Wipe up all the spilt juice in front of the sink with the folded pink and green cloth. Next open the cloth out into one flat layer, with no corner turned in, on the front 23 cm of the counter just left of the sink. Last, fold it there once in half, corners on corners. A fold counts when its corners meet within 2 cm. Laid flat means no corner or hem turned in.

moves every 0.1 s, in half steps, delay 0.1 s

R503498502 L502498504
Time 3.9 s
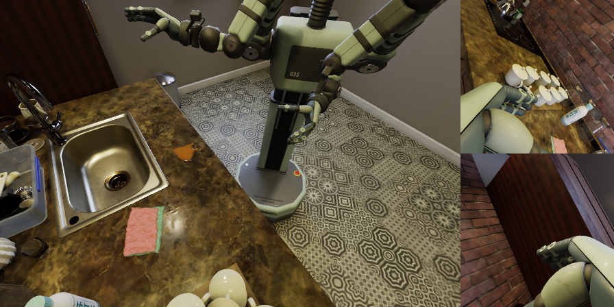C549 R439554408417503445448462577081t513490603i518589604m503590605r489590602e534522428 L540597361403502478478471593081t513510603i518411604m503411605r489410602e611529397

R503504502 L502504504
R501518503e498520496 L502520504e498520496
R501534503e498538496 L501536503e498538499
R502544501e498546496 L501544503e498546499
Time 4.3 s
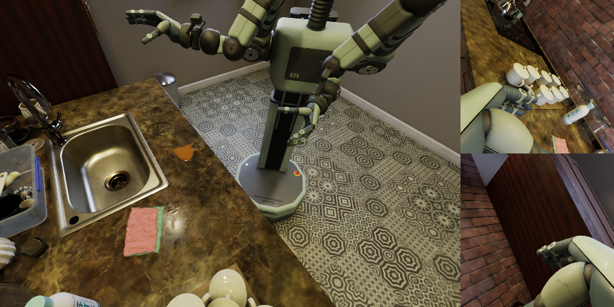C549 R439557408417503445448462576081t513490603i518589604m503590605r489590602e534523427 L541601361403502478478471593081t513510603i518411604m503411605r489410602e610531397

R502542501e499544494 L501542503e497544498
R503536502e499540502 L502534504e503540499
R502520504e502526508 L502520504e508526503
R502504504
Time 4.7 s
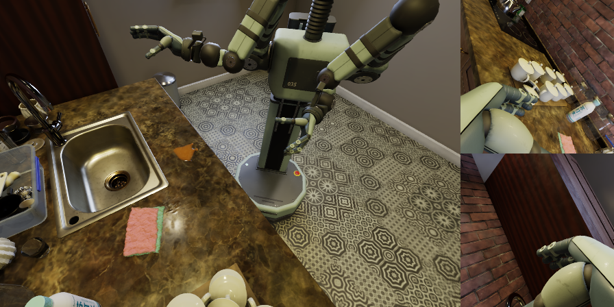C549 R439566407417503445448462576081t513490603i518589604m503590605r489590602e534533427 L540609361403502478478471593081t513510603i518411604m503411605r489410602e610540397

hold
hold
hold
hold
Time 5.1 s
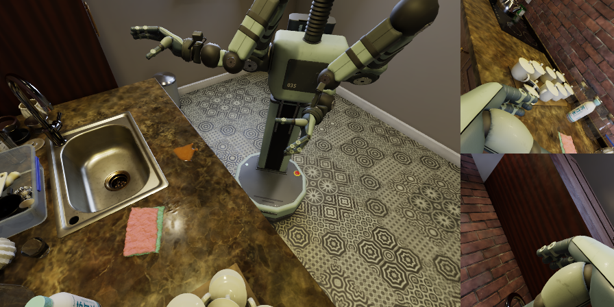C549 R439566408417503445448462576081t513490603i518589604m503590605r489590602e534534428 L540609361403502478478471593081t513510603i518411604m503411605r489410602e611541397

Rt506503501i500503499m500501500 L501498503
Rt531522501i501508497m500508499r500503499
Rt549548489i503521488m500521494r499511496
Rt542569472i504526481m500528489r497523487
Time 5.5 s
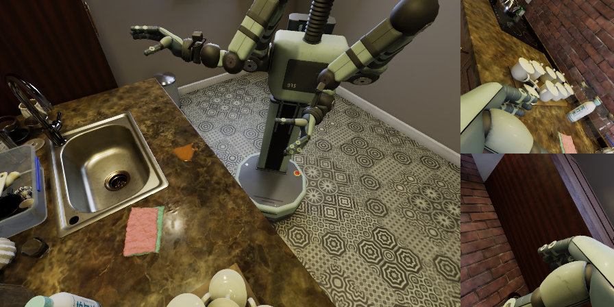C549 R439566408417503445448462576081t532500605i518594602m503595605r489592602e534534428 L540609361403502478478471593081t513510603i518411604m503411605r489410602e611541397

Rt509575461i504523481m500525486r496526483
Rt489553469i502512488m500518487
Rt482528484i501506493m500510491
Rm501506494r499504496
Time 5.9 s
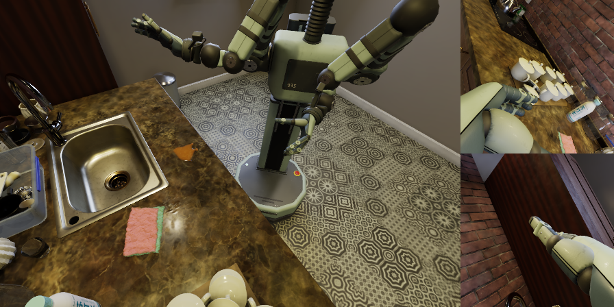C549 R439566408417503445448462576029t557580566i522617585m503625589r486619585e534534428 L540609361403502478478471593081t513510603i518411604m503411605r489410602e611541397

Rt492504499
R497512493505498496500 L504502501498502499500
R492532480511498488500 L509504497495504494500
R487548469516496484500t499501499 L516506491492506490500
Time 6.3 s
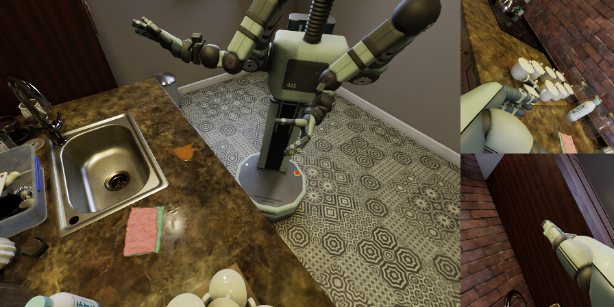C549 R438568406417506444447461575025t547586564i522618585m504629585r485622582e533534428 L541610361402503479479472594081t513510603i518411604m503411605r489410602e612541397

R484554463520494482500 L520504489488510489500
R483558462522494479500 L522504486486510488500e562516472
R483564457523494477500 L526500484483512486500
R485576451527490475500 L530500477479516481500
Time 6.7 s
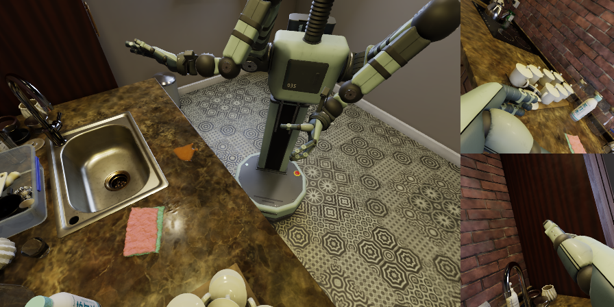C549 R434581398422526444438459567024t546587563i522618585m504629585r485622582e528535426 L545612357402510484482482597081t513510603i518411604m503411605r489410602e623542393

R485586444531486473500 L534502472476518479500
R488594436535482470500 L538504470473520476500
R491598431538476470500 L541504468471522475500e547518488
R500600430538470470500 L543506469471522475500e538510497
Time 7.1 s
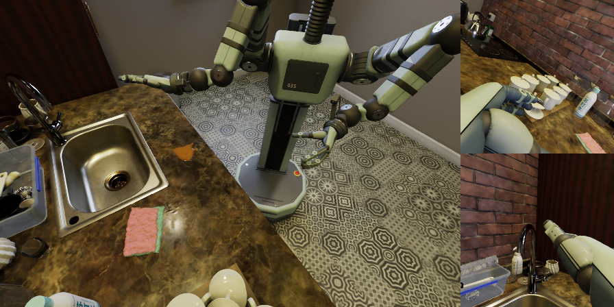C549 R432602384437555446423459549024t546587563i522618585m504629585r485622582e518537422 L553613351403525494494502600081t513510603i518411604m503411605r489410602e635548387

R505600429539466471500 L541506468471520475500e533508501
R510598425540462474500 L541506468472520474500e529506503
R516596424537456477500 L541506468472520474500
R521592423535448480500 L543508466472520474500
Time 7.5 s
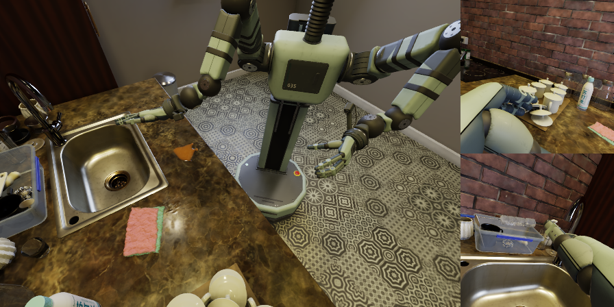C549 R434625368464581453407468516024t546587563i522618585m504629585r485622582e507542419 L562615343409542502512523597081t513510603i518411604m503411605r489410602e643549388

R524584422533442484500 L543510466472520474500
R524570427528438490500 L541508468474518475500
R523554431523436494500 L541506468474518475500
R521532437519434501500 L541506468472520474500
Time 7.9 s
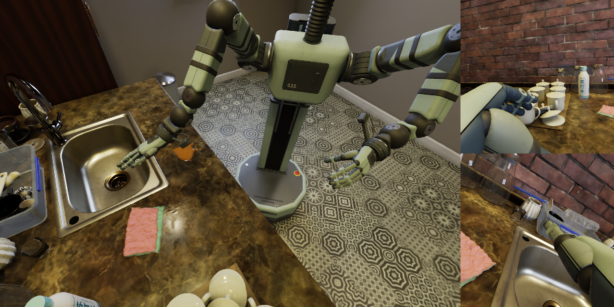C549 R439643351491593464408479468024t546587563i522618585m504629585r485622582e497550415 L572618336420560504532537587081t513510603i518411604m503411605r489410602e647550388

R517512444514430507500 L541508468472520474500
R512502450508430513500 L540508469472520474500
R507502458505432518500 L540508469472520474500
R501518467499434523500 L540508469473520476500
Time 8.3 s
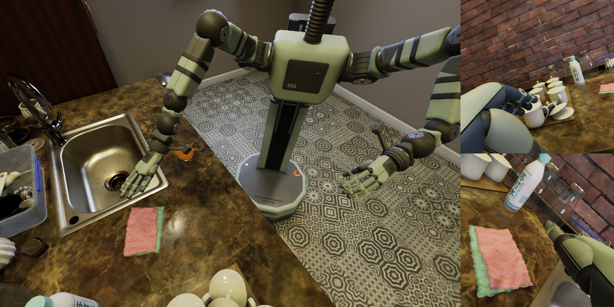C549 R443646339502596472437479425024t546587563i522618585m504629585r485622582e490557413 L581620328434575501553546571081t513510603i518411604m503411605r489410602e647551388

R496538471495438525500 L540510469473518476500
R493558475495448525500 L541510468472518474500
R492570480495458521500 L540508469472520474500
R492572483498472511500 L538508473475518476500
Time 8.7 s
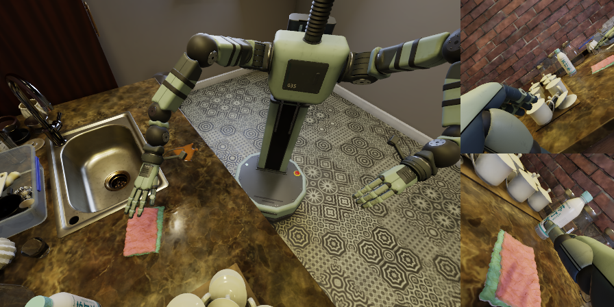C549 R442656333496595470478470407024t546587563i522618585m504629585r485622582e482570410 L590623321449586493572547552081t513510603i518411604m503411605r489410602e647553385

R492570483501484503500 L536506476478516480500
R495554487503492499500 L527504482484512484500
R497536491503496499500 L517504490490508490500
R499516497500498500500 L508500498
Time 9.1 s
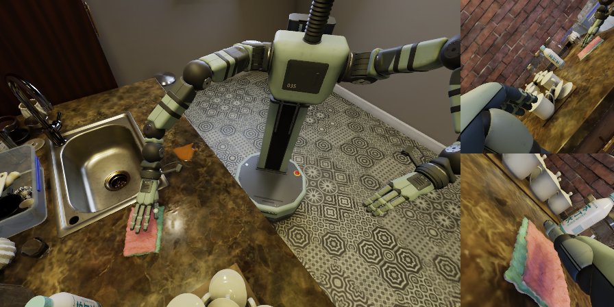C549 R440670329497596471491471405024t546587563i522618585m504629585r485622582e477588408 L597625315460590485583543536081t513510603i518411604m503411605r489410602e646555383

L503498502498500499500
hold
hold
R502498501
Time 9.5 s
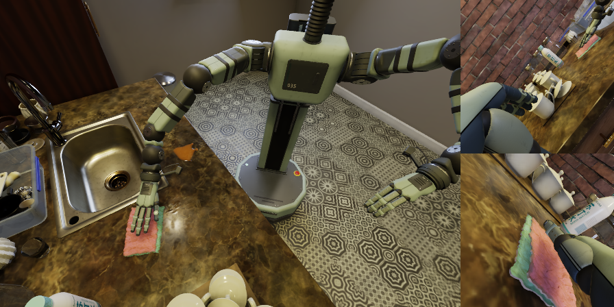C549 R440671329497596471491471405024t546587563i522618585m504629585r485622582e476592408 L597625315461591484584542535081t513510603i518411604m503411605r489410602e646555383

hold
hold
L502498504
hold
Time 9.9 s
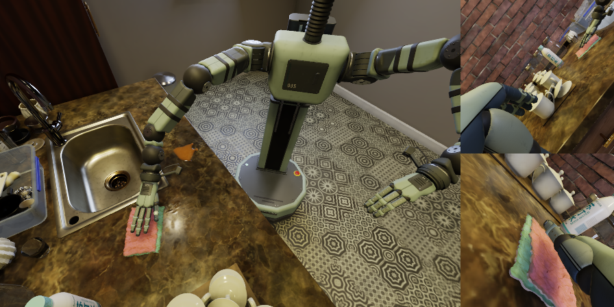C549 R440671328497596471491471405024t546587563i522618585m504629585r485622582e476592408 L597625315461591484584542535081t513510603i518411604m503411605r489410602e646555383

hold
hold
R501502506
R497510512
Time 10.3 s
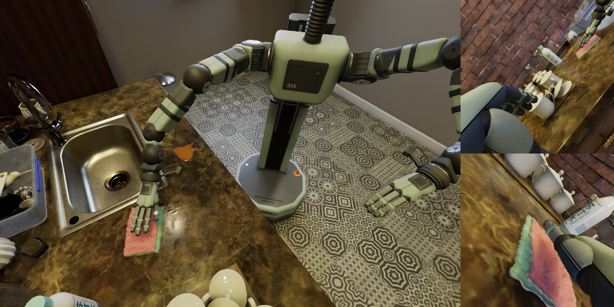C549 R440671328497596471491471405024t546587563i522618585m504629585r485622582e476592408 L598625315461591484584542535081t513510603i518411604m503411605r489410602e646555383

R495514514
R499512509
R502510504
R501508503
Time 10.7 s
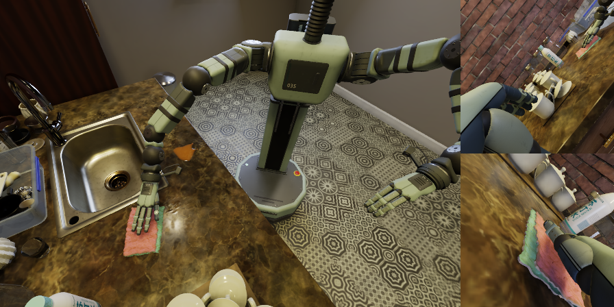C549 R439674330497596471491471405024t546587563i522618585m504629585r485622582e476594409 L597625315461591484584542535081t513510603i518411604m503411605r489410602e646555383

R501506503
hold
R508500506500502500500
R521502512500506500500i500503496
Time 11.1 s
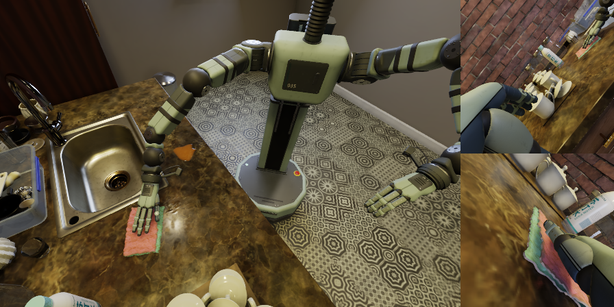C549 R439676330497596471491471405024t546587563i522618585m504629585r485622582e475595409 L598625315461591484584542535081t513510603i518411604m503411605r489410602e646555383

R542502519500514500500
R566500528500524500500i501503495
R582500537502532501500i501503495
R589500539502534501500i501502496
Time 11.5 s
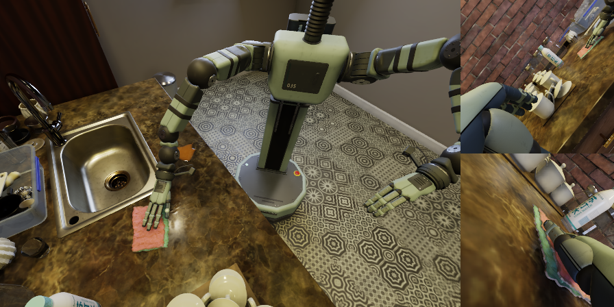C549 R449677335493595471478470407025t546587563i522620583m504629585r485622582e481585406 L597625315461591484584542535081t513510603i518411604m503411605r489410602e646555383

R593502542502534501500i501502496
R592504543503534499500i501500499
R587504543501534498500
R588502541500536500500i500500499
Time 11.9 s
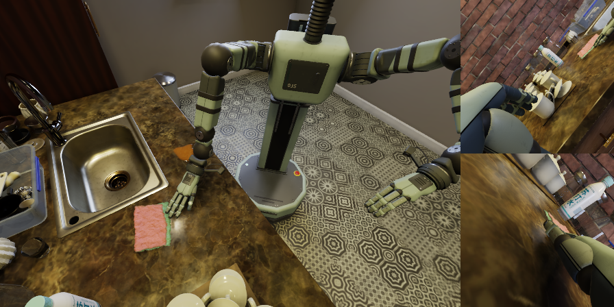C549 R469677343487596474454471416025t546587563i523619583m504629585r485622582e492573402 L598625315461591484584542535081t513510603i518411604m503411605r489410602e646555383

R583502542502536501500i500500499
R574502544502534501500i500502498
R560504546501536503500
R543504551501538503500i500502497
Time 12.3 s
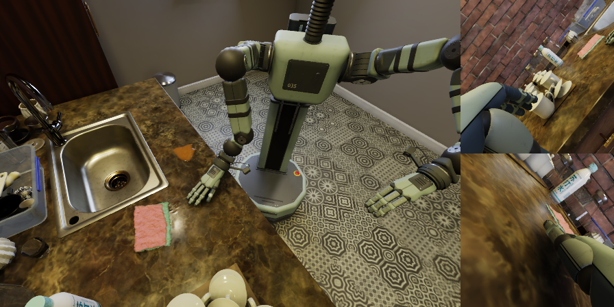C549 R486678352481596478435471430025t546587563i522619584m504629585r485622582e503574398 L598625315461591484584542535081t513510603i518411604m503411605r489410602e646555383

R525504556500538500500
R511504561500536500500
R503504563500534500500i500501498
R496504563500532500500i500501498m499499501
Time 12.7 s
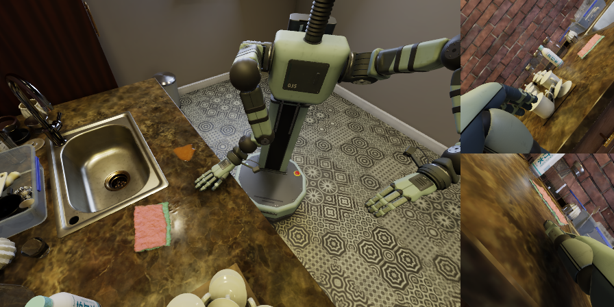C549 R491678364475596484419470450025t546587563i523620583m504630585r485622582e512579393 L598625315461591484584542535081t513510603i518411604m503411605r489410602e646555383

R488504564500528500500i500501498
R480504564501522498500i499501497
R472506566501514498500i499501497
R464506567501508498500i499501497
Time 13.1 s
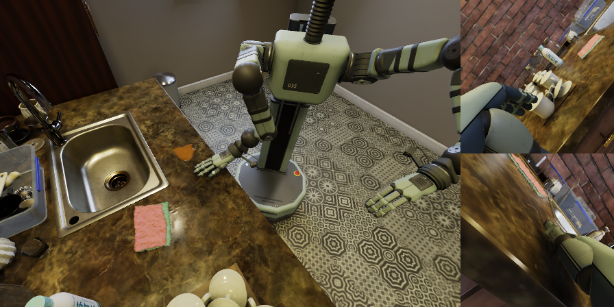C549 R489678377472595489411470466025t546587563i523620582m504629585r485622582e514581393 L598625315461591484584542535081t513510603i518411604m503411605r489410602e646555383

R459506567i499501497m500498502
R458506565501502498500i499501497
R458506565i499500497
R458506568i500501496m499498503r500499500
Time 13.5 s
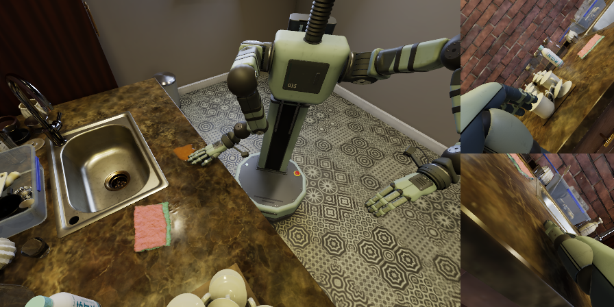C549 R481679391471595489411470467026t546587563i522621581m505630584r485622582e511584393 L598625315461591484584542535081t513510603i518411604m503411605r489410602e646555383

R460506565m498498503
R464506556i500500499m498497504
R486504539i500499502m498497504r500499501
R516506519i500499503r500501500
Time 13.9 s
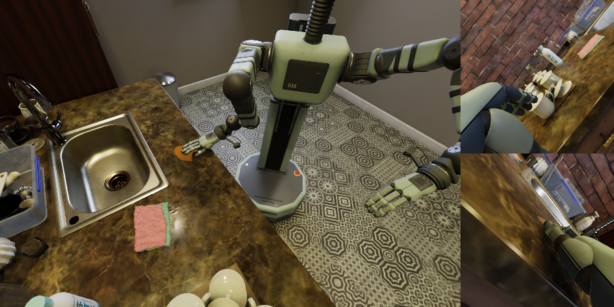C549 R474679402471595490411470467026t546587563i522621578m504631584r485622580e508588393 L598625315461591484584542535081t513510603i518411604m503411605r489410602e646556383

R536506493i500499503m498497504
R541504468i500499502r500498502
R529506454i501499502m501496505r500498502
R507506451i501499502m502496505r500499500
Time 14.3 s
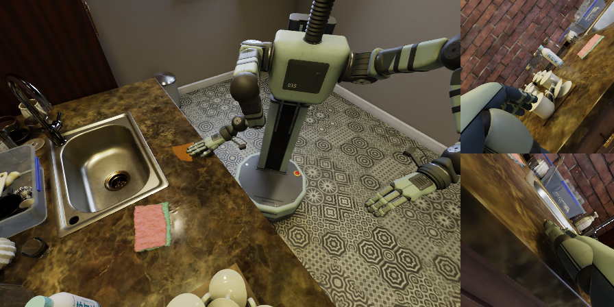C549 R481679399471595490410469468027t546587563i522622580m501631583r485623581e513589392 L598625315461591484584542535081t513510603i518411604m503411605r489410602e646555383

R482506463i501498503m502495505r500498502
R461506486i501498502m503495505
R454508514i500498503m503496504
R456508540m502494505r501498502
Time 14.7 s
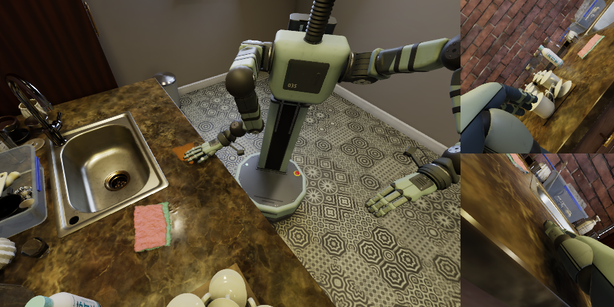C549 R477679393470595490411469468026t546587563i523621581m504630584r485622581e509585393 L598625315461591484583542535081t513510603i518411604m503411605r489410602e646556383

R470506555i499498502m500494506r500498503
R490506556i499497503r500498503
R503508546m497497504
R505508525i499498502m497496505
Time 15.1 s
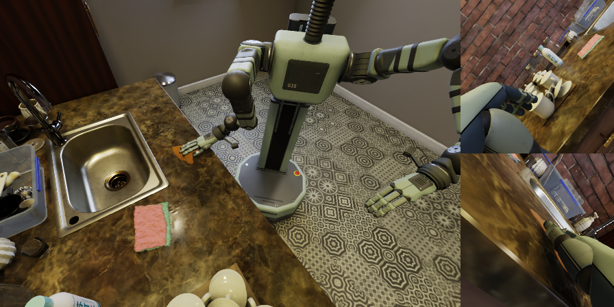C549 R473679402471595489411469467026t546587563i523621581m506629584r486622581e507588393 L598625315461591484584542535081t513510603i518411604m503411605r489410602e646556383

Rm497495505
Rm497494507r499498503
Ri498498503m497494507
R499494504499500497500i498497503r498498502
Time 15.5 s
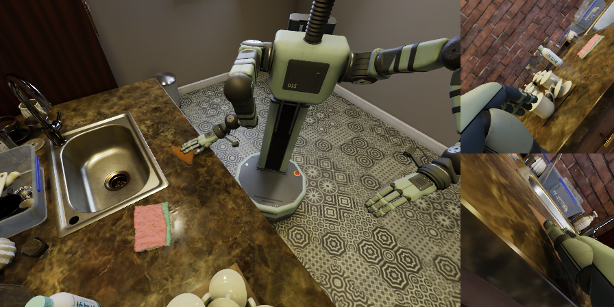C549 R473679403471595489411469467026t546587563i523621580m505630584r486623581e508590392 L598625315461591484584542535081t513510603i518411604m503411605r489410602e646555383

R498486506501502496500m496493508e508470503
R494474498501498496500i500499501r499500499e517446504
R489460480502490497500i501502498m498497503r500502497e511428515
R483460450501478498500m501502498r501503497
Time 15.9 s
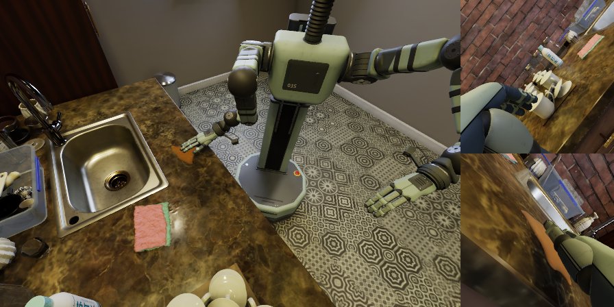C549 R472675402472595489411470465022t546587563i522619583m501624591r484619586e511585392 L598625315461591484584542535081t513510603i518411604m503411605r489410602e646556383

R474470417499464497500m502505495
R469478401498458499500m502505495r500503497e431418552
R469480404497458501500e453430550
R474480407497458501500r500502498e449444553
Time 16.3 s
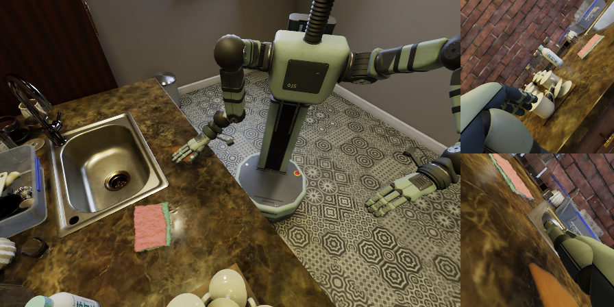C549 R467669384476596482423470444025t546587563i522620582m503628587r485621583e502567401 L598625315461591484584542535081t513510603i518411604m503411605r489410602e646556383

R473480404498456499500m500501499e444462549
R470480399498454499500r500502498
R461488398498454499500m500499500
R451500398500452500500m500499500
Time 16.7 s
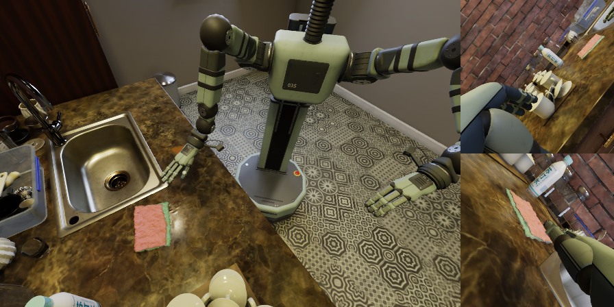C549 R460664362483595474445469423025t546587563i522620582m503630585r485623581e492558410 L598625315461591484584542535081t513510603i518411604m503411605r489410602e646555383

R444512401501452498500
R438522407501454498500
R446532427501462498500
R462540450503470499500
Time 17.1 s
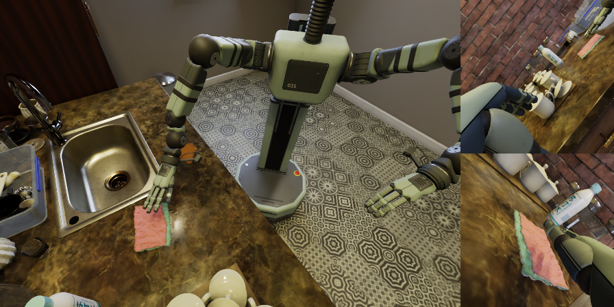C549 R448667340493595470474469409025t546587563i522620582m503629585r485623581e483570409 L598625315461591484584542535081t513510603i518411604m503411605r489410602e646555383

R480540472503482499500
R493532488503492499500
R499518497501496498500
hold
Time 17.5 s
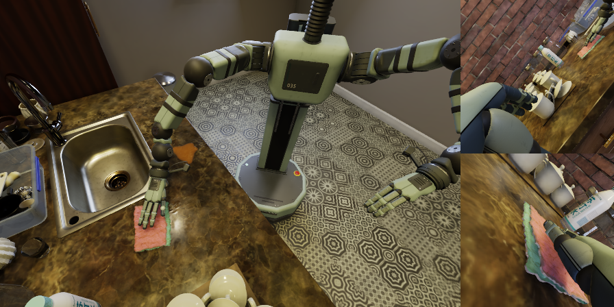C549 R444675334497596472485472405025t546587563i522620582m503629585r485623581e478585408 L597625315461591484584542535081t513510603i518411604m503411605r489410602e646555383

hold
hold
hold
hold
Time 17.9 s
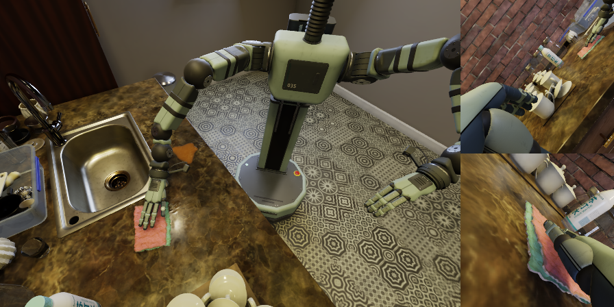C549 R444675334498596472485472405025t546587563i522620582m503629585r485623581e478587408 L598625315461591484584542535081t513510603i518411604m503411605r489410602e646555383

R503498502
hold
hold
hold
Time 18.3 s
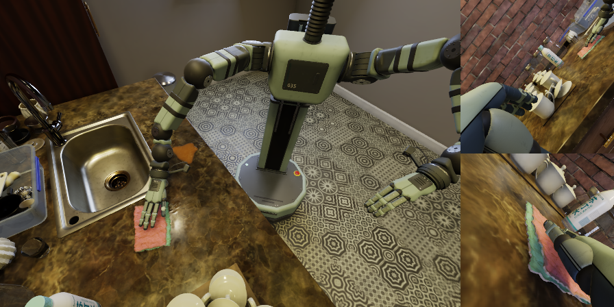C549 R444675334498596472485472405025t546587563i522620582m503629585r485623581e478587408 L598625315461591484584542535081t513510603i518411604m503411605r489410602e646555383

R502502504499500502500
R504508505499500504500
R505508506499500504500
R505504506
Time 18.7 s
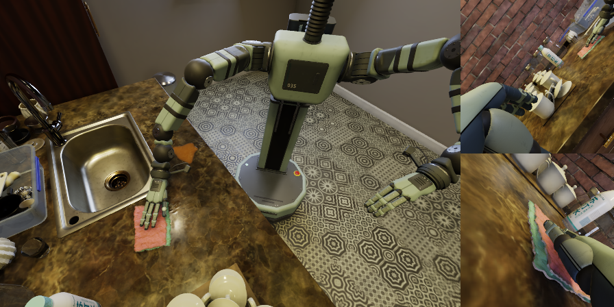C549 R444676335496596471485471405025t546587563i522620582m503629585r485623581e478587407 L598625315461591484584542535081t513510603i518411604m503411605r489410602e646555383

hold
R503502502m501500501
R502504501
Rm501499502
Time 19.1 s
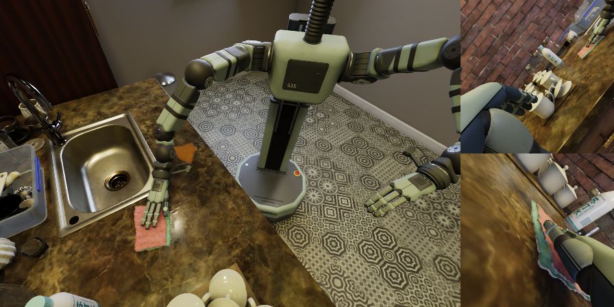C549 R445677335495596471486471406026t546587563i522621581m503630584r485623581e478587407 L598625315461591484584542535081t513510603i518411604m503411605r489410602e646555383

R501502503
R501504503
R505504503m500498502
R510504507502502501500
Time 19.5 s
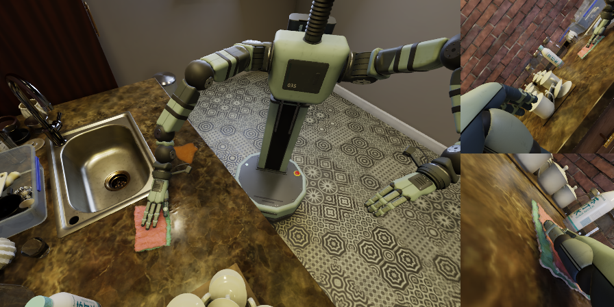C549 R445677335495595470486470406026t546587563i522621581m504630584r485623581e478588407 L598625315461591484584542535081t513510603i518411604m503411605r489410602e646555383

R519504511503506499500m501497503r500500499
R530504513501508498500i501499502m501496504r500500499
R541504518503512499500i501498502r500500499
R550506522503514499500i501498503m501496505r500500498
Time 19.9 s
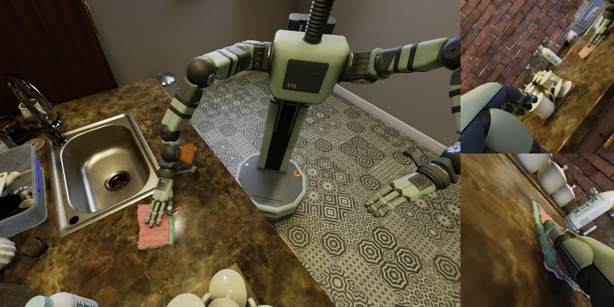C549 R449678337494595470481469407026t546587563i522622580m503630584r485623581e480585406 L598625315461591484584542535081t513510603i518411604m503411605r489410602e646555383

R555506523503516499500r500500498
R555506523503516499500r500500497
R550506522504514498500i501497503m501495506r500501496
R541506521504512498500
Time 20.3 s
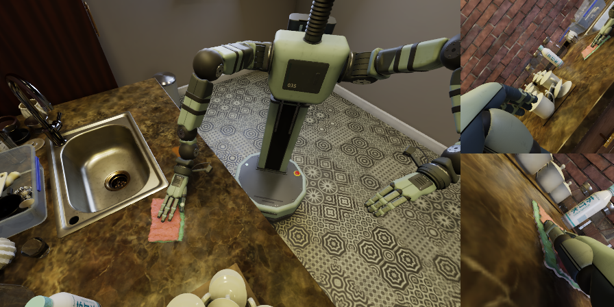C549 R460678341490595470470469410026t546587563i522622580m503630584r485623580e486578404 L598625315461591484584542535081t513510603i518411604m503411605r489410602e646555383

R529506515504508501500m502494506r500499500
Rm502494506r500501500
R505506506504500498500
Ri500497503m501494507r500501501
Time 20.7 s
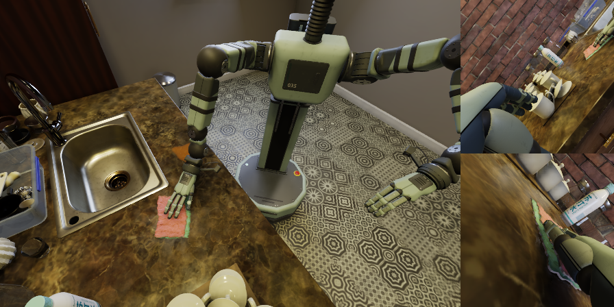C549 R464678342488595471465469412026t546587563i523621580m504630584r485624578e489575403 L598625315461591484584542535081t513510603i518411604m503411605r489410602e646555383

Rm501493507r500498503
R509506508504502498500r500497504
R518506512504506498500i500497503m501493508
R537506520506514499500i500497503m501493508
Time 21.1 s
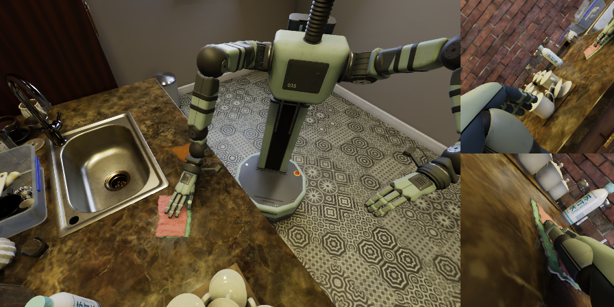C549 R465678343488595471464469412026t546587563i522621581m504630584r485623580e489575403 L598625315461591484584542535081t513510603i518411604m503411605r489410602e646555383

R556506531506524499500
R568506539507528497500r500499502
R574506541507530497500i500497504m500492508
R570506543507532497500r501498503
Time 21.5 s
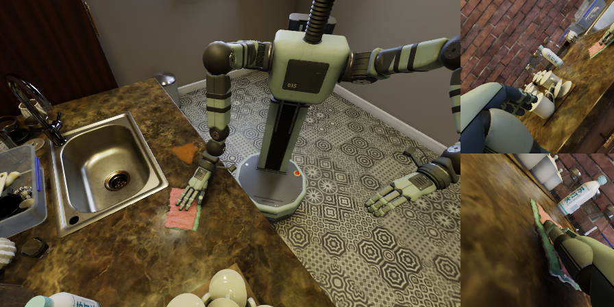C549 R476678349484595475449470420026t546587563i522621581m504630584r485623581e494572402 L598625315461591484584542535081t513510603i518411604m503411605r489410602e646555383

R559506545506532499500r501499501
R547508549504532498500m500492508
R535508551504534498500m500492508
R523508555504534498500i500497503m499492508
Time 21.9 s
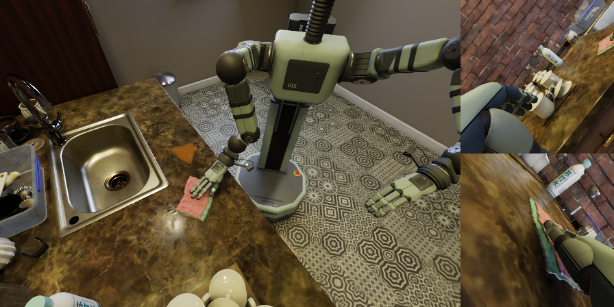C549 R488677357478595479432470433025t546587563i523620582m505629585r486622582e503576397 L598625315461591484584542535081t513510603i518411604m503411605r489410602e646555383

R513508555504534498500r499500499
R505508557503534495500r499500499
R499508558503532495500m498493508
R491508559502528497500r498500498
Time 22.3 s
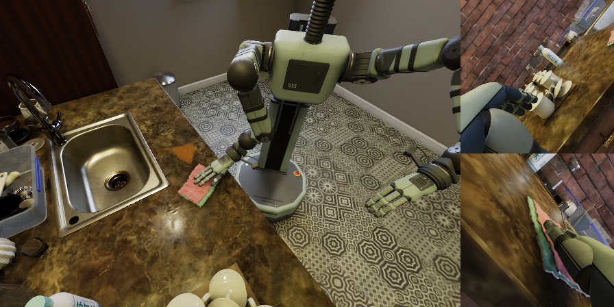C549 R490677368474595485418470451024t546587563i523620582m505628586r486621583e510579394 L598625315461591484583542535081t513510603i518411604m503411605r489410602e646555383

R485508560502524497500i499498502m497493507r498500498
R480508561503518495500r498501496
R473508564503514495500i499499501m496493507r498502495
R468508565501510496500m496493506r499503493
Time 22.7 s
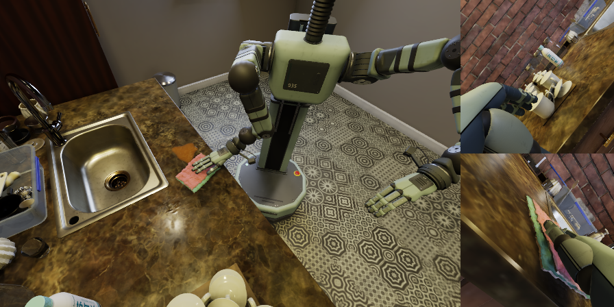C549 R487677380472595490412470463024t546587563i523620582m505628586r485622582e511581393 L598625315461591484584542535081t513510603i518411604m503411605r489410602e646555383

R464506567501508496500i498499501r500500499
R465506566r501501500
R465506566502506494500r501501500
R462506566501508496500r501500501
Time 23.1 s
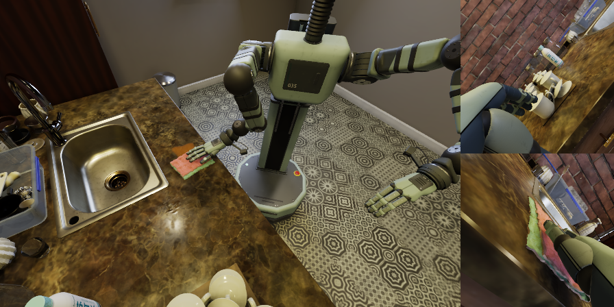C549 R480677393471595491411470466024t546587563i522620582m504628586r485623578e508583393 L598625315461591484584542535081t513510603i518411604m503411605r489410602e646555383

R462508566i499499501m497494507r500498503
R467506559501506496500
R474506552r500499503
R493506534i499499502
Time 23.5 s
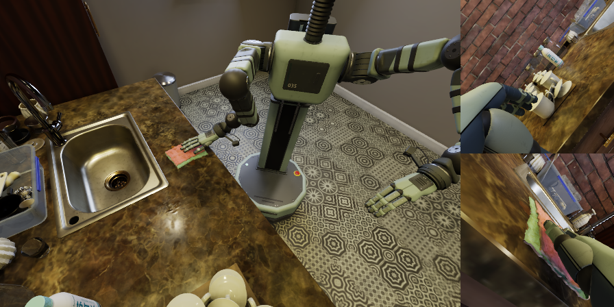C549 R473677405471595492410470469025t546587563i522620581m504629586r485622581e505587393 L598625315461591484584542535081t513510603i518411604m503411605r489410602e646555383

R523506513m497494506
R543506486i500499502m498493507
R554506464r500500499
R550508445
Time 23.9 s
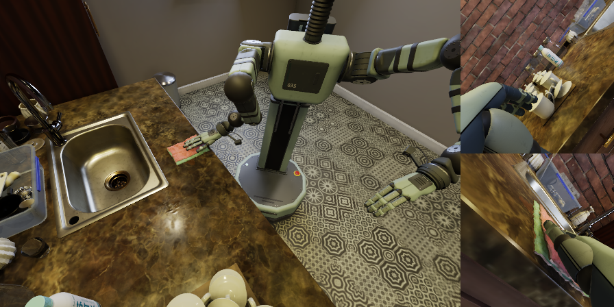C549 R478678405471595492409470470026t546587563i521621581m500629585r485623581e509589392 L598625315461591484584542535081t513510603i518411604m503411605r489410602e646555383

R540508435m503493507r501499501
R524508437i502498502m505493508
R505508447m506492508r501498502
R484508467i503498502m507492508
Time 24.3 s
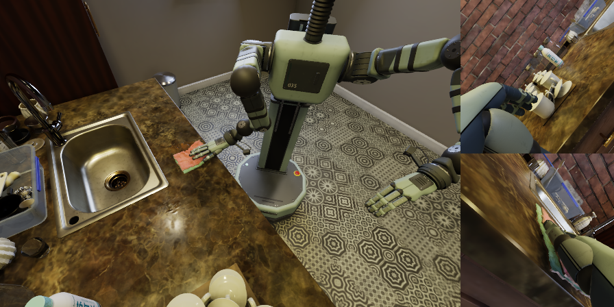C549 R484678392470595492409469471026t546587563i521621581m499629585r485622581e513584392 L598625315461591484584542535081t513510603i518411604m503411605r489410602e646556383

R467508492m507492508
R455508520
R445508545m504493507
R450508563
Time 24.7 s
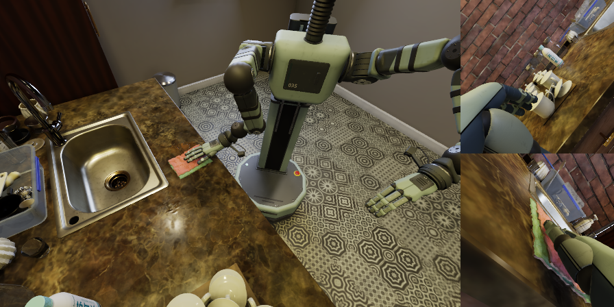C549 R477678392470595492410469470025t546587563i525621581m508628586r486621582e508582394 L598625315461591484583543535081t513510603i518411604m503411605r489410602e646556383

R460508572m498493507r499500501
R477508572i498498501m496493508 L499498504
R497506561m494493508
R520506538i497498502m493493508r499499502
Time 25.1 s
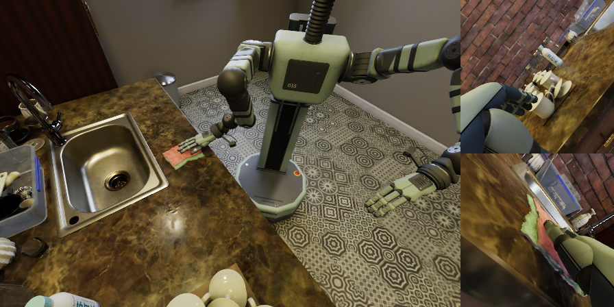C549 R470678404471595492410470469025t546587563i525621581m509629585r486622581e504586394 L598625315461591484584542535081t513510603i518411604m503411605r489410602e646555383

R536508515i497498502m493492508 L499498502
R548508487i497498503r499499501
R554506464m497491509r499500500
R550508445i500498503r500500499
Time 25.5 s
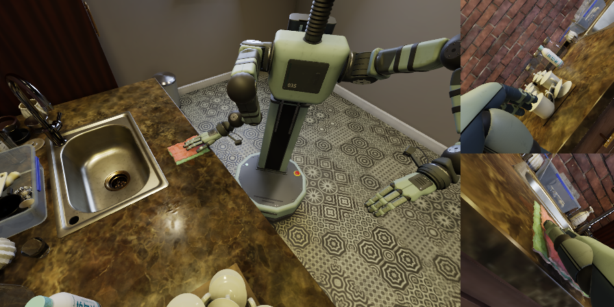C549 R478678405471595492410470470025t546587563i521621581m500629585r484622582e511589392 L598625315461591484584542535081t513510603i518411604m503411605r489410602e646556383

R540508435m502492509 L499500502
R527508450i502498503m504492509r502500499
R513508477m506492509
Ri503497503m507491509r502500498 L496498502
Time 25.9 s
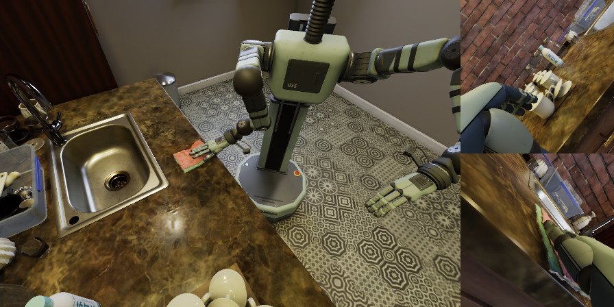C549 R484678394470595492409469471026t546587563i520621581m498629585r483622582e515584392 L598625315461591484583542535081t513510603i518411604m503411605r489410602e646556383

R503508499502498494500m507491509r502500498
Ri503497502m507491508r502500497
Rm507491508r502501497
Rr502501495
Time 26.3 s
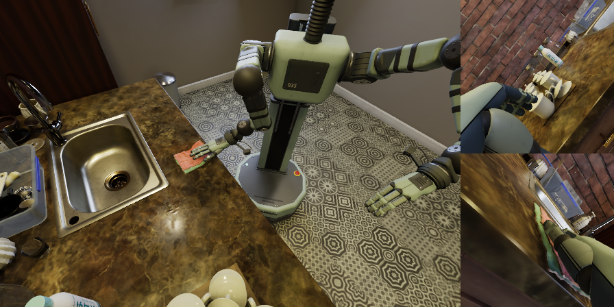C549 R484678394470595492409469471025t546587563i522620581m502629585r485622581e515584392 L598625315461591484584542535081t513510603i518411604m503411605r489410602e646556383

Ri502498503m506491509r501500498
Rm506491509r500501500
Rr499502499
R499508487r499499503
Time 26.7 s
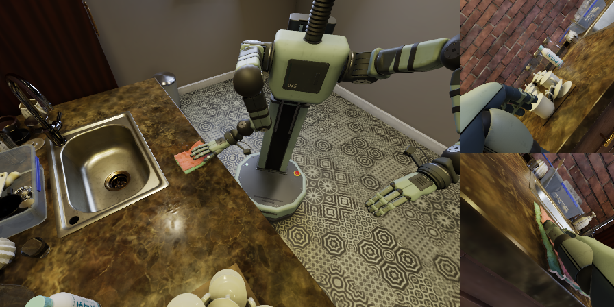C549 R485678394470595492409469471025t546587563i523621581m504629585r486623578e515584392 L598625315461591484584542535081t513510603i518411604m503411605r489410602e646556383

R496506471501498491500m505491509
R481508475501496488500
R459510496
R445510523i500498503
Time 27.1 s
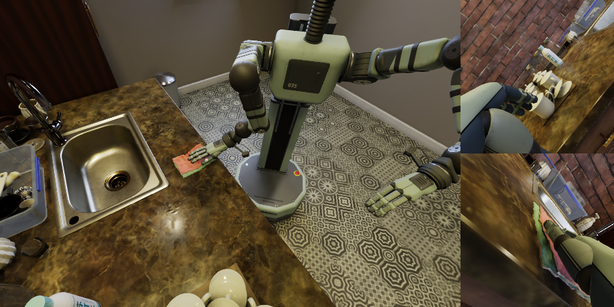C549 R482678390472596491409471470025t546587563i524620581m506629585r485622581e512581393 L598625315461590484583543535081t513510603i518411604m503411605r489410602e646556383

R442510545m501491509r500499501
R451512561i498498502m497492509 L496498502
R461510571i497499501m494492509r499499502
R479510570i496499501m493491510
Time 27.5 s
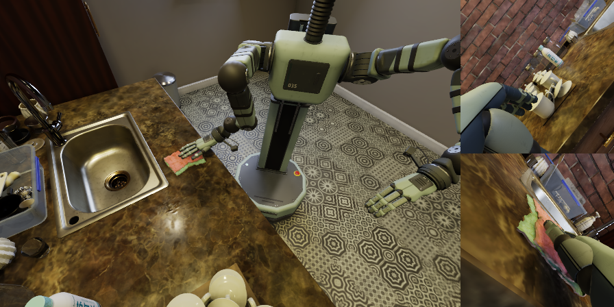C549 R471678398472596491410471468025t546587563i526621581m511629585r486622581e504582395 L598625315461591484584542535081t513510603i518411604m503411605r489410602e646555383

R496510563m492491510
R517508543i496499500m492490510
R534508521i496499500m492490510
R546508493i497499500m494490510
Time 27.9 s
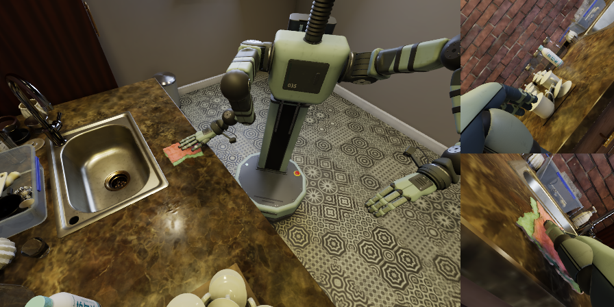C549 R472677407472596491410471469025t546587563i522621582m505629585r485622582e506588393 L598625315461591484584542535081t513510603i518411604m503411605r489410602e646556383

R553508468i499499500
R549508449i501499499 L499498502
R542508439i502499498m503490510r501498502
R525508439i503500497m505490509
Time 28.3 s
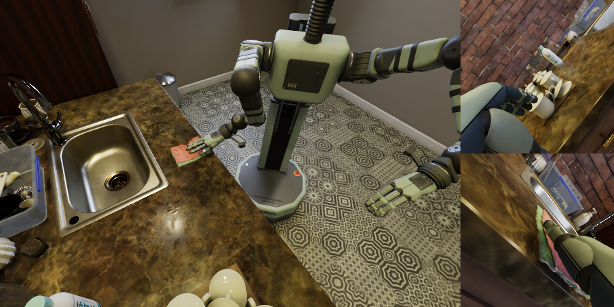C549 R481677400472596492409471470025t546587563i519620582m497629586r484622582e513585392 L598625315461591484584542535081t513510603i518411604m503411605r489410602e646556383

R507508447i503501496m506490509r502498501
R487508467i503501498m507490509r503499501
R469510489i502502499m508491509
R455510516i501501500m508491509
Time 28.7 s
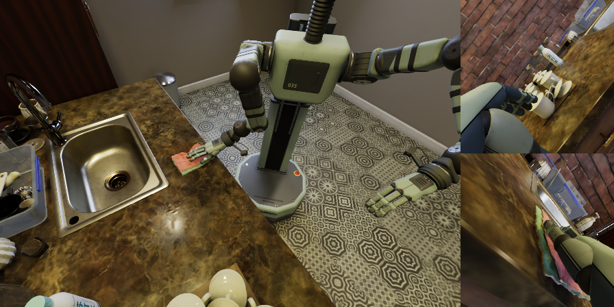C549 R481677391472596491409471470025t546587563i523621578m500628586r485621582e512580393 L598625315461591484583543535081t513510603i518411604m503411605r489410602e646556383

R450510538i500500501m506491509
R452510557i499498503
R460510569i499498503m497492509 L497498505
R479508570m494491509r499499501 L499498504
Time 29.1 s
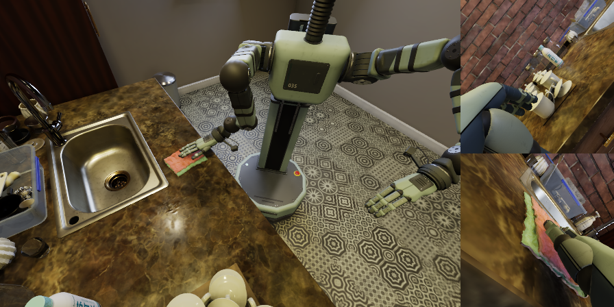C549 R471677398472596491410471469025t546587563i523621580m512628585r487622582e505581395 L598625315461591484584542535081t513510603i518411604m503411605r489410602e646556383

R497508561m492491510r498499501
R516508540m491490510
R534508518i500499502m490490510r498499502 L499498502
R546506493m491490510r498499502
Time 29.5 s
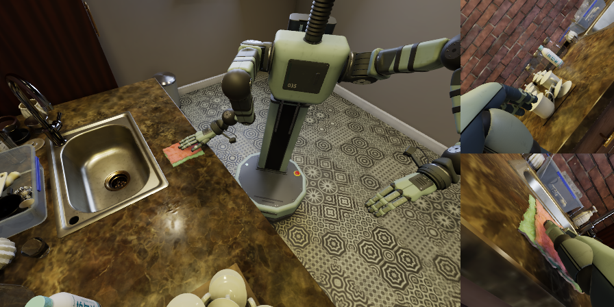C549 R472678407473596491409471469026t546587563i522621580m507630585r486622581e507587393 L598625315461591484584542535081t513510603i518411604m503411605r489410602e646556383

R552506470m494489511r499498502
R548506451i501498502r500499501
R542508439i501498502m502489511 L499500502
R536508433m505490510r502498502
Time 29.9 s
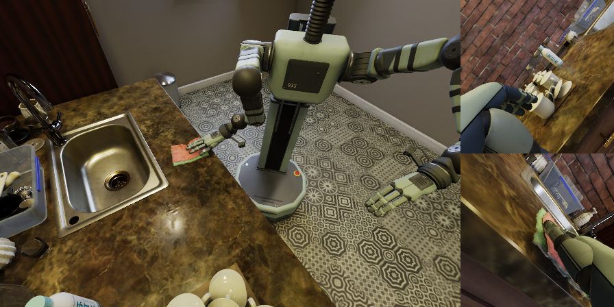C549 R481677400473596492409471470025t546587563i522621581m496629585r483622582e514584392 L598625315461591484584542535081t513510603i518411604m503411605r489410602e646556383

R532508432m506490510
R532508432m508490510
R535508432m509490510r503499501
R535508432500498493500i502499502m509490510
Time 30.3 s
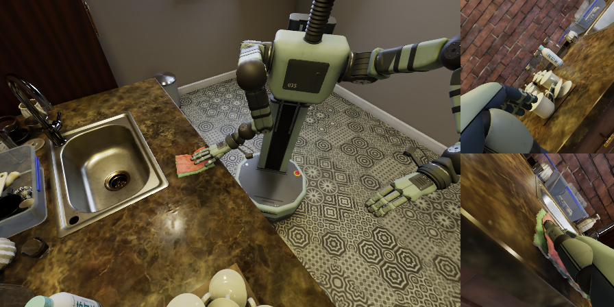C549 R487677385472596492409471471025t546587563i522620581m498628586r484621582e517580393 L598625315461591484584542535081t513510603i518411604m503411605r489410602e646556383

R534508433m509490510
R530508443r502499501
R522508457m508490510
R515508474i500499501
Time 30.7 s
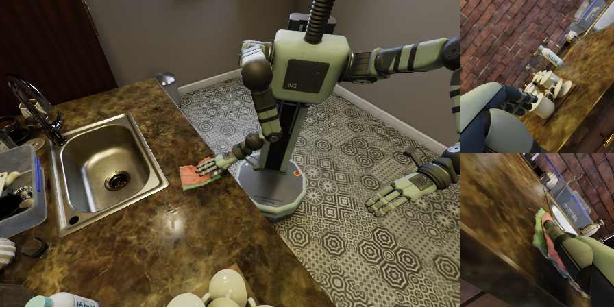C549 R493677373472596491409471471025t546587563i523620582m503629586r486621582e521579393 L598625315461591484584542535081t513510603i518411604m503411605r489410602e646556383

Ri500499500m506490509
Ri500499500
R503508499i500499500
Ri500499500r500500501
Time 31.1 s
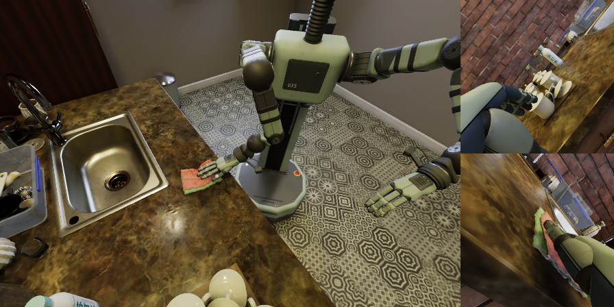C549 R494677370472596491409471471024t546587563i523620583m505628586r486621582e522579393 L598625315461591484584542535081t513510603i518411604m503411605r489410602e646556383

R507508493i500499499m504491508
R514508483i500499499
R525508466503496495500i501499498m503492508r500500499
R538508448i501500497r500499500
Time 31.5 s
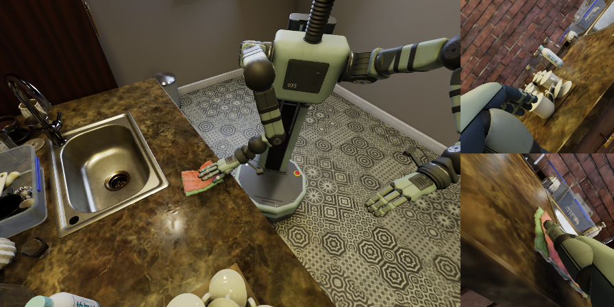C549 R496677368472596491409471471024t546587563i522619583m505628587r486622582e522579393 L598625315461591484584542535081t513510603i518411604m503411605r489410602e646556383

R545508438502496494500i502502494r500500499
R547506435502494494500i501503494m503492508
R548506433i501503497m503492508
R545506434i500503499r500500501
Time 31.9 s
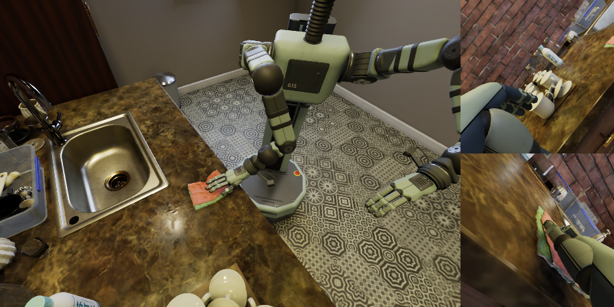C549 R504677354473596491409471469025t546587563i523622577m505629586r485622581e529582392 L598625315461591484584542535081t513510603i518411604m503411605r489410602e646556383

R538506444501496496500i499499504m503492508
R531506458i499497505r500499501
R520506475m503492508
R510506490
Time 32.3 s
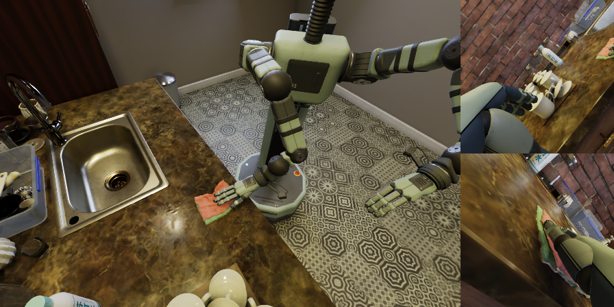C549 R511677344473596491410471468025t546587563i523621580m504629586r485622582e536587392 L598625315461591484584542535081t513510603i518411604m503411605r489410602e646556383

Rm502492508r501499501
hold
hold
R503506495
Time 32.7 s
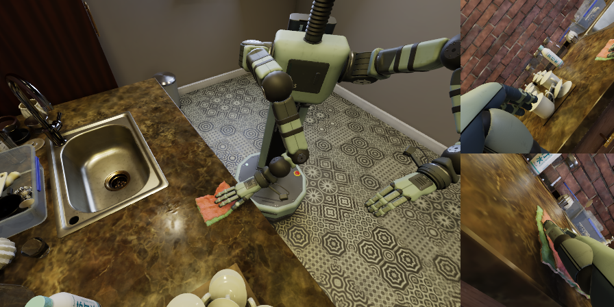C549 R512677343473596490410471468025t546587563i522621581m504629586r485622582e536588392 L598625315461591484584542535081t513510603i518411604m503411605r489410602e646555383

R507506486i500499501
R515506471
R521506456m503492507
R525508446502496497500
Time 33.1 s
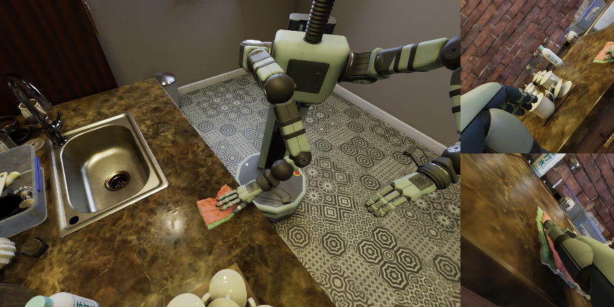C549 R514677338473596490410471469025t546587563i522620581m503629586r485622582e538590392 L598625315461591484584542535081t513510603i518411604m503411605r489410602e646556383

R528508444m504492507
R523506455m504493507
R515506471
R506508487r501500501
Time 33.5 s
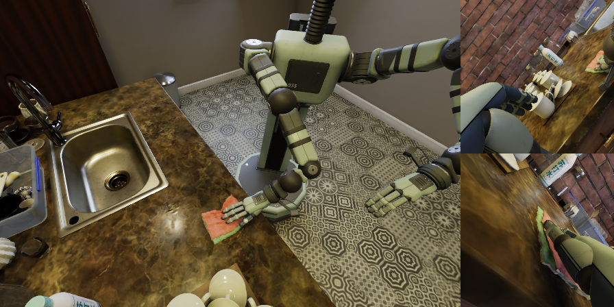C549 R518677328472596491410471468025t546587563i522620581m503628586r485621582e543602393 L598625315461591484584542535081t513510603i518411604m503411605r489410602e646556383

Rm504493507
R500506500
Rr501499501
Ri501500501e491514499
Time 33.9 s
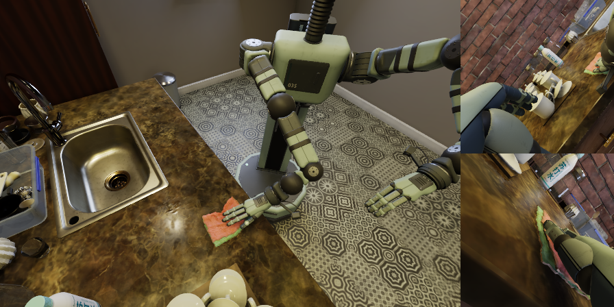C549 R518677327472596490410471468025t546587563i522620581m504628586r485622582e544607393 L598625315461591484584542535081t513510603i518411604m503411605r489410602e646555383

hold
R496492502503490492500m504494507 L486504495
R496472502505480489500r501499500 L470508487
R489454502506468487500e411398485 L451516476499500497500
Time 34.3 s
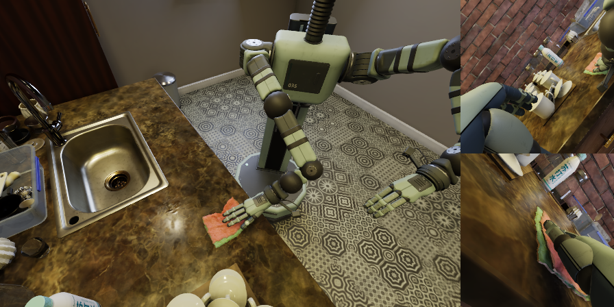C549 R518676327474596490411472463024t546587563i523621582m505626589r486621582e540605392 L596626314461591484583542535081t513510603i518411604m503411605r489410602e645556383

R482446505506460487500i499500500m501498502r499501499e397398498 L438520470501502496500
R479444510507456486500i499500499m498502497e397402512 L429524469
R470454516511450488500m497504496e390416526 L421530470501500498500
R459462518513444487500m497506494 L410536475503502499500
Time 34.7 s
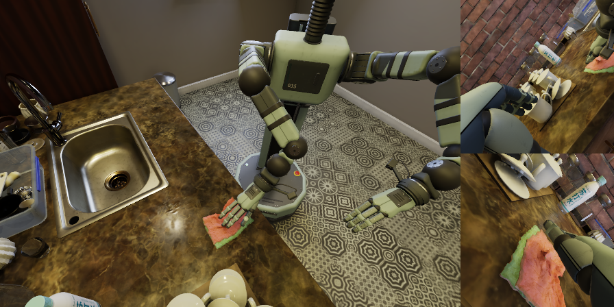C549 R515665327486598489424483437022t546587563i522620583m506624591r485622581e519583392 L582631307462592485585540534081t513510603i518411604m503411605r489410602e637562377

R452470518515442489500i500499500 L401542488506502502500
R452472518515440489500 L400546502509502504500
R453474519514440490500i501503497m500501498 L401548510509502504500
R455474516514440490500 L402550513508500506500
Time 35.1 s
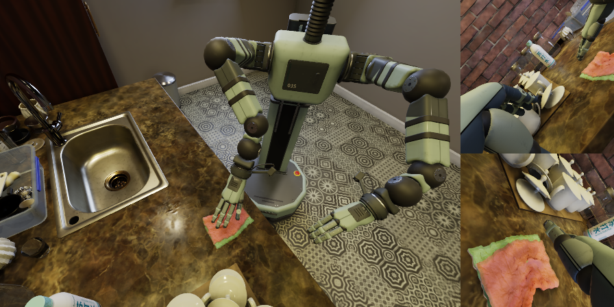C549 R505658330498600496458496409023t546587563i522617586m504629586r485622582e495569403 L561641305461592491585539535081t513510603i518411604m503411605r489410602e626573372

R462482513516440494500m500500499 L402548513508500506500
R466488511517440497500i500500499m500500501 L404550512510502507500
R470492509517440500500i500500499 L406550510510502507500
R475496507517444500500 L408548510508502506500
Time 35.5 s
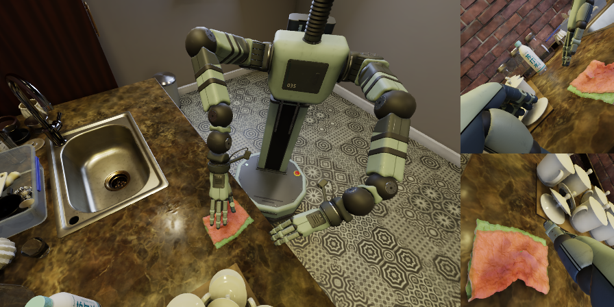C549 R497655333501600508501508400025t546587563i523619584m504630585r485622582e481567413 L539652308457590499584540537081t513510603i518411604m503411605r489410602e614588369

R481496506514456500500i500499500 L428536509507502505500
R487496508509468501500i500503496m500500499 L456524508505500503500
R495496507504484501500m500501499 L484508506
Ri500504495m500500499
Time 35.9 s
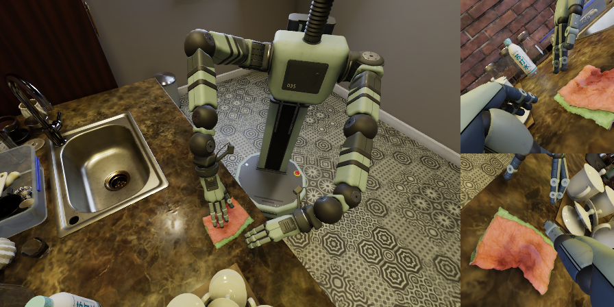C549 R492655335497599517531517406023t546587563i522617586m504629586r485622582e480568413 L524660309455589504583540538081t513510603i518411604m503411605r489410602e603611373

hold
Rm500499501
Ri500499500
Ri500502497
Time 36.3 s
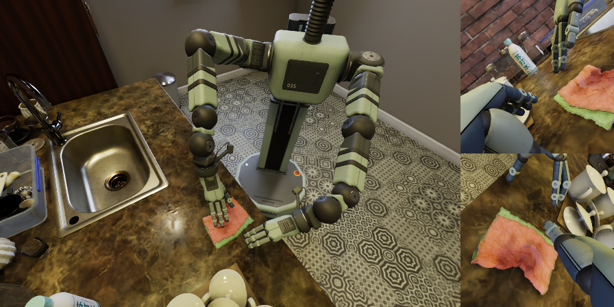C549 R492654335497598517531517407024t546587563i522618585m504629585r485622582e481568412 L525660309455589504583541538081t513510603i518411604m503411605r489410602e602613374

Lt504498501i500498499
R503498502 Lt528480501i501489495m500493499r500498499
Lt548454491i503481490m500482495r499490496
Lt545432474i504472480m500473490r497480490
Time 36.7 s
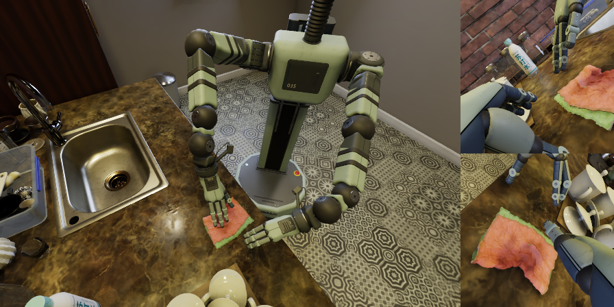C549 R492654335497598517531517406024t546587563i522618585m504629586r485622582e481568412 L525659309455589503583541538081t530501605i518406602m503406605r489409602e602613374

Lt514425461m500474487r497477487
Lt488443467i502487488m500482489r497480485
Li501495495m500489491r498488489
Lt489491497i501499499m500496496
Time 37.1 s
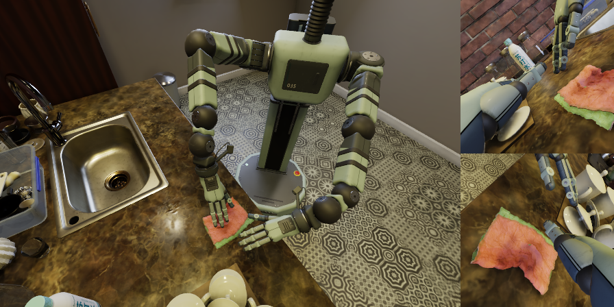C549 R492654335497598517531517406024t546587563i522618585m504629586r485622582e481568412 L525659309455589503583541538028t558420565i522382585m503376591r486383586e602613374

Lt495502505i501505505m500520512r500506505
Lt493508511i502515512m501567513r502541519
Lt486513513i502520514m501588480r505579502
Lt481514511i502515510m501566451r506578462
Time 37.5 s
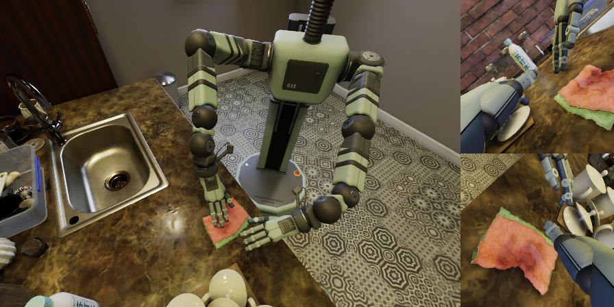C549 R492654335497598517531517406024t546587563i522618585m504629586r485622582e481568412 L525660309455589503583541538002t546420572i524391593m504420606r486405599e602613374

Lt483510505i501509505r505546448
Lt491506502i500508504
Lt497502498m500499494r500499488
Lt500503500m500500498r500499497
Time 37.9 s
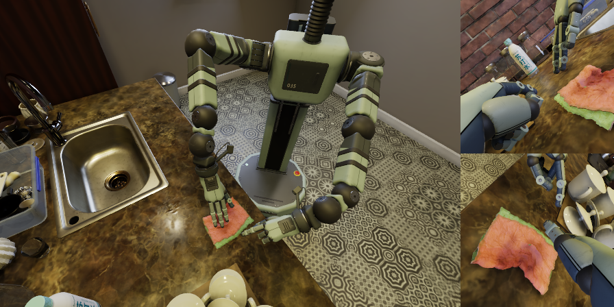C549 R492654335497598517531517406024t546587563i522618585m504629586r485622582e481568412 L525660309455589503583541538000t528432579i525406601m504467555r492469551e602613374

Rt503499500i500501498 Lm500500499
Rt516484509i500495505m500495505r500493506
Rt518460525i499484513m501482513r502460520
Rt500436537i499480515m501473517r505424505
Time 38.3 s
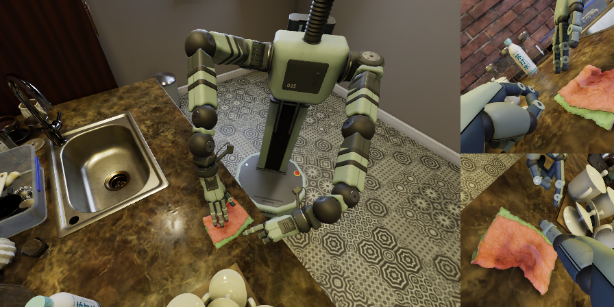C549 R492654335497598517531517406028t555579568i522614589m504626589r485617586e481568412 L525659309455589503583541538000t528434579i524408602m504466554r492468550e602613374

Rt464424534i499480512m501468513r506424471
Rt454438519i499487507r504453457
Rt464464504
Rt483482497r501498490
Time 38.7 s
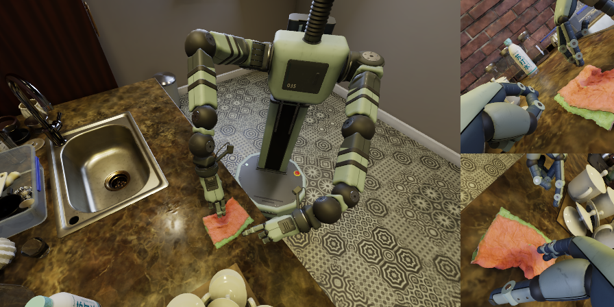C549 R492654335497598517531517406078t527501606i520591604m505592605r491534563e481568412 L525659309455589503583541538000t528435579i524408602m504466554r492468550e602613374

Rt490493497r500500495
R507500497t494503500i500493501m500496500 L505502511
R514502490t496509501i500490501m500492500 L505514518
R524504480499500502500t499512501i500488501m500490500 L508528527
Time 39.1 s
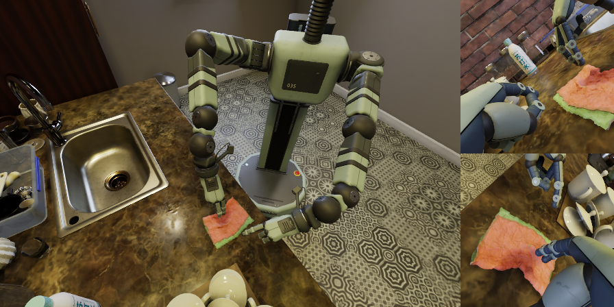C549 R493655334497598517531517406081t513493604i520585605m505588605r491534556e481568412 L525660310455589503583541538000t528435579i524408602m504466554r492468550e603612374

R535508466499500504500t500512500i500489500m500489500 L510542536502500501500
R541510458499500504500t500512500i500489500m500489500 L508544534
R540512459t500511500i500489500m500489500 L501536527
R530514470499500502500t500506500i500495500m500489500 L495524518
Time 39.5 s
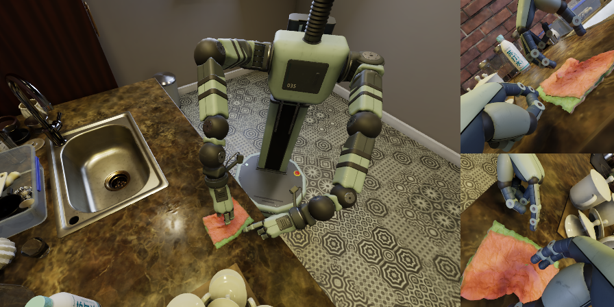C549 R500657326495598517531518406052t513508604i520571605m505574605r491534556e488571406 L526669316454589504583541538000t528435579i524408602m504466554r492468550e604608372

R519518484t500505500i500495500m500495500 L493516517
R509518494m500495500 L495510514
R504512498t500503500m500499500 L498504511
R503506499t501512498i499493499m500494499r500500498 L499502509
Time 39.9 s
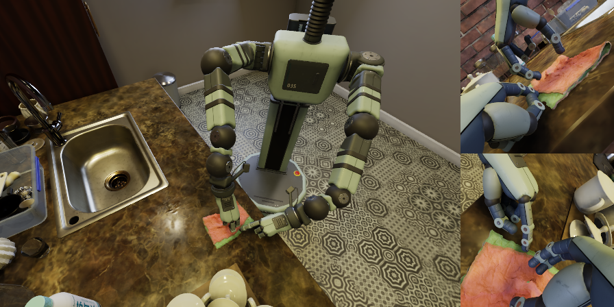C549 R503661322495598517531518406039t513514605i520565605m505566605r491534556e492576401 L524673318454589504583541538000t528435579i524408602m504466554r492468550e603610373

Rt500500499i500499500m501500500r501500500
Rt500498500i500501500m500499500
Rr500500501
hold
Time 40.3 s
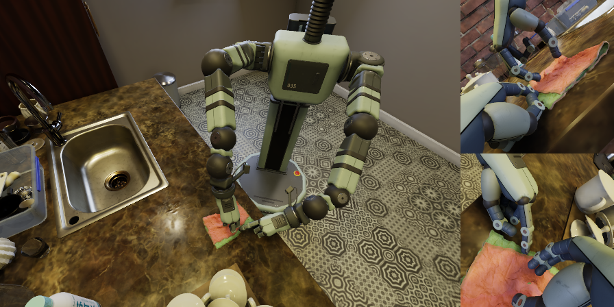C549 R504662322495598517531517406035t513516604i520563605m505564605r492534555e493576401 L524673318454589504583541538000t528435579i524408602m504466554r492468550e603610373

Li500500499
hold
L504496508
hold
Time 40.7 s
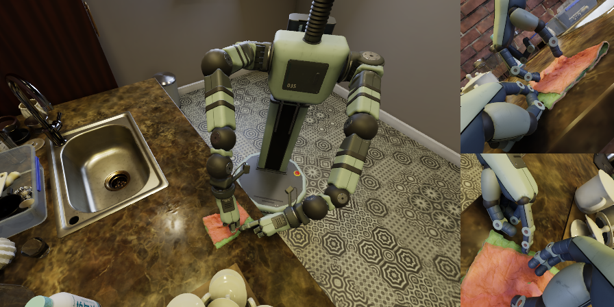C549 R504662322495598517531517406036t513515604i520564605m505564605r492534555e493576401 L524674318454589504583541538000t528435579i524408601m504466554r492468550e603610373

Li500500501
hold
hold
hold
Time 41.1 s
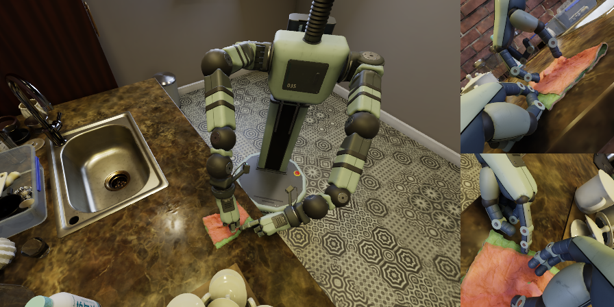C549 R504662322495598517531517406036t513515604i520564605m505564605r492534555e493576401 L524673319454589504583541538000t528435579i524407602m504466554r492468550e603609373

L502500504
L502504504
L504506505
L504508505
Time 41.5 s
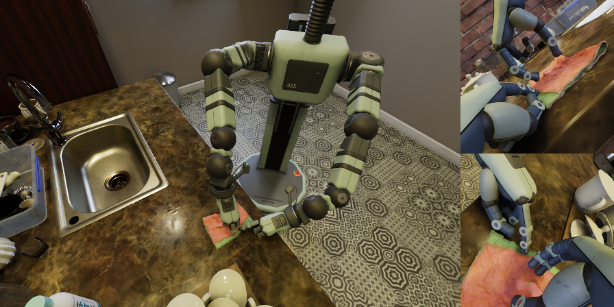C549 R504661322495598517531517406036t513515604i520564605m505564605r492534555e493576401 L524674319454589504583541538000t528435579i525406602m504466554r492468550e603610373

Li499502500
L502506504t499500500i499503501
Li498504501
L504506505
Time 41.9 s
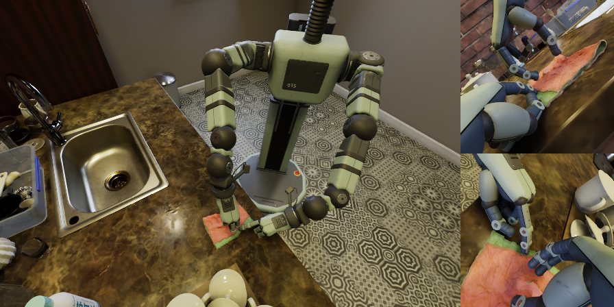C549 R504661322495598517531517406036t513515604i520564605m505564605r492534555e493577401 L524674319454589504583542538000t528434579i525405601m504466553r492468549e603612373

Li498505502
hold
Li498506502
R500504500500502500500 L504508505
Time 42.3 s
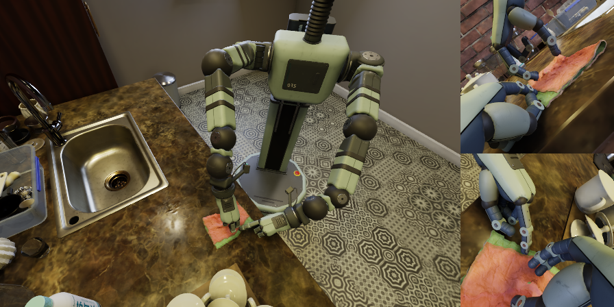C549 R504662322495598517531517406036t513515604i520564605m505564605r492534555e493577401 L524674319454588504583542538000t527434579i525406601m504466553r492468549e603612373

R500508500 Li498506502
Lt500501501i498507503
R501502503
R499500504
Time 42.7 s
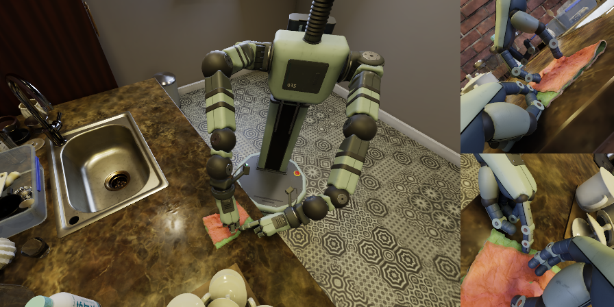C549 R503663322495598517530517406036t513515604i520564605m505564605r492534555e493578400 L524674319453588504583542538000t527434579i524406601m504466553r492468549e603612373

R498500506 Li498508503
R495500511
R491500516 Lt500501502
R487500523 Li498509503m501500501
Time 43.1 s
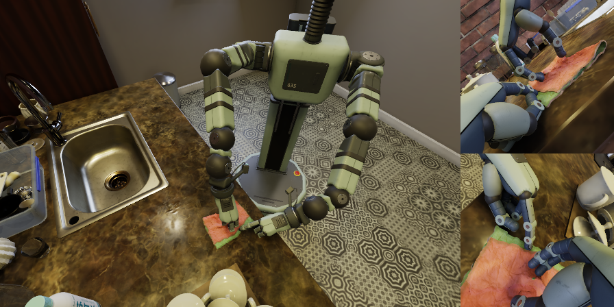C549 R502663324495598517530517406036t513515604i520564605m505564605r492534556e492577401 L524674319453588504582542538000t527434579i524406601m504466553r492468549e603612373

R485502526
R486500524
R490500518 Li498509503
R495500511
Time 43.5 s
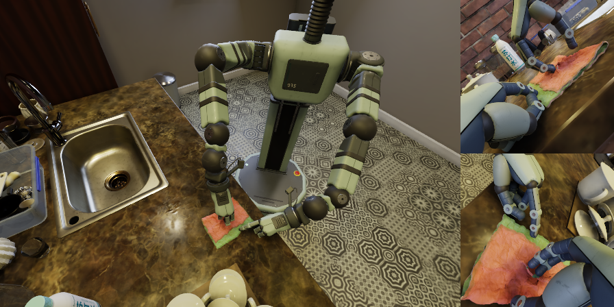C549 R499663328495598516530517406036t513515604i520564605m505564605r492534555e488575404 L524674319453588504582542538000t528434580i524406601m505466554r492468549e603612373

Lt499501500i498510503m499500500
hold
Rm501500500
Lt500501501
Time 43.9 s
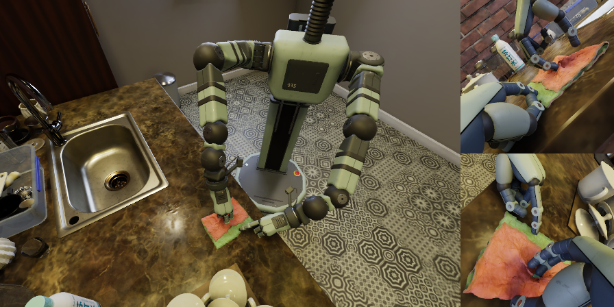C549 R499663329495598517530517406036t513515604i520564605m505564605r492534555e487574405 L524674319453588504582542538000t527435579i524407602m505466554r492468549e603612373

Li498510503
Rm500500501 L504508505
R503490502 L504500505
R503480502 L503490507i497511503
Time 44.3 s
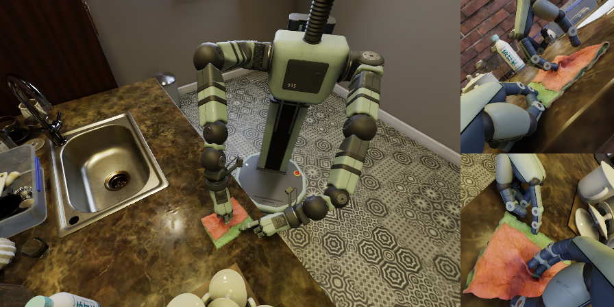C549 R499663329495598517530517406037t513515604i520564605m506564605r492534556e487574405 L524674319453588504582542538000t527435579i524407602m504466554r492468549e603612373

R507478493 L494486501
R513482485m500500499 L485488497t500499499i499506502
R515492481500502500500 L482498495499500497500i500502501
R511504483500504500500 L488506497501500496500i500498500
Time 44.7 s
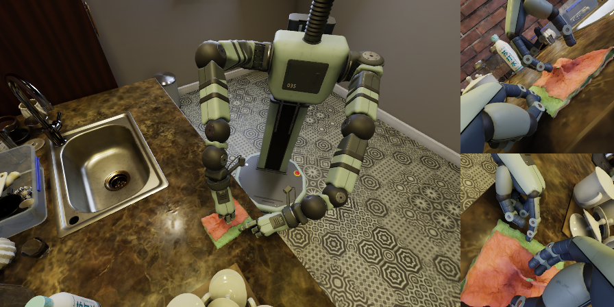C549 R500660327495598517530517406037t513515604i520564605m506564605r492534556e488573405 L521672318454589504583541538000t527435580i522416604m504466554r492468549e602612374

R507512493 L497514501i500497499e486548520
R503510499 L501518506i500497499
R500506500 L503516507i500499500
hold
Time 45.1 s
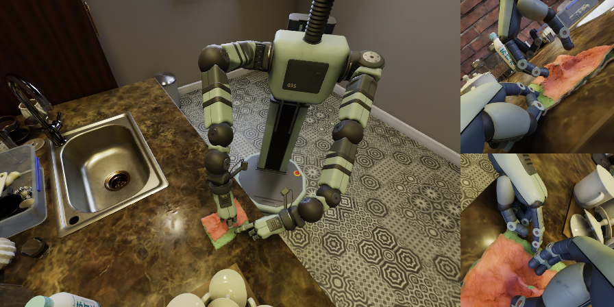C549 R502661325495598517528517406037t513515604i520564605m506564605r492534556e490575403 L520674316455589504583540538000t527434579i524408602m504466554r492468549e599621378

hold
hold
Lt500501501i498506502
hold
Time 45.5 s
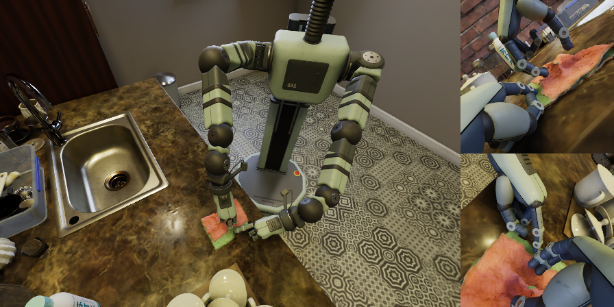C549 R502662325495598517528518406037t513515604i520564605m506564605r492534556e490575402 L520674316455589504583541538000t527434579i525405601m504466554r492468549e599622378

L503508509i498507502
Lt501501501
Li498508503
hold
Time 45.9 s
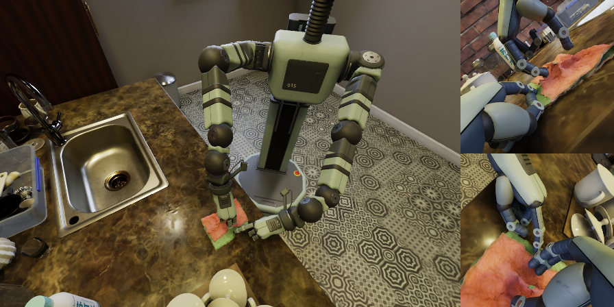C549 R501662325495598517528517406037t513515604i520564605m506564605r492534556e490575402 L520674316455589504583541538000t528434579i525405601m504466554r492468549e599622378

Lt500501502i497509503
hold
Li497510504
L504508508
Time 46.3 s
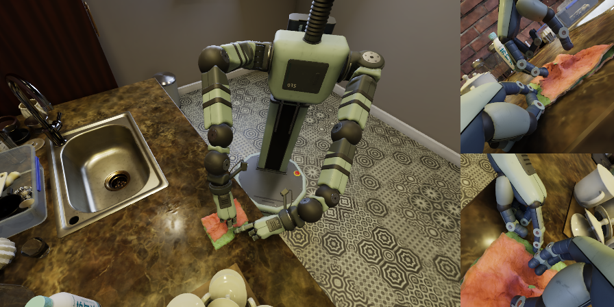C549 R501662325495598517528517406037t513515604i520564605m506564605r492534556e490575402 L519674316455589504583541538000t528434579i524406601m504466554r492468549e599622378

hold
Li497510503
Li497511503
R502506501
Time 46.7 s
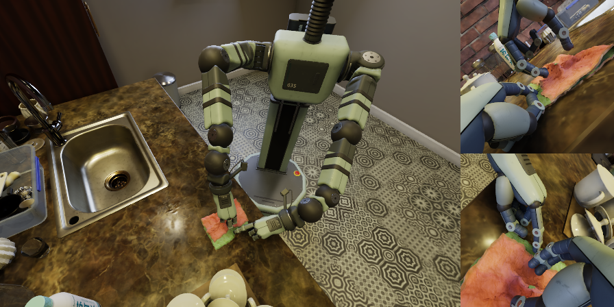C549 R501662325495598517528517406037t513515604i520564605m506564605r492534556e490575402 L519674316454589504583541538000t528434580i524406601m504466554r492468549e599622378

R502510501499500502500 L504508508i497511504
Lt499501500i498512504
R499502502
R497500505
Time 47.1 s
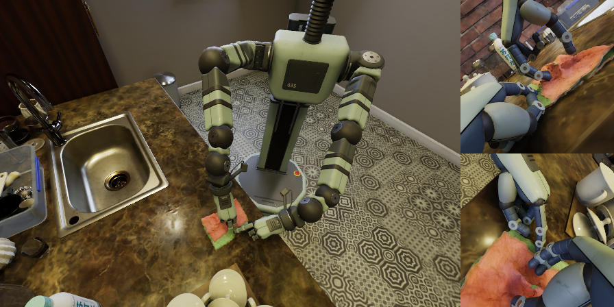C549 R502663325494598516528517406037t513515604i520564605m506564605r492534556e490576402 L519674316454589504583541538000t527435580i524406602m504466554r492468549e599622378

R495500511
R491500520 Li497513504
R484500530
R478500539
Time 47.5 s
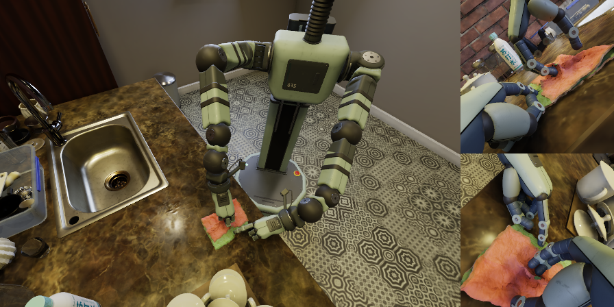C549 R500664328494599516528517406037t513515604i520564605m506564605r492534556e488575404 L519674316454589504583541538000t527435579i524406602m504466554r492468549e599622378

R474502545
R472502548 Lt501500500i497513503
R472502551m499499500
R471504553 Li497514503
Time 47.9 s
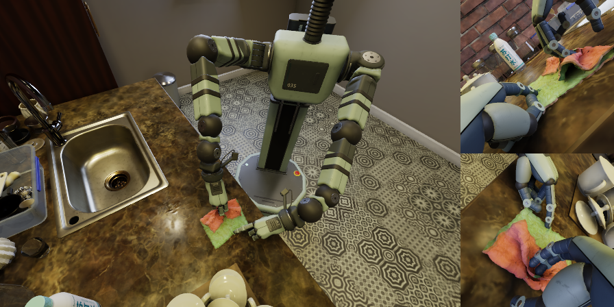C549 R494664337494599516528517405038t513515604i520565605m506565605r492534556e482571410 L519674316454589504583541538000t527435579i524407602m504466554r492468549e599622378

R472500551
R472500548m500499500
R472502548i500498500m500498500
R472502551m500497500 Li498513504
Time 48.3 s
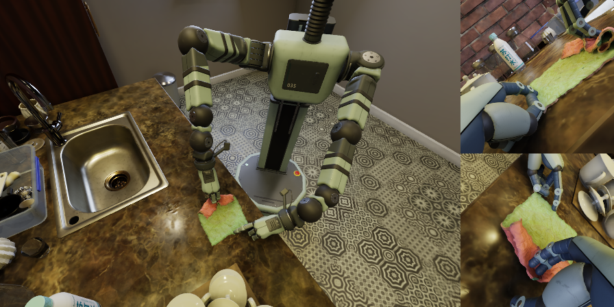C549 R487664348494599516528517405037t513515604i520565605m505565605r492534556e475568418 L519674316454589504583541538000t528435579i524408601m504466554r492468549e599622378

R474500548m500499500
R477500545
R477498540m500501500
R478484539i500501500 Li497514504
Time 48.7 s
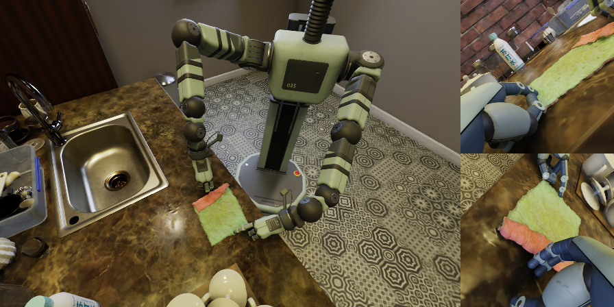C549 R482664358494599516528517406036t513515604i520563605m505563605r492534556e469567426 L519674316454589504583541538000t528435579i524407602m504466554r492468549e599622378

R480470537
R482460536
R482456534
R490468522
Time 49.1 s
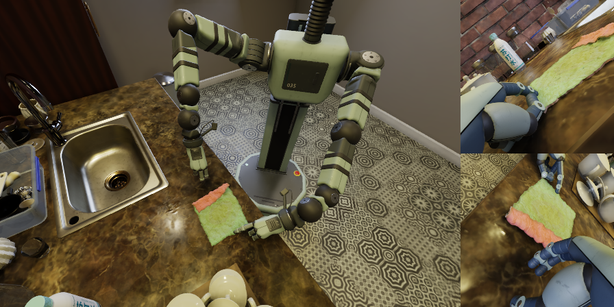C549 R477658367494599516528517405037t513515604i520564605m505564605r492534556e465563436 L519674316454589504583541538000t528435579i524408602m504466554r492468549e599622378

hold
L505510506i498514504
R501498498
R502498497
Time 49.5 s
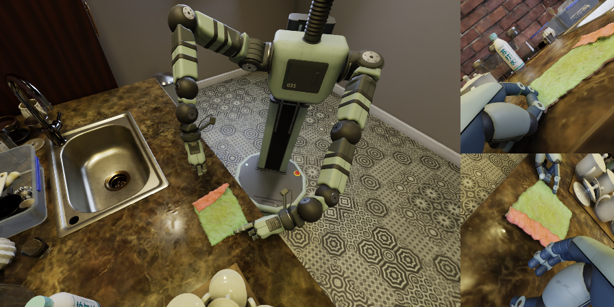C549 R476655368494598516528517406037t513515604i520564605m505564605r492534556e465561440 L519674316454589504583541538000t528435579i524408602m504466554r492468549e599622378

R509498487500496500500 L504506508
R518500471501492498500 L504500508e505476489
R526500448500486500500 L504494508
R535500427500480500500 L502488508
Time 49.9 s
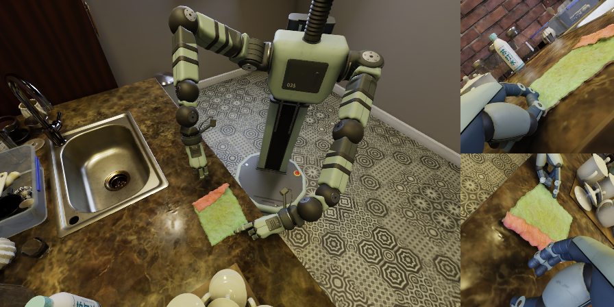C549 R478655364494598517532518407037t513515604i520564605m505564605r492534556e466561437 L519673317455589504583541538000t528435579i523411603m504466554r492468549e599620377

R543502420500478500500 L492490512i499508502
R542504425500478500500 L485496514i500504501
R528516452500486500500 L486506517
R514528480498494499500 L493516514i501500500
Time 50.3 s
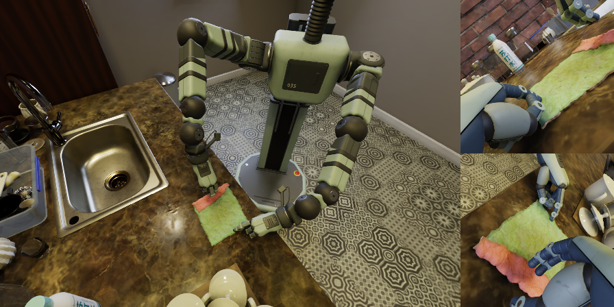C549 R486656347492598516546518413037t513515604i520564605m505564605r492534556e474564421 L517672318455589504583540538000t528435579i523418605m504466554r492468549e599615376

R503526495 L498518511i500499500e491530513
R500520500 L500520510i500498499
R500512500500500500500 L503518509i499499500
Li499501500
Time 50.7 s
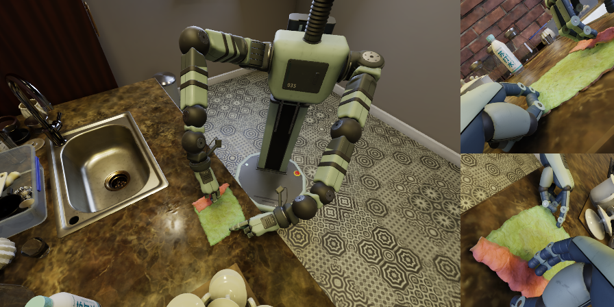C549 R487662346492598515548517414037t513515604i520564605m505564605r492534556e475568417 L516674318454589504583541538000t528435579i525408602m504466554r492468549e597620378

Li498503501
Lt499500501
Li498505502
R501504503 Lt499501502i497505502
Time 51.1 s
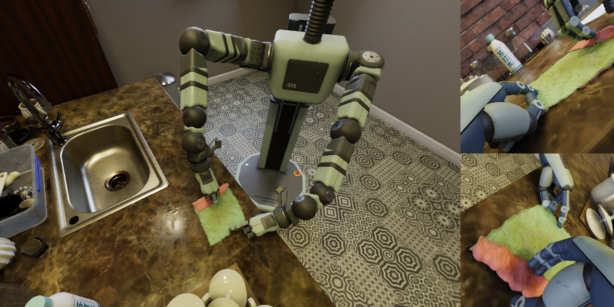C549 R487662345492598515548517414037t513515604i520564605m505564605r492534556e475569417 L516674318454589504583541538000t528434578i525406601m504466554r492468549e597620378

R498510503 L503508507
Li497506502
Lt500502502
R499500504
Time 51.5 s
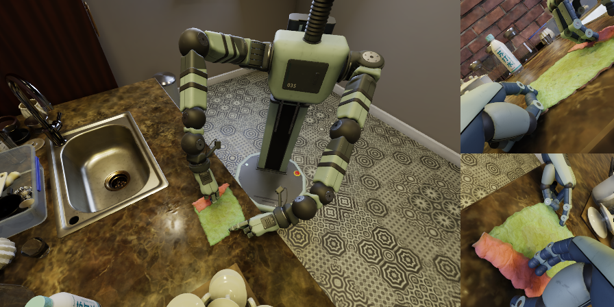C549 R486663346492598515548517414037t513515604i520564605m505564605r492534556e475569417 L516674318454589504583541538000t527434579i524406601m504466554r492468549e597621378

R498502511 Li498506503
R491502520 Lt500502502i498507503
R484500530
R478500539
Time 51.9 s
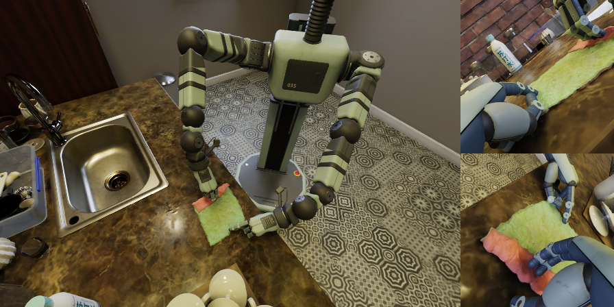C549 R485664349492598515548517414037t513515604i520564605m505564605r492534556e474569418 L516674318454589504583541538000t527434579i525407602m504466554r492468549e597620378

R476502546 Lt500502502
R475502551 Li497507502
R475500551 Li497508502
R476500546 Lt500502502
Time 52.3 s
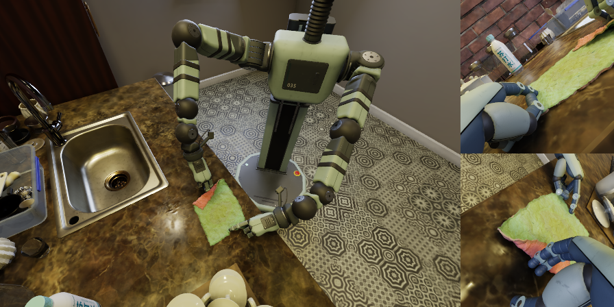C549 R479664359492599515548517414037t513515604i520564605m505564605r492534556e469567426 L516674318454589504583541538000t527434579i524407602m504466554r492468549e597620378

R479498541
R481486538 Li498508503
R482472536
R482460536 Lt500502502
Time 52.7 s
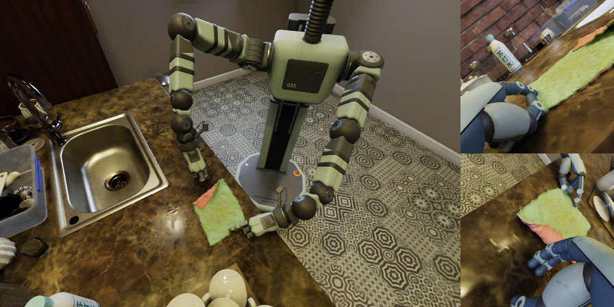C549 R474662368492599515548517414037t513515604i520564605m505564605r492534556e465565435 L516674318454589504583541538000t527434579i524407601m504466554r492468549e597620378

R482456536
R490468522
R499488509 Li498509503
R502498501
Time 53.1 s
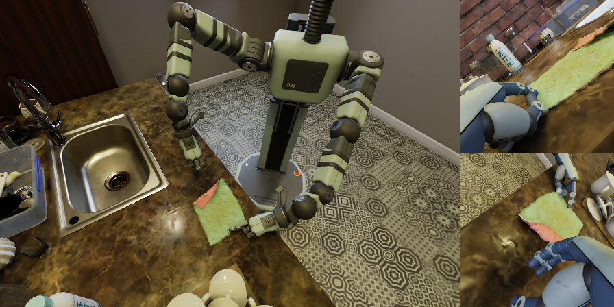C549 R471655374492599515548517414037t513515604i520564605m505564605r492534556e464561444 L516674318455589504583541538000t527434579i524407602m504466554r492468549e597620378

hold
R502498497
R505498479500496500500 L503500507t500502502
R509498455500490500500 L503490507
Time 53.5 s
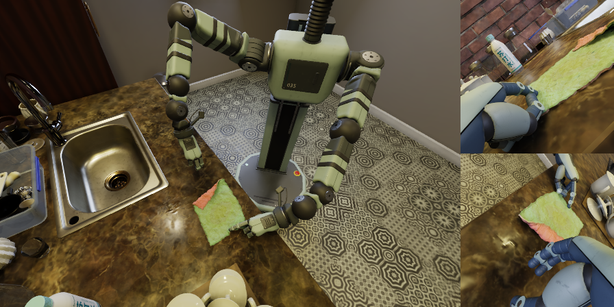C549 R471655373492598515548517414037t513515604i520564605m505564605r492534556e464560444 L516674318455589504583541538000t527435579i524407602m504466554r492468549e597620378

R514500427500482500500 L503484507
R518500403499476502500 L502480508t500499499i499506502
R522500394499474502500 L495482514i500502501
R522500397499474502500 L491490520i501496499
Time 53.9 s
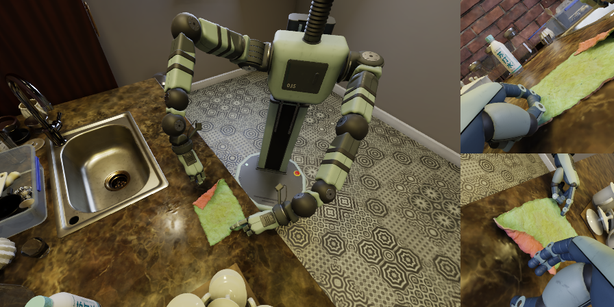C549 R473655355489598514560518422037t513515604i520564605m505564605r492534556e469563429 L515671319456590504583539539000t527436581i522415605m504466554r492468549e599613375

R517510419500480500500 L491502520t500499499i502493498
R511522449498486499500 L495512514i502494498
R507524476 L499516509i501496498
R503522495 L503514507
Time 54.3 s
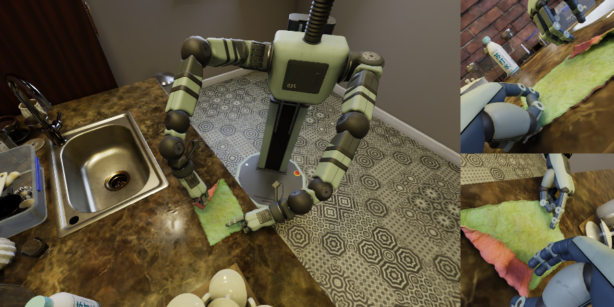C549 R476659339488598513570517431037t513515604i520564605m505564605r492534556e477573413 L513673321456590504584539538000t527435580i524409603m504466554r492468549e598611375

R501512503499500502500 L504510508
R501504503 L504510505
L504508505i499502501
Li499503501
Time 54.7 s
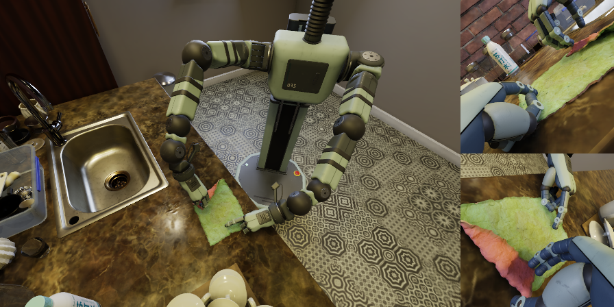C549 R477661339487598512570517431037t513515604i520564605m505564605r492534556e477575411 L513674321455589504583540538000t528434578i525405601m504466554r492468549e597614377

Lt500501501i499504502
hold
Lt500502502
R503506502 Li498505502
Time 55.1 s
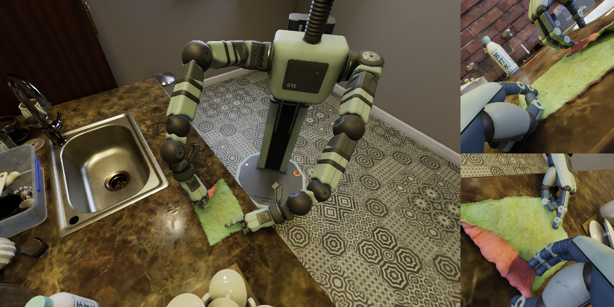C549 R476661339487598512570517431037t513515604i520564605m505564605r492534556e477576411 L513674321455589504583540538000t528434578i525406601m504466554r492468549e597615377

R503512502
Li498505502
R502502501 Li498505502
R499498504 Li498506502
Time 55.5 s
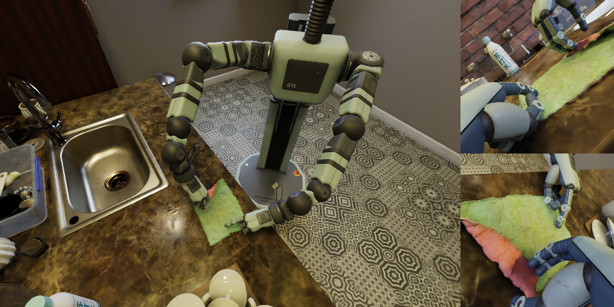C549 R477663339487598512570517431037t513515604i520564605m505564605r492534556e477576411 L513674321455589504583541538000t528434579i525406601m504466554r492468549e597615377

R494500508
R487500515
R480500522 Li498506502m501500500
R471500528 Lt499502502
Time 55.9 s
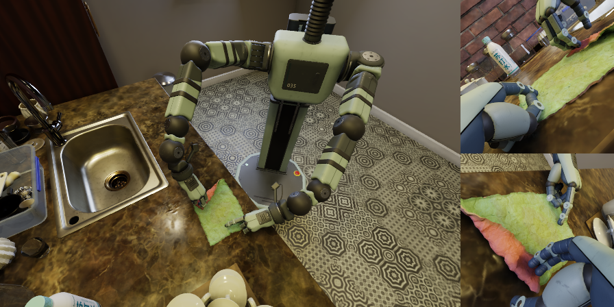C549 R474663342487598512570517431037t513515604i520564605m505564605r492534556e476576412 L513674321455589504583541538000t528434579i525407601m504466554r492468549e597615377

R465500534 Li498507502
R463500536
R461500536 Li498507503
R465500534 Lt500502502m499500500
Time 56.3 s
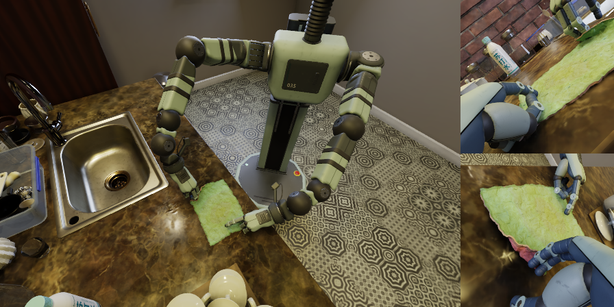C549 R466664349487598512570517431037t513515604i520564605m505564605r492534556e472575417 L513674321455589504583541538000t527435579i524407601m505466554r492468549e597615377

R469500532 Li498507503
R471484528
R472470527
R471460528 Li498507502
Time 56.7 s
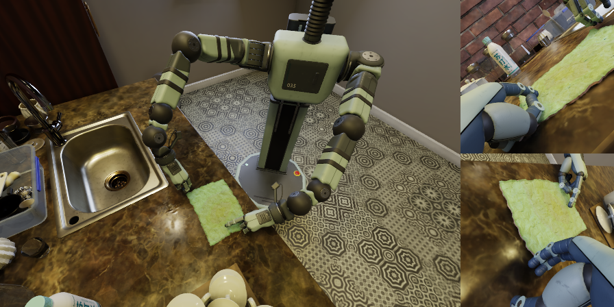C549 R459662355487598512570517431037t513515604i520564605m505564605r492534556e469573422 L513674321455589504583541538000t527435579i524407602m504466554r492468549e597615377

R472454527
R483468518
R495488507 Lt500501502i498508502
hold
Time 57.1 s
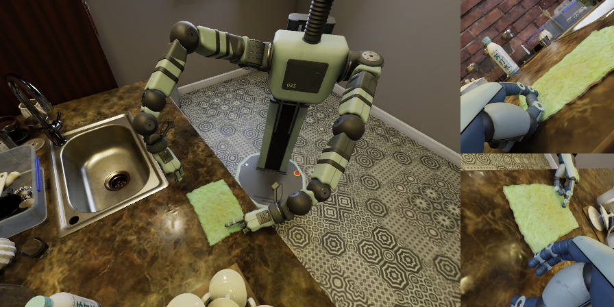C549 R454655360487598512570517431037t513515604i520564605m505564605r492534556e467568427 L513674322455589504583541538000t527435579i524407602m504466554r492468549e597615377

hold
R509500494501500498500t500498500i500502500m500502500 L503492509502496497500
R516500487499502497500t500496500i500503500m500504500 L501476513505492493500t500501501
R528502473497504498500i500503500m500503500 L495458518507480493500e503400488
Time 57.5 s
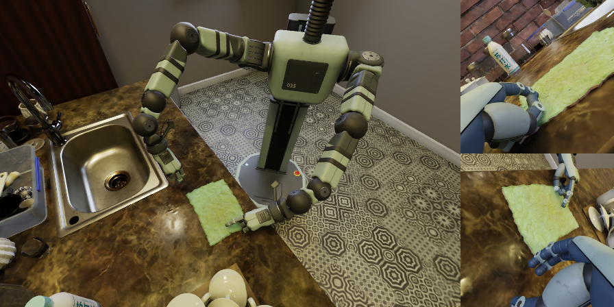C549 R455655359488599512570517431039t513514604i520565605m505565605r492534556e467569427 L513672322456590504583539540000t527435581i523412603m504466554r492468549e597612376

R539502464495504497500 L490446529510468490500t500499499i500499500e497386498
R548502455493506495500 L488450538513456487500t500499498i501495499
R552504453492506494500 L485464543516448484500i502494498
R551504450492506494500 L483472542516444484500e460444531
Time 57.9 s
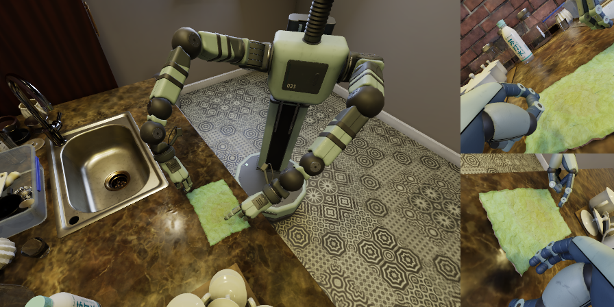C549 R463656350492599509568512428044t513511604i520567605m505567605r492534556e469571423 L510663327462593501571528565000t527435580i523411603m504466554r492468549e597589375

R549504449493506493500 L484478538515442486500e465476527
R552504449495506494500 L486486534515442489500i500499500e461508522
R550506452495506494500 L490494532514444490500i500499500e455528523
R537502464495504497500 L496498524510458492500e460534519
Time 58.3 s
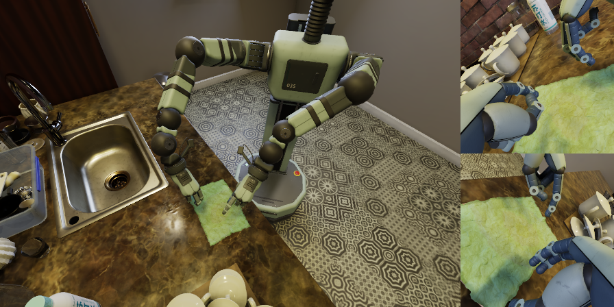C549 R474657338497600505565506424044t513511604i520567605m505567605r492534556e472575417 L506659335471596498539514591000t527435579i524408602m504466554r492468549e589581381

R524502480497502498500 L499500516506472495500e464530517
R519500486497502498500 L499500512503478495500e470526518
R515500489 L498498513502480497500e475538512
R515498489498502499500 L491496513503482499500e481558506
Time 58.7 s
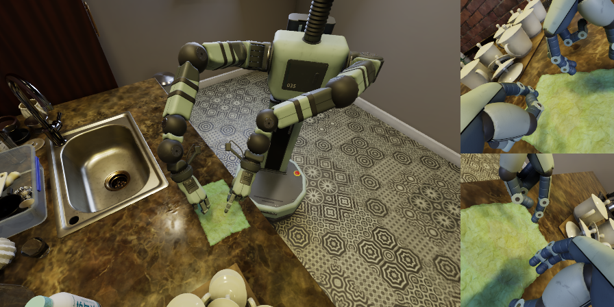C549 R479658333499600503564503423044t513511604i520567605m505567605r492534556e474577413 L505659338476597496518508598000t527435579i524408602m504466554r492468549e582586385

R516500487498502499500 L492498512503484499500e489576502
R515500489 L499500509504484498500e492578504
R513500492498500499500 L500500510504486498500e498578506
R512498493497502498500 L502500508504484498500e500580510
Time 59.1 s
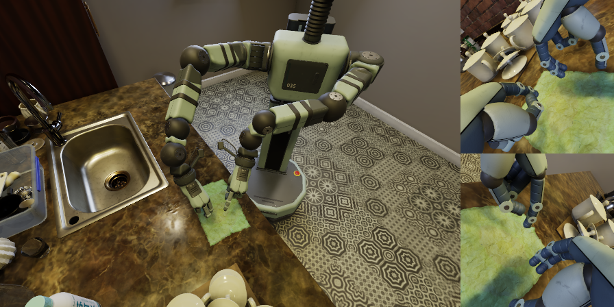C549 R481658330500600502563501422044t513511604i520567605m505567605r492534556e476579411 L503659341477597496506505600000t527435579i524408602m504466554r492468549e580600385

L508498503501486498500
L510498500e502518504
Le503506499
R503498502 L503496502500500500500
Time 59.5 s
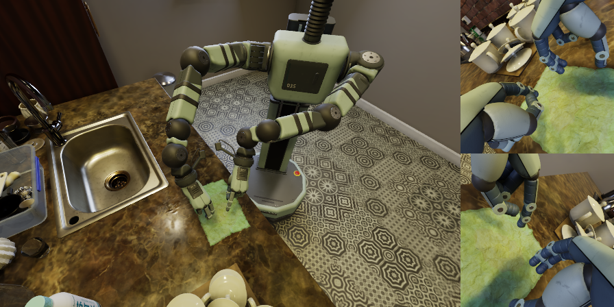C549 R482658329501600500562500422044t513511604i520567605m505567605r492534556e476579411 L504660341479598496499503600000t527435579i524408602m504466554r492468549e581611386

hold
hold
hold
hold
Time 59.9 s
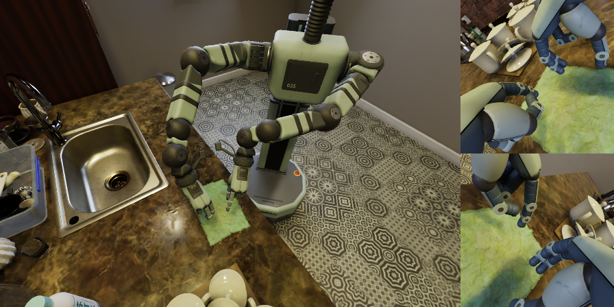C549 R482659329501600500562500422044t513511604i520567605m505567605r492534556e476579411 L504660341480598496499503600000t527435579i524408602m504466554r492468549e581611387

hold
L503498499
hold
hold
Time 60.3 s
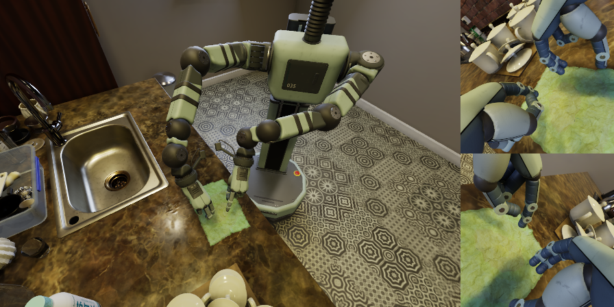C549 R482659329501600500562500422044t513511604i520567605m505567605r492534556e476579411 L504660341480598496499503600000t527435579i524408602m504466554r492468549e581611387

hold
Lt500501501
Lt500509511i499501501m500501507
Lt496529523i497502502m500497527r500500502
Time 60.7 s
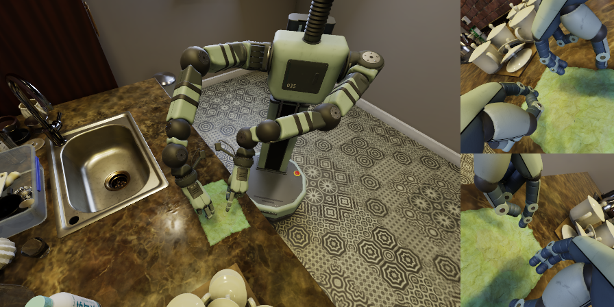C549 R482659329501600500562500422044t513511604i520567605m505567605r492534556e476579411 L504660341480598496499504600000t527435580i524408602m504466554r492468549e581611387

Lt491560525i496503502m500474546r500499504
Lt489559515m501446542r500498505
Lt489546503m501448524r500499504
Lt492526496r500499503
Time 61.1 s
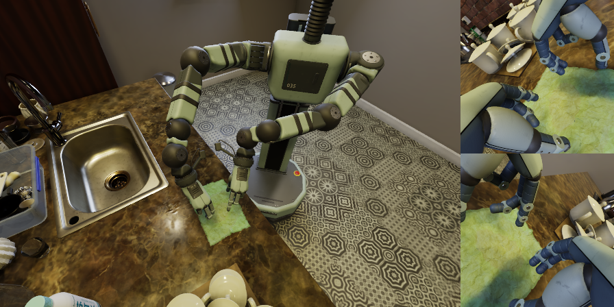C549 R482659329501600500562500422044t513511604i520567605m505567605r492534556e476579411 L504660341480598496499504600058t518492607i520410604m505432605r492467554e581611387

Lt496513497m500487499
Lm500496499
hold
hold
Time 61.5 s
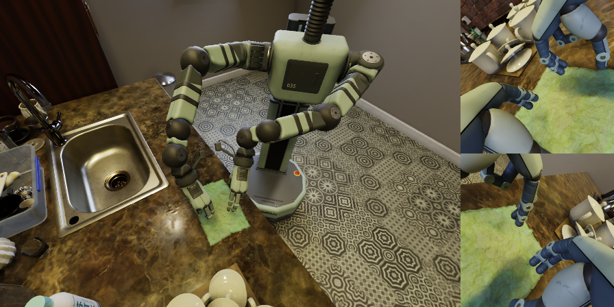C549 R482659329501600500562500422044t513511604i520567605m505567605r492534556e476579411 L504660341480598496499504600081t513510604i520410604m505411605r492466556e581611387

R502504501499500502500 L505502503501500503500t500497501i500508501m500504500
R501510503 L506506502499500504500t500494501i500511501m500507500
R502516504501498503500 L506512499t500491501i500512501m500510500
R502520504 L504516501499500502500t500489500i500511500m500511500
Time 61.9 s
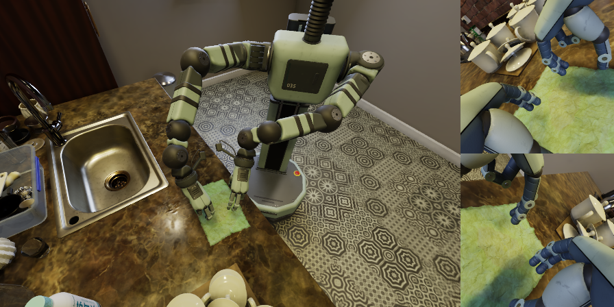C549 R482660329500600500562500422044t513511604i520567605m505567605r492534556e476580411 L504661341478597496499504600075t513506605i520420605m505416605r492466556e582612386

R503520502 L503516502t500489500i500511500m500511500
R502516501 L503514502t500490500i500505500m500511500
R502512501 L503510502t500495500i500504500m500505500
R503506502 L503506502t500495500m500505500
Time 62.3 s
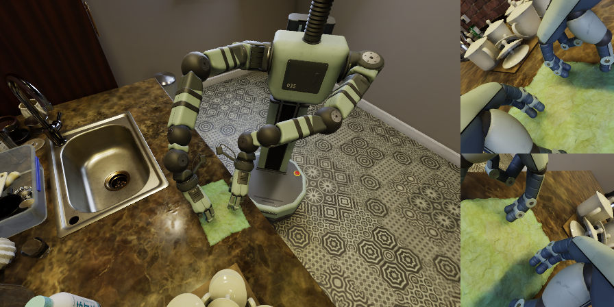C549 R482665329499600501563501422044t513511604i520567605m505567605r492534556e476583410 L504665341477597496499504600051t513493605i520430605m505429605r492466556e582614386

R503502502 Lt500498500m500501500
Lt500488499i499506500m500506499r500500498
Lt500499500i500501500m500501500r499500500
Li500499500
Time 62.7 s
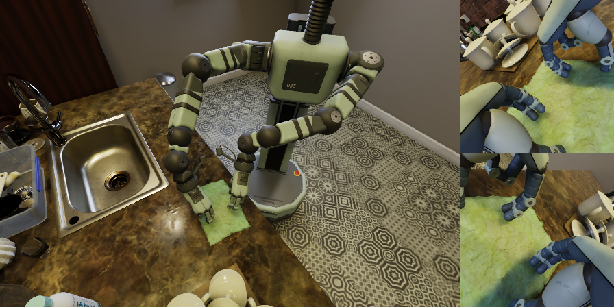C549 R482666329499600500563501422044t513511604i520567605m505567605r492534556e476584410 L504665340477597496499504600039t513486604i520435605m505434605r492466555e582614386

Lr500500501
R503500502 L503502502t500502500
R503502502 L501504503
R502504504 L501506503
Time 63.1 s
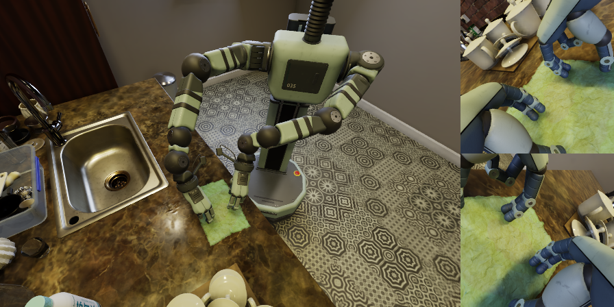C549 R482666329499600500563501422044t513511604i520567605m505567605r492534556e476584409 L504666340477597496499504600044t513489605i520432605m505433605r492466556e582615386

L501506503
L502506501
R503504502 L502506501
Ri500501500
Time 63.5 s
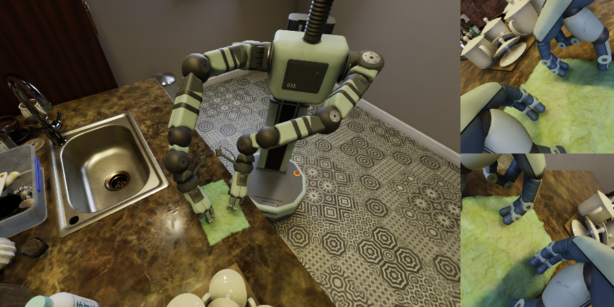C549 R482666329500600500563500422044t513511604i520567605m505567605r492534556e476584409 L504667341477597496499504600044t513489605i520432605m505433605r492466556e582615386

R502504504500500500500
Rm501501501
Lt500499500
Rt500502500i501499500m501499500 Lt500498500i500502500m500501500
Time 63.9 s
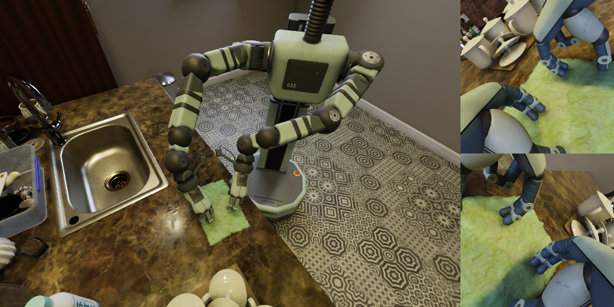C549 R482666329500600499563500422044t512511604i520567605m505567605r492534556e476584410 L504667341477597496499504600044t512489604i520432605m505433605r492466556e582615387

Rt500505500i500496500m500495500 Lt500495500i500505500m500505500
R501506503i500495500
Rt500505500i500495500m500495500 L504506501i500505500m500505500
Rt500505500i500495500m500495500 Lt500495500i500505500m500505500
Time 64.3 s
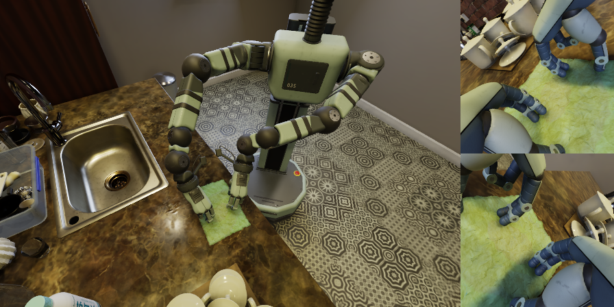C549 R482666329500600499563500422038t512514604i520564605m506563605r492534556e476584409 L503667341477597496499504600038t513487604i520437605m505436605r492466556e582615387

R501506503i500495500m500495500 Li500505500
Rt500504500m500495500 Lt500495500i500505500m500505500
Rt500504500i500495500m500495500 Lt500495500i500505500m500505500
Rt500504500i500495500m500495500 L503508499t500495500i500505500
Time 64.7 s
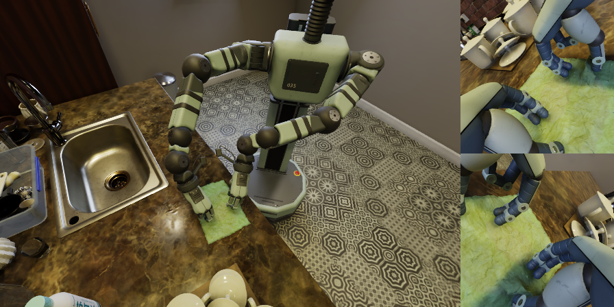C549 R482666329500600499563500422030t512517604i520560605m506558605r492534556e476584409 L503667341477597496499504600030t513485605i520443605m505440605r492466556e582615387

Rt500505500i500495500m500495500 Lt499495500i500505500m500505500
Ri500495500m500495500 L503506502t499494500i500505500
Rt501505500i500495500m500495500 Lt499494500i500505500m500505500
Rt501505500i500494500m500495500 Lt499494500i500505500m500505500
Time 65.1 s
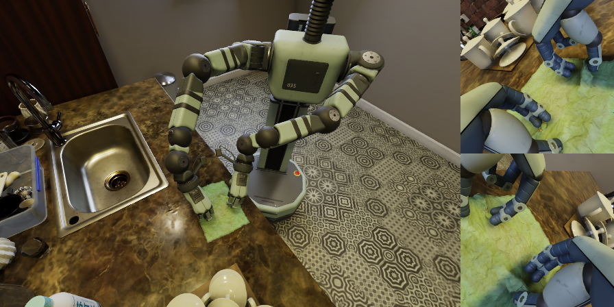C549 R482666328500600499563500422021t512520605i520555606m506553605r492534556e476585409 L503667341477597496499504600021t513480605i520449605m505445605r492466556e581615387

Rt500505500i500494500m500495500 Lt499494500i500505500m500505500
Rt500505500i500494500m500495500 Lt499493500i500506500m500505500
Rt500506500i500493500m500494500 Lt499493499i500506499m500505500
Rt500506500i500493500m500494500 Lt499493499i500506499m500505500
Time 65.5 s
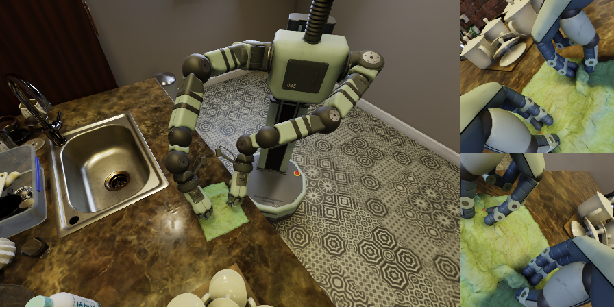C549 R483666328500600499563500422011t512525605i520549606m506548606r492534556e476584409 L503667341477597496499504600010t513474605i520455606m505449605r492466556e581615387

Rt500507499i500493499m499494499 Lt499493499i500505499m500505500
Rt500507499i500492498m499493499 Li500504499m500499500
R498506506t500507499m499493499 Lt500495500m500499500
Rt500506499i499497499m500498499 Lt500495500
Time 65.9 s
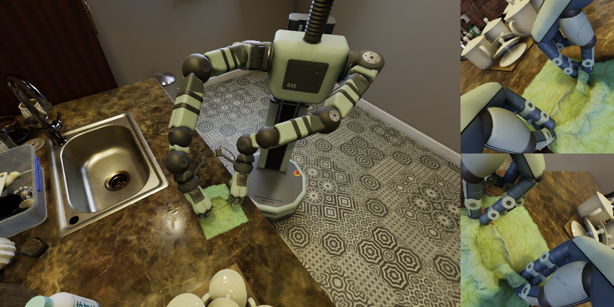C549 R483666328500600499563500422002t512528605i521542606m505543606r492534556e476584409 L503667340477597495499505600000t513469605i520461605m506451605r492466556e582615387

Rt501514496i497494498m499495497r500500498 L504506501t500495500
Rt502520493i496491497m499491495 L504508501t500494500
Rt502522492i496490496m499490495r500500497 Lt500492499
Lt500493498i498503499m499502500
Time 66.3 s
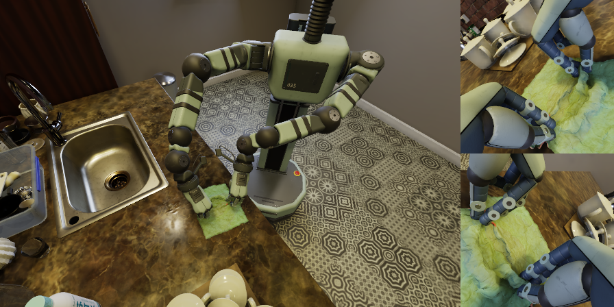C549 R482666329500600499563500422000t512529605i520542605m505542606r492534554e476584409 L503667341477597495499504600000t513466606i521460605m506450605r492466556e582615387

Rr500500498 Lt501487495i497506497m499506498r500500498
Rr500500498 L506506499t502480492i496509496m499510496
Rr500500498 L506506499t502480492i496509496r500500497
Rr500500498 L504508501
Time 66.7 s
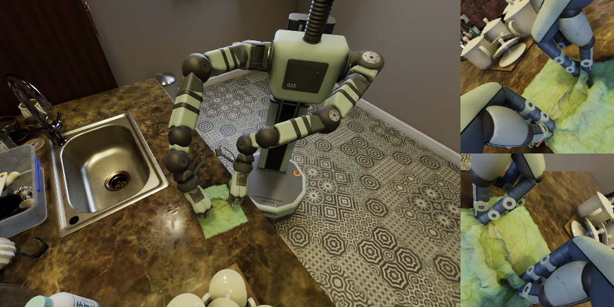C549 R482666329500600500563500422000t512529605i519541605m505542606r492534551e476584409 L503667341477597495499504600000t512463605i520461604m505451605r492466554e582615387

Rr500500498 Lr500500498
Rr500501498 Lr500500498
Rr500501498 Lr500500498
Lr500500498
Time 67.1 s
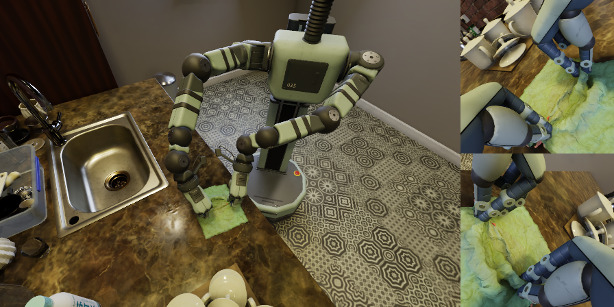C549 R483666329500600500563500422000t512529605i519541605m504542606r492534549e476584409 L503667341477597495499505600000t509463605i515461604m505451605r492466551e581615387

Rr500501499 Lr500500498
Lr500500498
Rr500501499 L507506500r500499498
R501498503 L507498500
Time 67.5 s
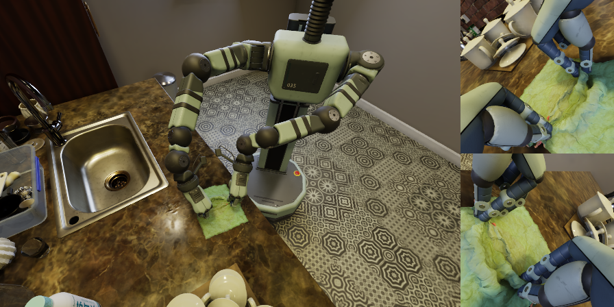C549 R483666329500600500563500422000t512529605i519541605m504542606r492536547e476584409 L503667341477597495499505600000t509463605i515461604m505451605r492466549e581615387

R501486506 L508488503502500501500r500499499
R503466507499502502500 L508466506501500503500r500499499
R506446509498500503500 L510446507
R508436510498500503500 L510436510499500504500r500499499
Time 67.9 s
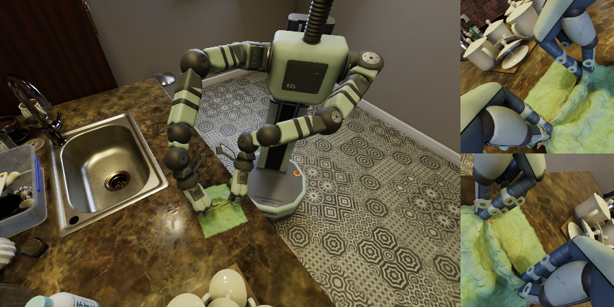C549 R483661329499600499563500422000t512529605i519541605m504542606r492536547e476581411 L504662341476597496499504600000t508463605i515461604m505451605r492465547e583614386

R508434510 L509436511499500504500
R509436508499500502500 L509438508499500504500
R506442509 L509440508
R504454508499500502500 L507454507
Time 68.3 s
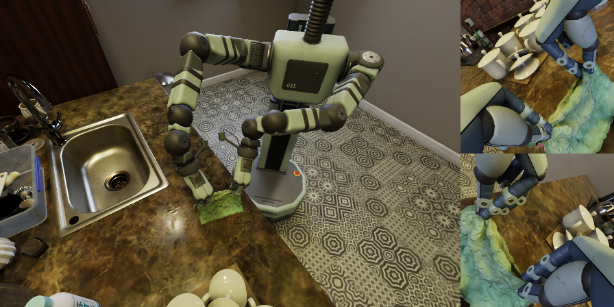C549 R484648331497600498563500422000t512529605i519541605m504542606r492536547e476571415 L505649342473596496498504600000t508463605i515461604m505451605r492464547e583610384

R504466505 L505466506499500502500
R505484503
R503494502 L505494503
hold
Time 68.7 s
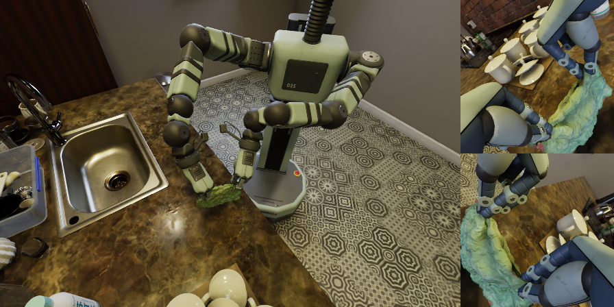C549 R484642332497600498563500422000t512529605i519541605m504542606r492536547e477566417 L505643343472596495499504600000t508463605i515461604m505451605r492464547e583607384

hold
hold
hold
hold
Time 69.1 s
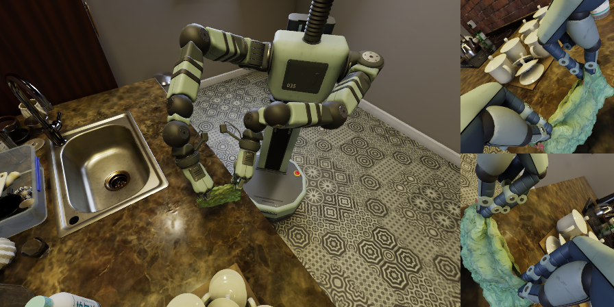C549 R484642332497600498563500422000t512529605i519541605m504542606r492536547e477566417 L505643343472596495499504600000t508463605i515461604m505451605r492464547e583607384

L505500503
hold
hold
hold
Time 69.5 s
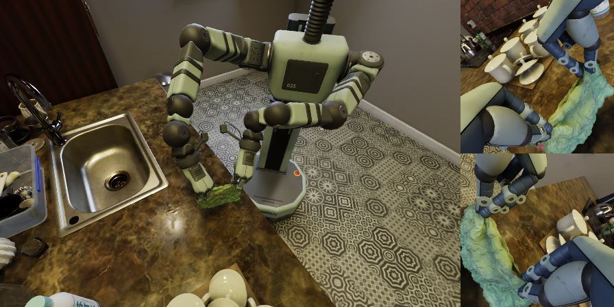C549 R484642331497600498563500422000t512529605i519541605m504542606r492536547e477566417 L505644343472596496499504600000t508463605i515461604m505451605r492464547e583607384

hold
hold
hold
hold
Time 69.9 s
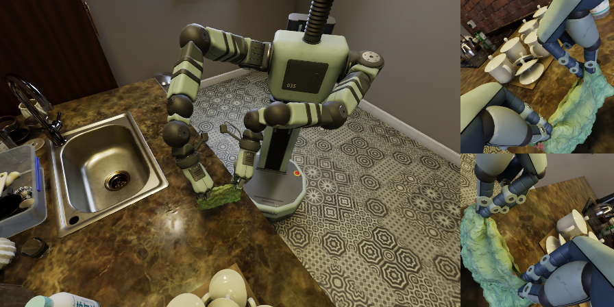C549 R484642331497600498563500422000t512529605i519541605m504542606r492536547e477566417 L505644343472596495499504600000t508463605i515461604m505451605r492464547e583607384

hold
hold
hold
hold
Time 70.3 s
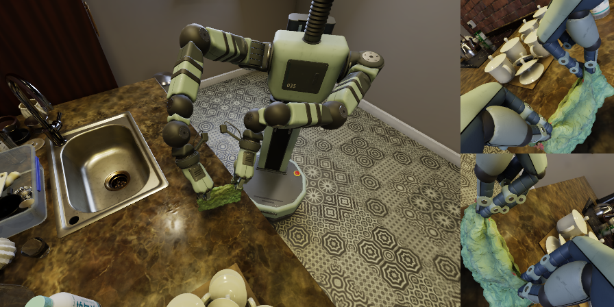C549 R484642331497600498563500422000t512529605i519541605m504542606r492536547e477566417 L505644343472596495499504600000t508463605i515461604m505451605r492464547e583607384

hold
hold
hold
hold
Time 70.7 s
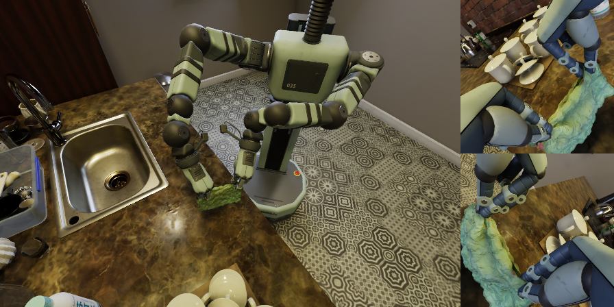C549 R484642331497600498563500422000t512529605i519541605m504542606r492536547e477566417 L505644343472596495499504600000t508463605i515461604m505451605r492464547e583607384

hold
hold
hold
hold
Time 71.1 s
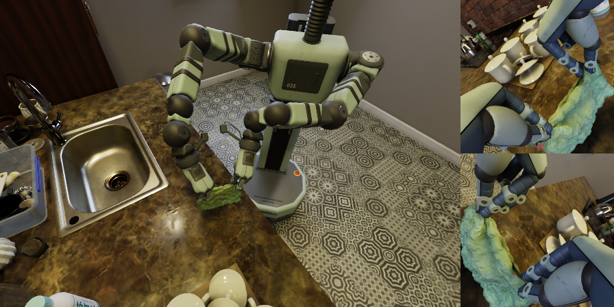C549 R484642331497600498563500422000t512529605i519541605m504542606r492536547e477566417 L505644343472596495499504600000t508463605i515461604m505451605r492464547e583607384

R507508493499500502500 L506508495e506514499
R515520481 L511520483e514520490
R524530465 L521530466e523512484
R530534453499500502500 L528534452
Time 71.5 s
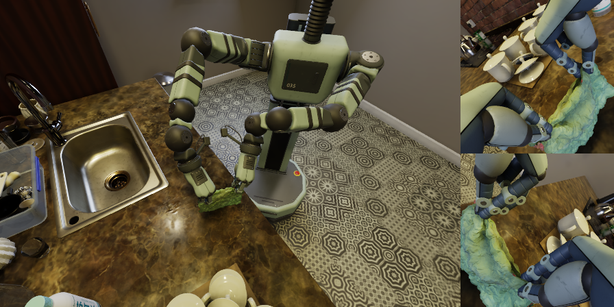C549 R486645328497600498563500422000t512529605i519541605m504542606r492536547e478568415 L507647340472596496499504600000t508463605i515461604m505451605r492464547e584609383

R532538449 L532536449
R529538450 L530536453
R526538455497500501500 L527538458
R525540459 L524538461
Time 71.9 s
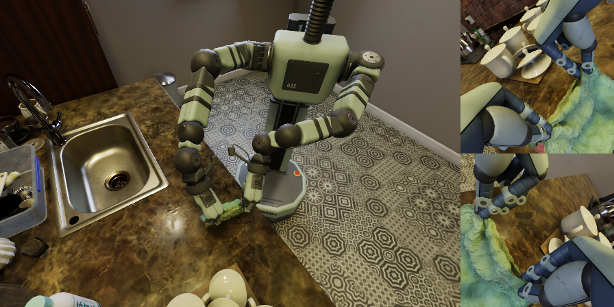C549 R492654317496600497563500422000t512529605i519541605m504542606r492536547e485578405 L512655329472596495499504600000t508463605i515461604m505451605r492464547e590611379

R522538464499500502500 L522538464
R519534469499500502500 L520534470
R515522479 L516522480
R511512491 L511512488
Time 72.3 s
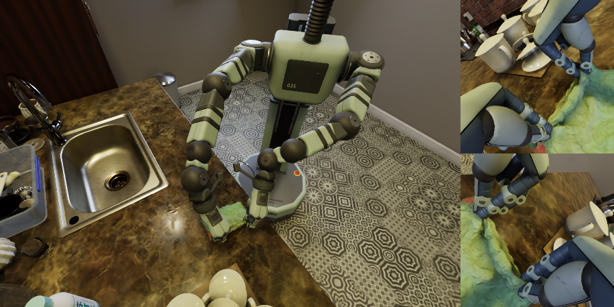C549 R496662309496600497563500422000t512529605i519541605m504542606r492536547e492592398 L516663321472596495499504600000t508463605i515461604m505451605r492464547e593613378

hold
R504498505
hold
hold
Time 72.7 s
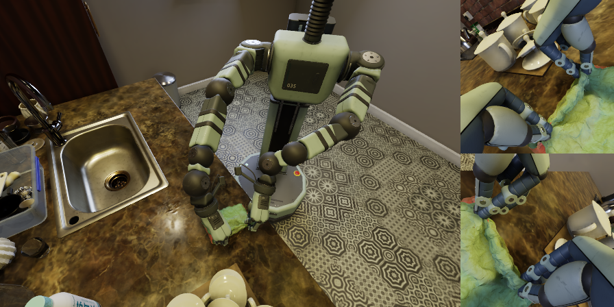C549 R496663308496600496563500422000t512529605i519541605m504542606r492536547e495596396 L517664320472596495499505600000t508463605i515461604m505451605r492464547e594613378

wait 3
R503496507
hold
hold
R504498505
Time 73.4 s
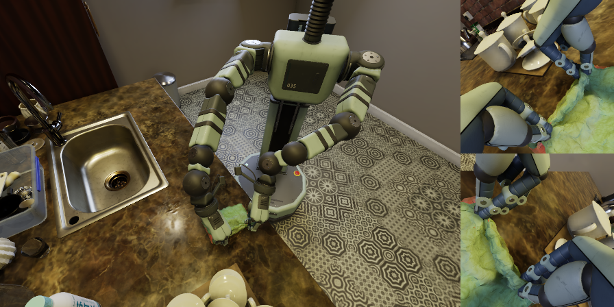C549 R497663308496600496563500422000t512529605i519541605m504542606r492536547e495596396 L517664320472596495499505600000t508463605i515461604m505451605r492464547e593613378

hold
Rt503518493i499493497m500493496r500500501 L506498502t506484494i502507497m500507497r500500501
R505496503t502506497i501504500m501504499r500499504 Lt505499498i504498500m500498499r500501504
R506496502t501492499i501516501m501514500 L506498499t505512500i503484502m500489500r500502506
R506496502t501487499i501521501m500518500r500498506 L506496499t504517500i503476502m500486500r500500506
R506494499t500485500i500520499m500517500r500499506 L504494498t502519501i502480501r500501505
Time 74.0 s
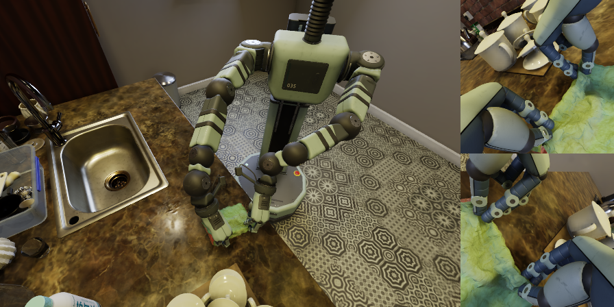C549 R497663307495600496563500422010t512527604i520548607m505550605r492535550e495596396 L517664319472596495499505600005t512468604i519455606m505445605r492465551e594613378

R506492499t500491500i500511499 L505492496501500503500t500513500i500487499
R506492502r500500502 L507492497
R506488502m500501500 L508490498500500500500
R506480502 L504482501
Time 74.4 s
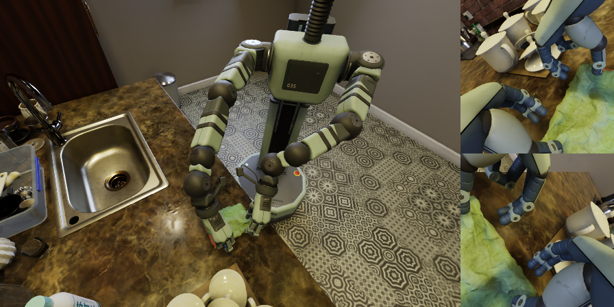C549 R497662306496600496563500422036t512515604i520563605m505563605r492534556e497597395 L518663318471596496499504600034t512484605i520438605m505437605r492466555e594613378

R505470503 L503476502
R502456508 L505464503
R499442519498502499500 L509446504497502501500
R495438533495506497500 L515442506496506499500
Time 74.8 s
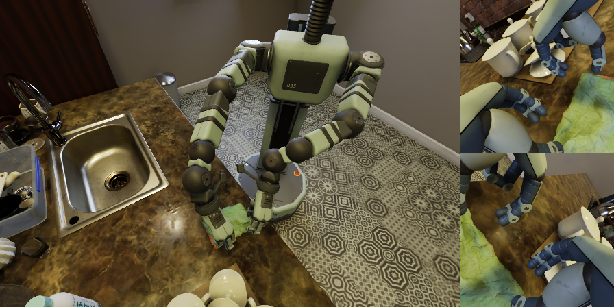C549 R497655306496600496563500422036t512515604i520563605m505563605r492534556e496593396 L518657318472596495499505600035t512484604i519437605m505437605r492466555e594610377

R489450548492510494500 L526450508492510497500e530496484
R487462559490512493500 L531460511489514495500
R483466571488516492500e430440573 L543462512485520494500
R477464586485520490500 L559456513480526494500
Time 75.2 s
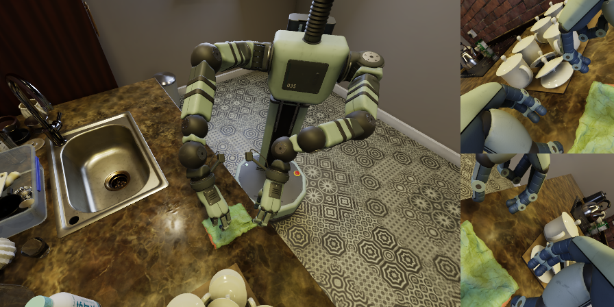C549 R494645316499599490556492418036t512515604i520563605m505563605r492534556e485575406 L523647319473596491508511599035t512484604i519437605m505437605r492466555e600608374

R474460601482522488500 L571456520476530493500
R475460611480524486500 L576454523472534491500
R474460616480524486500 L581452524472538488500e608498491
R471458616480524486500 L581452524472538488500
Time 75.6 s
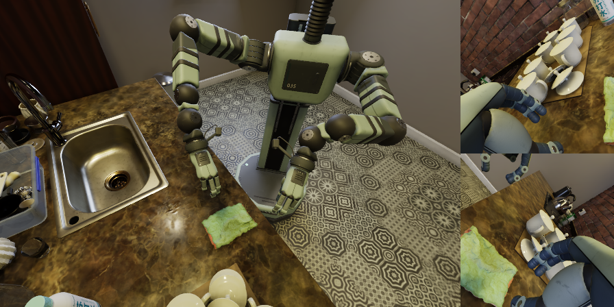C549 R488636337505597475539475411036t512515604i520563605m505563605r492534556e467564431 L538637322476595479532528590035t512484604i519437605m505437605r492466555e621609369

R473462607481524485500e439548645 L573456521474536492500
R481470584485518487500e455566619 L556466517480528494500
R490482556491512492500e473564578 L536478510488518497500
R496492527e488536535 L517490504494508498500
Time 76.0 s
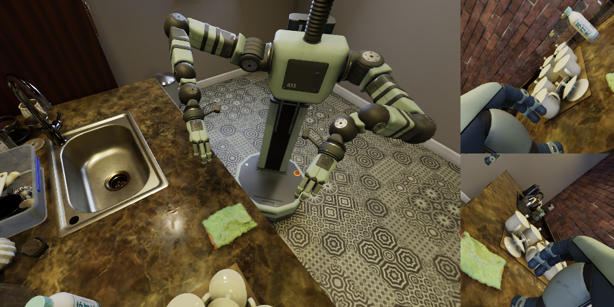C549 R483628357509591460522459411036t512515604i520563605m505563605r492534556e454573462 L552629325475591468554540574035t512484604i519437605m505437605r492466555e643608370

L506498499
hold
hold
hold
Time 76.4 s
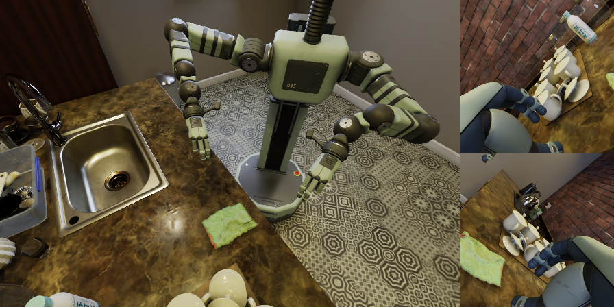C549 R482628359509591461520460411036t512515604i520563605m505563605r492534556e453578466 L553628325475591468555541572035t512484604i519437605m505437605r492466555e646608370

hold
hold
L502498501
R502498501
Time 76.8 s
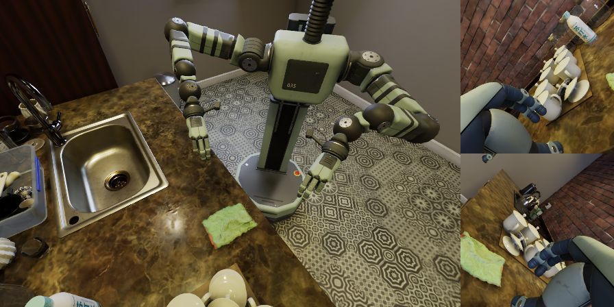C549 R482628359509591461520460411036t512515604i520563605m505563605r492534556e453578466 L553628325475591468555541572035t512484604i519437605m505437605r492466555e645608370

L502498501
hold
hold
hold
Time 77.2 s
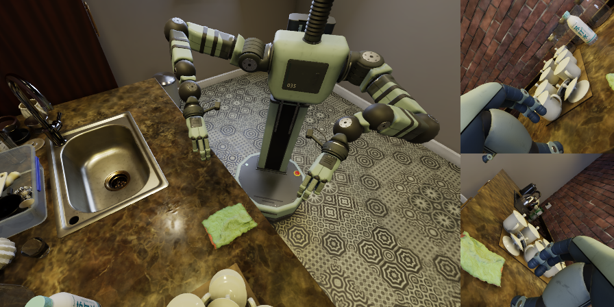C549 R482628359509591461520460411036t512515604i520563605m505563605r492534556e453578466 L553628325475591468555541572035t512484604i519437605m505437605r492466555e645608370

hold
hold
hold
hold
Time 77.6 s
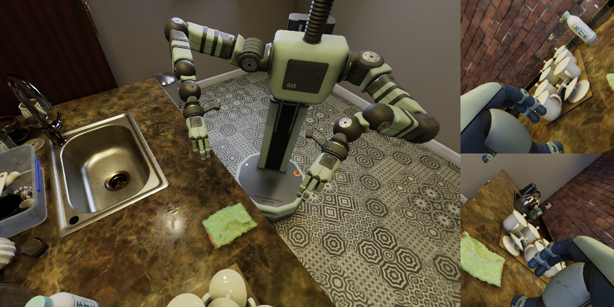C549 R482628359509591461520460411036t512515604i520563605m505563605r492534556e453578466 L553628325475591468555541572035t512484604i519437605m505437605r492466555e645608370

done
